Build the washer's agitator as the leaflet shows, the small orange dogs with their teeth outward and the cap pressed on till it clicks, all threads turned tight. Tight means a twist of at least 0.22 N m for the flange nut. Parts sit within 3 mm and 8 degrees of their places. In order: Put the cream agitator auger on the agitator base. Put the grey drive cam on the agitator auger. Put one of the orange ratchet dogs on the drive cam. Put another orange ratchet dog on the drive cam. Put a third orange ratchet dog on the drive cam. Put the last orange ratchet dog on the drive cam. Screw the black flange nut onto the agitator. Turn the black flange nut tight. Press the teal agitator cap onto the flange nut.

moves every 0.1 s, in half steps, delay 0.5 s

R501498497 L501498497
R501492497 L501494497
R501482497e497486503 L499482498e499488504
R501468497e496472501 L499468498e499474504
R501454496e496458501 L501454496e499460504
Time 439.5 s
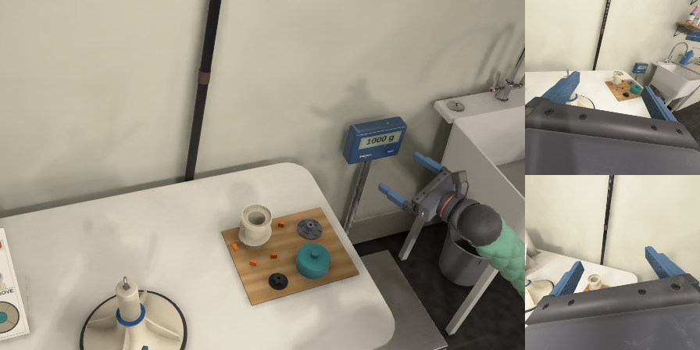C545 R592717479435507576572475564110e716803438 L476748377511507599599503488110e415785217

R501444496e496450506 L501446496e498456507
R501444497e496448506 L501444497e496456508
R501448497e495452504 L499448498e499458509
R499454498e496456501 L499452498e499458504
R501452497e496456501 L501452497e499456504
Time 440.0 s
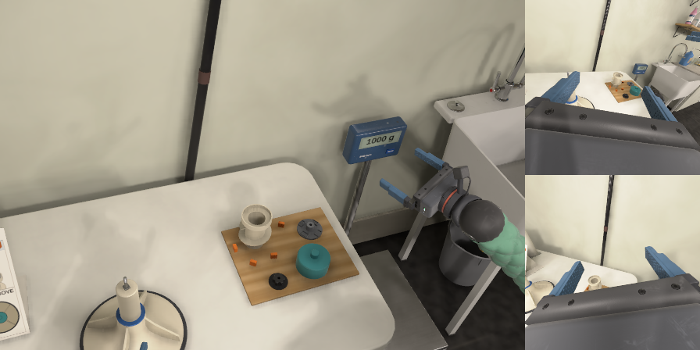C545 R592712479435507576572475564110e716797438 L476743377511507599599502488110e415780217

R501450496e496454501 L501450497e499456504
R501448496e497454503 L501450496e497456505
R501450497e495454504 L499452496e499458504
R501456497e496460501 L501456497e499462504
R501458497e496462499 L501458497e499462504
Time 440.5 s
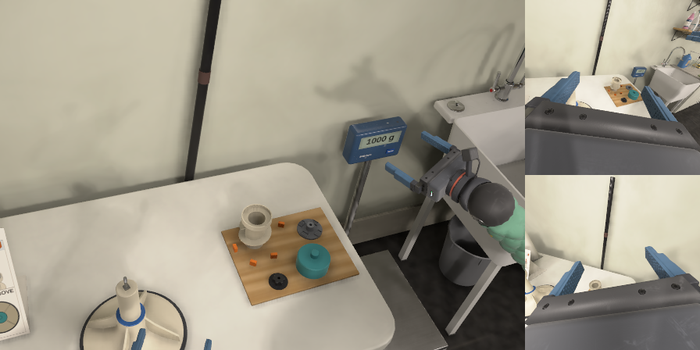C545 R592699479435507576572475564110e716784438 L476730377511507599599502488110e414767218

R501466496e497470499 L501466497e501464502
R501478496 L499478498e499480503
L501492497e497498505
Le497506505
hold
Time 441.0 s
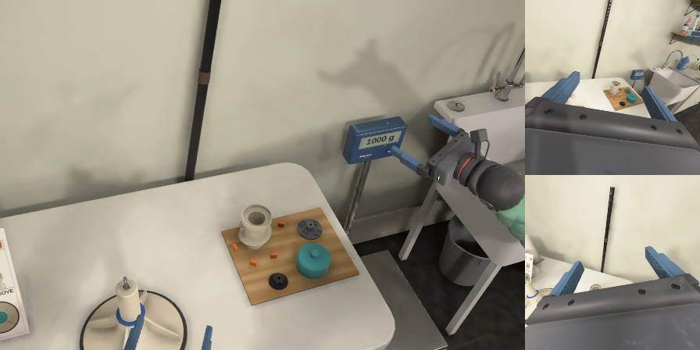C545 R592687479435507576572475564110e716773438 L476718377512507599599502488110e415756218

hold
hold
R501496497
R497502503498500501500
R490510509496500501500
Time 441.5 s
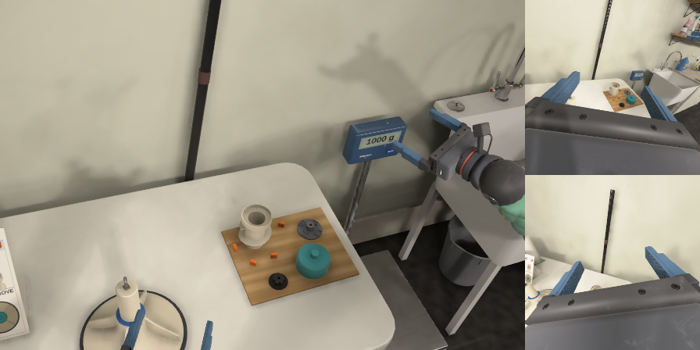C545 R592685479435507576572475564110e716770438 L476716377511507599599502488110e415753217

R480520517492500501500
R472530524490500501500e482504510
R464540531488500502500e480506511
R455552536484500501500e475508514
R448560540482500502500e466510519
R438572543480502502500e461512521
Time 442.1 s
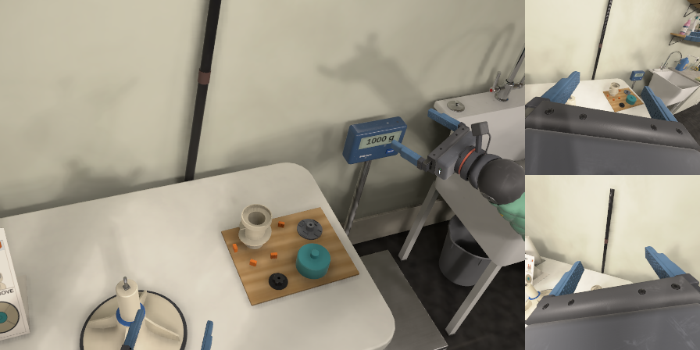C545 R591687481435508576573477565110e714771438 L476716377511507599599502488110e415753217

R433582545479502500500e459514522
R428590542477502499500e455512523 L499496496
R423602542476502497500e451512524
R418610539476502497500e447512524
R417616535478504497500e447510524
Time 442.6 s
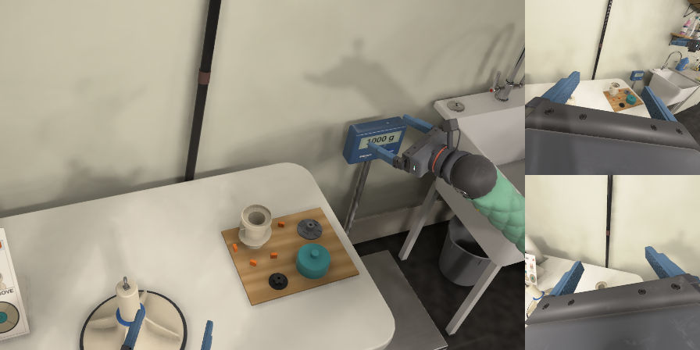C545 R579700491435518574573487567110e708773442 L476716377511507599599502488110e415753217

R417622529477504495500e445508524
R419628522479506492500e443508525
R422628519480506492500e445504524
R427628513482506491500e444504522
R434626511484506490500e448500521
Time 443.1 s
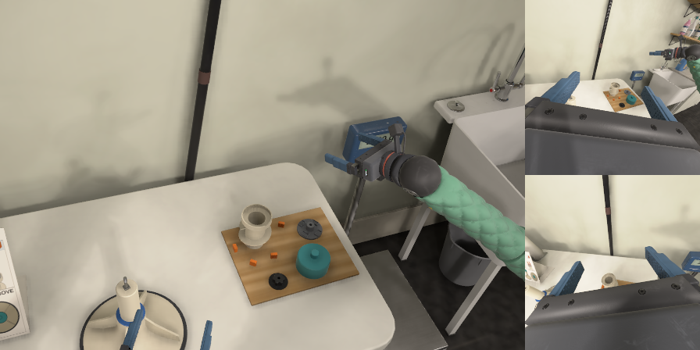C545 R559727503437534570574500567110e698775447 L476716377511507599599502488110e415752217

R441622506488506489500e450496520
R451616505491506490500e451498518
R459606503491506490500e453496517
R467598502492506490500e454498515
R475586502495506491500e458496514
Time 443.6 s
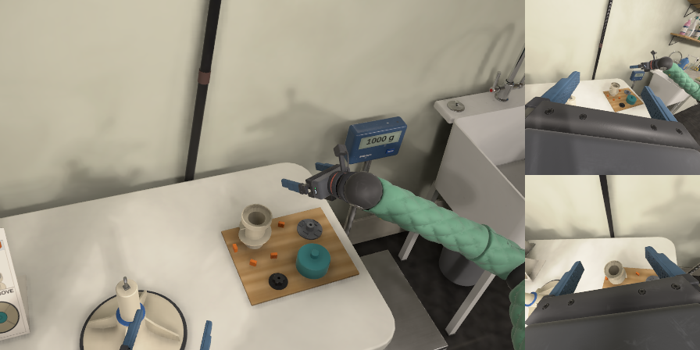C545 R538761509444550566578506562110e685775453 L476716377511507599599502488110e415752217

R481576500495504491500e464496512
R485564501498504492500e468496510
R490550501498504494500e469500508
R496536499499502496500e477500505
R497522499499502496500e478502505
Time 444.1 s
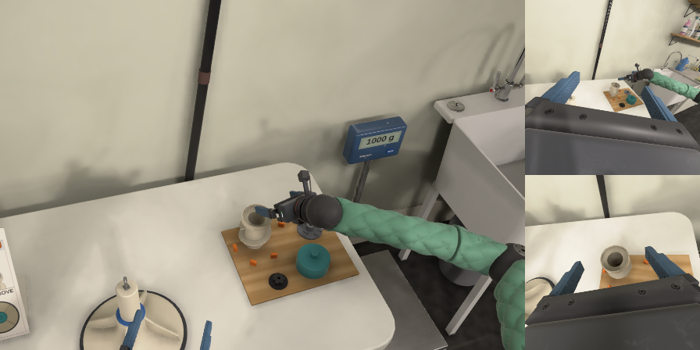C545 R526792511453561564583504556110e676773457 L476716377511507599599502488110e415752217

R500510500e484504503
Re488504502
R502498499
hold
hold
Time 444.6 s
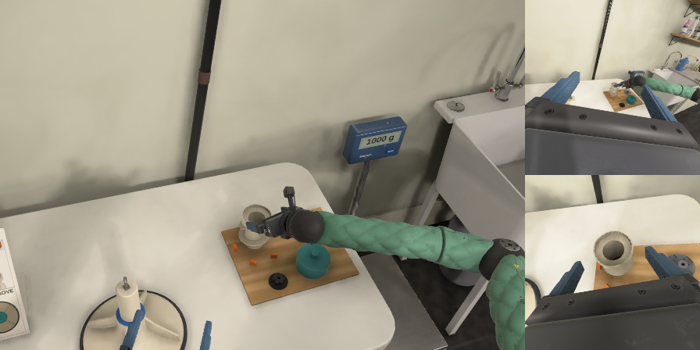C545 R523805511458564564584501554110e671772458 L476716377511507599599502488110e415752217

hold
hold
R503494497
hold
hold
R502496499
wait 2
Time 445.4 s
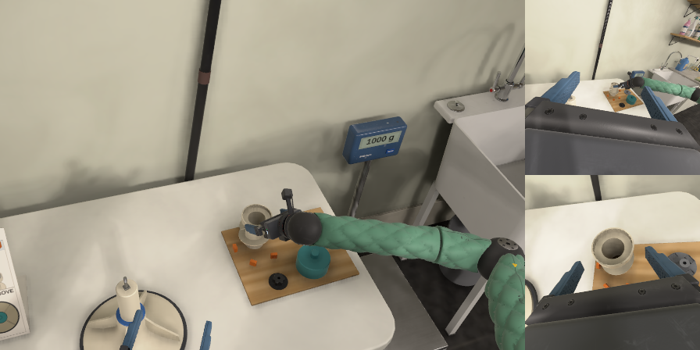C545 R523806511459565564584500554110e671772458 L476716377511507599599502488110e415752217

R499502504
R495510510
R486522521
R479530532
R479532534
R484526528501498502500
R488518521
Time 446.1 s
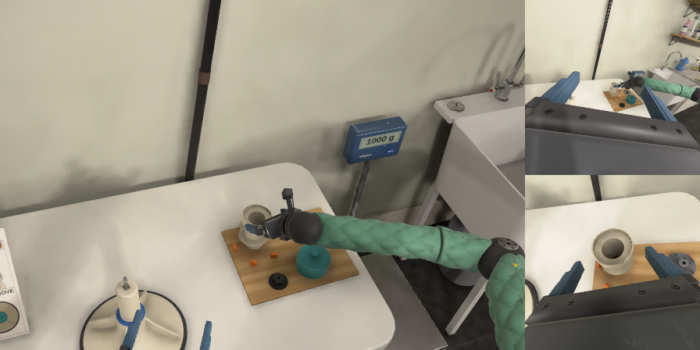C545 R523806512459565564584500554110e670772458 L476716377511507599599502488110e415752217

R492512515
R496506508
R499500503
hold
hold
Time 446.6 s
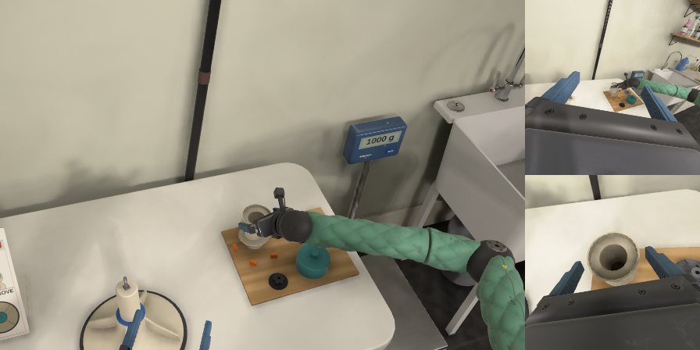C545 R518814520458565564584500554110e665776459 L476716377511507599599502488110e415752217

R502496499500500500460
R502498499500500500460
R502498499500500500460
R502498499500500500490
R502496499500500500490
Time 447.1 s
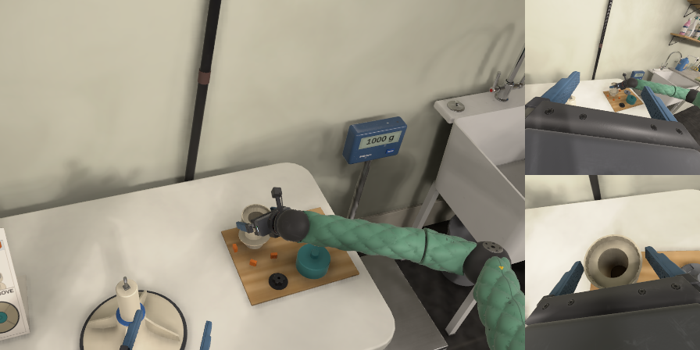C545 R517815521458564564584500555110e664776459 L476716377511507599599502488110e415752217

R502488499500500500490e487496504
R502474499e489490506
R501444497e490482508
R503416497e490474509
R500396494e487464513
R492386490e482460514
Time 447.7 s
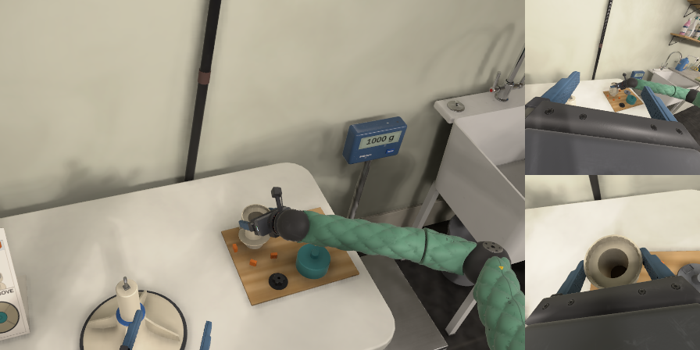C545 R517815521458564564584500555091e664776459 L476716377511507599599502488110e415752217

R482388478500498500500e469464514
R473390469500496500500e464466514
R461402456500494500500e452470514
R450412445500494500500e441476513
R441424435500494500500e432482511
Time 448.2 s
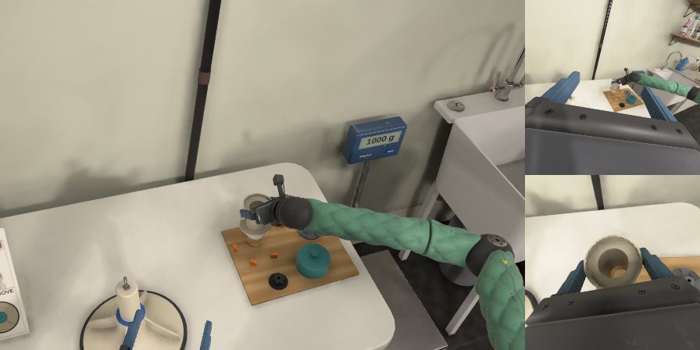C545 R517798521458564564584500555091e663767461 L476716377511507599599502488110e415752217

R437436428500492500500e432486510
R430444422501490502500e427490507
R430448422501490502500e424486506
R428448420500490500500
R430450422500490500500
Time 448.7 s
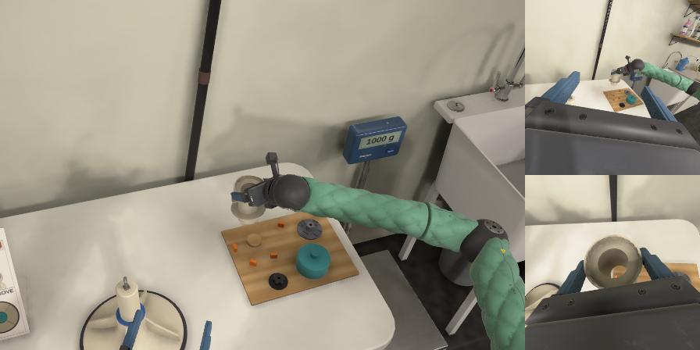C545 R507773510456565562582500558091e653759465 L476716377511507599599502488110e415752217

R430448422500492500500
R430448422501492502500
R430448420501490502500
R432454421500490500500e415476492
R429458418500490500500
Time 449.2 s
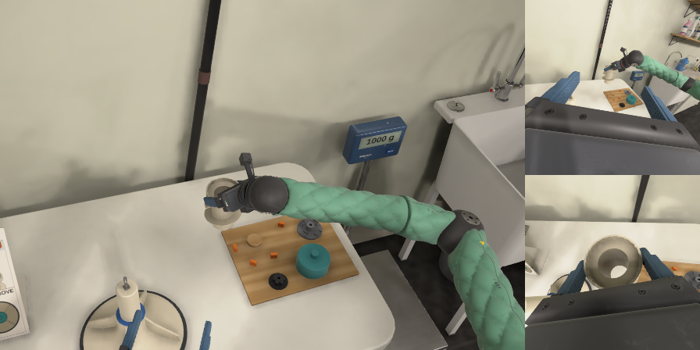C545 R488759491451565558576500564091e635755466 L476716377511507599599502488110e415752217

R427464417500490500500
R427476417500490500500
R424480413501490502500
R426488415501490502500
R426494415501490502500
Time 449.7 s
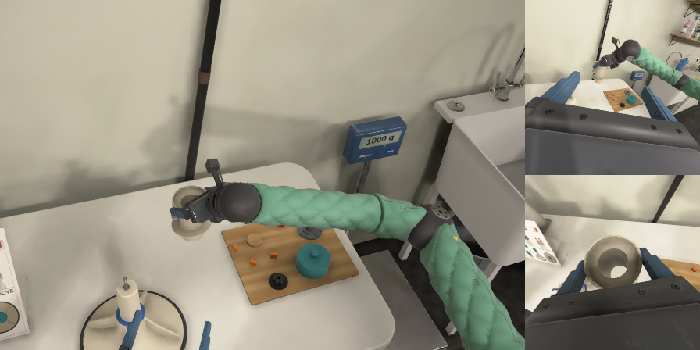C545 R469747471446565554571500570091e614749465 L476716377511507599599502488110e415752217

R435506424500490500500
R448520437500492500500
R468532460e463516483
R482542476501498502500
R494540489
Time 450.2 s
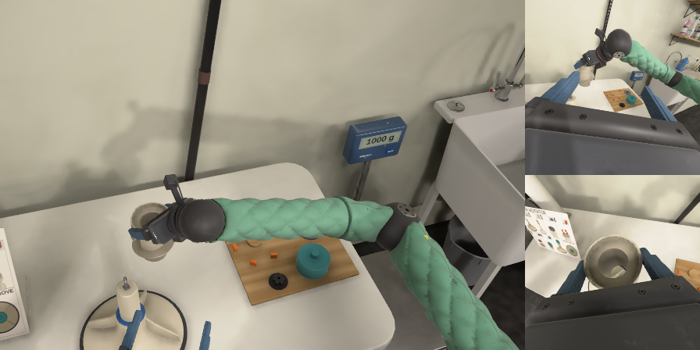C545 R447743447441564549564500577091e592747459 L476716377511507599599502488110e415752217

R501534496500498500500
R501516497
hold
hold
R504496499
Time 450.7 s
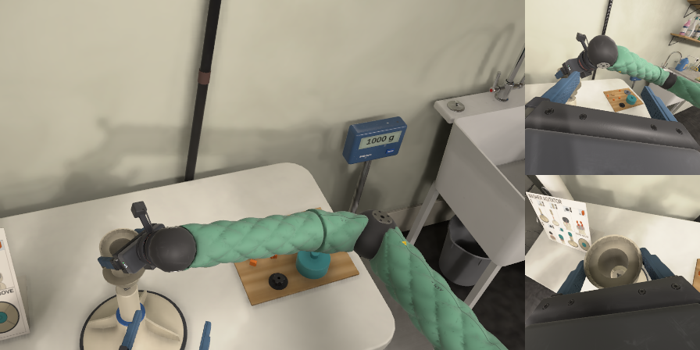C545 R438751437439564547561500579091e584751455 L476716377511507599599502488110e414753218

hold
hold
R504496501
R506496500
hold
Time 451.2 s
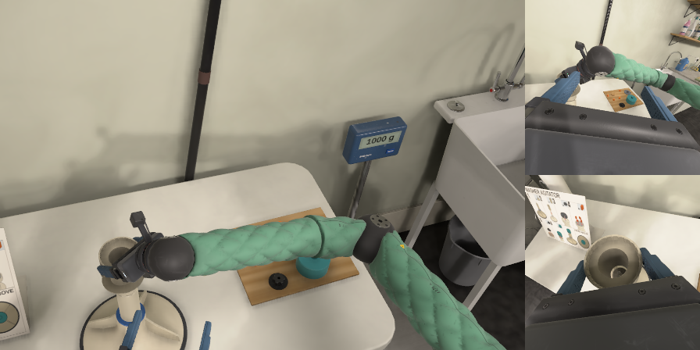C545 R437755436439564546560500580091e584752455 L476716377511507599599502488110e415752217

R504496501
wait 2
R502504499
R502510499498500501500
R503518497
R504520499
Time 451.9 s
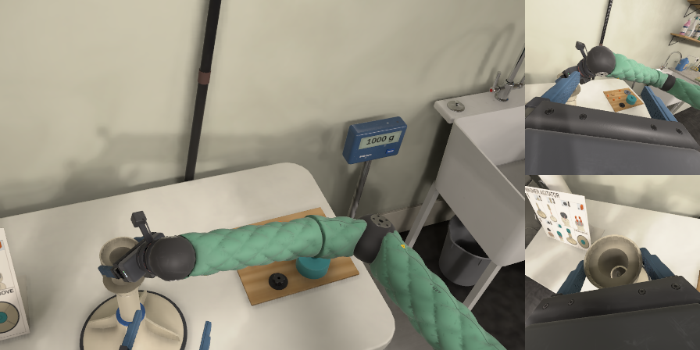C545 R438755437439564546560500580091e585752455 L476716377511507599599502488110e415753218

R504528499
R504536499
R504556499
R504570499
R503576501
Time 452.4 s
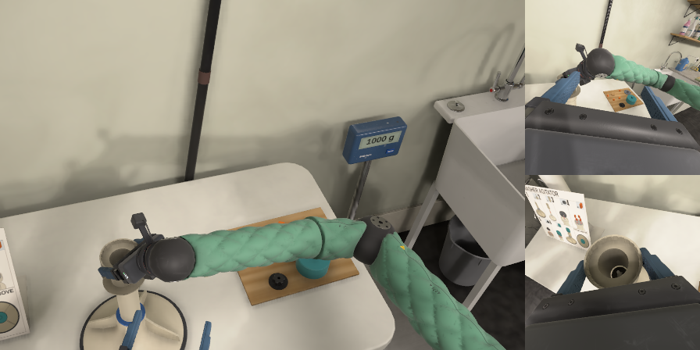C545 R437758437439565546560500580091e585754455 L476716377511507599599502488110e415753218

R504574501
R504562499e502532493
R503542497
R502524499
R504518499
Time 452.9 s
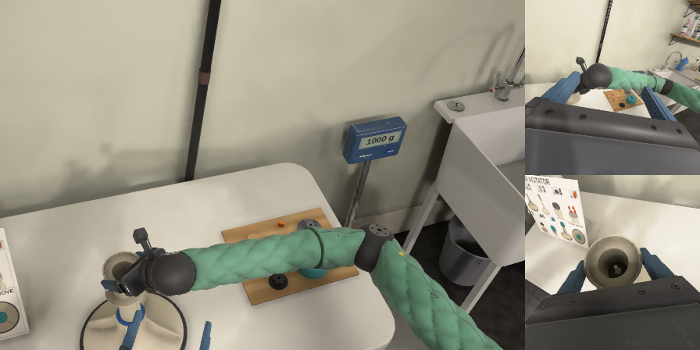C545 R437772437439565546560500580091e587763454 L476716377511507599599502488110e415753218

R504508499
hold
hold
hold
hold
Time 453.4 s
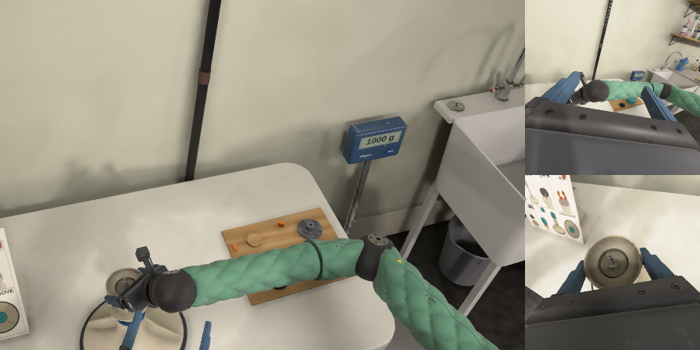C545 R437786437439565546560500580091e589769454 L476716377511507599599502488110e415752217

hold
hold
hold
R503500501500500500519
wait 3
R504494499
R507484496
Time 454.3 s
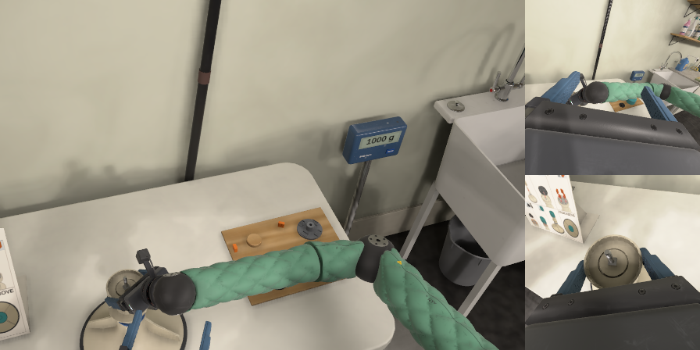C545 R438786437439564546560500580092e589769454 L476716377511507599599502488110e415753218

R510472492
R517448488
R527430485
R539420491
R551428502
R572448529500498500500
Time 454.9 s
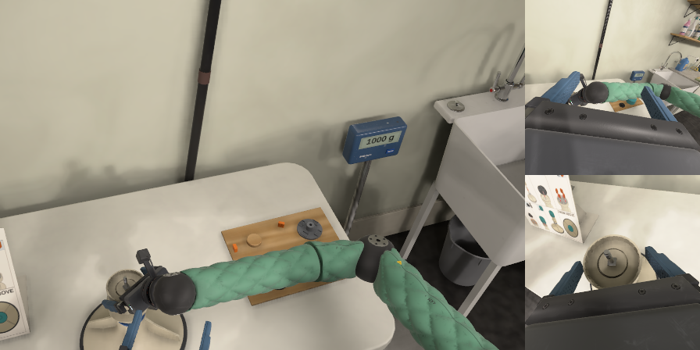C545 R438785436439564546560500580110e589768454 L476716377511507599599502488110e415753218

R587474554500496500500e585490529
R595496566e600496529
R594504568500496500500
R593514567499496498500
R590520563499496498500
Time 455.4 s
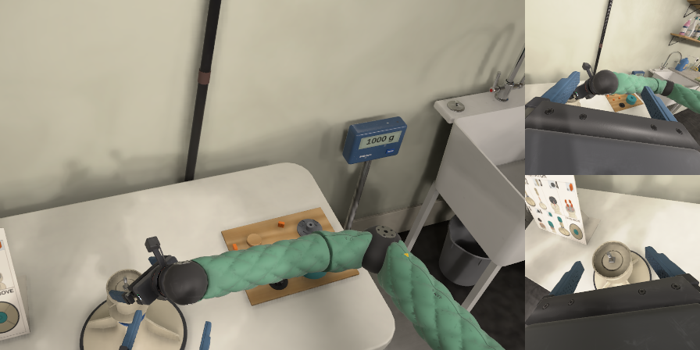C545 R447769435439564546560500580110e597761458 L476716377512507599599502488110e415753218

R590530563500496500500
R590538563500496500500e608514503
R587540562500496500500e602510498
R585540563500496500500e601510495
R587542562500496500500e600510491
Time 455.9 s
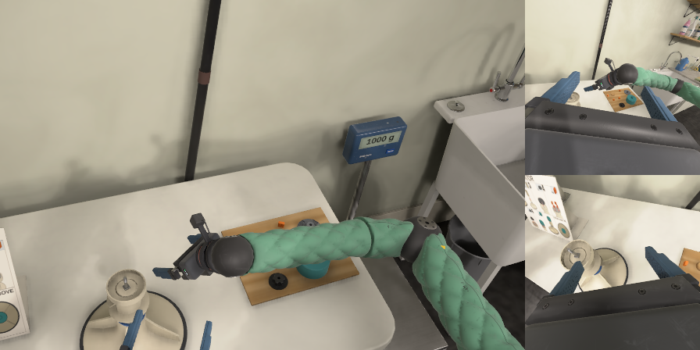C545 R470770452438565544557500582110e625762464 L476716377511507599599502488110e415752217

R587542562500496500500e597506488
R587544562500496500500e594504484
R585542561500496500500e589504482
R587542562500496500500e588498480
R587542562498496501500
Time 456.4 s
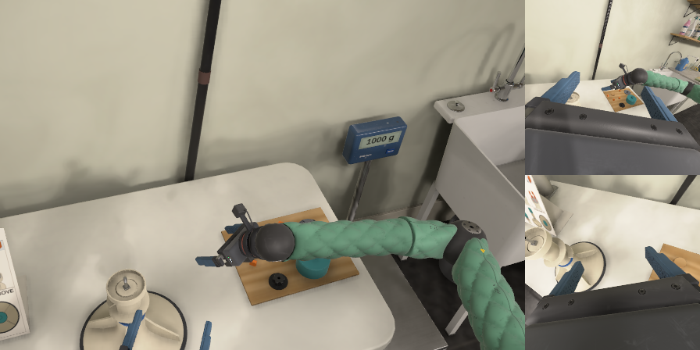C545 R492780468436565542554500584110e654764463 L476716377512507599599502488110e415752217

R585542561498496501500
R585542563500496500500
R584542559499496498500e564490477
R587540560499496498500e564482477
R587540560500496500500
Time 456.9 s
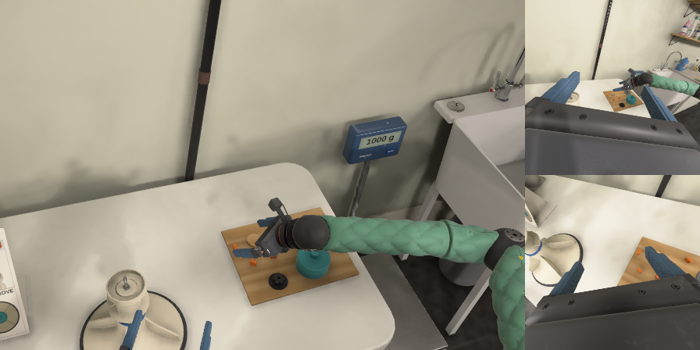C545 R517793485434565539551500586110e679763458 L476716377512507599599502488110e415752217

R585540561500496500500
R585542561500496500500
R585542561500496500500
R585542561500496500500
R585540561e529490484 L501498497
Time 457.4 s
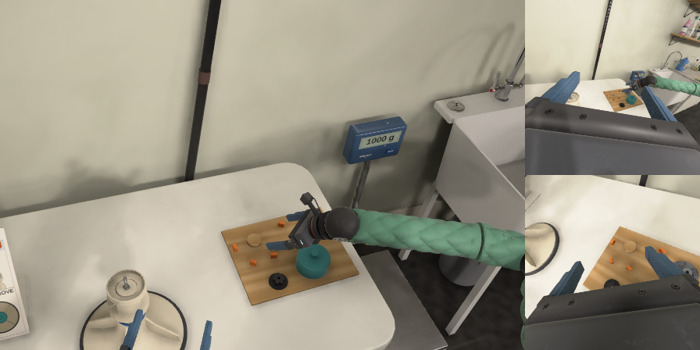C545 R537803500434565536548500588110e698760451 L476716377512507599599502488110e415752217

R585542561502496499500e522488489
R579546561
R548552556500496500500
R512558549
R486546534
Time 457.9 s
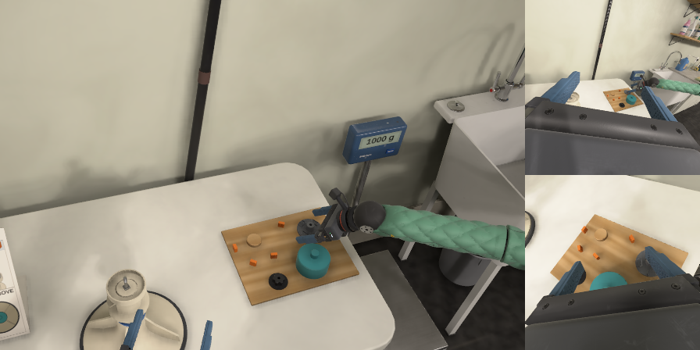C545 R559815516432565533545500590110e710757445 L476716377511507599599502488110e415752217

R481528519
R487508504
hold
hold
hold
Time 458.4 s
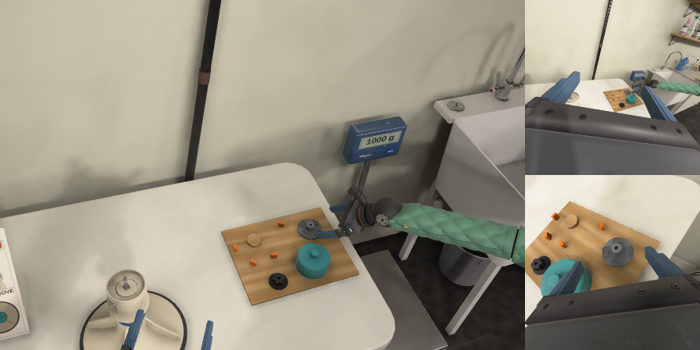C545 R570829531431565531542501591110e709760445 L476716377511507599599503488110e415753217

R499498498
hold
R497498497
R494496496
hold
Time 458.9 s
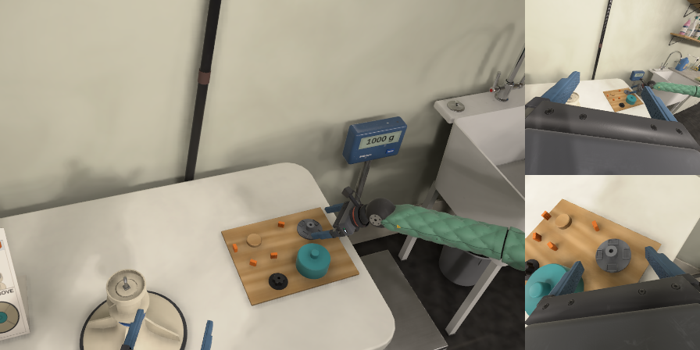C545 R569831532431565532542500591110e707761446 L477716377511507599599503488110e415752217

hold
hold
R492504501500500500460
R482512504500500500460
R473520507499500498460
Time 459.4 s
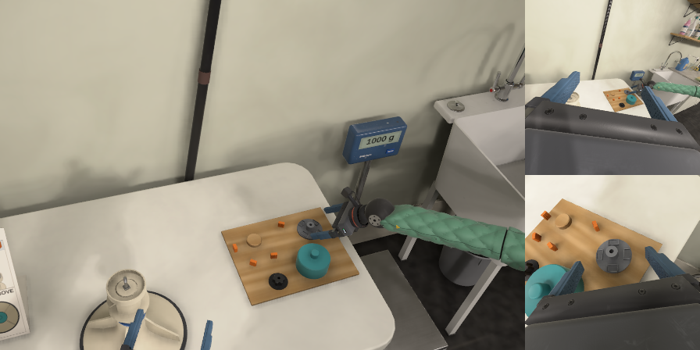C545 R568831532431565532542500591110e707761446 L476716377511507599599502488110e415753217

R473520509501500497460
R475518508502500499468
R480512504
R490504503
R497498499
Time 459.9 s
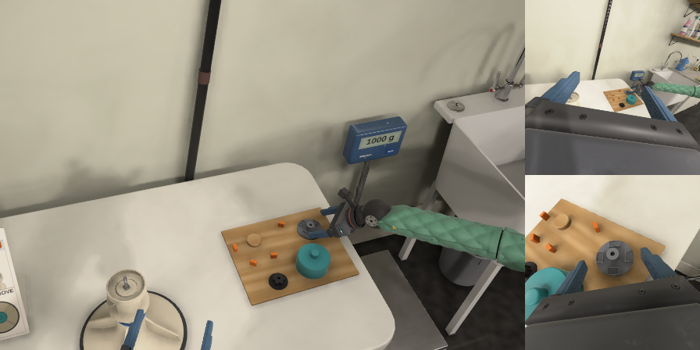C545 R565834533431566531542500591074e703763448 L476716377511507599599503488110e415753217

hold
hold
hold
hold
R499496498
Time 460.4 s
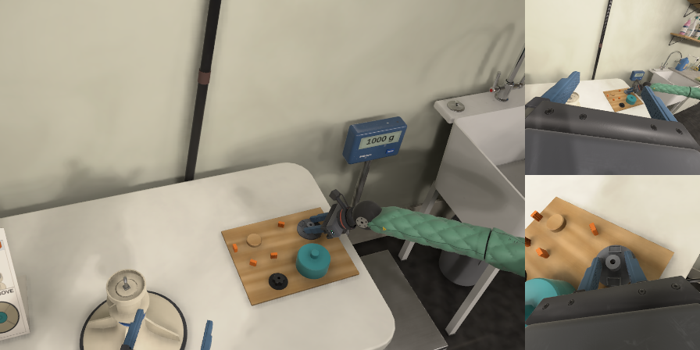C545 R561838535432566532542500591042e699766449 L476716377511507599599502488110e415752217

hold
R501494497
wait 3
R499496498500500500460
R499496498500500500460
R499496498500500500460
hold
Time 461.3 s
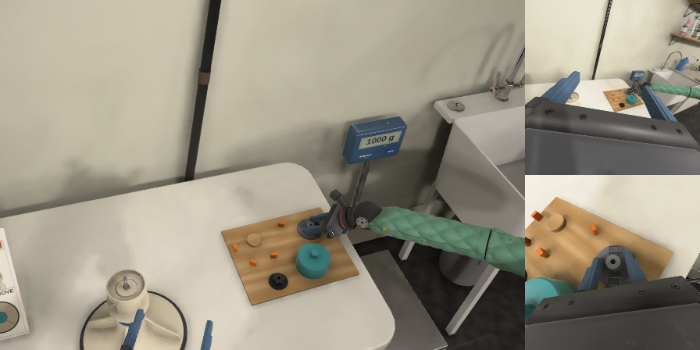C545 R561838535432566532542500591042e700766449 L476716377511507599599502488110e415752217

R501496497500500500476
hold
R499494498
R499482496
R499464496
R495438491
R484416484
R463410464500502500500
R442418445500504500500e478480516
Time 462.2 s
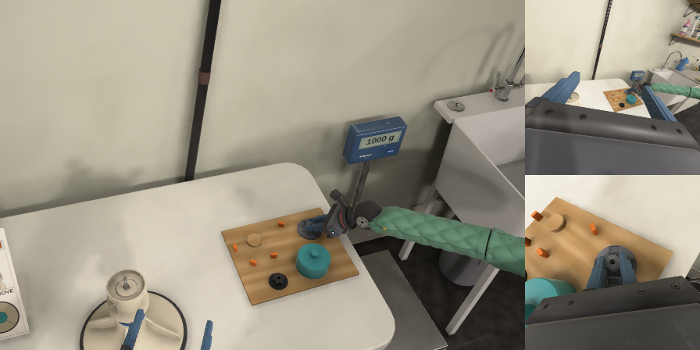C545 R561837535432566532542500591024e700765449 L476716377511507599599502488110e415752217

R428432433500506500500e466490519
R423440430500506500500
R422448427500506500500
R422446427
R419444425500504500500
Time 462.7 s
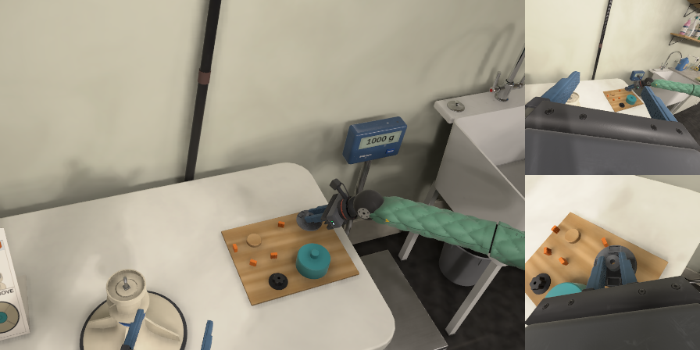C545 R556821530432566532543500590024e700760450 L477716377511507599599503488110e415752217

R422446429500506500500e440506524
R422446427500506500500
R424446428500506500500
R422446427501506502500
R422446429501506502500e417506523
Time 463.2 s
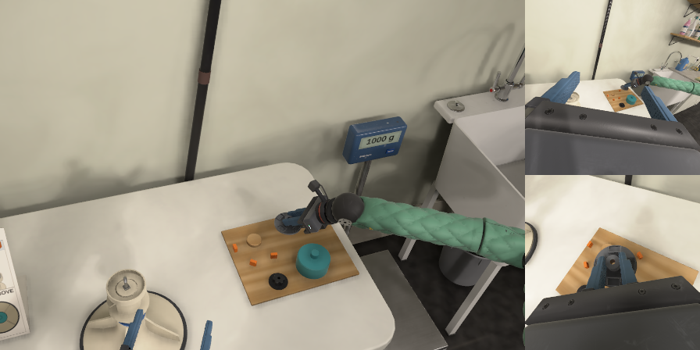C545 R536806513434566536547500588024e691761454 L476716377511507599599502488110e415753217

R424448428500506500500e411502523
R424446428500504500500e408498521
R424448428500504500500
R422446429500506500500
R424446428500506500500
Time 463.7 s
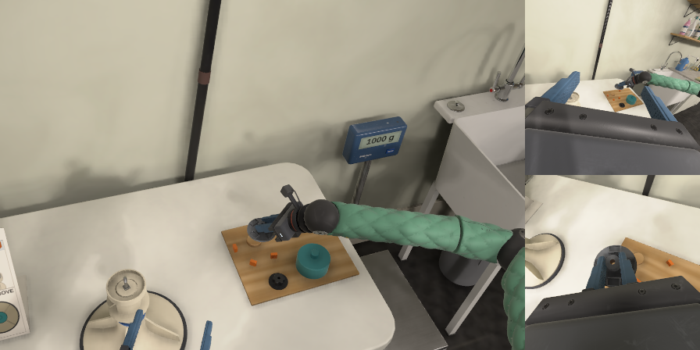C545 R515793494436566539552500585024e674762460 L476716377511507599599502488110e415752217

R424446428500506500500e392490510
R423444426500506500500e389484507
R423446426500506500500e385488502
R424454428500506500500e383490496
R419462425501506502500e379490491
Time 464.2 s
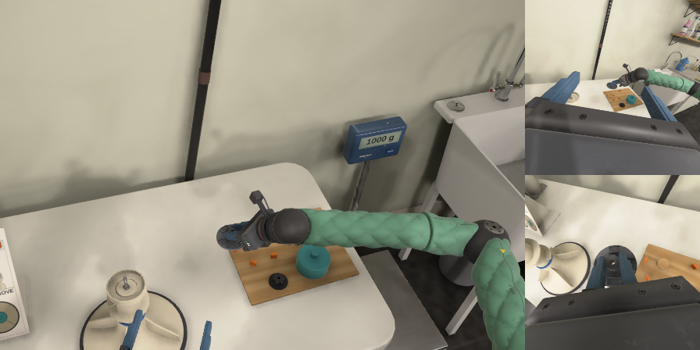C545 R494780476438566542556500583024e651761464 L476716377511507599599502488110e415752217

R419474425501506502500e384494485
R418484422e379498478
R421490425500504500500e386502474
R432496434500504500500e398504472
R456506455501504502500e432510478
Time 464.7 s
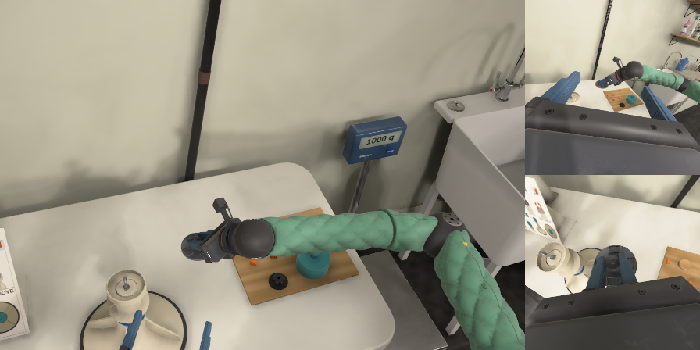C545 R474768457440566546561500580024e623757465 L476716377511507599599502488110e415752217

R479514475e464514486
R496510493
hold
hold
hold
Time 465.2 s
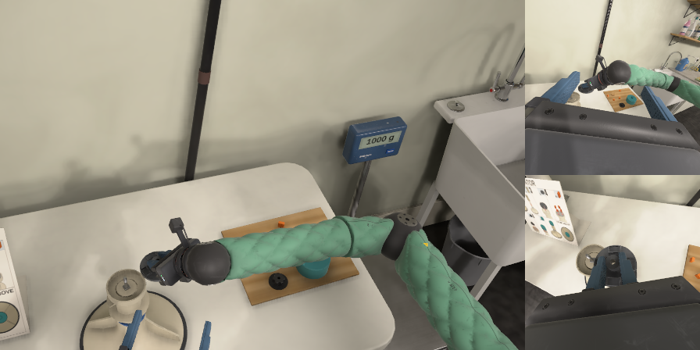C545 R453766439442566548564500577024e598756460 L476716377511507599599502488110e415752217

hold
hold
R506498500
R507498502
hold
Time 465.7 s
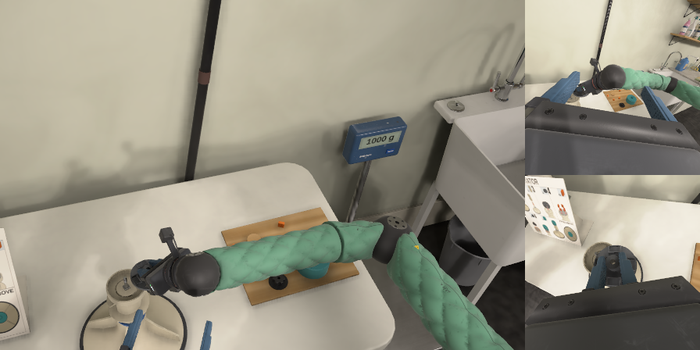C545 R451768437442565548564500577024e597757459 L476716377511507599599502488110e415752217

hold
hold
hold
hold
hold
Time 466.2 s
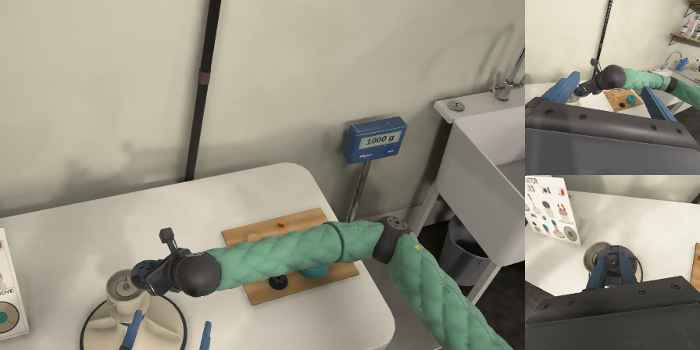C545 R452768438442565548564500577024e597757459 L476716377511507599599502488110e415752217

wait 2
R487496498499500498500
R469498495
R454498494
R452500495
R459498496
R470498497
R484498497
R493502498
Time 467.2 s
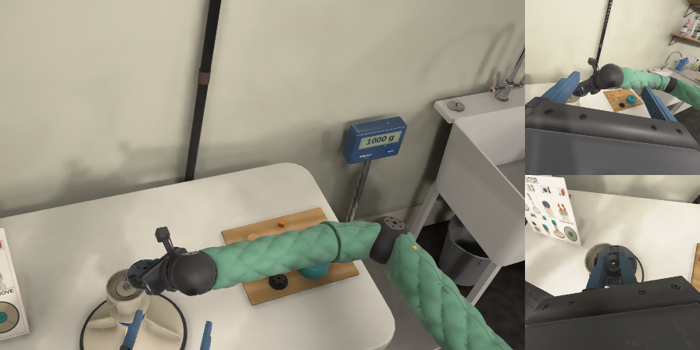C545 R447768437443566548564500577024e592757457 L476716377511507599599502488110e415752217

R500504500
R502506499
R502508499
R502508499
R504506499
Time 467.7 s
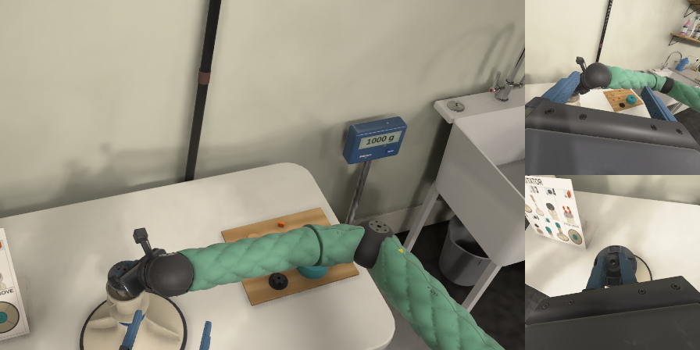C545 R438769437443566548564500577024e585757455 L476716377511507599599502488110e415752218

R504504501
hold
hold
hold
R503508497
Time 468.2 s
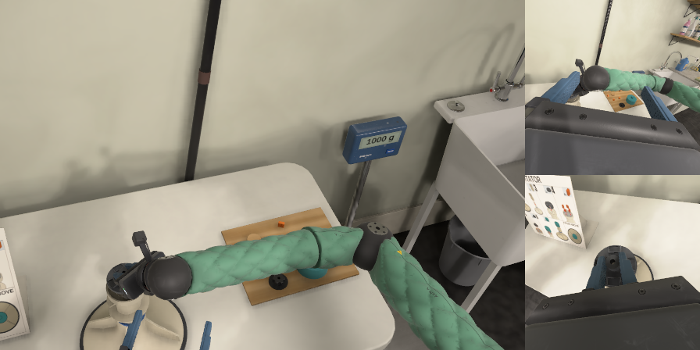C545 R438772437443566548564500577024e585759455 L476716377511507599599502488110e415752218

R503518497503500501500
R503524497
R502522499
R502518499
R504514499
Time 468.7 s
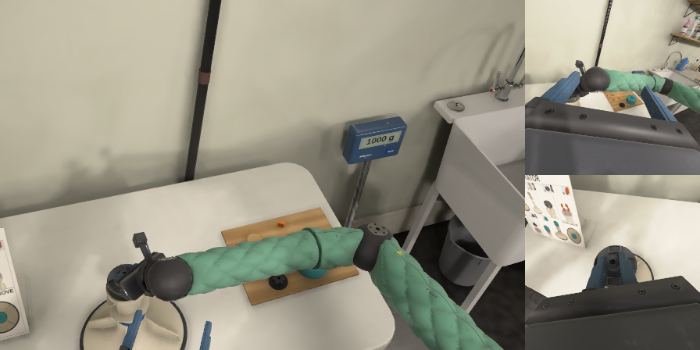C545 R438774436443566548564500577024e586759454 L476716377511507599599502488110e415752218

R504510499
R504508499
R502504499
hold
hold
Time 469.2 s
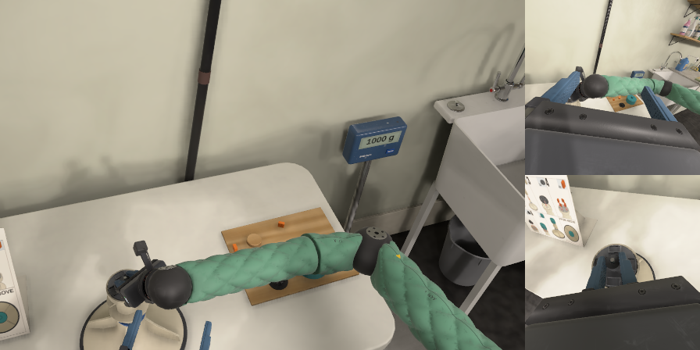C545 R438779436442565549564499577024e586763454 L476716377511507599599502488110e415752218

hold
R504502499499500498512
hold
hold
hold
R504490499
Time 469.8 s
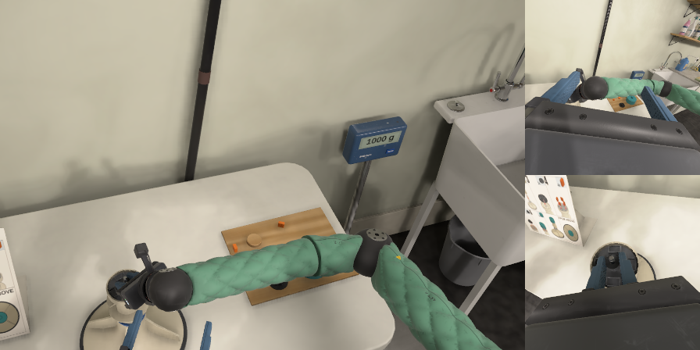C545 R438780436442565549564499577024e586764454 L476716377511507599599502488110e415752218

R507478496e496490501
R515458493e497480503
R527438491498502501500e500470506
R546436506498510501500e514474510
R570450534500522500500
R588474558500530500500
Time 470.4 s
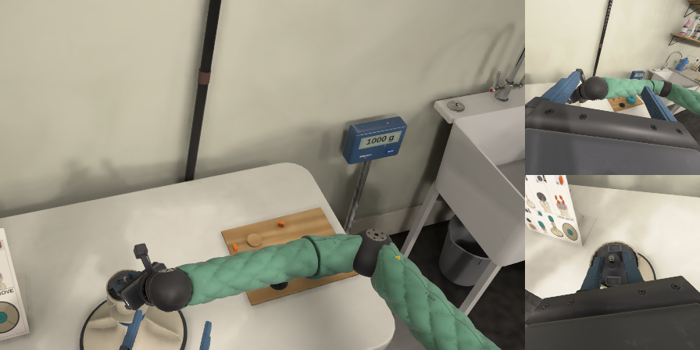C545 R438780436443566549564499577036e586762454 L476716377511507599599502488110e415753218

R596494570498536501500
R597512574498538501500
R594530570500540500500
R589548566499540498500e544498513
R580562558499540498500e541468516
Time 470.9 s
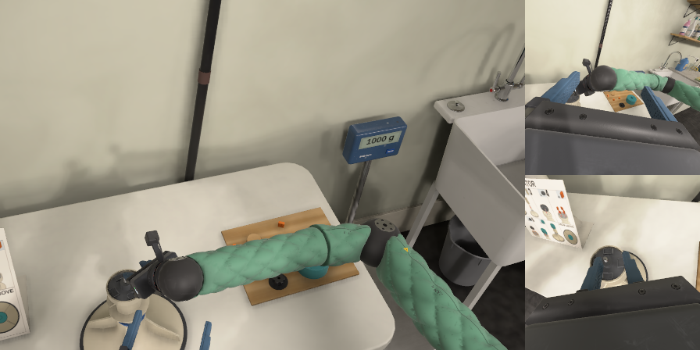C545 R449768439448566554572500570036e594757458 L476716377512507599599502488110e415752218

R574572554500540500500e534462514
R570580549500538500500e526468510
R570584549497538499500e517474507
R568582547497538499500e512482505
R570584547499538498500e505482503
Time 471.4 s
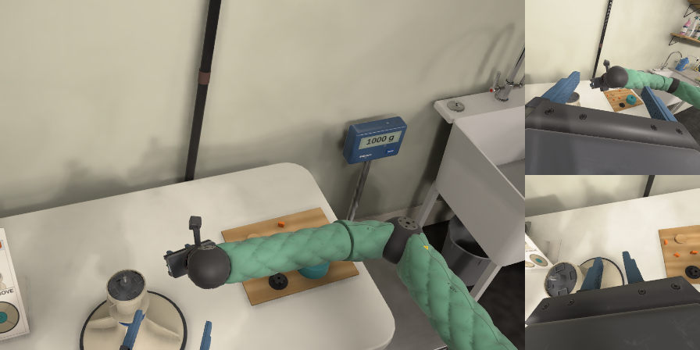C545 R472775457468566568591500542036e608756463 L476716377511507599599502488110e415752217

R569582545499536498500e507494502
R569582543498536501500e500498500
R569584543498538501500e504518499
R567582545500536500500e499516498
R565584546497532499500e497512499
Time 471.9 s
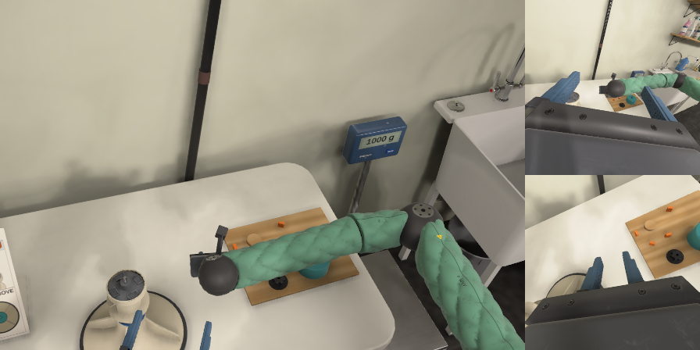C545 R490797470493567574600501509036e615748465 L476716377511507599599502488110e415752217

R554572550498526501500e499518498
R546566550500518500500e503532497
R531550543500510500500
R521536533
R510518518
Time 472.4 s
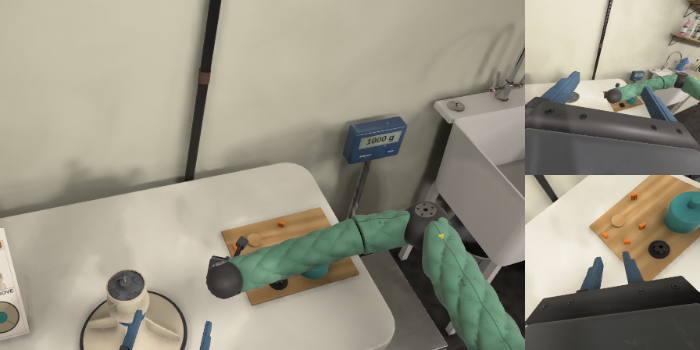C545 R507819482517567572597500477036e618749465 L476716377511507599599502488110e415752217

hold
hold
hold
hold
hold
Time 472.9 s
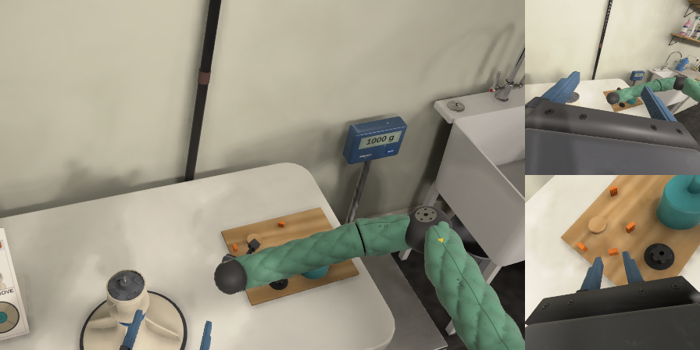C545 R516833493526567569594500465036e621754465 L476716377511507599599502488110e415752217

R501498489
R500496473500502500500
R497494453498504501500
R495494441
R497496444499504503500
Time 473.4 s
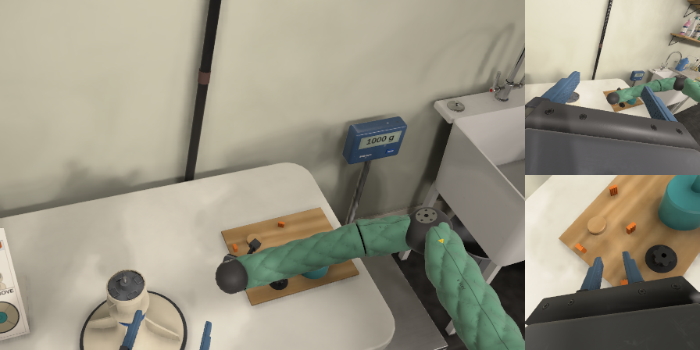C545 R516834493525567569594500466036e621754465 L476716377511507599599502488110e415752217

R500496462
R503496482500502500500
hold
hold
R503504491e485492499
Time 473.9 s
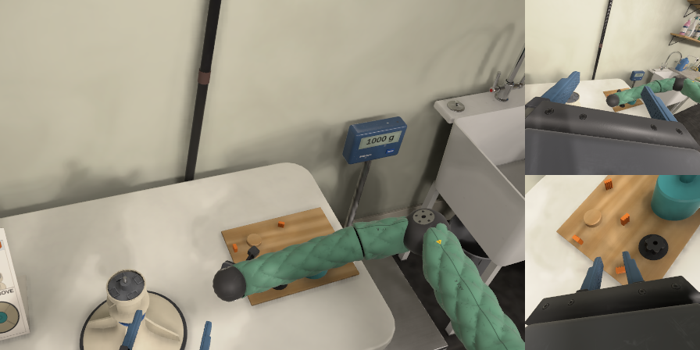C545 R514833483526568568593500464036e619756464 L476716377511507599599502488110e415752217

R504510486e479486499
R508518498e479484499
R511524515e491498499
R511522522e497506499
R512516517e497508499
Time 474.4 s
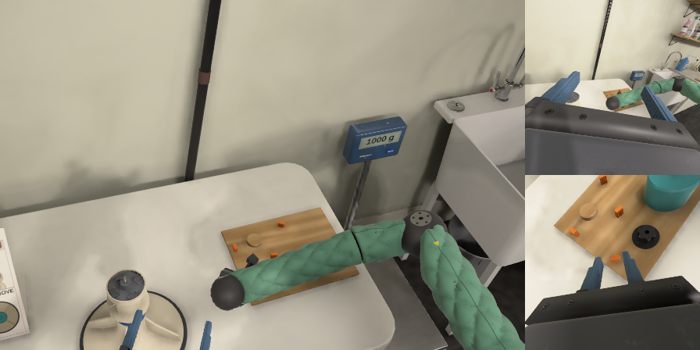C545 R514833479527568568593500463036e618755464 L476716377511507599599502488110e415752217

R508506510e493508498
hold
hold
hold
R502498499500500500464
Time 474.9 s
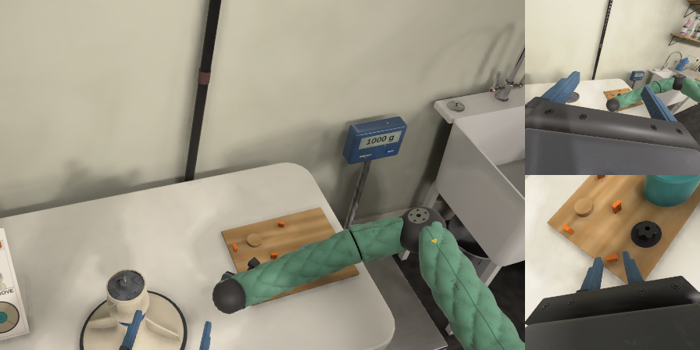C545 R516839481527568568593500463036e617753465 L476716377511507599599502488110e415753217

hold
hold
hold
hold
hold
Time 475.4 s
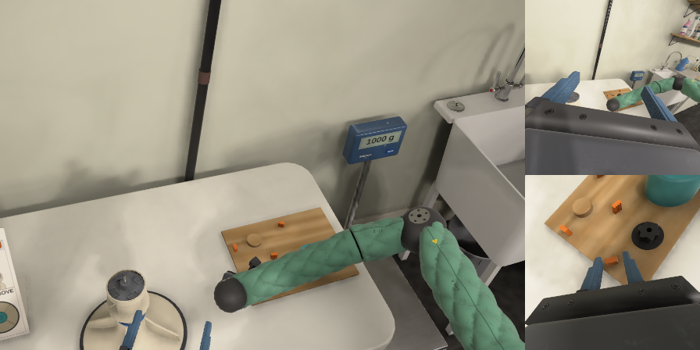C545 R516839482527568568593500463035e617753465 L476716377511507599599502488110e415752217

R502496499
R502484499
R502468499
R497442497498498501500
R489420493498494501500
R470404486500488500500e484456501
R453404477500480500500e468450498
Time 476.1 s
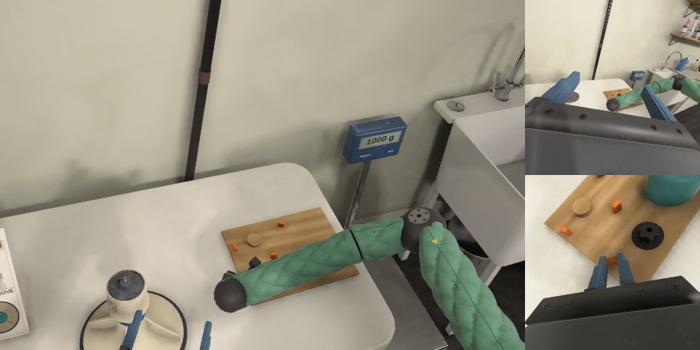C545 R516839482527568568593500463019e617753465 L476716377511507599599502488110e415753217

R433410469500474500500
R426418467500470500500
R421420463500468500500
R421418465500468500500
R421420463500466500500e452460488
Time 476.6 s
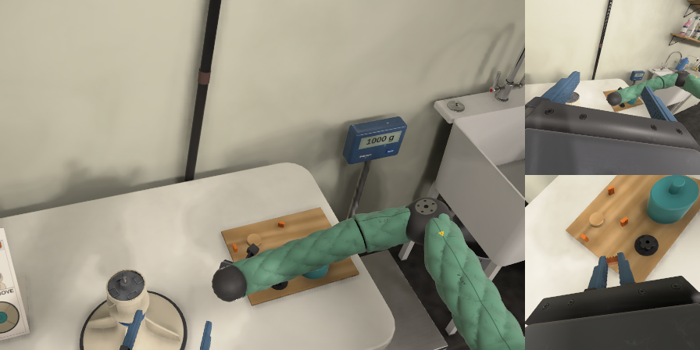C545 R510819479521569570596500471019e617743465 L476716377511507599599502488110e415752217

R423420464501468502500e458458488
R423420462501468502500e458458486
R423420462500468500500
R420418461500466500500
R420422461500468500500
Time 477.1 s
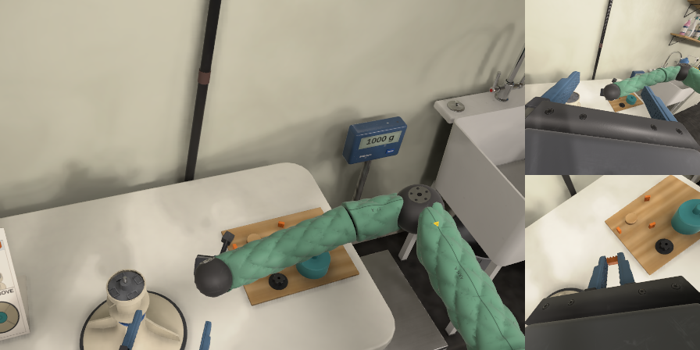C545 R490799470502569573600499498019e607731464 L476716377511507599599502488110e415752217

R417428458501466502500
R412440455501466502500e447478479
R404456451501466502500e439484475
R402472450498468501500
R404490449498468501500
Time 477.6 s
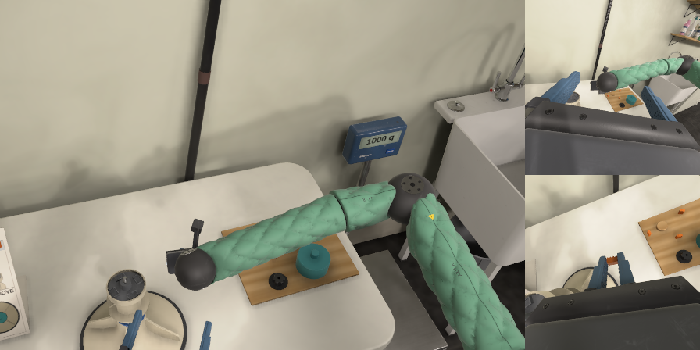C545 R468779460481569570596499527019e598720460 L476716377511507599599502488110e415753218

R412502455501472502500
R434522465501478502500
R462534479501486502500e462530485
R484536490e476526491
R499530496
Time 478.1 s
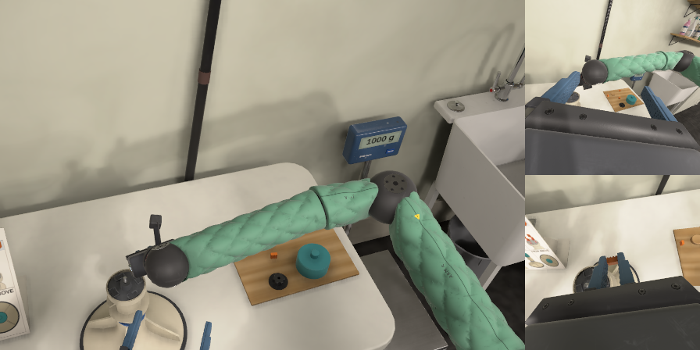C545 R443770448462569562585499553019e584716455 L476716377511507599599502488110e415753218

R504518499
R504504499
hold
hold
hold
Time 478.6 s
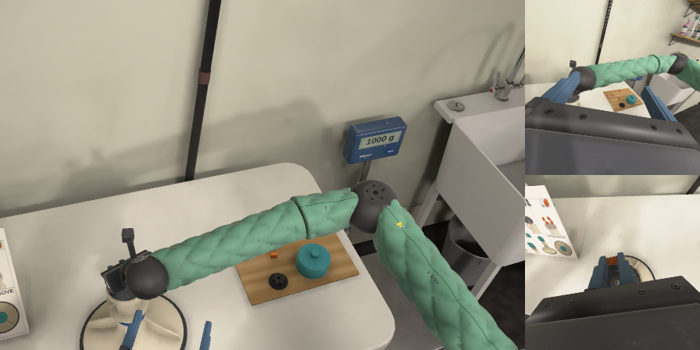C545 R433777443454568557578500563019e577721452 L476716377511507599599502488110e414753218

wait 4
R507496496
R511496490
hold
hold
hold
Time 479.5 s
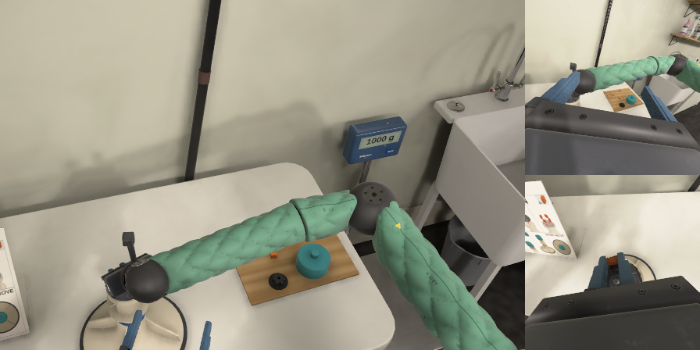C545 R433778443455568557578500563019e577722452 L476716377511507599599502488110e414753218

hold
hold
hold
hold
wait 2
R504498499501500502500
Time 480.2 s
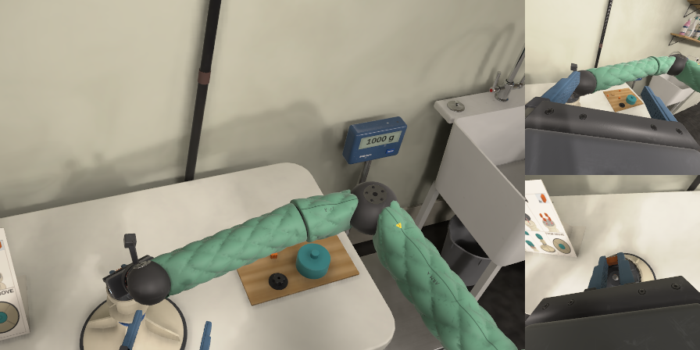C545 R434778442455568557578500563019e577721452 L476716377511507599599502488110e414753218

R506498498
R506500500
R504500501
R502504499
R502504499
R502504499
R504504499
R504502499
hold
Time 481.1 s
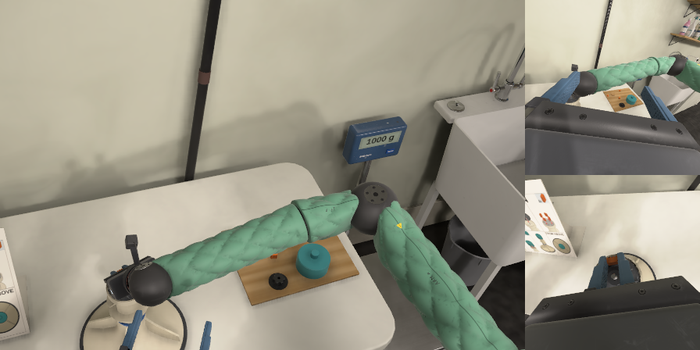C545 R434779442454568557578500563019e578722452 L476716377511507599599502488110e414753218

hold
R504498501498500501515
hold
R504498501500500500500
R502496499
R503490497
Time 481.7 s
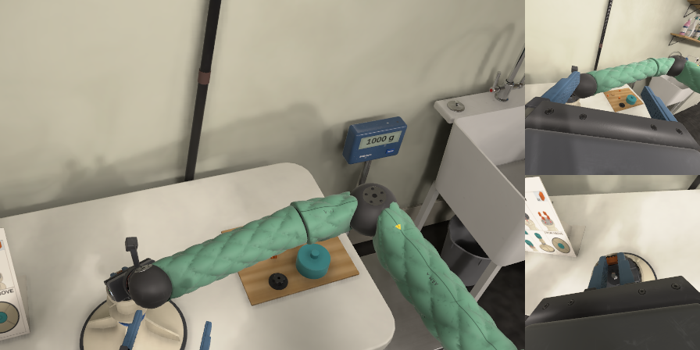C545 R434781442454568557578500563019e578723452 L476716377511507599599502488110e414753218

R506478494
R512458492
R520438489500498500500e506474500
R537434505500492500500e533470512
R557450532500482500500e568484528
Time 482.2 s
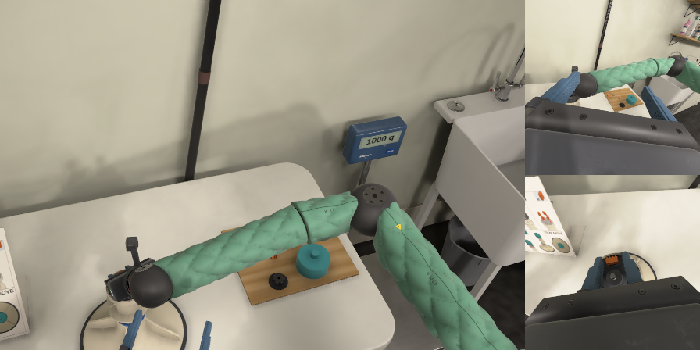C545 R434780442454568557578500563034e578723453 L476716377511507599599502488110e414753218

R572472561501474502500e604500542
R578492573501470502500e612512541
R577506576500470500500e613520537
R575518575500468500500e607530531
R572532571501468502500e605532525
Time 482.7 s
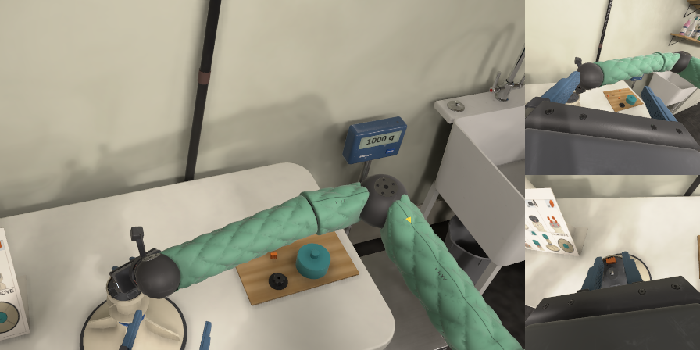C545 R441768443451568555574500567034e587716456 L476716376512507599599502488110e414753218

R571544570501468502500e601536520
R567550563499468503500e588534513
R565558563498470501500
R565562563500470500500
R563562559501470502500e562528503
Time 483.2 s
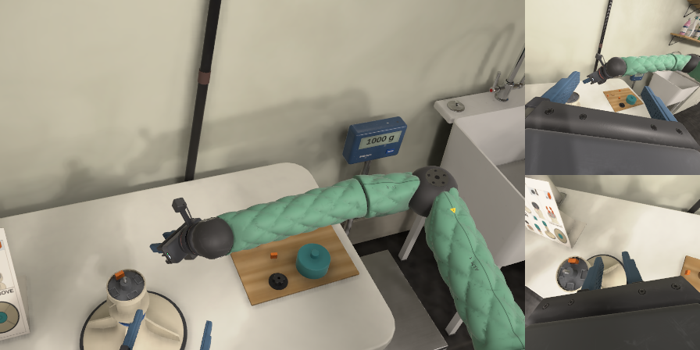C545 R460771462437567539553500585034e618720465 L476716377511507599599502488110e415752217

R566560561501470502500
R568562560501470502500
R566562561499470503500
R565560559498470501500
R563558557500470500500
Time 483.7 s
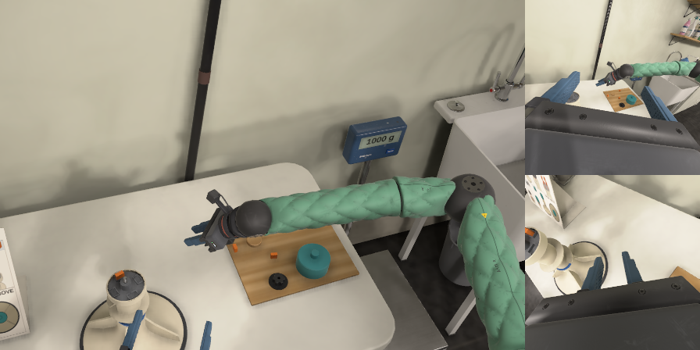C545 R476786478428566521528500596034e641727467 L476716377511507599599502488110e415752217

R565560557501470502500
R565562557501470502500
R568562560501470502500
R565562559501468502500
R565564559501468502500
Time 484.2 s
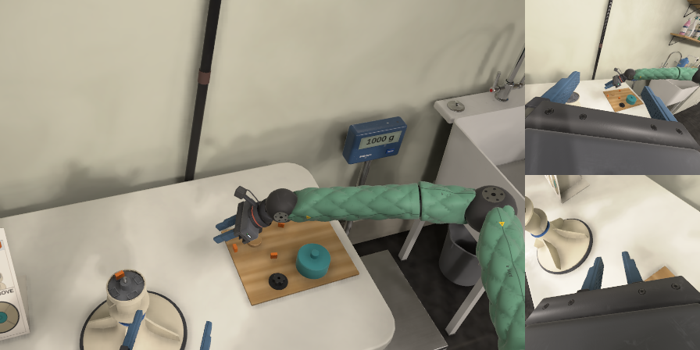C545 R493803494425566501502501600034e655738466 L476716377511507599599502488110e415752217

R547566548501472502500
R517570528501478502500
R488562508502486499500e441542498
R478542497502494499500e449526500
R481518494e461512502
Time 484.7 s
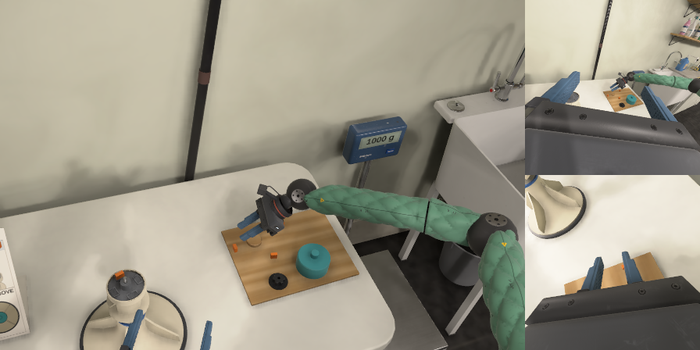C545 R509820509427565480475501597034e661758464 L476716377511507599599502488110e415752217

Re477512499
hold
hold
hold
hold
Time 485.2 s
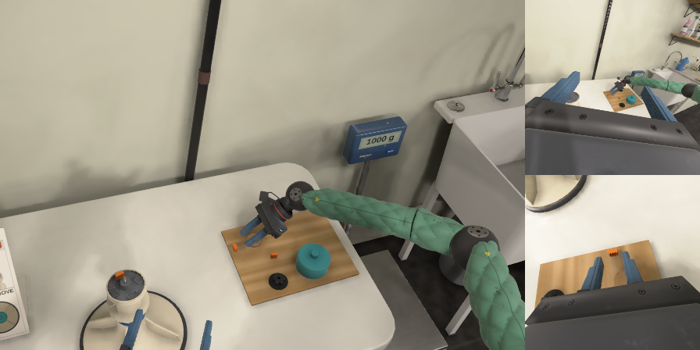C545 R509834513429564472464501593034e653767463 L476716377512507599599502488110e415752217

hold
R499498496
hold
hold
hold
R494502496
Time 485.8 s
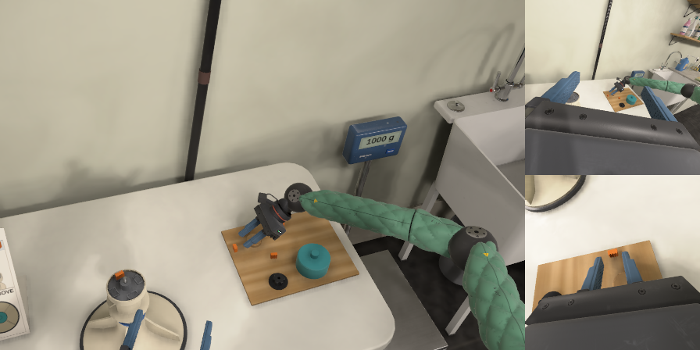C545 R509834513429565472464500593034e653767463 L476716377511507599599502488110e415752217

R486508494
R478516490
R475518489
R480516490
R485510492
R492506494
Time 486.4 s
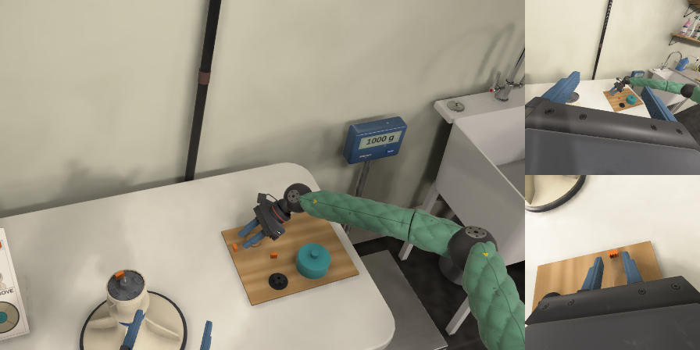C545 R507835512429565472464500593034e651768463 L476716377511507599599502488110e415752217

hold
hold
hold
hold
hold
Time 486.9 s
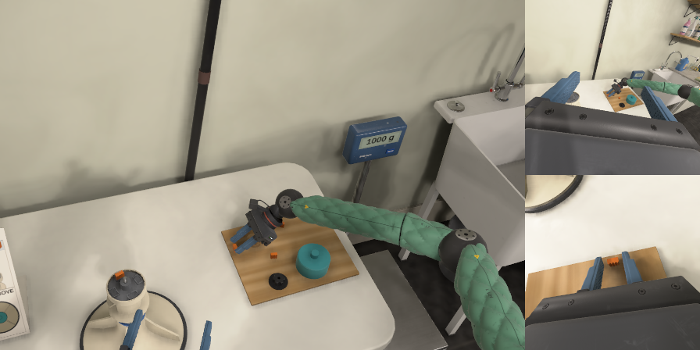C545 R502839510429565472464501593034e647770463 L476716377511507599599502488110e415752217

R504494501
hold
hold
hold
R501498497500500500466
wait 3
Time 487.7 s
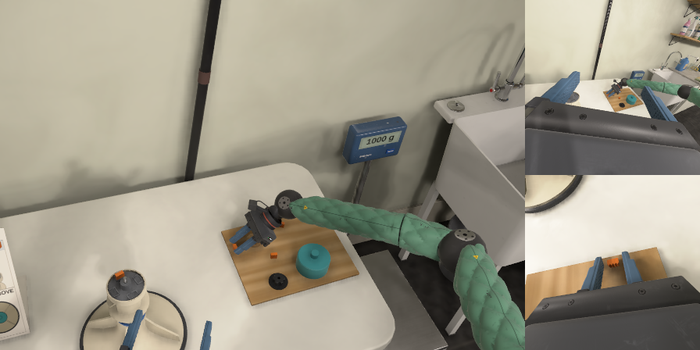C545 R502839510429565472464500593034e647770463 L476716377511507599599502488110e415752217

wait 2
R502494499
R502484499
R500468500
R498440494501498502500
R491416486e494466508
R477402469500496500500e487456511
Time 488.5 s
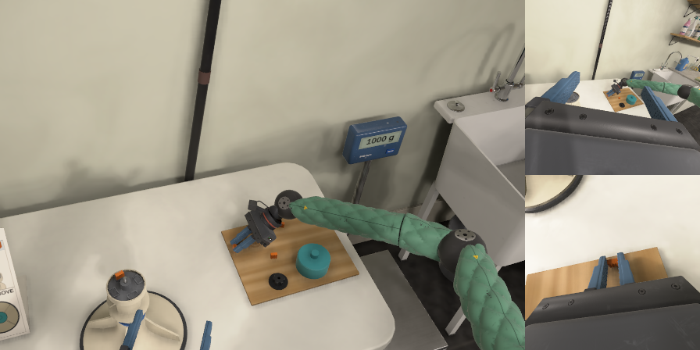C545 R502839510429565472464501593019e647770463 L476716377511507599599502488110e415752217

R464404453500494500500e476460510
R453414440500492500500
R449418433500490500500
R446420429500490500500
R446420429500490500500
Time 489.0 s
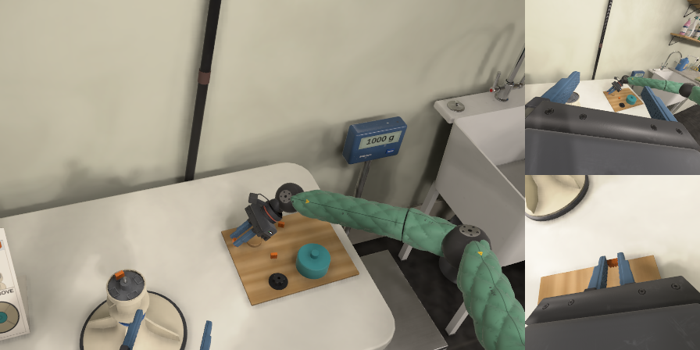C545 R501826508429564472464500593019e649762464 L476716377511507599599502488110e415752217

R446418429500490500500
R447420429500490500500e449464504
R446420429500490500500
R446420431500490500500
R448422431500490500500
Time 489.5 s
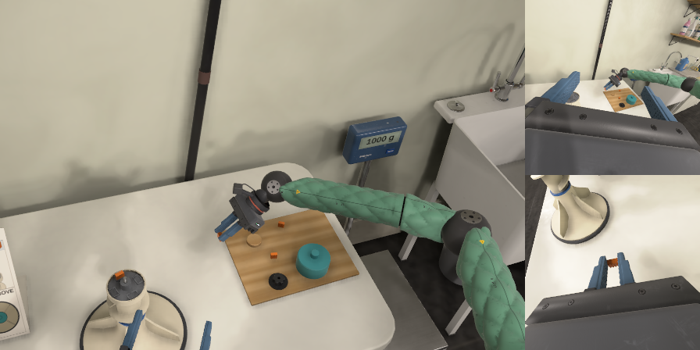C545 R488805493431565467457500590019e643753466 L476716377511507599599502488110e415752217

R447424429501490502500
R442426426501490502500
R442438424500492500500e424476493
R435452416500490500500e417478489
R434470414500490500500e418490487
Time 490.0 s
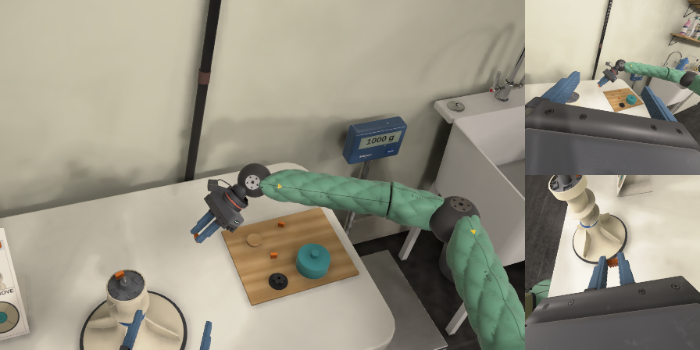C545 R473785475435565461449500586019e632743467 L476716377511507599599502488110e415752217

R435486416499492503500e417502485
R441502422499494503500
R455518439501494502500
R473534462500496500500
R490536482
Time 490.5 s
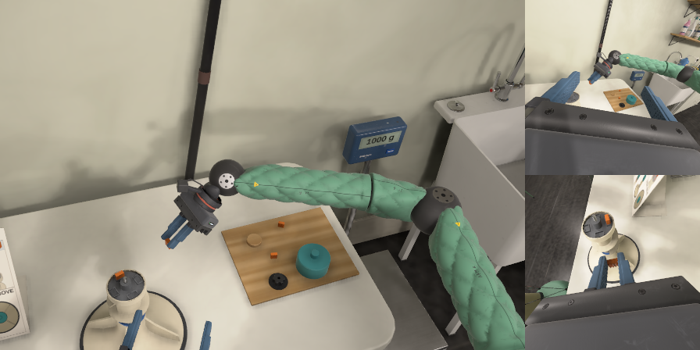C545 R457770455438565456441500581019e615735465 L476716377511507599599502488110e415752217

R498530494
R504516499
hold
hold
hold
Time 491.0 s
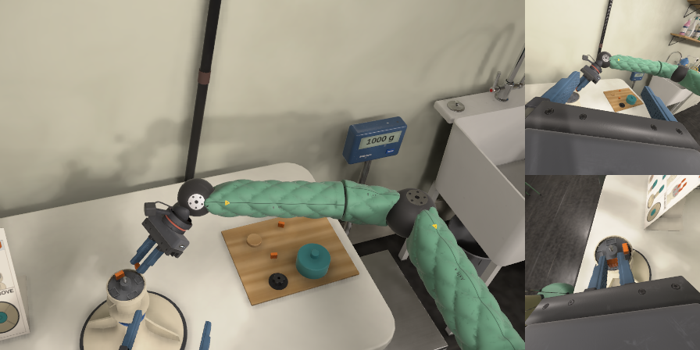C545 R444774439440565452437500578019e604739463 L476716377512507599599502488110e415753217

hold
hold
hold
hold
hold
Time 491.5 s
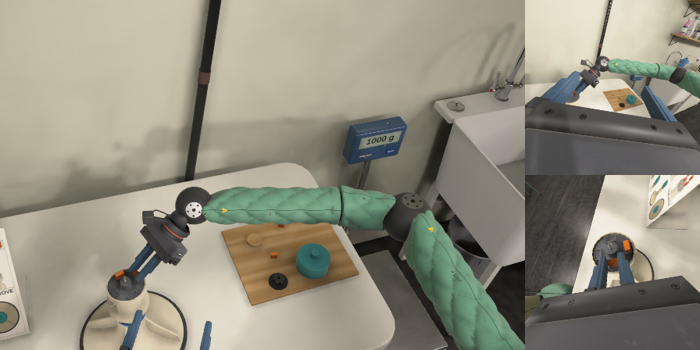C545 R444778439440564452437500578019e604740463 L476716377511507599599502488110e415752217

R504498499
R504498499502502499500
R504500501
R504500501
R504504501
R502504499
R502504499
R502504499
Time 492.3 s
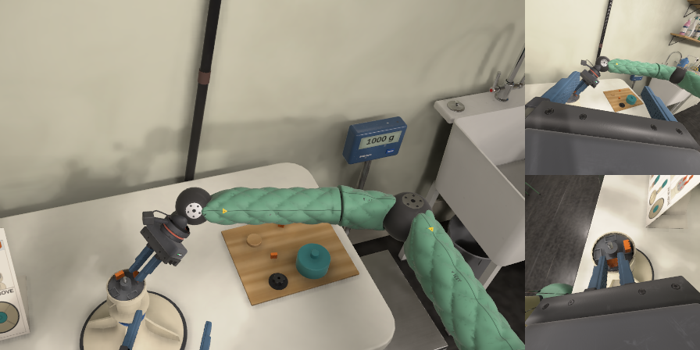C545 R444778439440565453438500579019e604739463 L476716377511507599599502488110e415752217

R504502499
hold
hold
hold
R502498499500500500515
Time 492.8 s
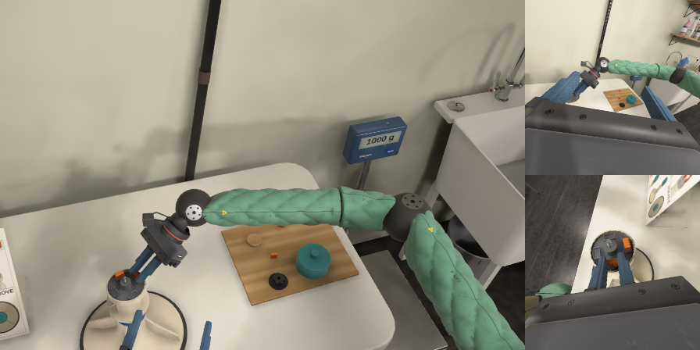C545 R444780439440565453438500579019e604740463 L476716377511507599599502488110e415752217

hold
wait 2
R506488500
R509476503
R516456512500498500500
R528438520
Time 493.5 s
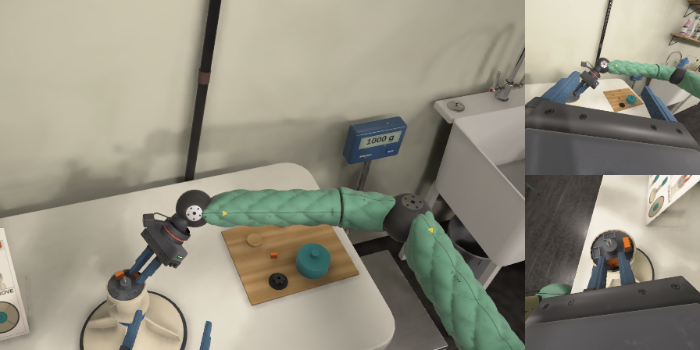C545 R444780439440565453438500579034e604741463 L476716377511507599599502488110e415752217

R544436538503496497500e516472505
R565454557508490491500e523472505
R579476575512486486500e525476505
R588498583514484485500e523484505
R588510585516484484500
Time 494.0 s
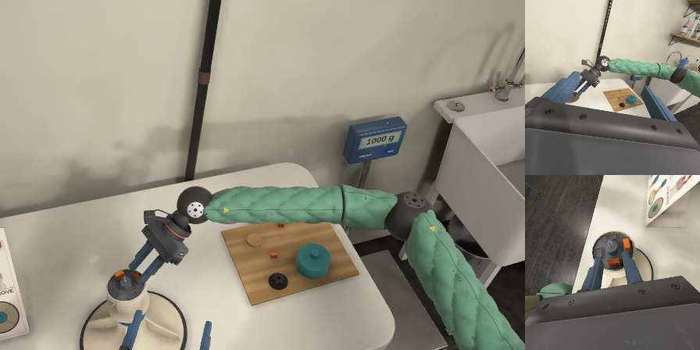C545 R446775441440565453438500578034e607738464 L476716377511507599599502488110e415752217

R588522585516482484500
R585532582517482486500
R583542582519484488500
R580550577519484488500e513502502
R578556578520484489500
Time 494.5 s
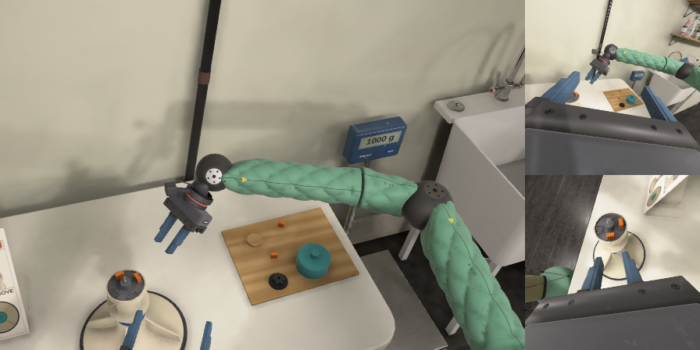C545 R464768458452574454430499572034e617730466 L476716377511507599599502488110e415752217

R578556578520482489500
R580558579520484489500
R578554578520484489500
R578558580520484489500e511512501
R578558578520484489500e506508498 Le499504509
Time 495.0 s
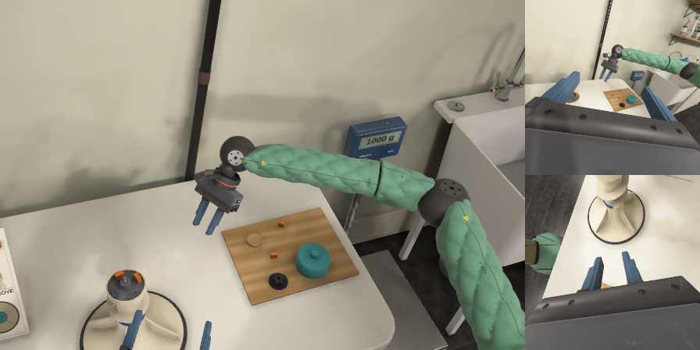C545 R486780481468586461419497559034e626730467 L476716377511507599599502488110e415752217

R578556578520484489500
R578556578520484489500
R578554580520484489500
R578554578520484489500
R578554578520484489500
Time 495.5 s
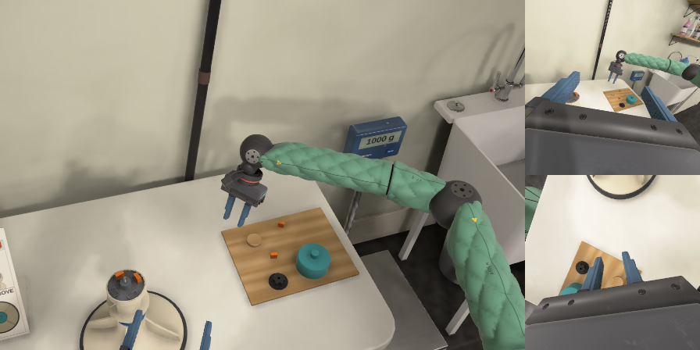C545 R504794499480594471412496547034e634732467 L476716377511507599599502488110e415751216

R575554577520484491500e501514502
R575560577520484491500
R563566566518486492500
R545572547513490494500
R524568524
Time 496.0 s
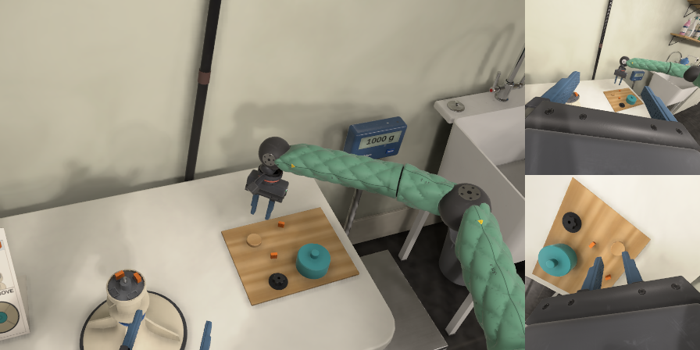C545 R524809520492599486406498533034e640735467 L476716377511507599599502488110e415752216

R511552509504498499500
R504528501
R501510497
hold
hold
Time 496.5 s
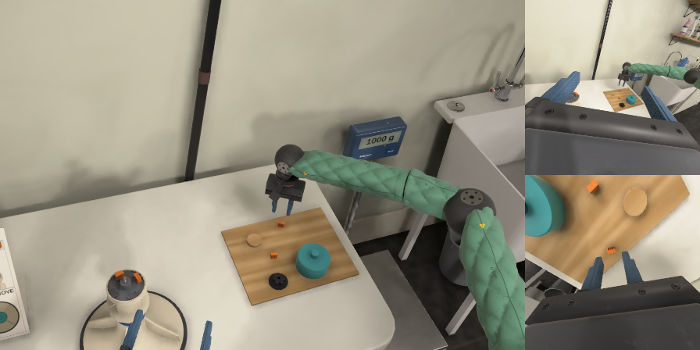C545 R539826536500600499402500522034e642741467 L476716377511507599599502488110e415753217

hold
R500508500
R500518500
R501528497
R501530497
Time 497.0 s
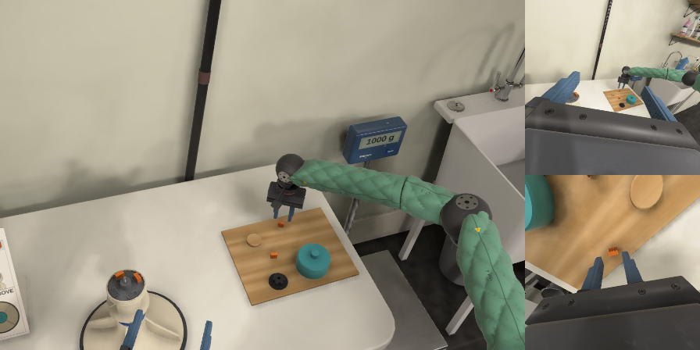C545 R540832536500600500402500521034e641743467 L476716377511507599599502488110e415753217

R501530497
R502522499
R502508499
hold
hold
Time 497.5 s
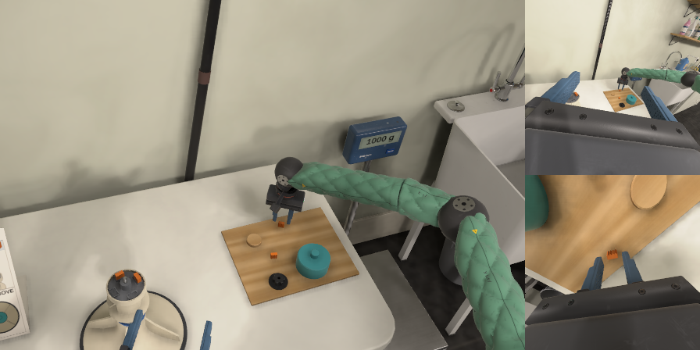C545 R539838536500600500402500521034e640745467 L476716377511507599599502488110e415753217

hold
R502498499500500500466
hold
hold
hold
R502490499
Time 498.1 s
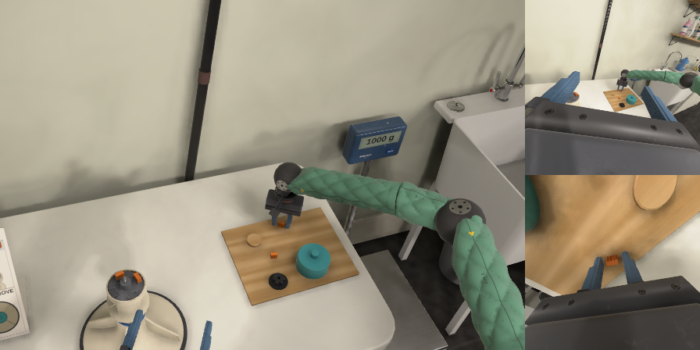C545 R539841536500600500402500521034e639747467 L476716377511507599599502488110e415753217

R502478499
R499454496
R495428491500502500500e490470501
R479414475500504500500
R461418456500508500500
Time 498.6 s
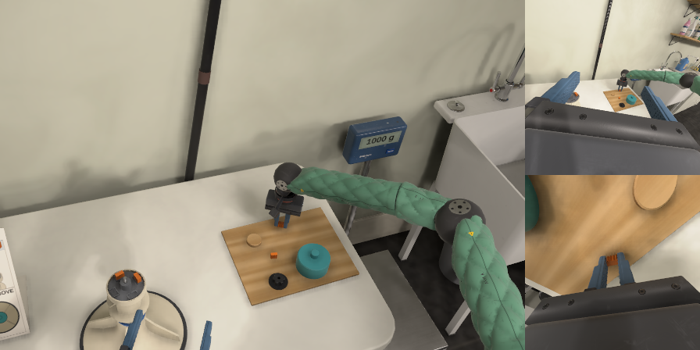C545 R539841536500600500402500521019e639747467 L476716377511507599599502488110e415753217

R442432439500510500500
R431438430500512500500
R430448426497514499500
R430448428498514501500
R427446425500514500500e446480496
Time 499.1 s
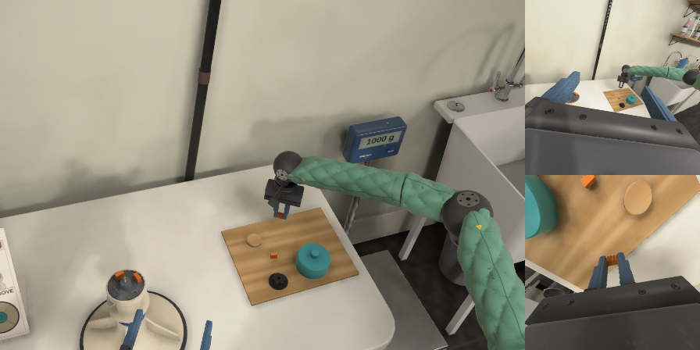C545 R535825532500600500403500524019e641739467 L476716377511507599599503488110e415752216

R429448424500514500500e441476494 Le499504509
R429446424500514500500e439478494
R430450426498514501500e437484493 Le495516512
R428446427498514501500
R430450426500514500500
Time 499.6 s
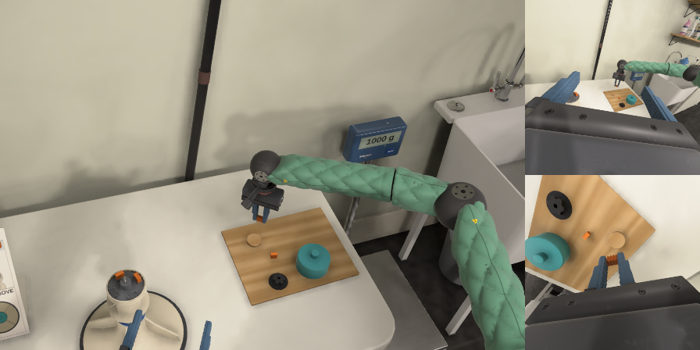C545 R517811514500600500407500536019e633732467 L476716377511507599599502488110e415752217

R429446424500512500500
R432448425500514500500
R432448427500514500500
R430448428501514502500e424478480
R429448424499512503500e419476478
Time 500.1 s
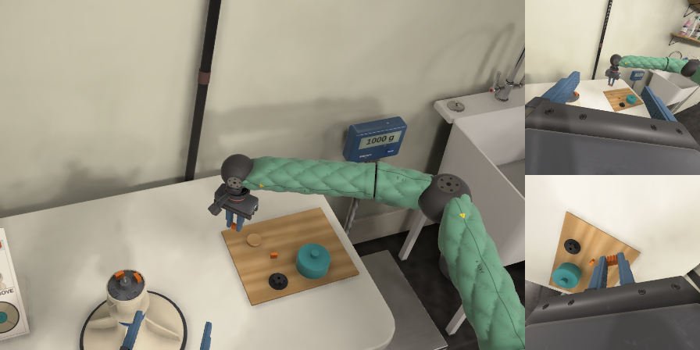C545 R495797493501600500412500548019e620725466 L476716377511507599599502488110e415753217

R432448427500512500500
R432450427500514500500
R430450428501514502500
R430450428501514502500
R432450425500514500500
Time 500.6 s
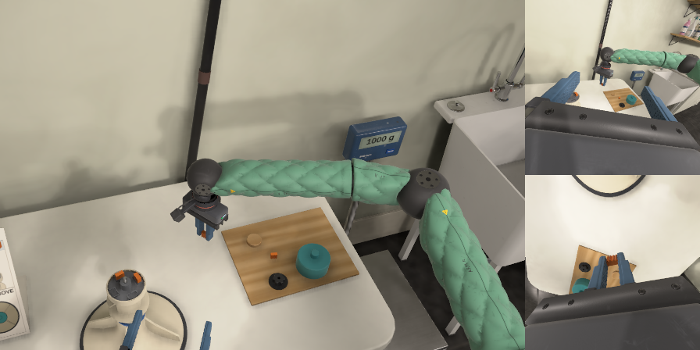C545 R478785476500600500418500557019e605717462 L476716377511507599599502488110e415753217

R429456422500514500500
R427466423500514500500
R426476421501514502500e406494451
R424484420501512502500e407498446
R432498425501512502500e412508449
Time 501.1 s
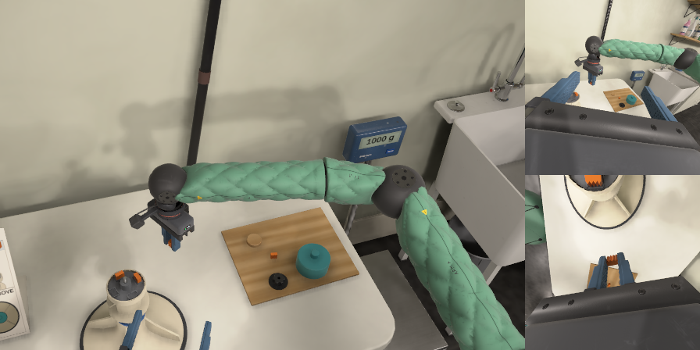C545 R459773457500600500426500567019e587711455 L476716377511507599599502488110e415753217

R444516438498510501500
R462532460498508501500
R477542476
R491542486501502502500
R500534494
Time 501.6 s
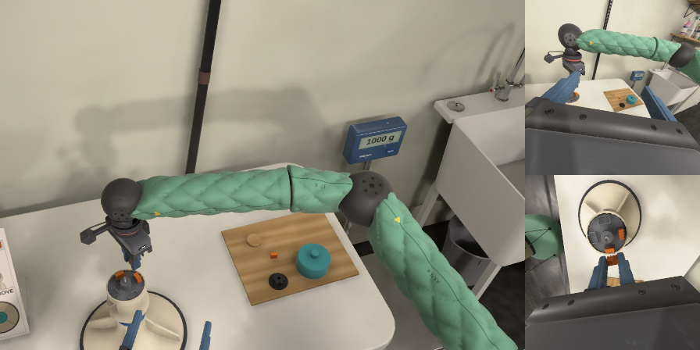C545 R439768437500600500435500576019e567708444 L476716377511507599599502488110e415753218

R501522497
R501508497
hold
hold
R504496501
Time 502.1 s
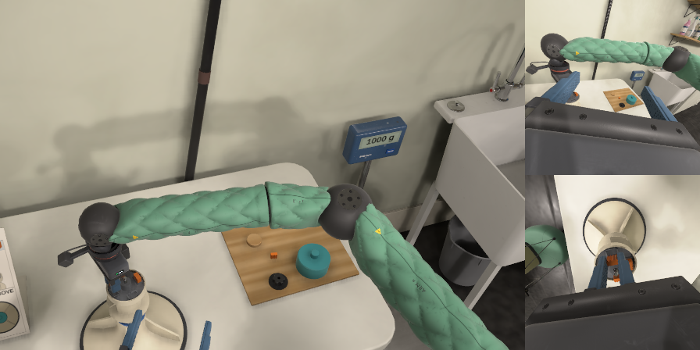C545 R433778431500600500438500578019e560713440 L476716377511507599599502488110e414753218

hold
hold
R506496500
hold
R504496501
hold
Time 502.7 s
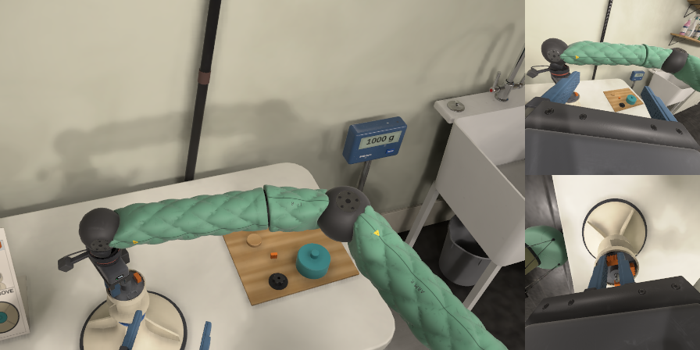C545 R433780430500600500438500578019e560714440 L476716377511507599599502488110e414753218

hold
hold
hold
hold
hold
hold
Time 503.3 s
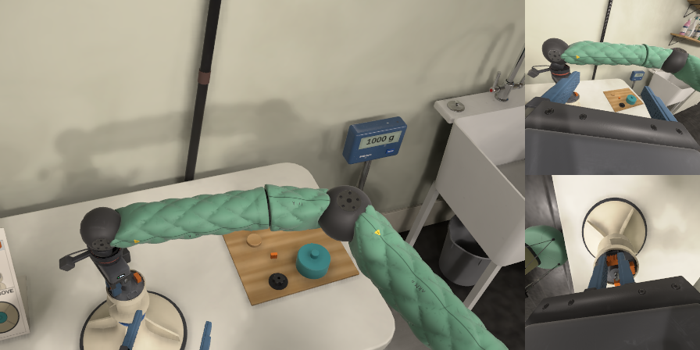C545 R433780431500600500438500578019e560714441 L476716377511507599599502488110e414753218

R504498499
R502500499
R502502499
R504502499
R504504499
R504504499
R504504499
R504504499
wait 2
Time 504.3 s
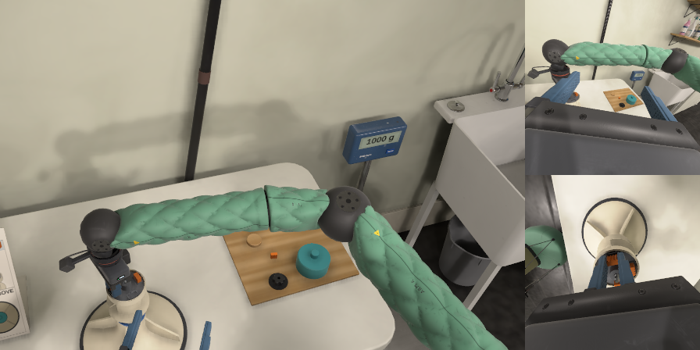C545 R433781430500600500438500578019e560715441 L476716377511507599599502488110e414753218

hold
hold
R502500499500500500515
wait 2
R504498501
R504490501
R504480501
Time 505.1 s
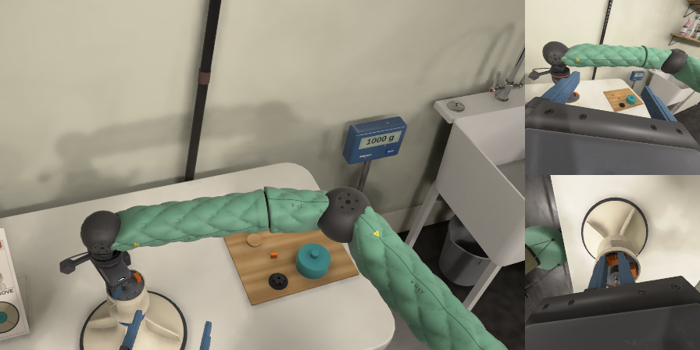C545 R433782430500600500438500578019e560715441 L476716377511507599599502488110e414753218

R504456501
R507432502501502502500
R522426510499510503500
R545440523497522505500
R562464537496532508500
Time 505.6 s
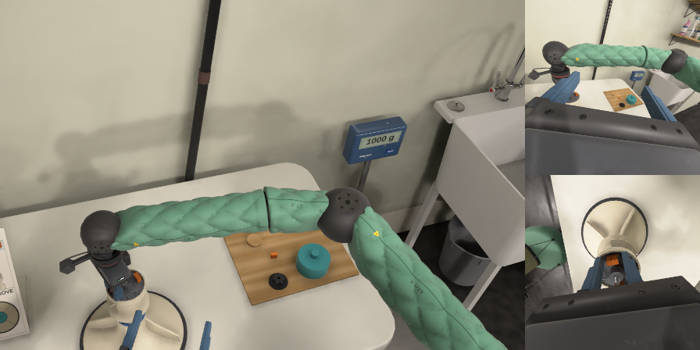C545 R433781431500600500438500578034e560715441 L476716377511507599599502488110e414753218

R571480544497536509500e567492539
R571496544497538509500
R570502542497538509500
R570510540497538509500
R568514541499536509500
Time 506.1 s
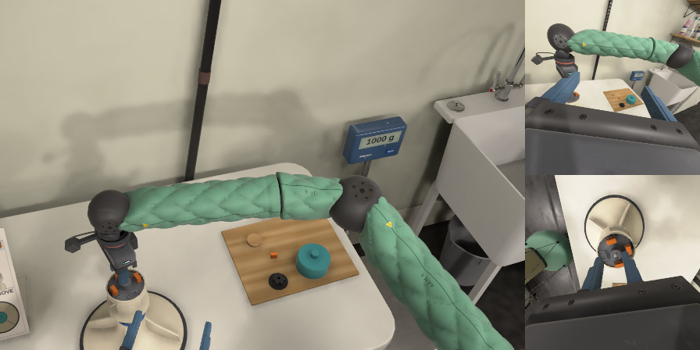C545 R441767435496600499449499586034e570708446 L476716377512507599599502488110e414753218

R568522541501538510500
R566526542503538510500
R564532540503536510500e561510520
R564538540505536509500
R564542540508538510500
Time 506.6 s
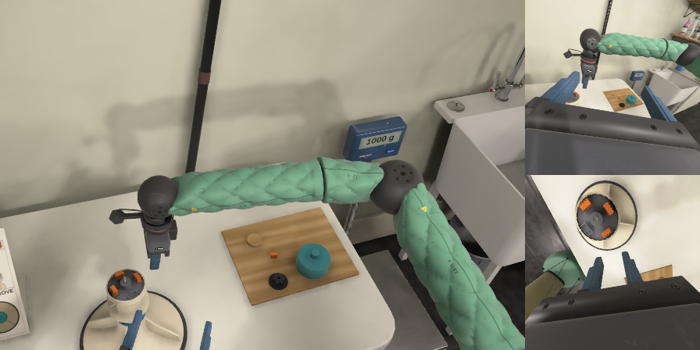C545 R458769446487599499480498598034e592707456 L476716377511507599599502488110e415752217

R564544540508538510500
R562542541505536509500
R561542539505536509500
R564544540508538510500
R563544538508536510500e545518509
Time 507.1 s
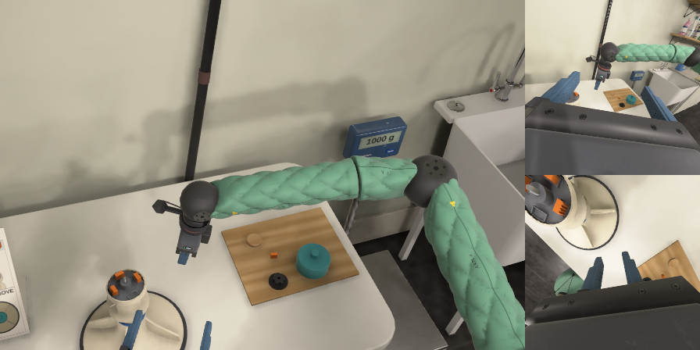C545 R474779457480597510515493599034e611708462 L476716377512507599599502488110e415753217

R565544540507538508500e542518507
R566542542507538508500e538522507
R564542540507538508500e533526506
R564544540507536508500e535526505
R563544538508536510500
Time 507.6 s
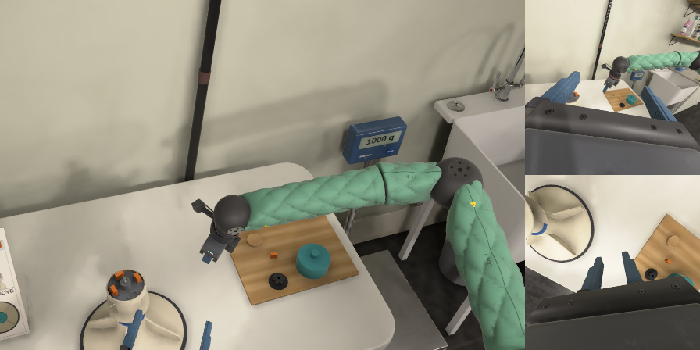C545 R490790467477595522546491588034e627712465 L476716377512507599599502488110e415753217

R566544542508538510500
R565544540507538508500
R565542540507538508500e530530503
R565544538508536510500e528530501
R565542540508536510500e530530501
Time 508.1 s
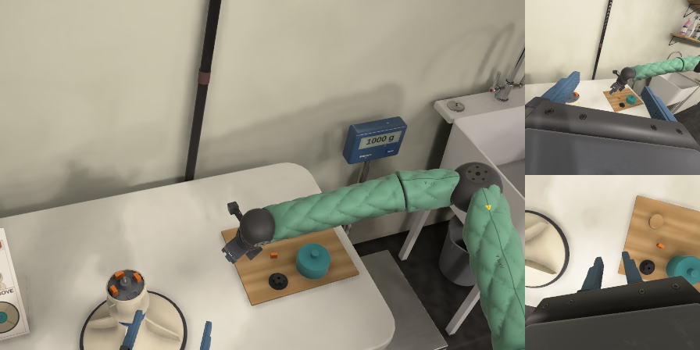C545 R506802478479591536574491567034e639717466 L476716377512507599599502488110e415752217

R566546542505538509500e523534501
R565550544505538509500
R553556546507530508500
R538564546506522504500
R521556539503514503500e484534503
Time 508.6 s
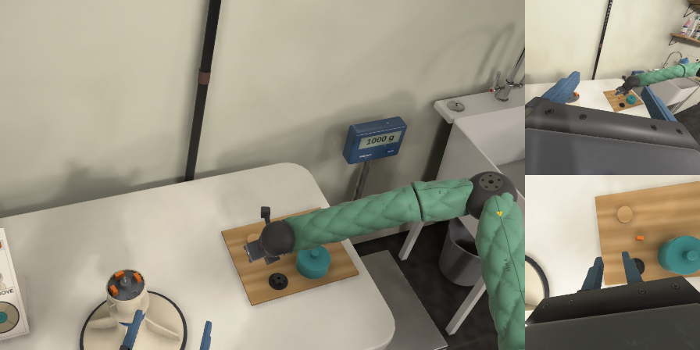C545 R522814488485587547592495538034e650724466 L476716377512507599599502488110e415753217

R509542529e480522502
R501520516
R501506504
hold
hold
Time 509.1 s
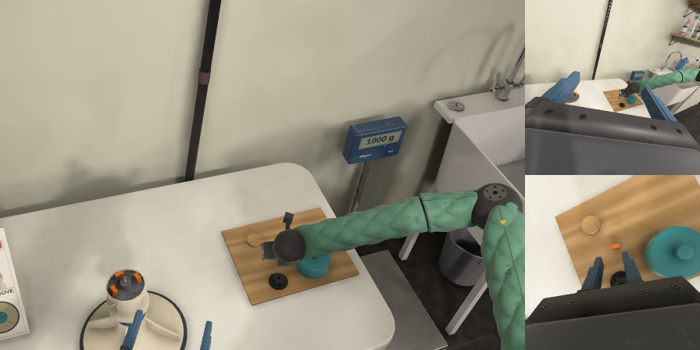C545 R534829500493584553599499515034e654733466 L476716377511507599599502488110e415752217

hold
hold
R500498500
R497498499
R499498496
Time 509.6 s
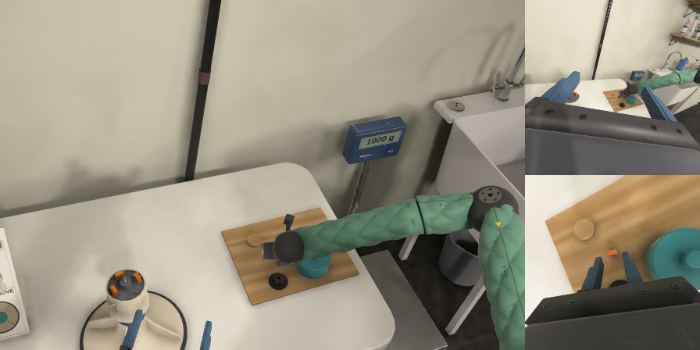C545 R534832502493584554599500514034e654734467 L476716377511507599599502488110e415752217

hold
R502498499
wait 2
R501504504
R501512510500498500500
R501522516
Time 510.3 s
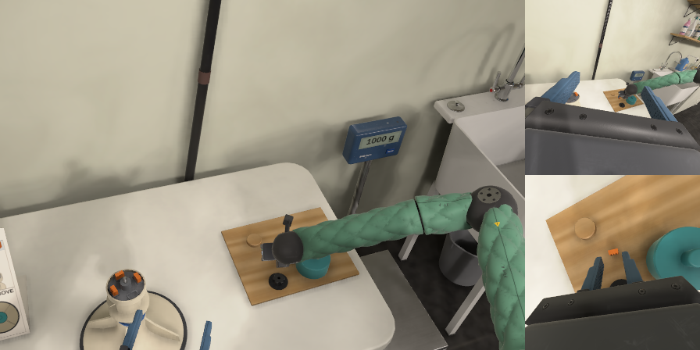C545 R533833502493584554599500514034e653734467 L476716377511507599599502488110e415752217

R502524520501498502500
R501524516
R502518514
R501510508
hold
hold
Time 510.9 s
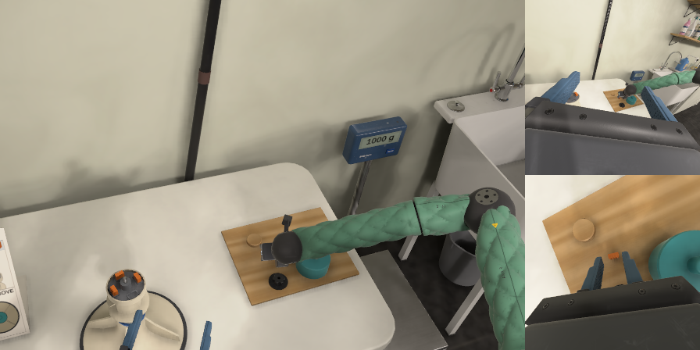C545 R533838505492584554599500515034e652737467 L476716377511507599599502488110e415752217

hold
R502496499500500500466
hold
hold
hold
hold
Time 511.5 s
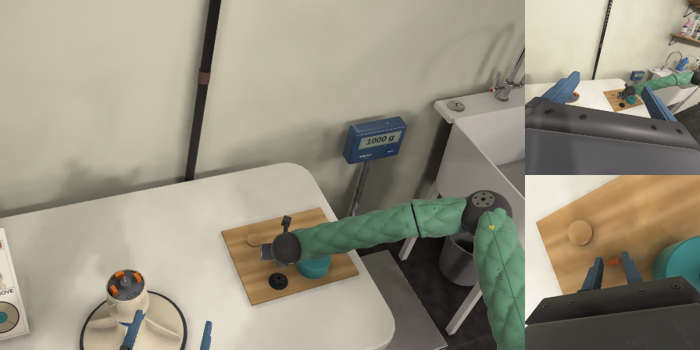C545 R533840507491584554599500515034e652738467 L476716377511507599599502488110e415752217

hold
R501492497
R501480497
R501460497e492480502
R496432495
R482414483500498500500
R462410466500494500500
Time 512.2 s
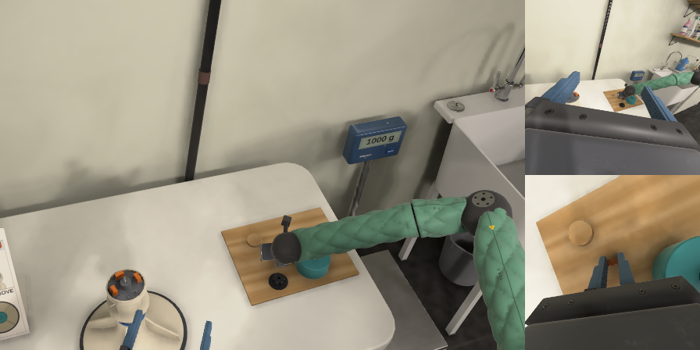C545 R533839507491584554599500515019e652738467 L476716377511507599599502488110e415752217

R445420448500490500500e454466502
R433430442500488500500
R427436437500488500500
R427438437500488500500e433480501
R429438437500486500500e434470498
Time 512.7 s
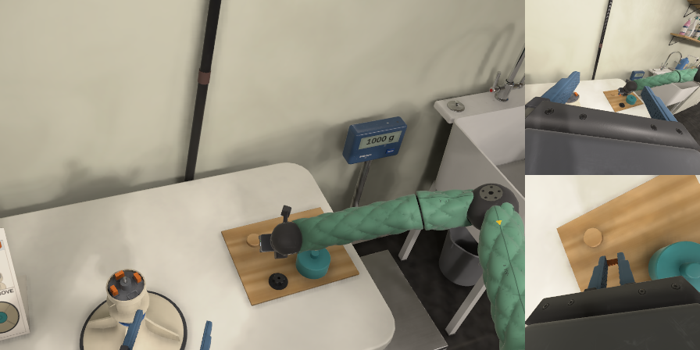C545 R529823503490584553598500517019e652731467 L476716377511507599599502488110e415752217

R428436435500486500500
R428438435500486500500
R426436434500486500500
R427436436500488500500e425470491
R429438437500488500500e425472489
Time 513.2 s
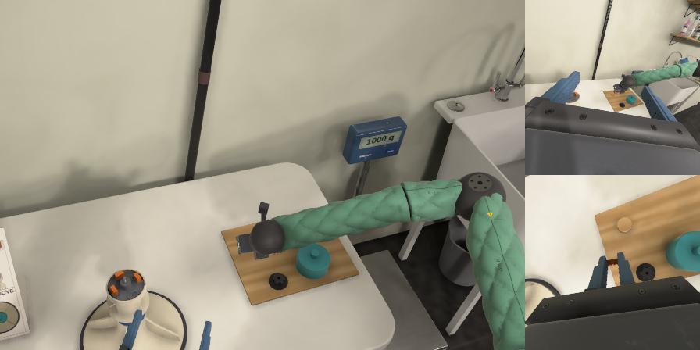C545 R510807488485584552596500528019e639722467 L476716377511507599599502488110e415752217

R427436436500486500500e426470486
R428438435498486501500
R429438437498488501500
R427436436501488502500
R428442435501488502500e423476477
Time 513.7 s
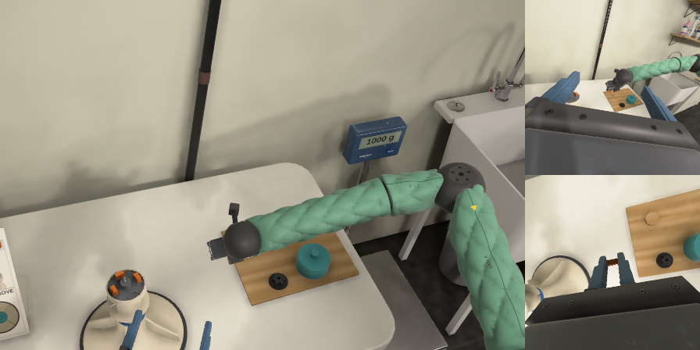C545 R491791471479584550592499539019e624714465 L476716377511507599599502488110e415752217

R425448432500486500500
R420458429500486500500
R420472427501486502500
R417484426501486502500e409500466
R423496432501488502500
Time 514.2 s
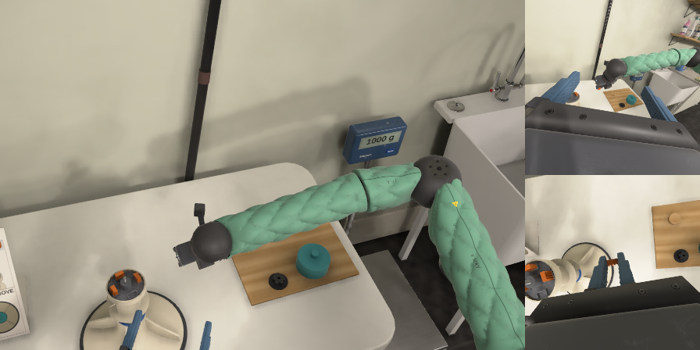C545 R471776455473584547587500549019e607706460 L476716377511507599599502488110e415753217

R435508441500490500500
R459526459500492500500
R478536478
R493534492
R499524498
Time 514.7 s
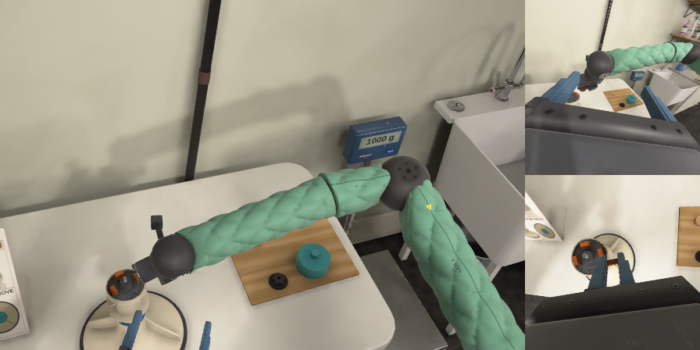C545 R449770436468584544580500559019e586703453 L476716377511507599599502488110e415753218

hold
hold
hold
hold
hold
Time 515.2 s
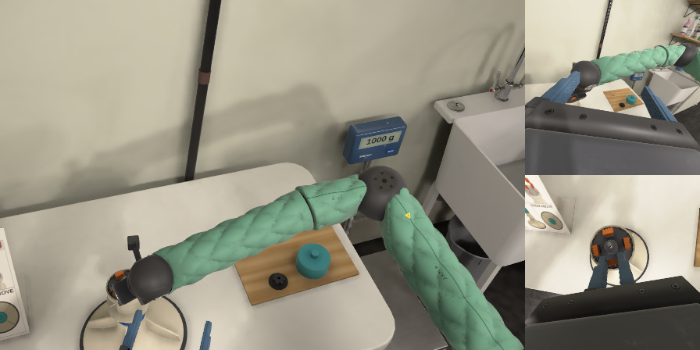C545 R443778431466584543578500562019e578708450 L476716377511507599599502488110e414753218

R506496500
hold
R504496501
hold
hold
hold
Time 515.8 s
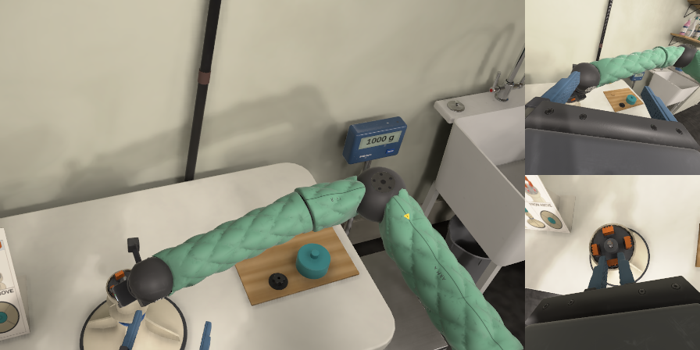C545 R443779430466584543578500562019e578708450 L476716377511507599599502488110e414753218

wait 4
R504498499
R504502499499498503500
R504502499
R504502501
R504502499
R504504499
R502506499
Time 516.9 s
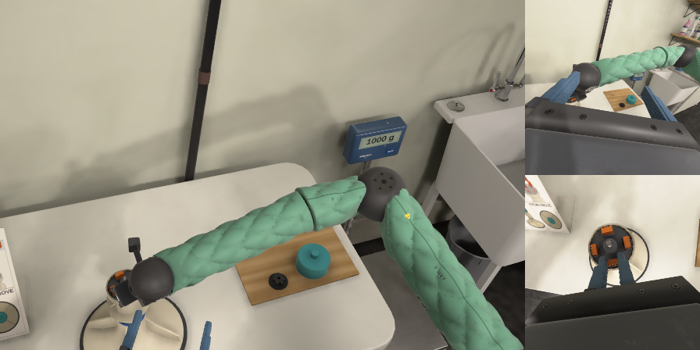C545 R443779430466584543578500563019e579709451 L476716377511507599599502488110e414753218

R502504499
hold
R504500499
hold
hold
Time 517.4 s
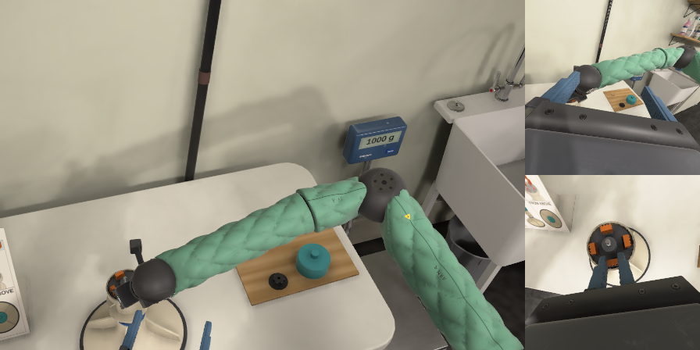C545 R443781431465584542578501563019e579710451 L476716377511507599599502488110e415753218

R504500499500500500531
hold
hold
hold
hold
hold
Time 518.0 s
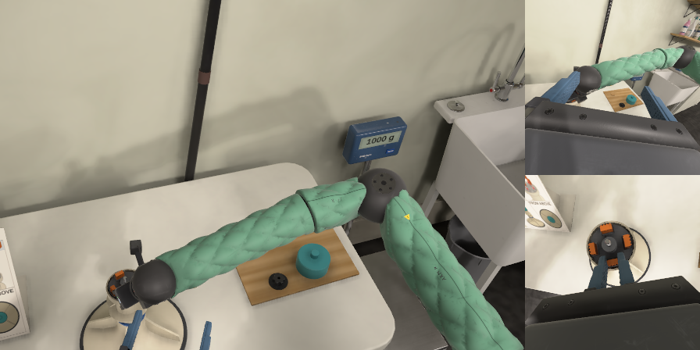C545 R443781431465583542578501563019e579710451 L476716377511507599599502488110e414753218

R504492499
R505480496e492494494
R511456494500498500500e498480494
R518432492499496498500e510468497
R535430499497488497500e530476509
R553448514496476495500
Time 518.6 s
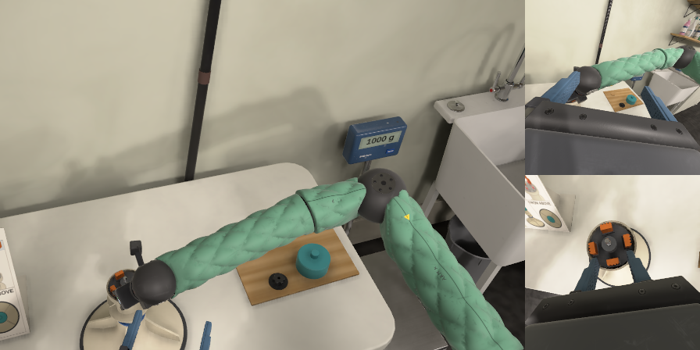C545 R443781430465584542578500563050e579710451 L476716377511507599599502488110e414753218

R567472533495466491500
R570488540493462492500
R568500541493462492500
R567506539494462489500
R567510537496460489500e566526523
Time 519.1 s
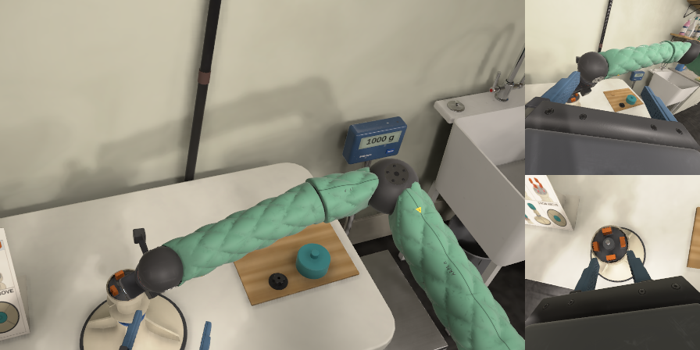C545 R450768430463585538572500570050e588703453 L476716376512507599599502488110e414753218

R566516535496460489500e563524520
R567524537499462490500
R564530536501462489500
R562536537503462489500
R560540535503462489500
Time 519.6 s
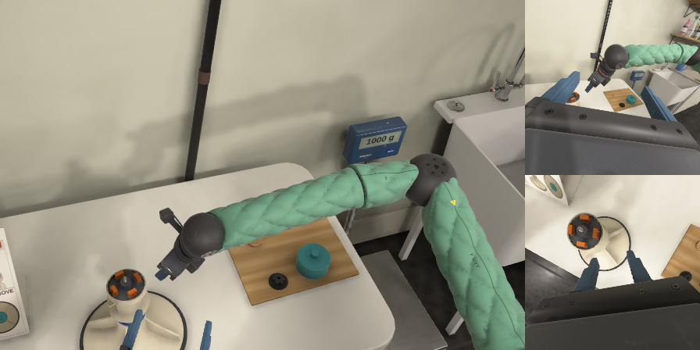C545 R466768440461590521544498590050e610707461 L476716377511507599599502488110e415753217

R560544535503462489500
R560546535505462488500
R560546535505462488500e529528505
R562546535505462488500e531526505
R562544535505462490500e528524503
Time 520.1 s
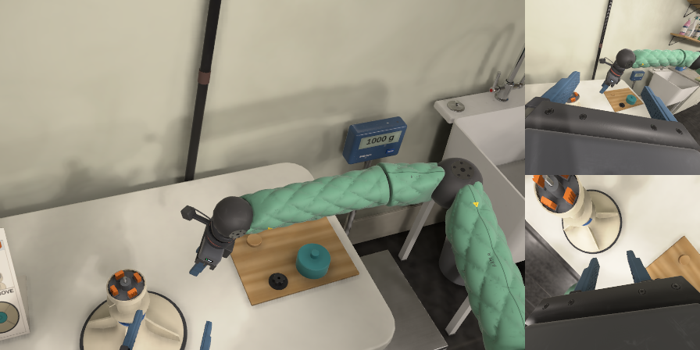C545 R482777450465593509510495599050e626713465 L476716377512507599599502488110e415752217

R562546535505462490500
R559546533505462488500
R562546537505462488500
R560546535505462488500
R560544535505464488500
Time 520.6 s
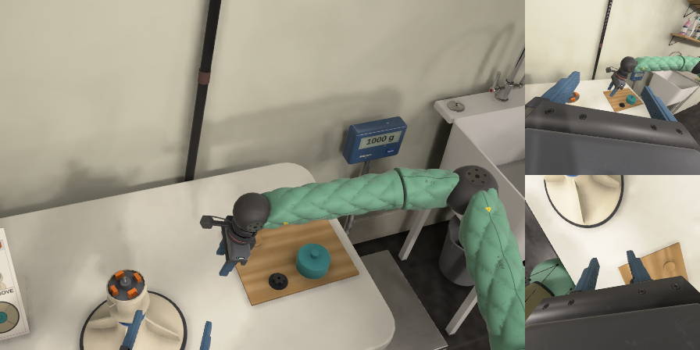C545 R498789459473596502475491597050e638719466 L476716377511507599599502488110e415752217

R560546537505462488500e517520501
R560544537505462490500e519516500
R560544537505462490500e513518500
R562546537505462488500e515516499
R560548537505462488500
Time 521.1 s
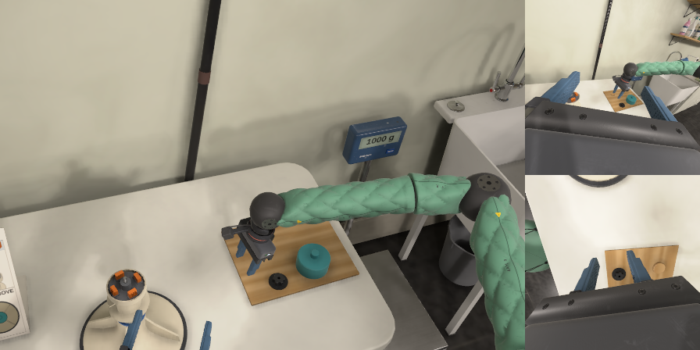C545 R513802468483599498444492582050e647725467 L476716377511507599599502488110e415752217

R560554537505462488500
R552562531505468490500
R541572522504476492500
R526566515503484495500
R513552506
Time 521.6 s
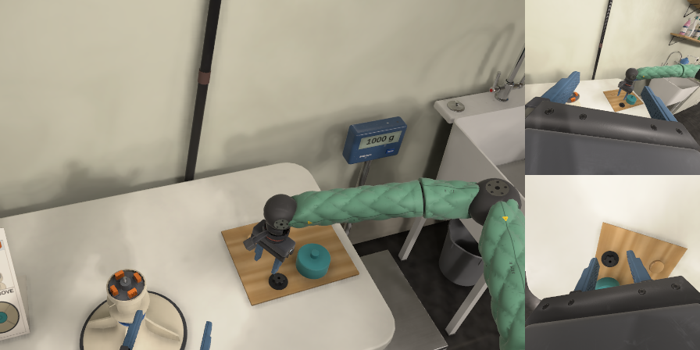C545 R528814478494600498419496558050e654728466 L476716377511507599599502488110e415753217

R504528501
R502510499
hold
hold
hold
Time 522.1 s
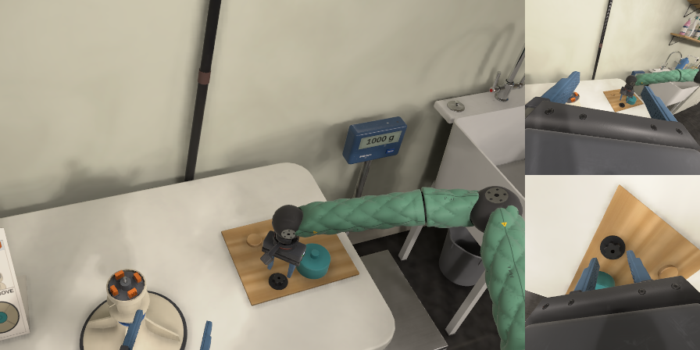C545 R536831484500600500409500541050e655735466 L476716377511507599599502488110e415753217

hold
R501498497
hold
R501498497
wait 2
R502506499
R500516500
R500526500e482514502
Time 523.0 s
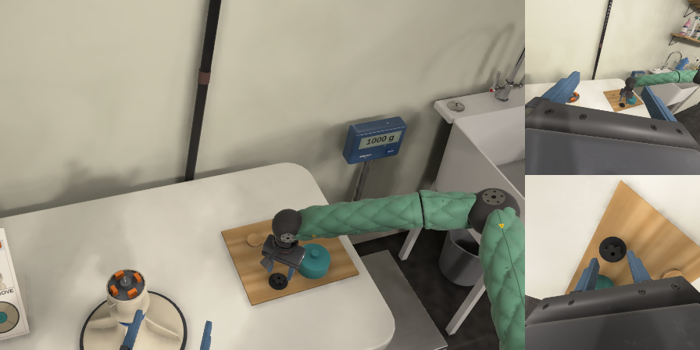C545 R536833483500600500409500541050e655736466 L476716377511507599599502488110e415753217

R502530499e482510502
R502528499e484516501
R502518499e484516501
R502508499
R502502499
hold
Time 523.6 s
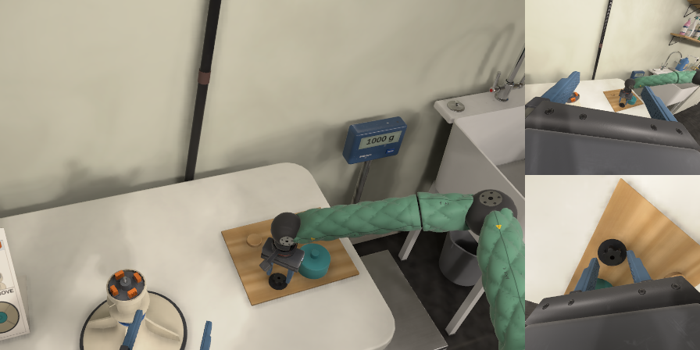C545 R536838483500600500409500541050e654737467 L476716377511507599599502488110e415752217

hold
R502496499501500502460
R502496499501500502460
R502498499500500500460
R501498497500500500490
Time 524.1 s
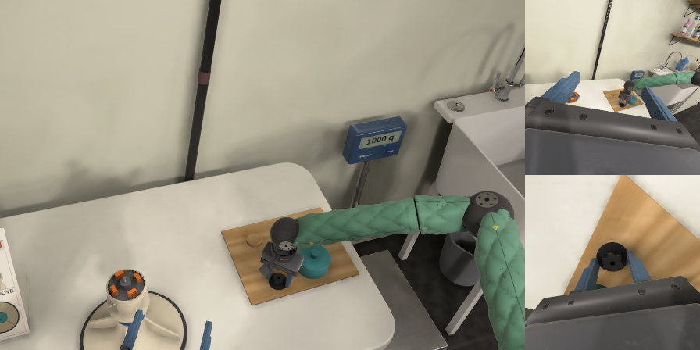C545 R536841483500600500409500541050e653739467 L476716377511507599599502488110e415752217

R501496497500500500490
R502486499500500500490
R500470500
R497442497500498500500
R489420493500494500500
R469408483500488500500
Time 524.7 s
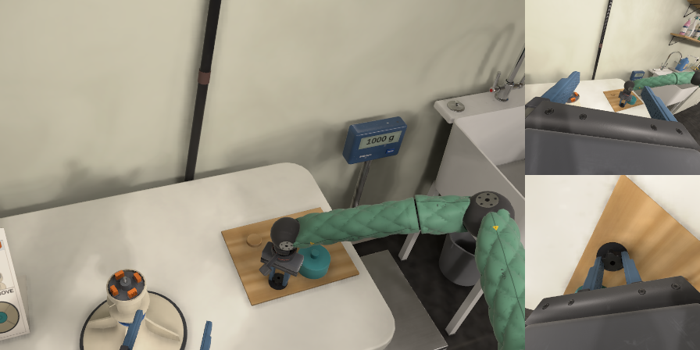C545 R536841483500600500409500541032e653739467 L476716377511507599599502488110e415752217

R448412470500480500500e449466504
R429420464500474500500e428468504
R424428460500472500500e421470503
R419432459500470500500e418478501
R421432458500470500500e420478499
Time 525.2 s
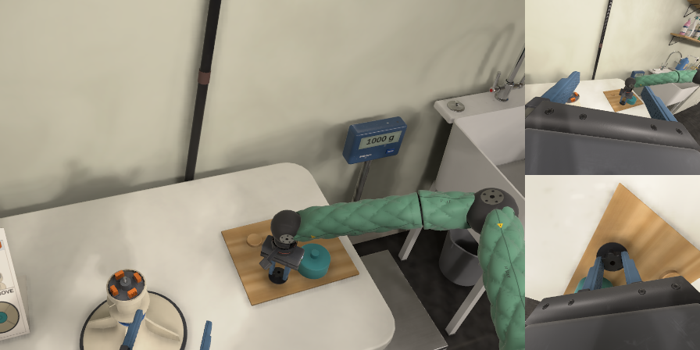C545 R534829483500600500408499539032e654733467 L476716377511507599599502488110e415752217

R419430457500470500500
R421432456500470500500
R421434458501472502500
R421430458501470502500
R421432458500470500500
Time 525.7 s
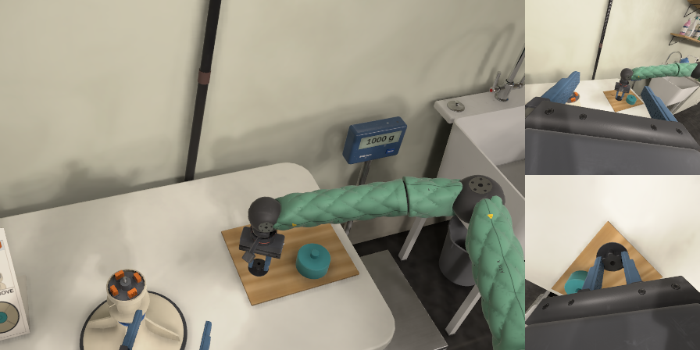C545 R515810473500600500401500516032e637724467 L476716377511507599599502488110e415752217

R421432458500470500500e410476481
R422434460500472500500e413474478
R421430458501470502500
R418432455501470502500
R419440457501470502500
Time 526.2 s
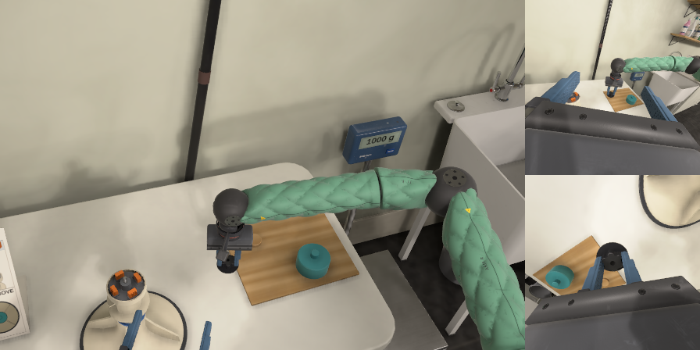C545 R492791461500600500401500486032e618718465 L476716377511507599599502488110e415752217

R416448456500470500500
R409456454500470500500
R407474452500470500500e390500452
R406484451501470502500
R413494452501474502500
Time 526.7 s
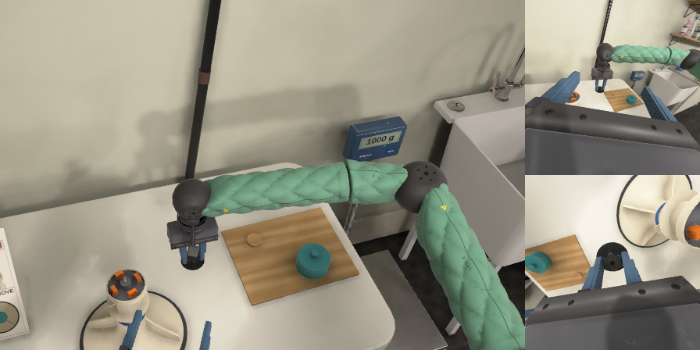C545 R472776452500600500407500463032e597711459 L476716377511507599599502488110e415753217

R428502460501478502500
R454512475501486502500
R482518491501494502500
R500512500
hold
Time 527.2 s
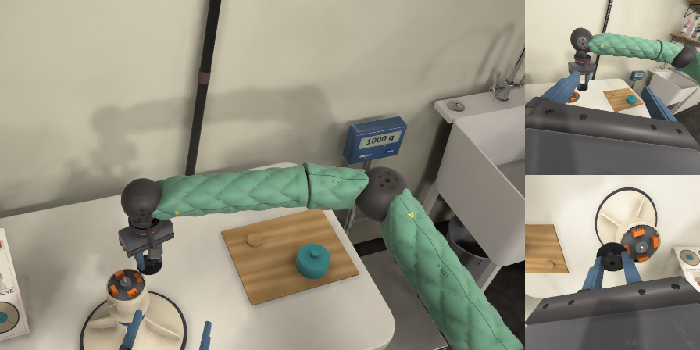C545 R446769439500600500422500438032e573710448 L476716377511507599599502488110e415753218

R504496499
hold
hold
hold
hold
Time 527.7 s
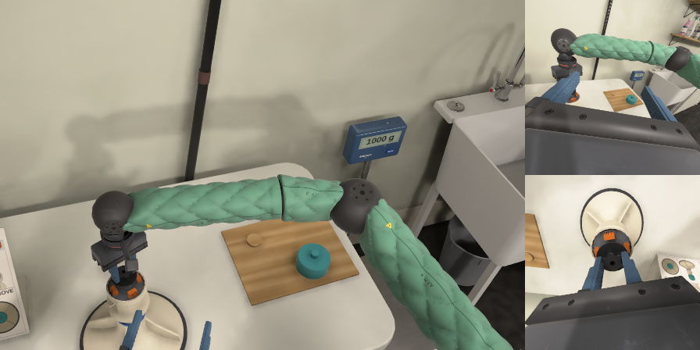C545 R439772435499600500426499433032e567712445 L476716377511507599599502488110e414753218

hold
hold
R504500501
R506502500499500498500
R506504500
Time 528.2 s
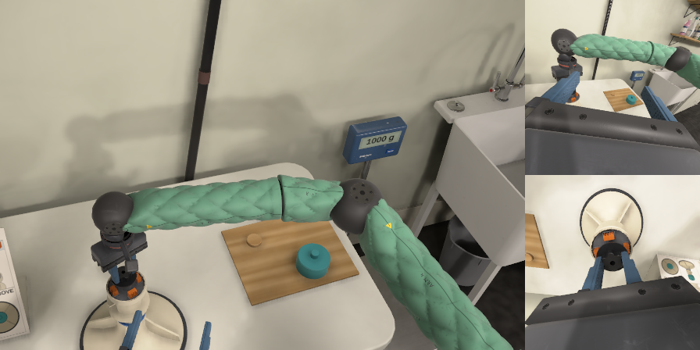C545 R439772435499600500426499433032e567712445 L476716377511507599599502488110e414753218

R504506499
R502508499
R504508499
R504508501
R504508501
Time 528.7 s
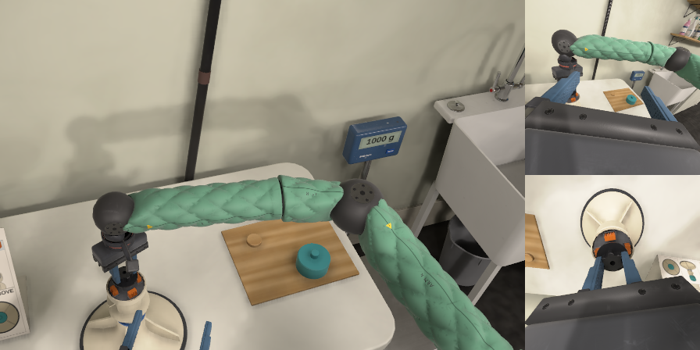C545 R439773435500600499426500433032e567713445 L476716377511507599599502488110e414753218

hold
hold
hold
R504500501502542499500
R504500501502586499500
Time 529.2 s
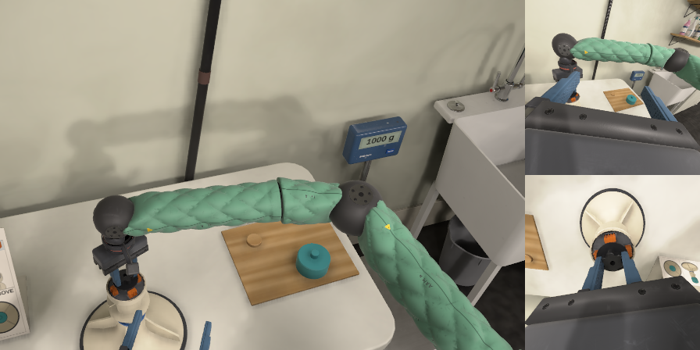C545 R439776435500600500426500433032e567714445 L476716377511507599599502488110e414753218

R504500501500608500500e484494488
R504500501500608500500
R504500501502608499500
R504500501500610500500
R504500501500612500500
R504500501499610498500e481494485
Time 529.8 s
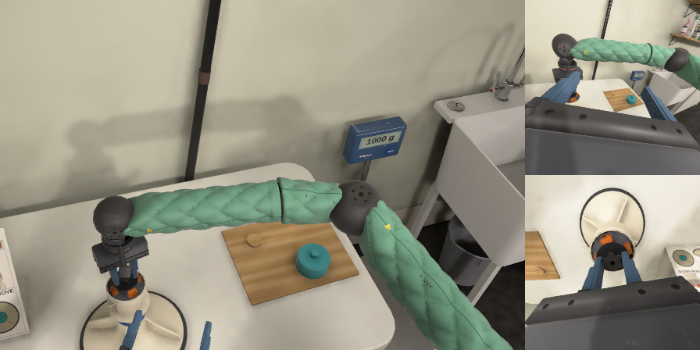C545 R439776435500600500406500465032e567713445 L476716377511507599599502488110e414753218

R504500501500608500500
R504500501500606500500
R504500501499610498500
R504500501499610498500e480490483
R504500501500608500500
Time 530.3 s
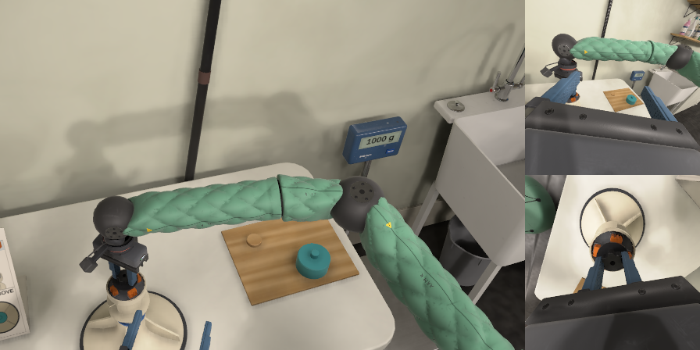C545 R439776435500600500424500565032e566709443 L476716377511507599599502488110e414753218

R504500501500610500500
R504500501499608498500
R504500501499608498500
R506500500500610500500e480490483
R506500500500610500500
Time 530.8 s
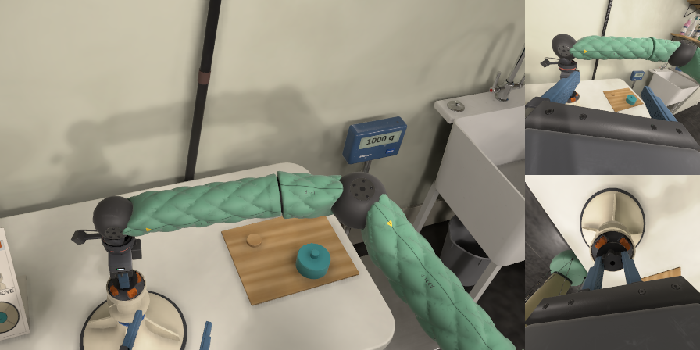C545 R439776436500600500500500600032e566703442 L476716377511507599599502488110e414753218

R506500500500608500500
R506498500500608500500
R504498501500608500500e481486479
R504498501500608500500
R504498499500606500500
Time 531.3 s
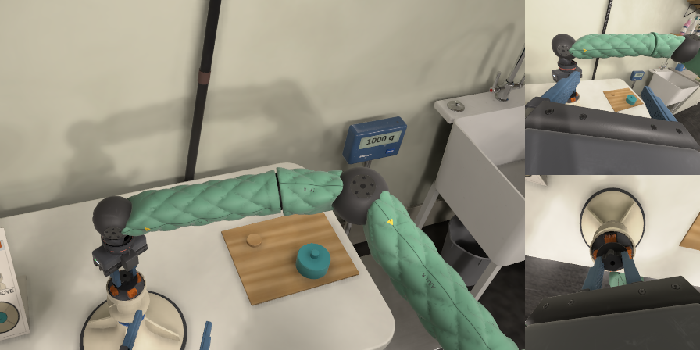C545 R439776436500600500587500549032e565697439 L476716377511507599599502488110e414753218

R504498499500610500500
R504498499500610500500
R504498499500602500500e477486476
R504498501500566500500
hold
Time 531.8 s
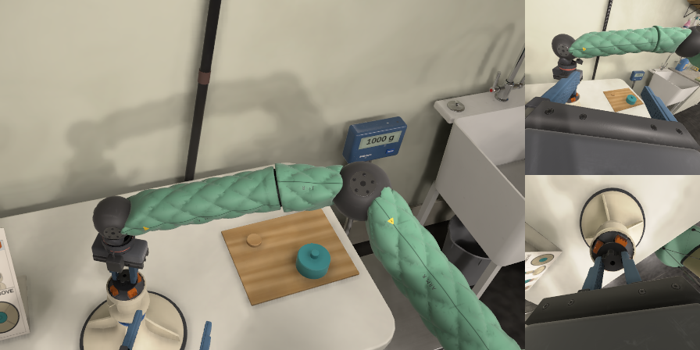C545 R439776436500600500594500466032e564691436 L476716377511507599599502488110e414753218

R504498501
hold
R504498501500500500514
hold
hold
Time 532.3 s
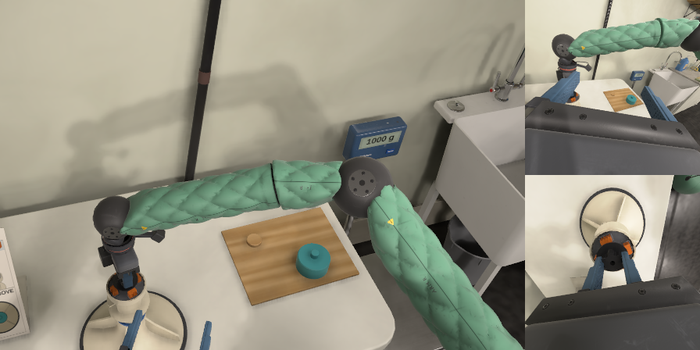C545 R439776436500600500543500410032e562685432 L476716377511507599599502488110e414753218

hold
R504496499501492502500
R504496499501456502500
R504496499500414500500
R502498499500390500500
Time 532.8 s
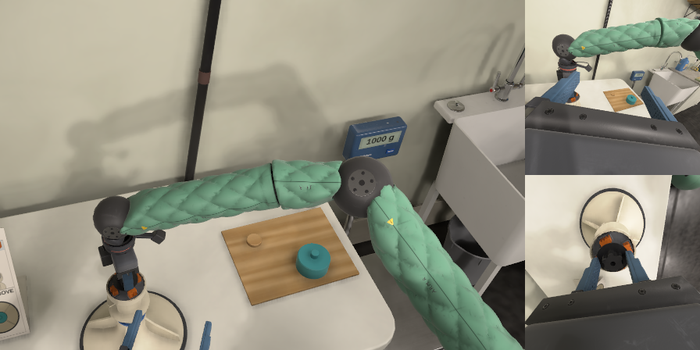C545 R439776436500600500543500409046e562685432 L476716377511507599599502488110e414753218

R502498499500390500500
R504498499500388500500
R504496499500386500500
R504496499500386500500e487542506
R502496499501388502500
R502496499501388502500
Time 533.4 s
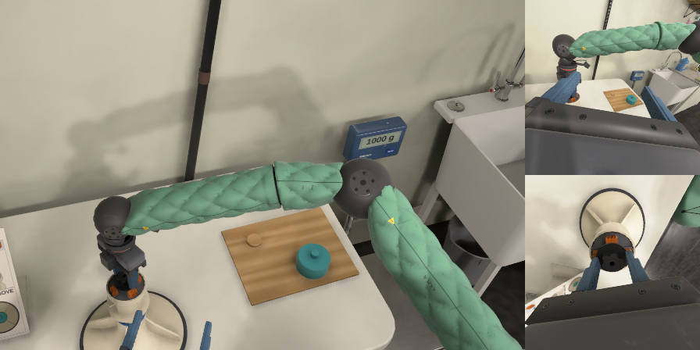C545 R439776436500600500586500450046e564691436 L476716377511507599599502488110e414753218

R504496499500388500500
R504496499500390500500e486536502
R504498501500388500500
R502498499500388500500
R502498499500386500500
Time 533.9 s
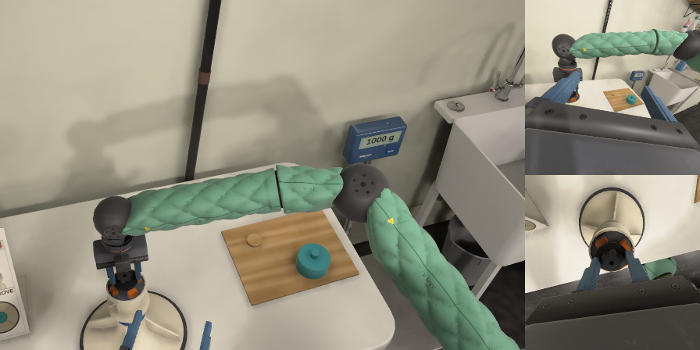C545 R439776436500600500588500547046e565698440 L476716377511507599599502488110e414753218

R502496499500386500500e484528497
R504496501500390500500
R504494499500390500500
R504496499500388500500
R502498499500388500500
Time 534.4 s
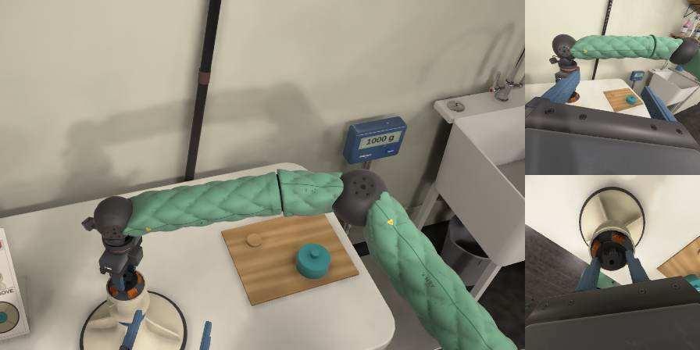C545 R439776436500600500508500600046e566705442 L476716377511507599599502488110e414753218

R502498499500388500500
R504496499500388500500
R504496499500386500500e484524495
R504498499498386501500
R504496499500388500500
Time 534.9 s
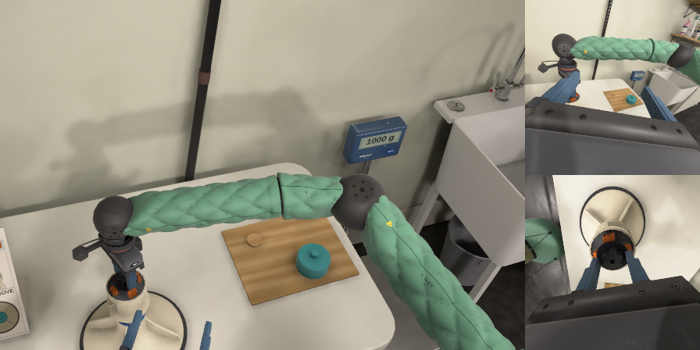C545 R439776436500600500420500561046e566709444 L476716377511507599599502488110e414753218

R504498501500386500500
R502496499500394500500
R502498499500434500500
R502496499500472500500
hold
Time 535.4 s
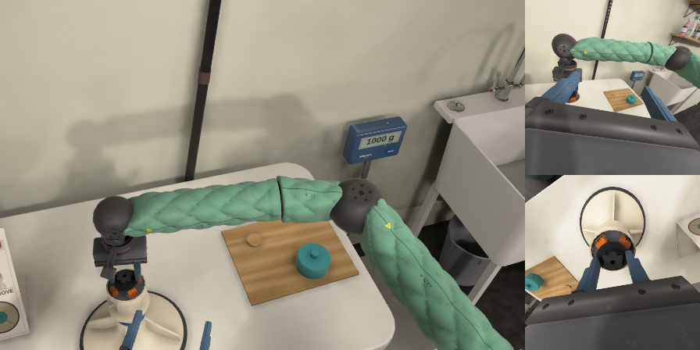C545 R439776436500600500406500465046e567714445 L476716377511507599599502488110e414753218

hold
hold
hold
R506496500
hold
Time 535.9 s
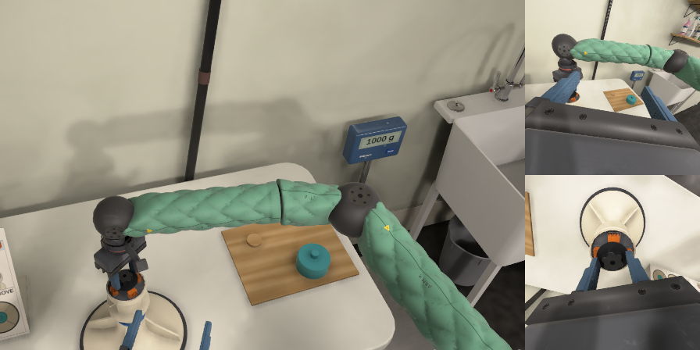C545 R439776436500600500443500418046e566716445 L476716377511507599599502488110e414753218

hold
hold
R504498499500500500460
R504498499500500500460
R502496499500500500460
R505496503500500500467
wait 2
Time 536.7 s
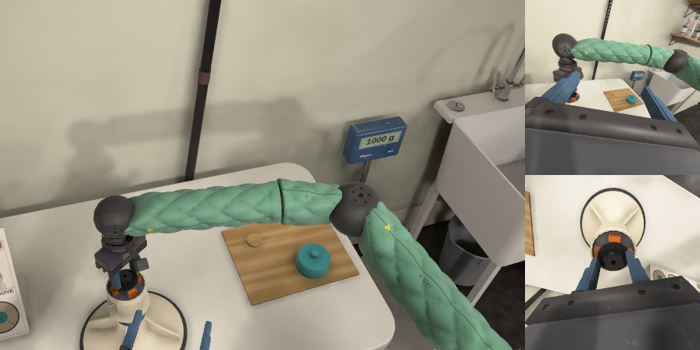C545 R440776436500600500443500418046e567716445 L476716377511507599599502488110e414753218

R505496503500524500500e486498490
R503496501500568500500
R505496503500600500500
R505496503500614500500
R505496503500616500500
R505496503502614499500
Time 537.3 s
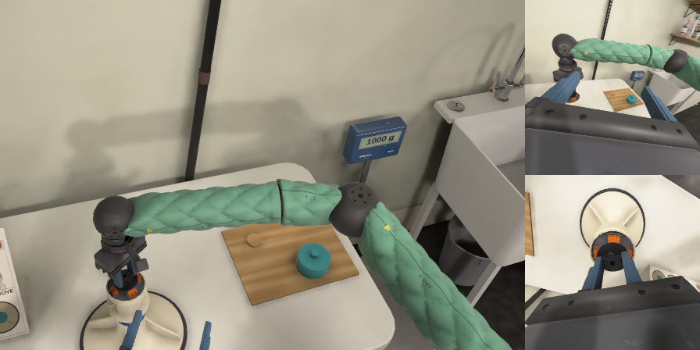C545 R439776435500600500442500418032e567715445 L476716377511507599599502488110e414753218

R505496503502614499500e483492487
R505496503500614500500
R508496504500616500500
R508496504502614499500e483490487
R508496504500614500500
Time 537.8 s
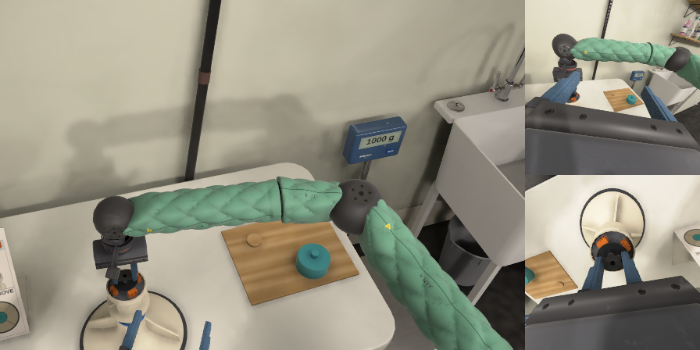C545 R439776435500600500400500494032e567712444 L476716377511507599599502488110e414753218

R507496502500614500500
R509496501501614497500
R509496501499616498500e479484481
R509496501499614498500e479484481
R509496501499612498500
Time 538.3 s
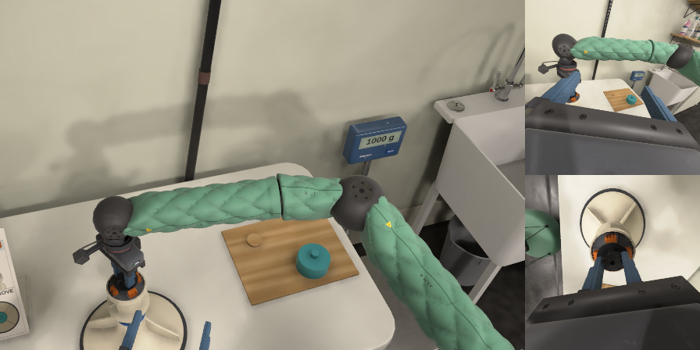C545 R439776435499600500441500581032e567707443 L476716377511507599599502488110e414753218

R508496499499612498500
R508496499499614498500
R508496499499614498500
R508496499497614499500e477488480
R508496499497614499500
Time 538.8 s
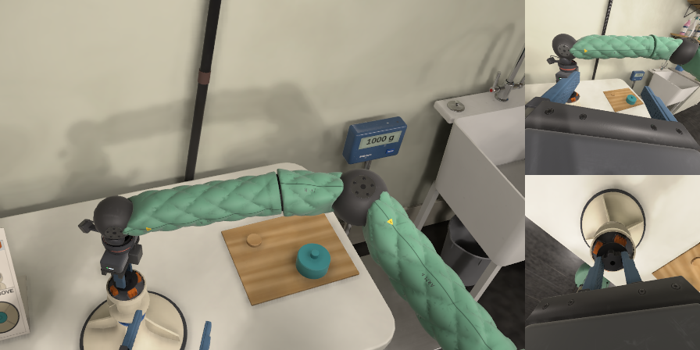C545 R439776436499600500537500593032e566701441 L476716377511507599599502488110e414753218

R508496498497614499500
R508496498499614498500
R506496498499614498500
R506496498498616501500
R506496498500612500500e474484473
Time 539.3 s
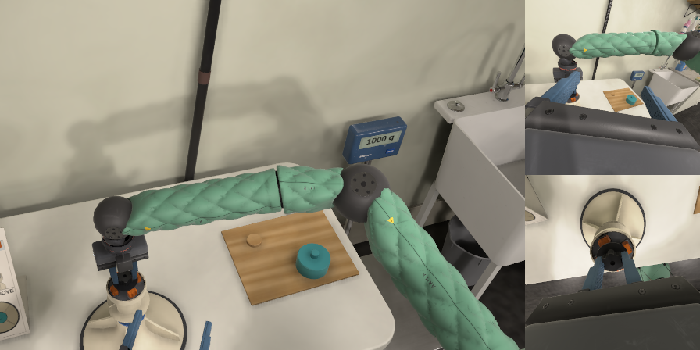C545 R439776436499600500598501518032e565694438 L476716377511507599599502488110e414753218

R506496498500588500500
R504496499500546500500
hold
hold
hold
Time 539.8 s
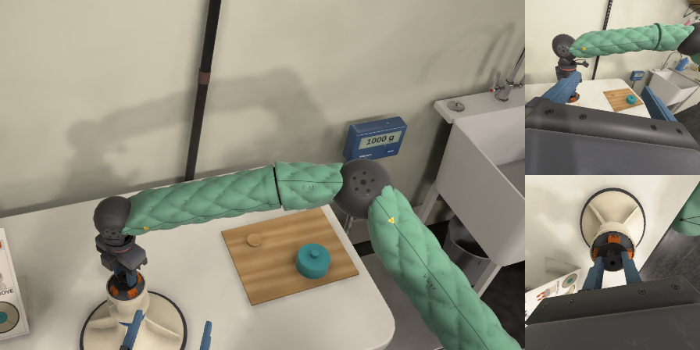C545 R439776436500600500567500426032e563687434 L476716377511507599599502488110e414753218

R504496501500500500514
hold
hold
hold
R504498499500476500500
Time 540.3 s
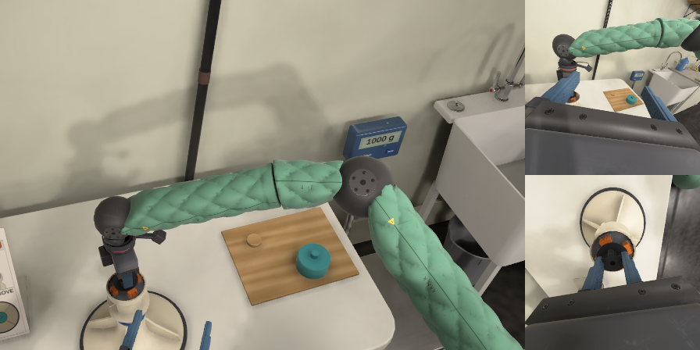C545 R439776436500600500543500410032e563685433 L476716377511507599599502488110e414753218

R504496499500434500500
R504496499500400500500
R502498499500390500500
R502498499500388500500
R504498499500388500500
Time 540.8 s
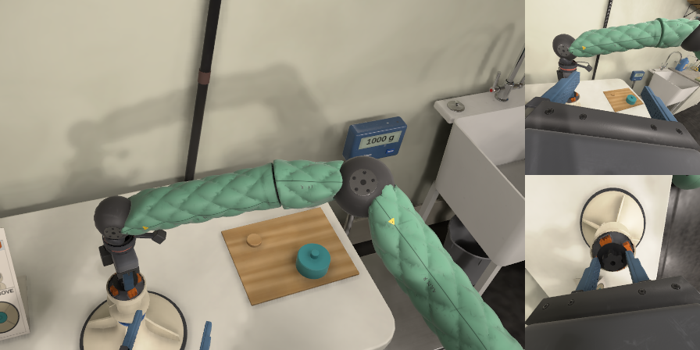C545 R440776436500600500554500416046e563686433 L476716377511507599599502488110e414753218

R504496499500388500500e490540508
R504498499500388500500
R502496499500388500500
R502496499500388500500
R504498499501386502500
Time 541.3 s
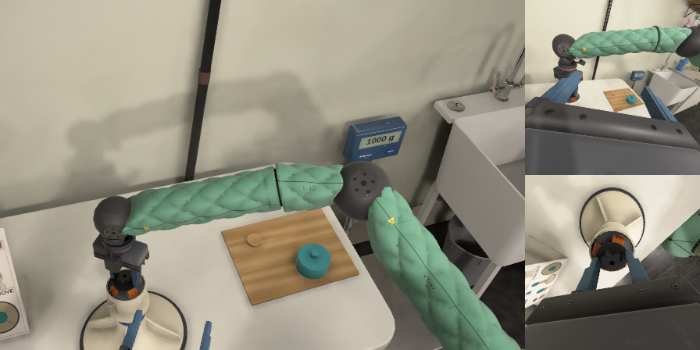C545 R440776436500600500599500488046e565694438 L476716377511507599599502488110e414753218

R504498501501388502500e489534504
R504498501500388500500
R504494499500388500500
R504496499500388500500
R502498499500386500500
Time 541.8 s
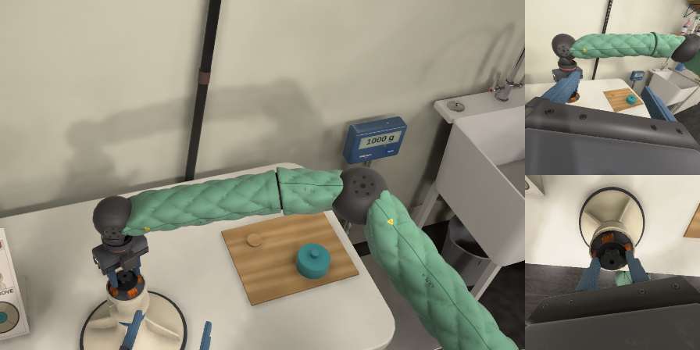C545 R440776436500600500555500584046e566701441 L476716377511507599599502488110e414753218

R502498499500388500500e484530497
R504496499500386500500
R504496499500388500500
R504498499500388500500
R502496499500388500500
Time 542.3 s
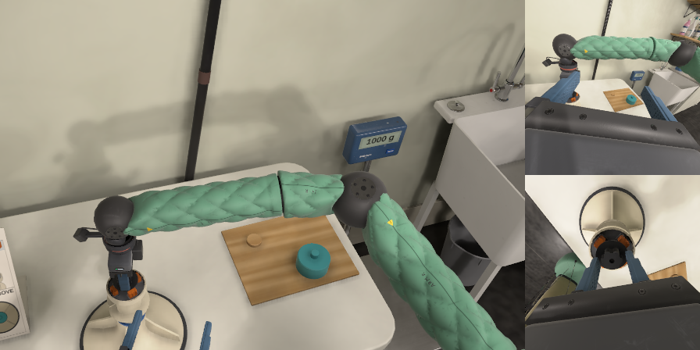C545 R440776436500600500469500595046e566706443 L476716377511507599599502488110e415753218

R503496501500386500500e481524494
R504498499500388500500
R504498499500388500500
R504498499500388500500
R504496501500386500500
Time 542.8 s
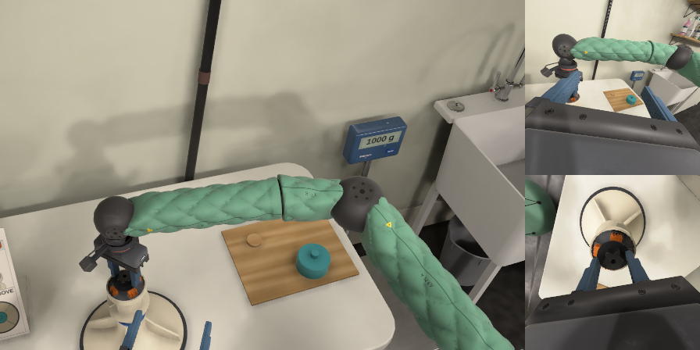C545 R439776436500600500401500514046e567711444 L476716377511507599599502488110e415753218

R504496501500410500500
R503498501500452500500
R502496499
hold
hold
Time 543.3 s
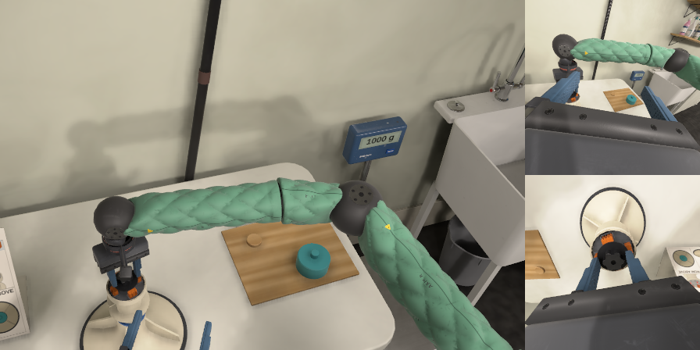C545 R440776436500600500427500431046e567715445 L476716377511507599599502488110e414753218

R504496499500502500460
R504498499500500500460
R504498499500500500460
R505498503500500500490
R504498501500524500490e482500489
R504498501500568500490
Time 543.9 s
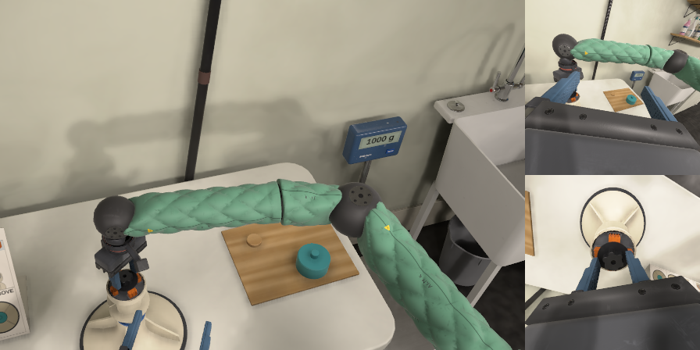C545 R439776436500600500443500418046e567716445 L476716377511507599599502488110e414753218

R504498501500602500500
R505498503500612500500
R505498503500614500500
R505498503500616500500
R505498503500614500500e486492488
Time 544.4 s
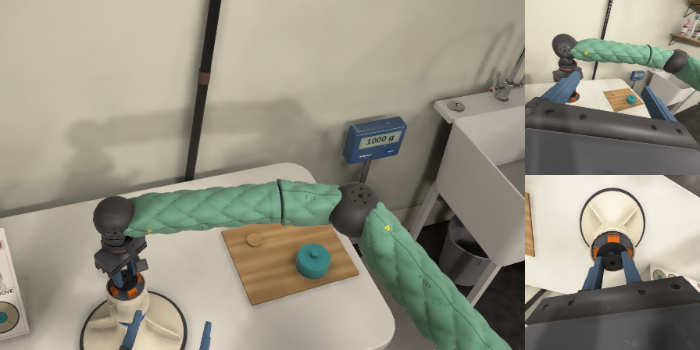C545 R439776435500600500434500425032e567714445 L476716377511507599599502488110e414753218

R505498503500616500500
R507498502500614500500
R507498502500614500500
R507498502500612500500
R507498502500616500500e485488486
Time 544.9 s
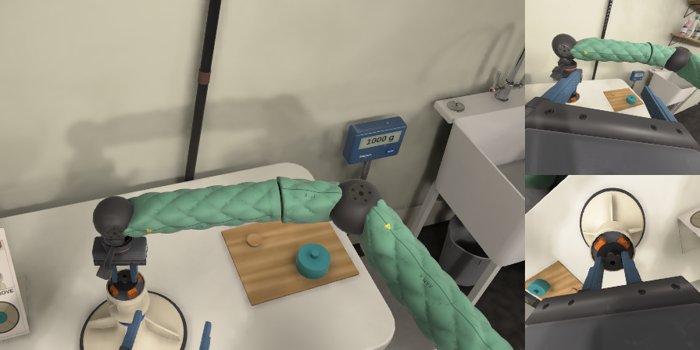C545 R439776435500600500403500523032e566711444 L476716377511507599599502488110e414753218

R509498501500616500500
R509498501499614498500
R509498501499612498500
R508498499499614498500
R508498499499616498500e477490482
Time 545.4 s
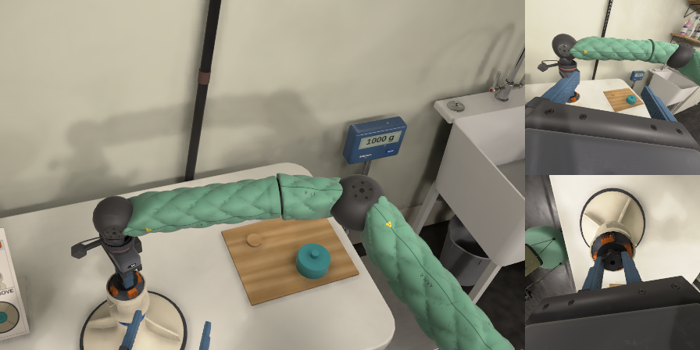C545 R439776435500600500458500591032e566706443 L476716377511507599599502488110e414753218

R508498499499614498500e477486480
R508498499499614498500e477488480
R508498499499614498500e479492481
R508498499497614499500e479490481
R508498499497616499500
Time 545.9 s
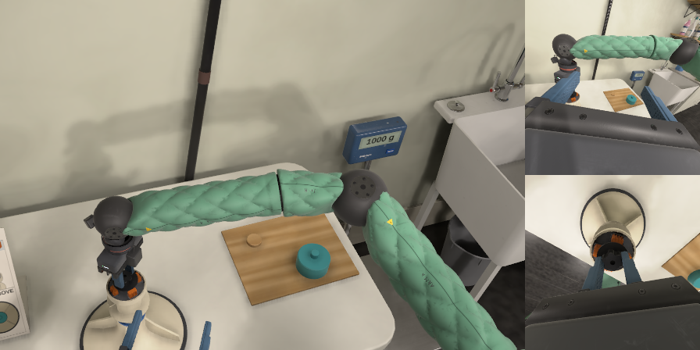C545 R439776436499600500555500584032e566701441 L476716377511507599599502488110e414753218

R506498498500616500500
R506498498500612500500
R506498498500616500500
R506498498500616500500
R506498500500588500500
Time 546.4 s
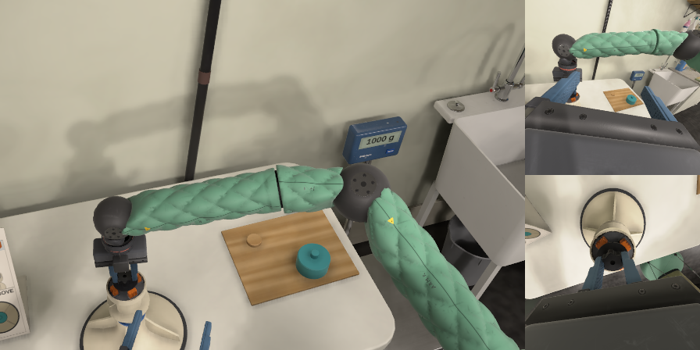C545 R439776436500600500600500498032e565693438 L476716377511507599599502488110e414753218

R504498501500546500500
R504498501500514500500
hold
hold
R504498501500502500514
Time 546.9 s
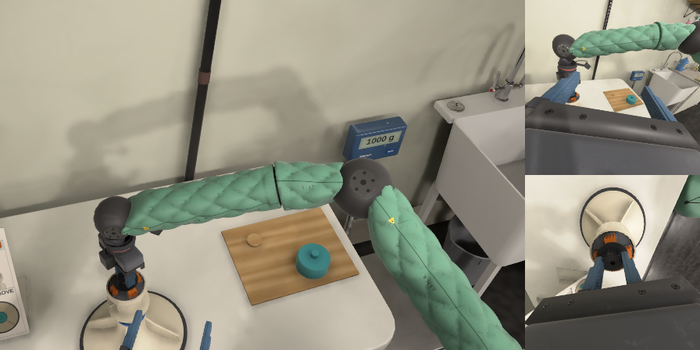C545 R439776436500600500553500415032e563687434 L476716377511507599599502488110e414753218

hold
hold
hold
R504496499500476500500
R503496497500432500500
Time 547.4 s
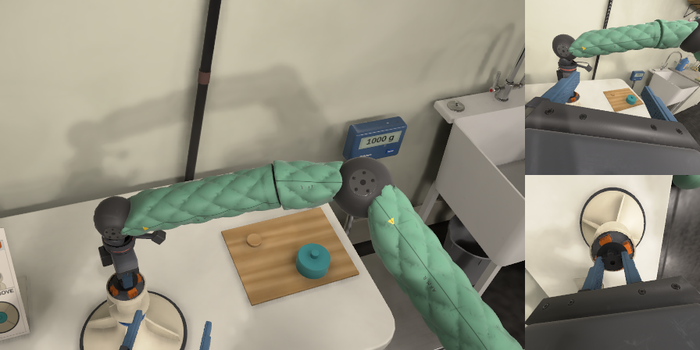C545 R439776436500600500542500409032e563686433 L476716377511507599599502488110e414753218

R504496499500400500500
R502496499500390500500e489544510
R504498501500388500500
R504496499500390500500
R504498499500388500500
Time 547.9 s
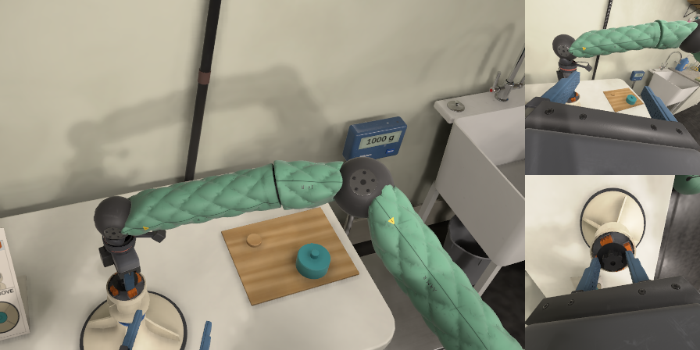C545 R440776436500600500560500420046e564688435 L476716377511507599599502488110e414753218

R502498499500386500500
R502498499500388500500e486538502
R504498499500388500500
R504494499501388502500
R504496499500390500500
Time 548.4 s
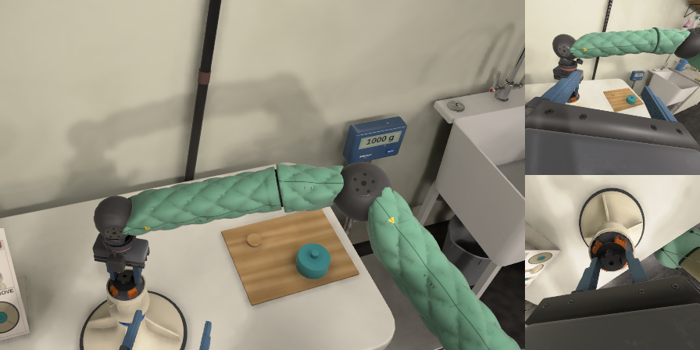C545 R440776436500600500600500507046e565696439 L476716377511507599599502488110e414753218

R503498501500388500500
R502498499500386500500
R504496501500386500500e487530500
R504496499500386500500
R504496499500388500500
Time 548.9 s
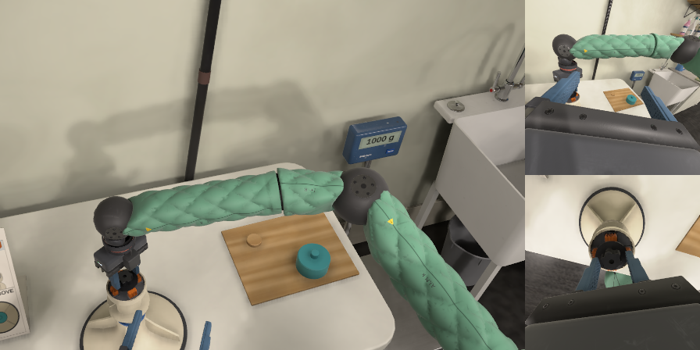C545 R440776436500600500548500588046e566702441 L476716377511507599599502488110e414753218

R504498499498388501500
R502498499500386500500
R502498499500386500500e484528495
R504496499500388500500
R504496499500390500500
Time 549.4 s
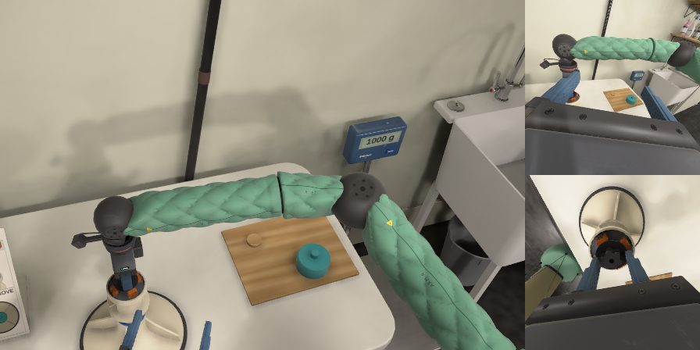C545 R440776436500600500451500587046e566708443 L476716377511507599599502488110e415753218

R504496499500390500500
R504498499500388500500e481524494
R504498501500388500500
R502496499500388500500
R502496499500412500500
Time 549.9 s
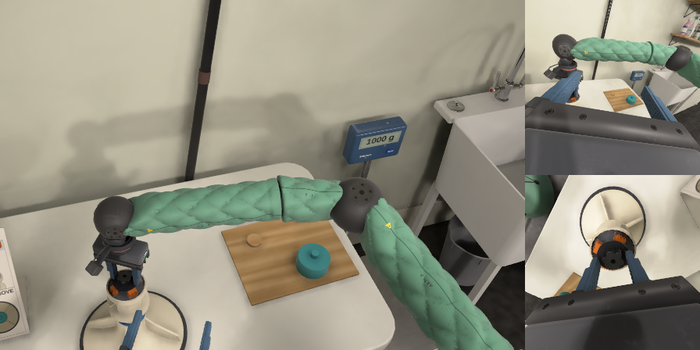C545 R439776436500600500400500494046e567712445 L476716377511507599599502488110e414753218

R502498499500456500500
hold
R504496501
hold
hold
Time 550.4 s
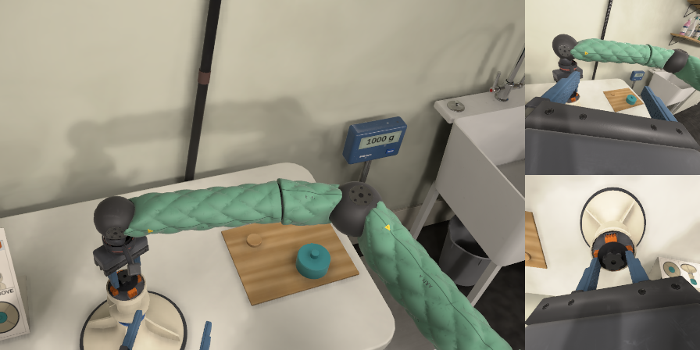C545 R439776436500600500438500422046e567716445 L476716377511507599599502488110e414753218

R504496499500500500460
R504496499500500500460
R504496499500500500460
hold
R504496501500508500500
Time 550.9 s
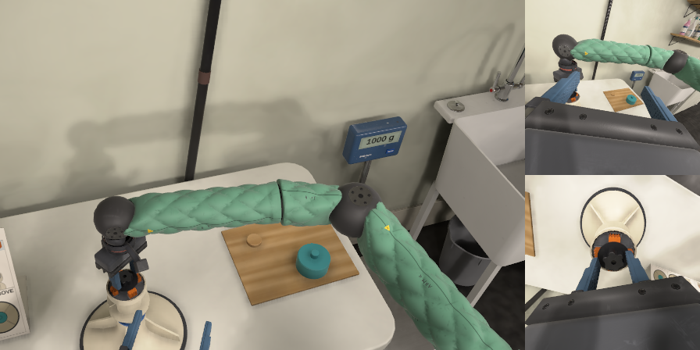C545 R440776436500600500442500418046e567716445 L476716377511507599599502488110e414753218

R504496501500544500500e486500490
R504496501500584500500
R505498503500608500500
R505498503500612500500
R505496503500614500500
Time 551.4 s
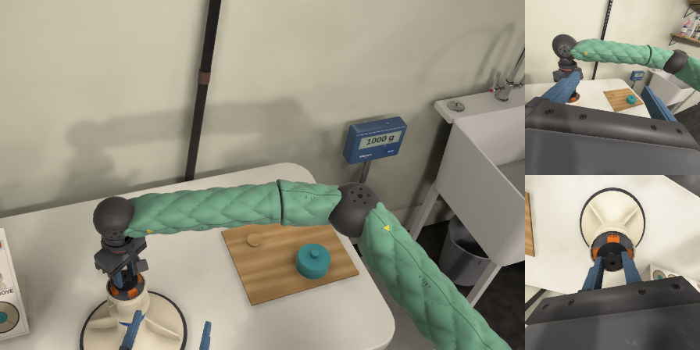C545 R439776435500600500441500419032e567716445 L476716377511507599599502488110e414753218

R505496503500614500500e486492488
R505496503500614500500
R507496502500614500500
R507496502500614500500
R507498502500616500500
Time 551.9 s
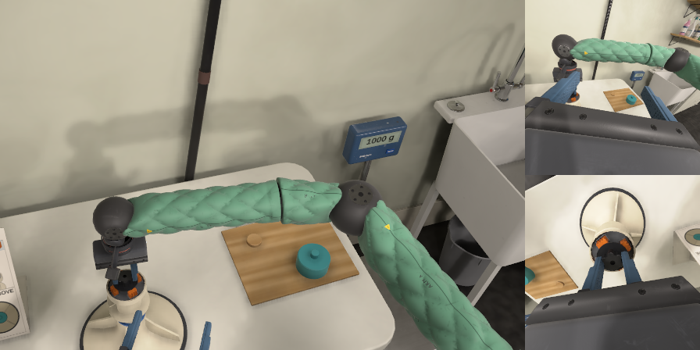C545 R439776435500600500400500504032e567713445 L476716377511507599599502488110e414753218

R507498502500612500500e483490487
R507498502500614500500
R509498501500616500500
R509498501499612498500
R509498501499612498500
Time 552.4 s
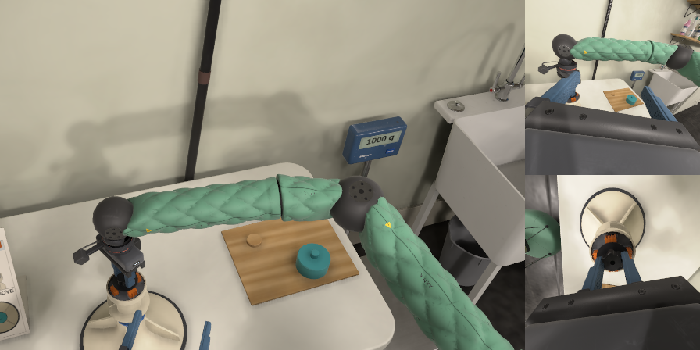C545 R439776435500600500441500581032e566709444 L476716377511507599599502488110e414753218

R508496499499614498500e479488481
R508496499499614498500e479488481
R508496499499612498500e479488481
R508496499499612498500e479490481
R508498499499616498500e479492481
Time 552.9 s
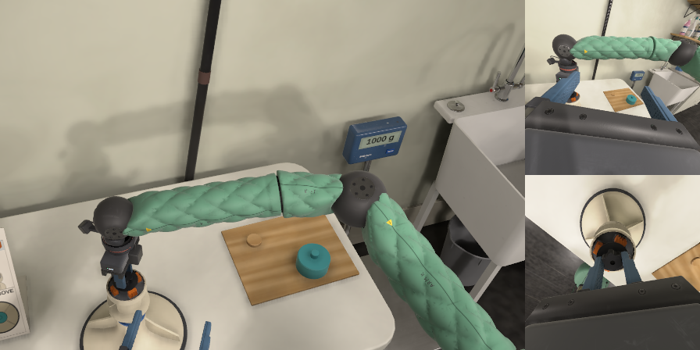C545 R439776436499600500537500593032e566704442 L476716377511507599599502488110e414753218

R508498499499614498500e477492480
R508498499498614501500e477486480
R506498498498614501500e476488478
R506498498500616500500
R506498498500616500500
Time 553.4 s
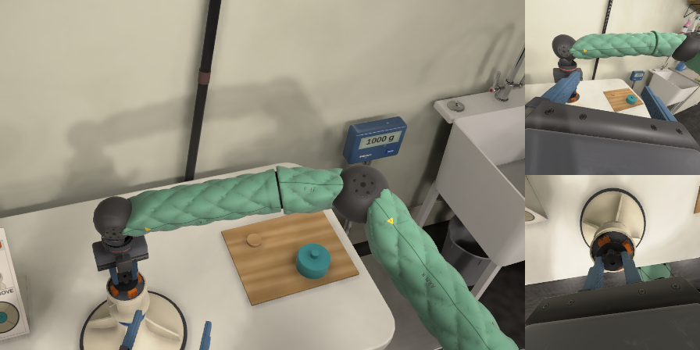C545 R439776436500600501600500509032e565697439 L476716377511507599599502488110e414753218

R506496498500606500500
R506496500500566500500
R504496501500528500500
hold
hold
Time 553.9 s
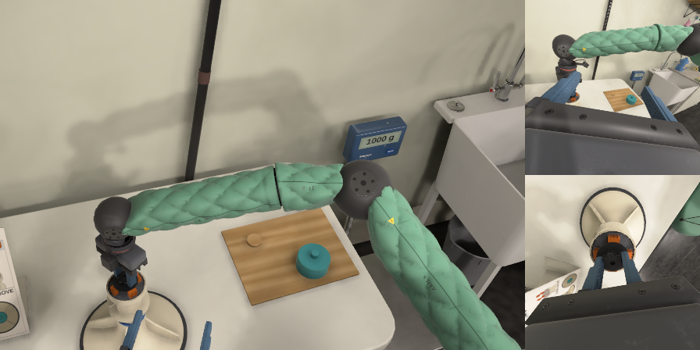C545 R439777436500600500568500426032e564689435 L476716377512507599599502488110e414753218

R504496501500500500514
hold
hold
hold
R504498499500492500500
R503498497500456500500
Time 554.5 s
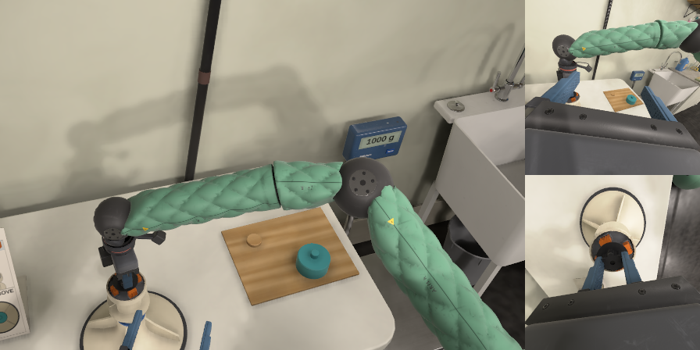C545 R439777436500600500543500410032e563687433 L476716377511507599599502488110e414753218

R504498499500414500500
R502498499500392500500
R504498501500386500500
R504496499500386500500
R504496499500388500500e487538506
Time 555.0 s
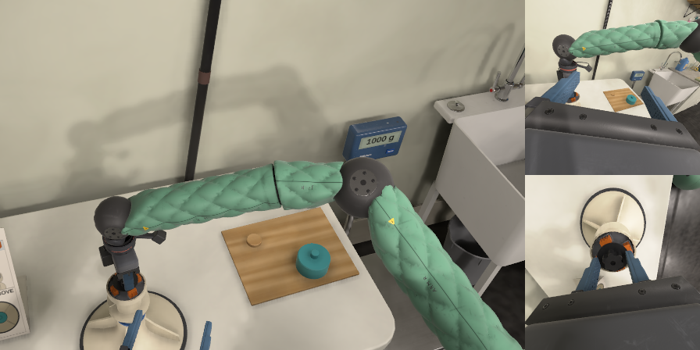C545 R440776436500600500547500412046e563688434 L476716377511507599599502488110e414753218

R502498499500388500500
R502496499500388500500
R504498499500388500500
R504496499500386500500
R504496501500388500500
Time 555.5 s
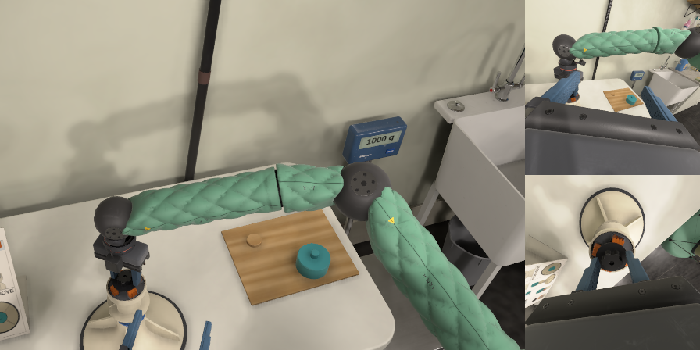C545 R440777436500600500599500488046e565696439 L476716377511507599599502488110e414753218

R503498501500388500500
R504498501500386500500e487532500
R504498499498386501500
R502496499498388501500
R502496499501388502500
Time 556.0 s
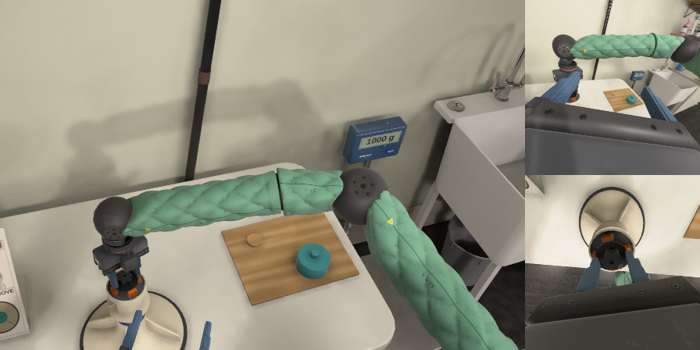C545 R440776436500600500563500577046e566702441 L476716377511507599599502488110e414753218

R504496499501388502500
R504498499500388500500e484524495
R504498499500388500500
R502494499500386500500
R504496499500388500500
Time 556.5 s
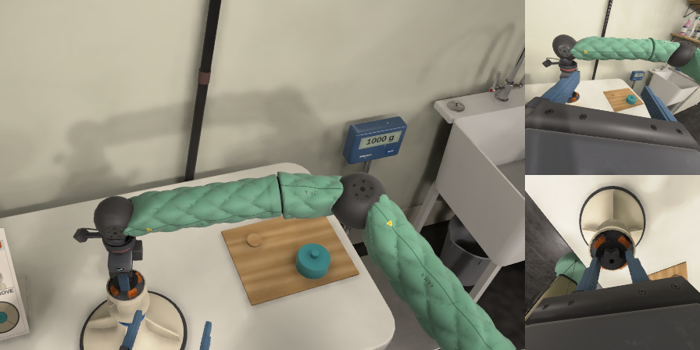C545 R440777436500600500468500595046e566708443 L476716377511507599599502488110e414753218

R504498499500388500500
R504498499500388500500
R503498501500386500500
R502496499500388500500e485518492
R504498499500394500500
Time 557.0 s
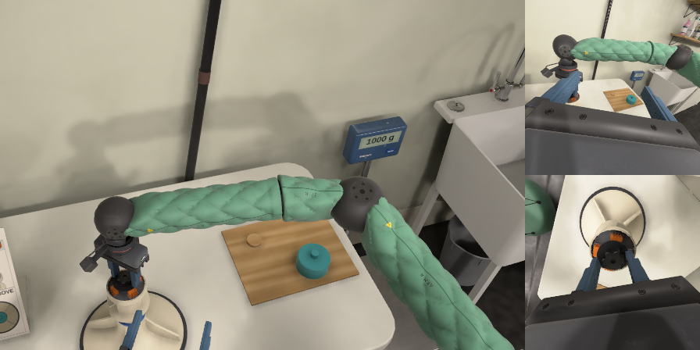C545 R440776436500600500403500524046e567712444 L476716377511507599599502488110e414753218

R504496499500432500500
R504498501500472500500
hold
hold
R502496499500502500460
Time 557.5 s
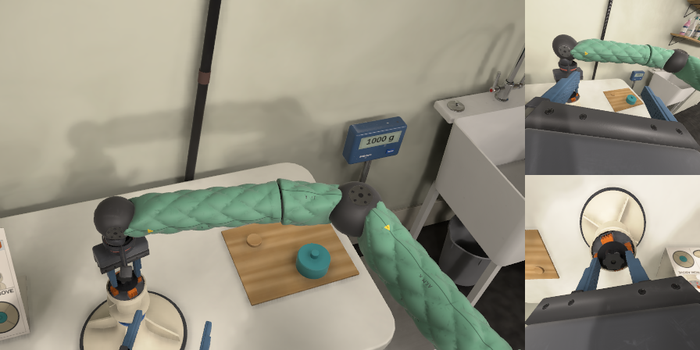C545 R439776436500600500434500425046e567715445 L476716377511507599599502488110e414753218

R502496499500500500460
R504496499500500500460
R504496499500500500460
R504496501500500500490
R504496501500500500490
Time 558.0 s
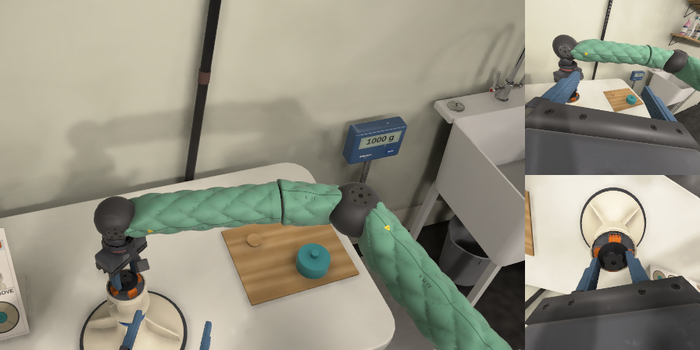C545 R440777436500600500443500418046e567716445 L476716377511507599599502488110e414753218

R504496501500508500490
R504496501500546500500
R504496501500586500500
R504496501500608500500
R504496501500612500500
R507496502500612500500e486494490
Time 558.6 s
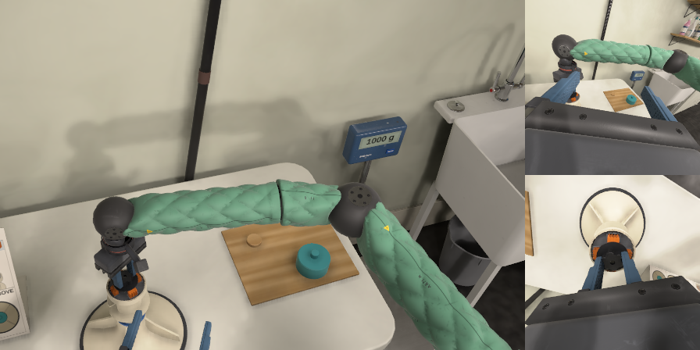C545 R439777435500600500443500418032e567716445 L476716377511507599599502488110e414753218

R507496502500614500500
R507496502500616500500
R507496502500614500500
R507496502500616500500e483488487
R507496502500612500500
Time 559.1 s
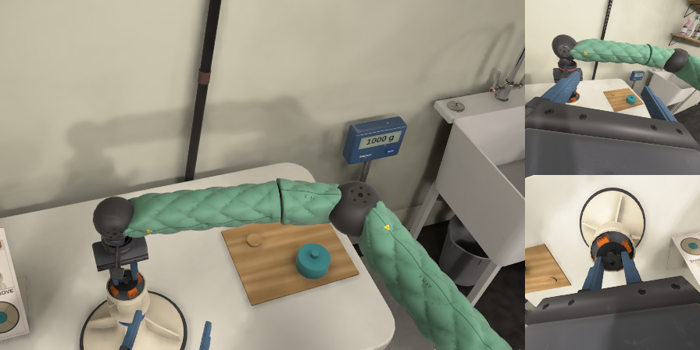C545 R439777435500600500400500492032e567713445 L476716377511507599599502488110e414753218

R507496502500614500500
R506496500500616500500
R506496500499616498500
R506496500499614498500
R506496500499614498500e482488483
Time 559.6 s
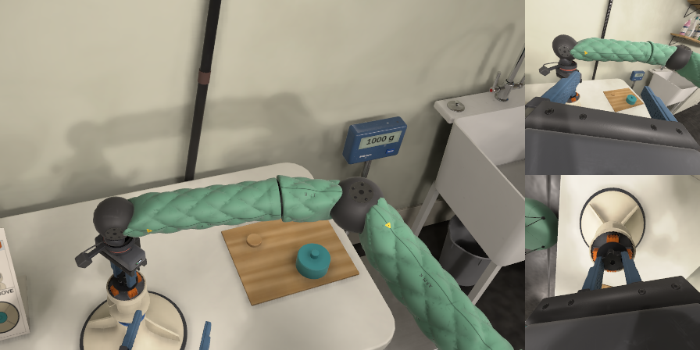C545 R439777435500600500440500580032e567709444 L476716377511507599599502488110e414753218

R506496500499612498500
R506496500499616498500
R506496500499612498500
R506496500500614500500
R506496500500614500500e479488481
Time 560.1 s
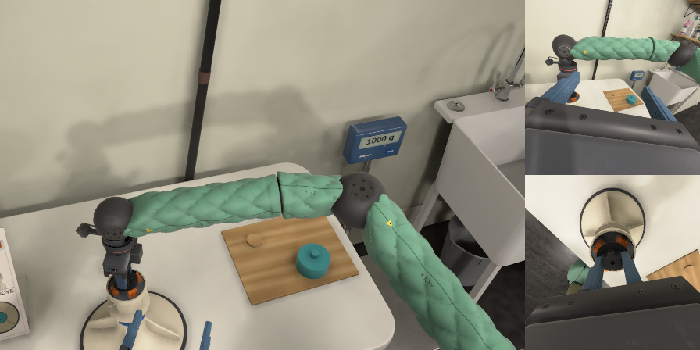C545 R439777436499600500526500597032e566704442 L476716377511507599599502488110e414753218

R506496500498612501500
R506496500498612501500
R506496500500600500500
R506496500500586500500e477490480
R506496500500572500500
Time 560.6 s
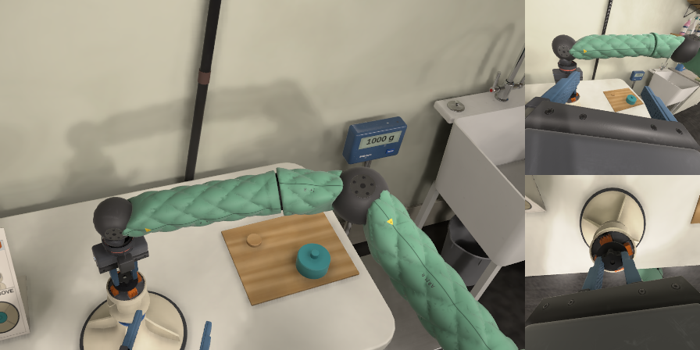C545 R439777436500600500595500530032e565698440 L476716377511507599599502488110e414753218

R506496500500562500500
R506496500500550500500
R506496500500540500500
R506496500500526500500
hold
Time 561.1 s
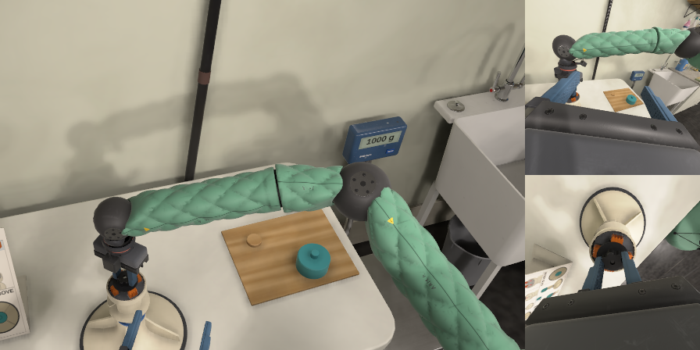C545 R439777436500600500585500447032e564692436 L476716377511507599599502488110e414753218

hold
R504496499499506498513
hold
hold
hold
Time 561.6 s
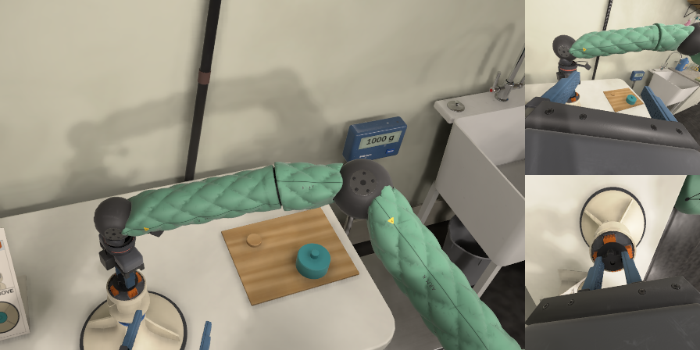C545 R439777436499600500564500423033e564690435 L476716377511507599599502488110e414753218

R504496499
R504486499
R504470501
R507442502
R514424504500496500500
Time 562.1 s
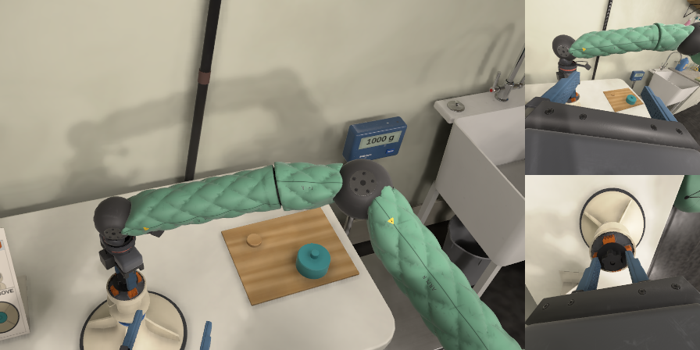C545 R440777436500600500563500422045e564690435 L476716377512507599599502488110e414753218

R537430515504484499500
R560452529505472496500
R576474539507464496500
R578490540507462496500
R580500539507460496500
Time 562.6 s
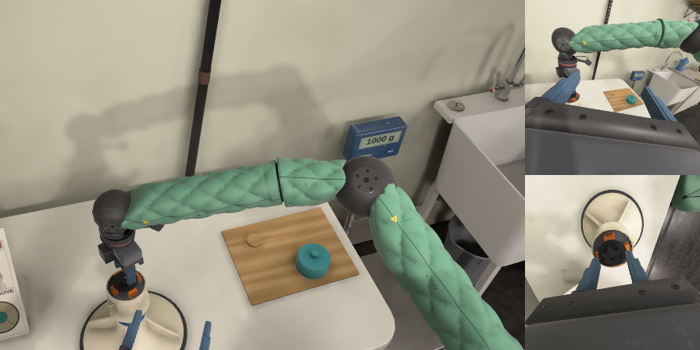C545 R440767436500600500563500422045e566685435 L476716377511507599599502488110e414753218

R577504538509462495500
R577506536510462497500e552500525
R577512536508462499500e555502526
R575516537509462501500
R573520537509462503500
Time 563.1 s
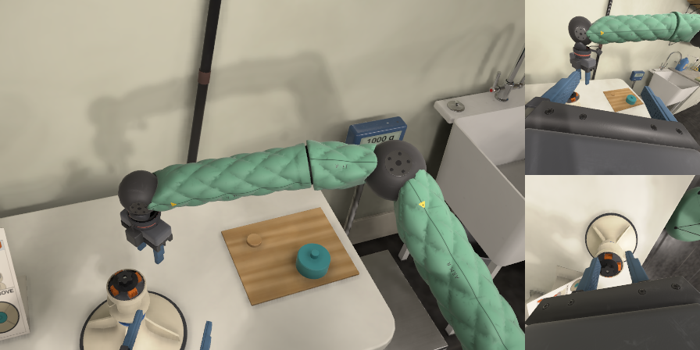C545 R458761445503600506583501445045e581680442 L476716377512507599599502488110e414753218

R571524538508462504500
R571528536508462506500
R570530534508462506500
R567528533508464506500
R568530535509464508500e573530525
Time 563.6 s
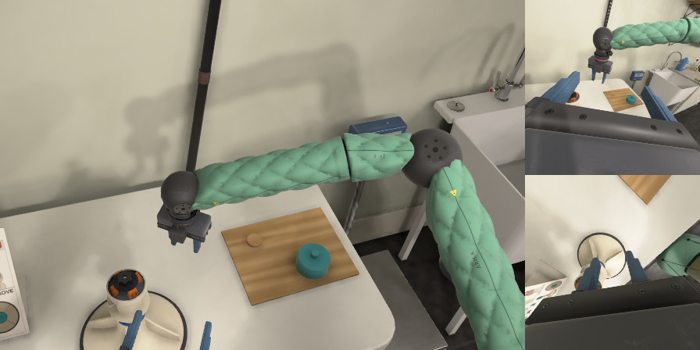C545 R477765454499599515597505477045e601678449 L476716377512507599599502488110e415753218

R570530534509462508500e577534523
R570528534509462508500e578534521
R571530536509462508500e580538518
R567530533509464508500
R569530532508464506500
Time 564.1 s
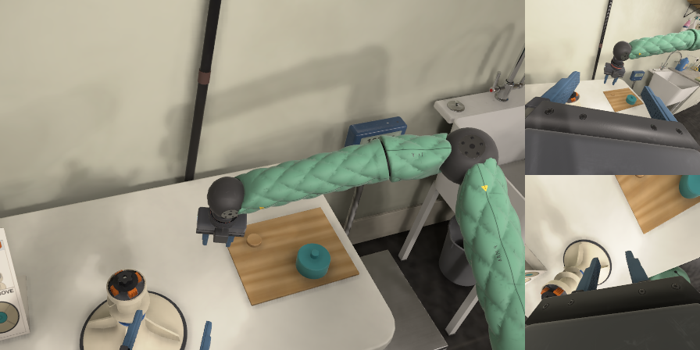C545 R494774464487597520599511511045e623683456 L476716377512507599599502488110e415752217

R569528532508462506500
R570530534509462508500
R569532532507462508500e581546503
R570530534509462508500e575542499
R569528532508462506500
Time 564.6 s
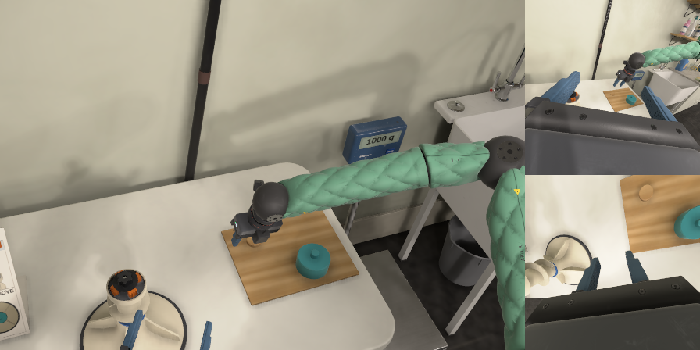C545 R511782472474594522589514544045e647692460 L476716377512507599599502488110e415753217

R571530532508462506500
R569530530509464508500
R569530530509464508500
R569530530509462508500e563542486
R567530531509462508500
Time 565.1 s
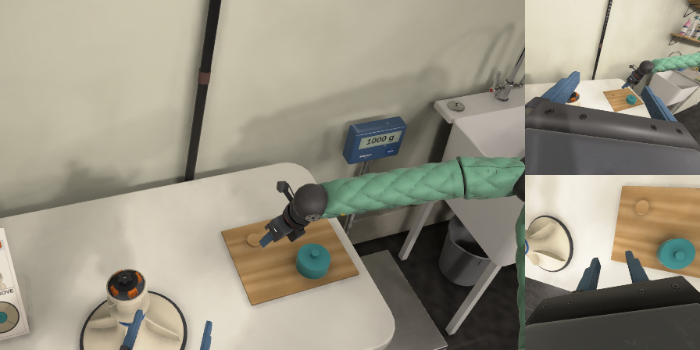C545 R529790481462591518568514572045e671703459 L476716377512507599599502488110e415752217

R569528530509462508500
R568528528508462506500
R569530530508462506500
R569530530509462508500
R570532528509462508500
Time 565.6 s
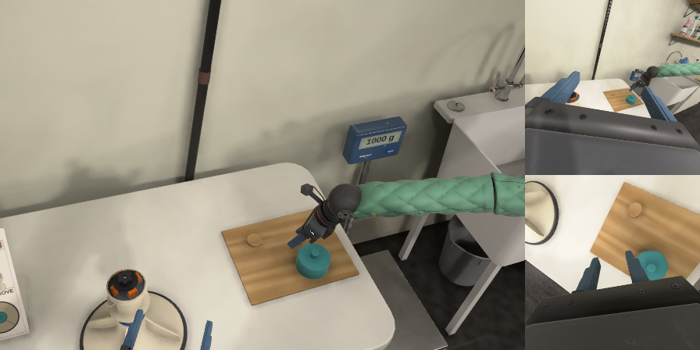C545 R548799490450586509536511593045e691715455 L476716377511507599599502488110e415752217

R563536526509462508500e525530488
R538550521508468506500e497522503 Le498504507
R513560515506476504500
R495552504503486501500
R489536497
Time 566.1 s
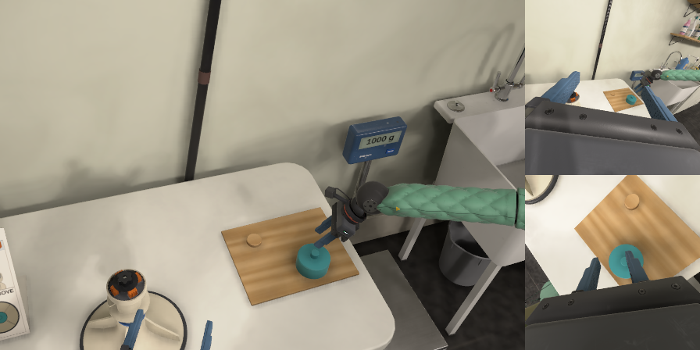C545 R564807497445583498506506600045e706726449 L476716377511507599599502488110e415752217

R490512495502498499500
hold
hold
hold
hold
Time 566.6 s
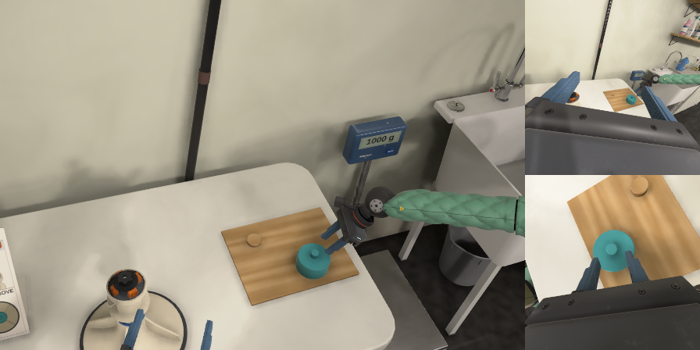C545 R568820501443582491487502599045e705731450 L476716377511507599599502488110e415752217

hold
R497496497
hold
R497496497
hold
hold
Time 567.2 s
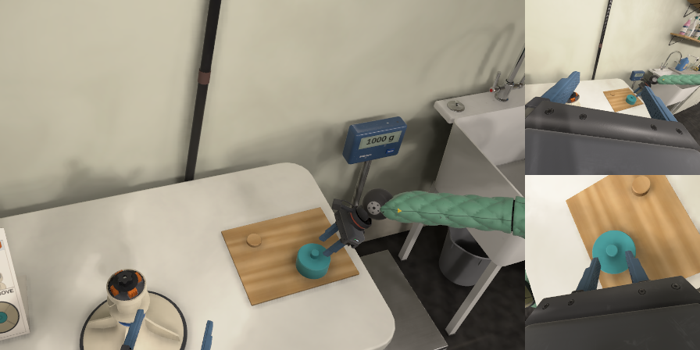C545 R567821501443582491487501599045e704731450 L476716377511507599599503488110e415752217

hold
R494506496
R486516494503498501500
R479526494503496501500
R477530495
R479528494
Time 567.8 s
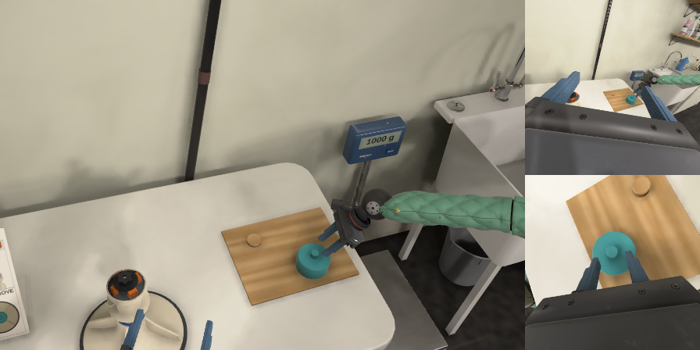C545 R567821501443582491487501599045e704731451 L476716377511507599599502488110e415752217

R483520493
R492506494
hold
R501496497
hold
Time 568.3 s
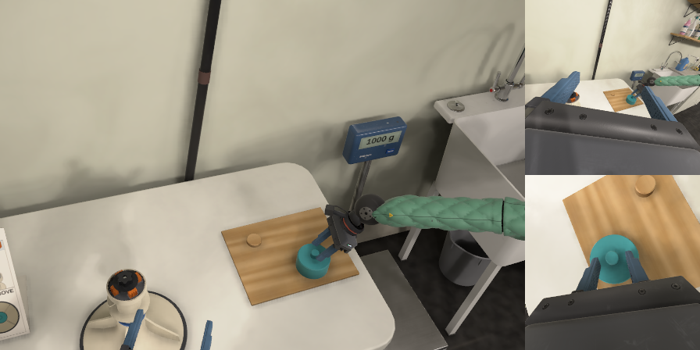C545 R562828500443582491485500599045e698733453 L476716377511507599599502488110e415752217

R500498500500500500460
R500496500500500500460
R501496497502500499460
R501496497502500499465
hold
hold
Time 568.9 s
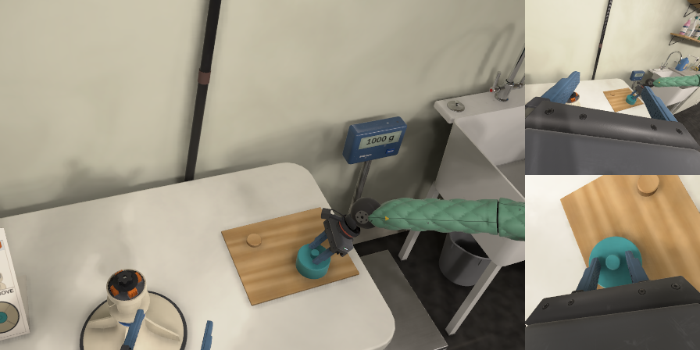C545 R561829499443582491485500599045e697734454 L476716377511507599599503488110e415752217

hold
R501484497e487496506
R499468496e492486502
R494438494e496480501
R486418490e496480501
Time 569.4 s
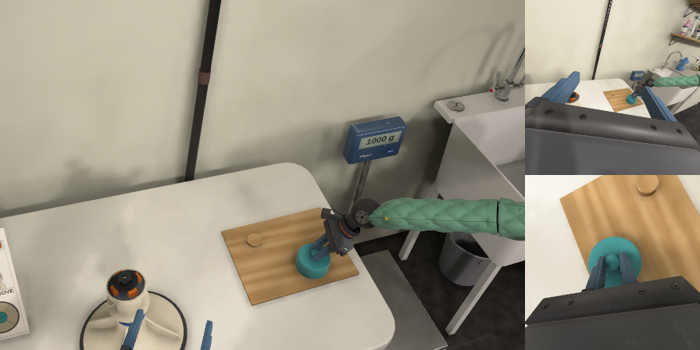C545 R561829500443582491485500599024e697733454 L476716377511507599599502488110e415752217

R465400482500502500500e487464504
R444408470500504500500
R427418463500506500500
R417418459500506500500
R417426458500506500500e436458523
R419428459500508500500e435456521
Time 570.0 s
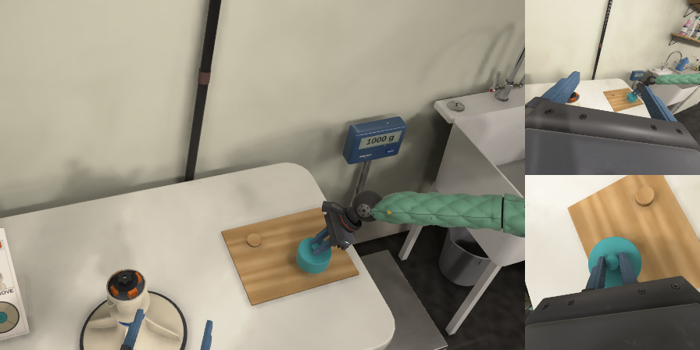C545 R559816499443582492485500599024e699727453 L476716377511507599599503488110e415752217

R417424458501508502500e426450520
R419426457501508502500
R417424458500506500500
R417426458500506500500
R419428459500506500500e417452510
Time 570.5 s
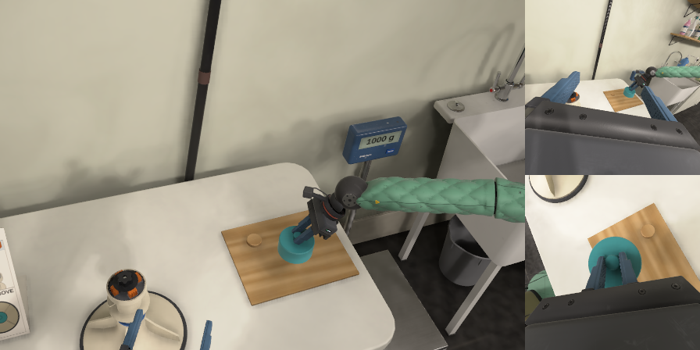C545 R539796489443582495491500600024e687717457 L476716377511507599599502488110e415752217

R419426457501508502500e416446506
R419428459500508500500
R417428458500506500500
R414436456500506500500
R409446454501508502500e399454495
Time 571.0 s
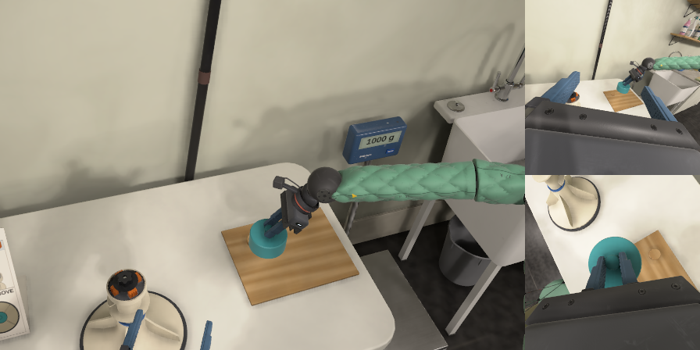C545 R515776478442582499498500600024e670704460 L476716377511507599599502488110e415752217

R406460451501508502500e390456491
R402470450503508501500e385464489
R400482450500508500500e378474487
R402492450500508500500
R409494454501508502500
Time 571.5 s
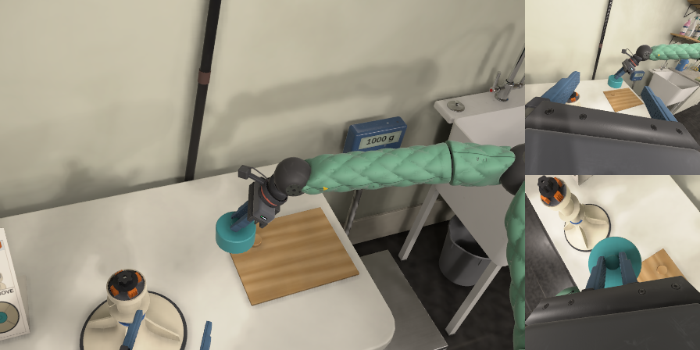C545 R495761469443582502504500600024e649690459 L476716377511507599599502488110e415752217

R419498457501506502500
R449504472501504502500
R474510483
R494506494
hold
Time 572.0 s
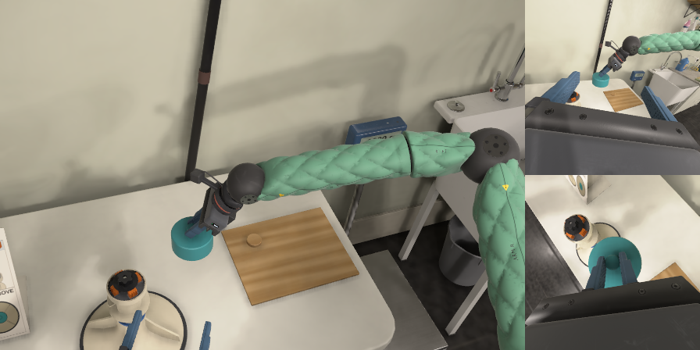C545 R469756456443582506511500599024e622681455 L476716377511507599599502488110e415752217

hold
hold
hold
hold
R505496503
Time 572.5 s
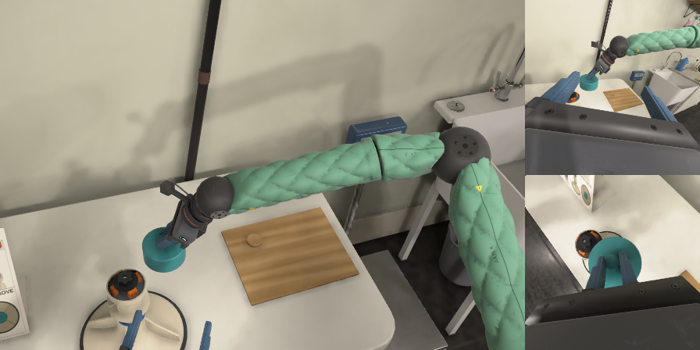C545 R459758451443582508513499599024e613681453 L476716377511507599599502488110e415752217

R507496502
hold
hold
hold
hold
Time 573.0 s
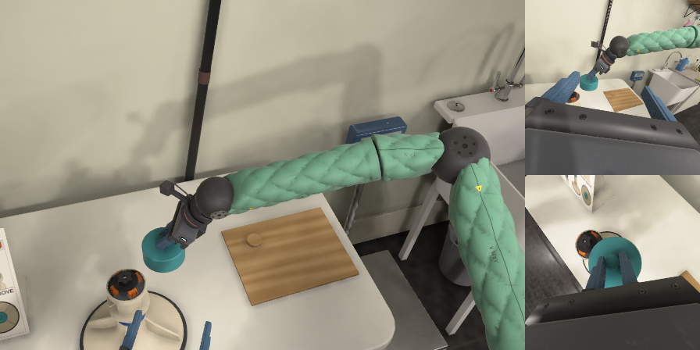C545 R458758451443582508513499599024e613681453 L476716377511507599599502488110e415752217

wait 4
R487498487e469504495
R469498474498500501500e448504489
R446498457
R433498450
R432500446
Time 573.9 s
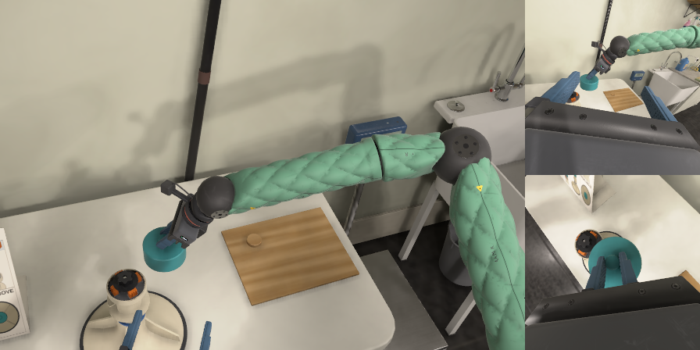C545 R459758451443582508513499599024e614681453 L476716377511507599599502488110e415752217

R441502454
R462512466
R479522480
R492528490e465518495
R496526495e469518495
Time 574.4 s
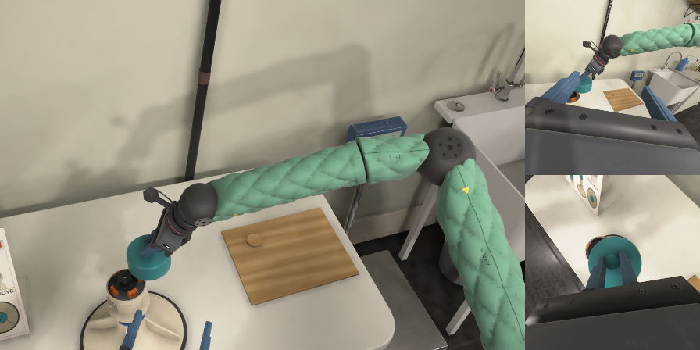C545 R447759442443582507513500599024e599680449 L476716377511507599599502488110e415752217

R499520496e477520499
R503518497e480524502
R504512499e484522503
R504508501
R504506501
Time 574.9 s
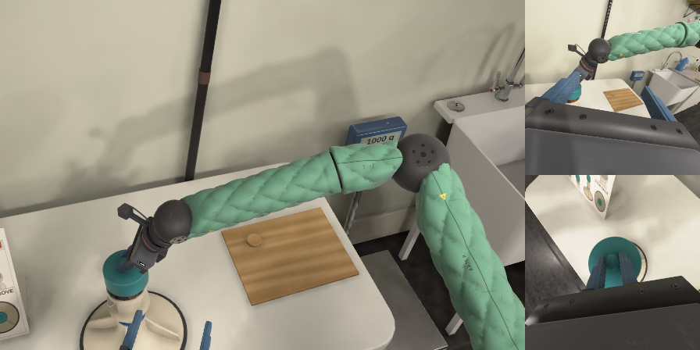C545 R438764436443582507513500599024e590681446 L476716377512507599599502488110e415752218

R504508501
R504510499
R504508499
R504510499
R504514499
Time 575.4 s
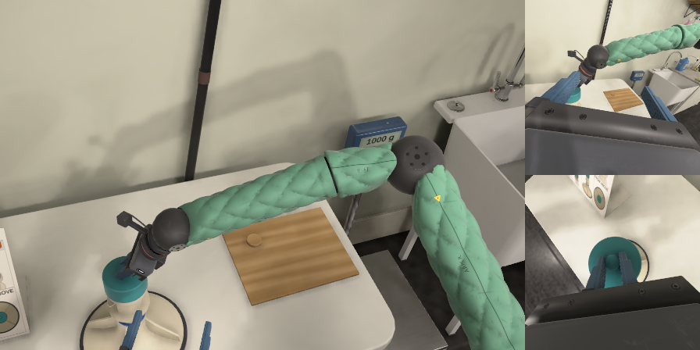C545 R438769436443582507513500599024e589682447 L476716377511507599599502488110e415753218

R502516499
R502518499
hold
hold
R504510499
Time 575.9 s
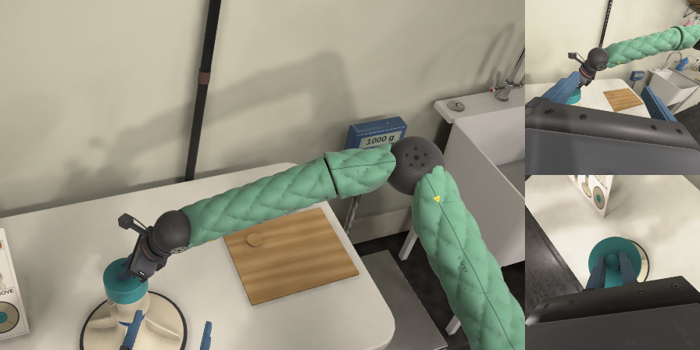C545 R438770436442581508513500599024e589683447 L476716376511507599599502488110e415752218

R504502499
R504496499
R504492499
R506490498
hold
hold
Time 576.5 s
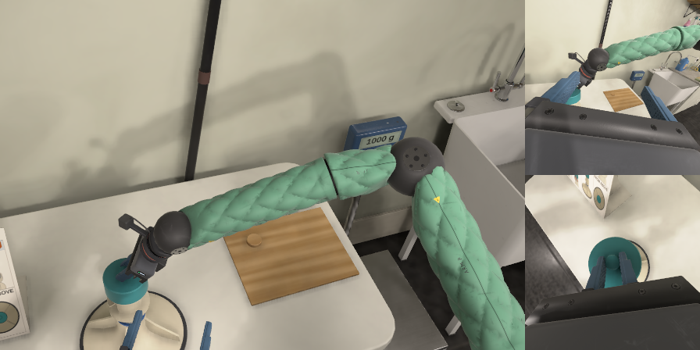C545 R438770436442581508513500599024e589684447 L476716377511507599599502488110e415753218

hold
R504492499500500500526
hold
hold
hold
hold
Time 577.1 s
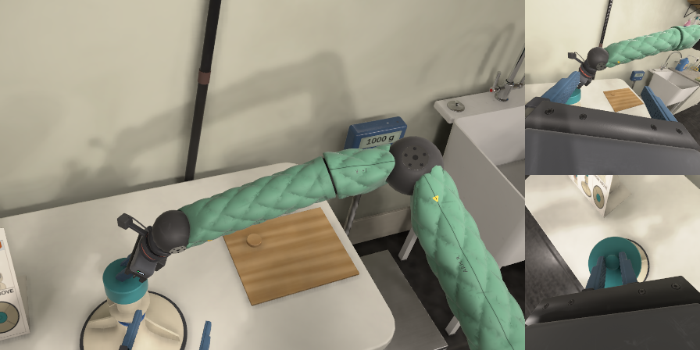C545 R438770436443582507513500599024e589683447 L476716377511507599599502488110e415752218

hold
R504498499
R506486498
R510472499
R515452499
R520436498
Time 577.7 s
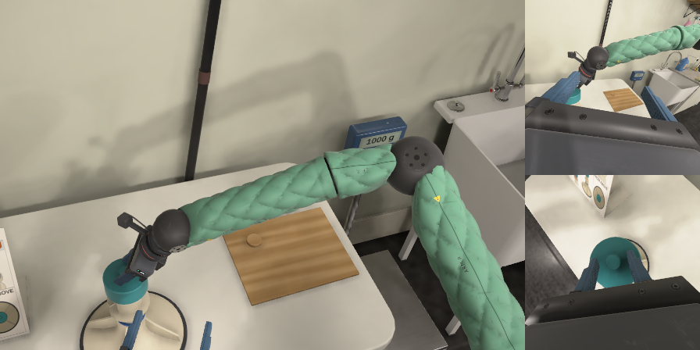C545 R438769436443582507513500599050e589683447 L476716377511507599599502488110e415753218

R526422496e518476496
R532418496
R541414495
R548412493
R549414495
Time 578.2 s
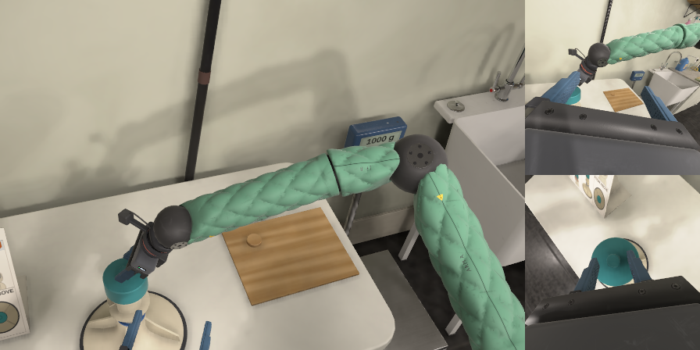C545 R439763436443582508513500599050e593680447 L476716377511507599599502488110e415752218

R544424494e532478496
R532444496
R522464495
R510484499500500500500
hold
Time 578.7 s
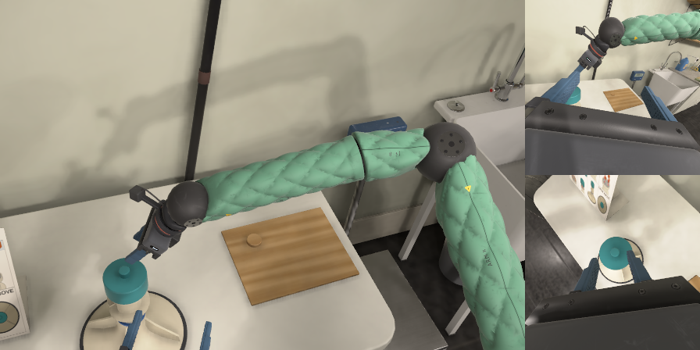C545 R449742434443582508513500599050e605670446 L476716377511507599599502488110e415752217

R504498499
hold
hold
hold
hold
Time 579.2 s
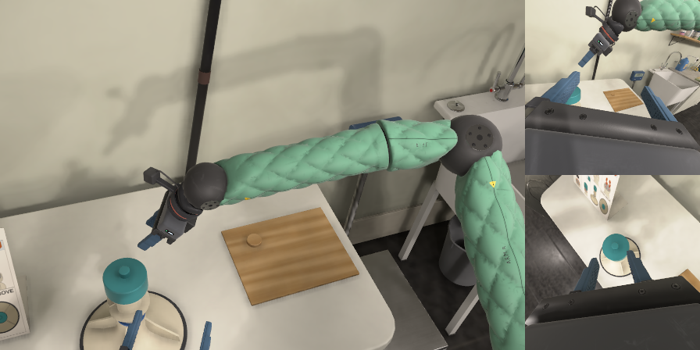C545 R454732434443582508513500599050e611666445 L476716377511507599599502488110e415753217

hold
hold
hold
hold
hold
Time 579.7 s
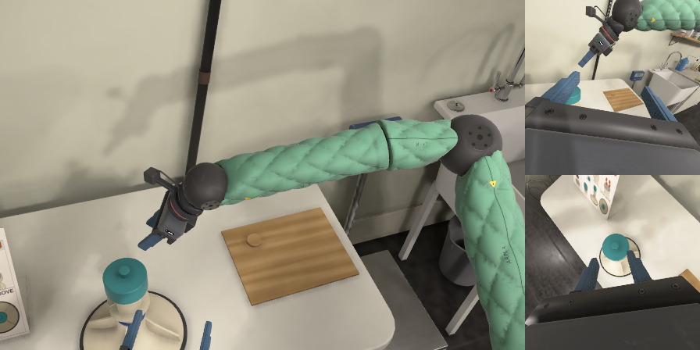C545 R454732434443582508513500599050e611666445 L476716377511507599599502488110e415753217

hold
hold
hold
hold
hold
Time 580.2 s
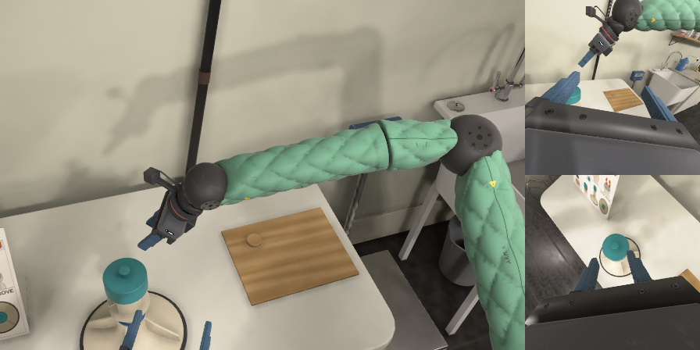C545 R454732434443582508513500599050e611666445 L476716377511507599599502488110e415753217

done
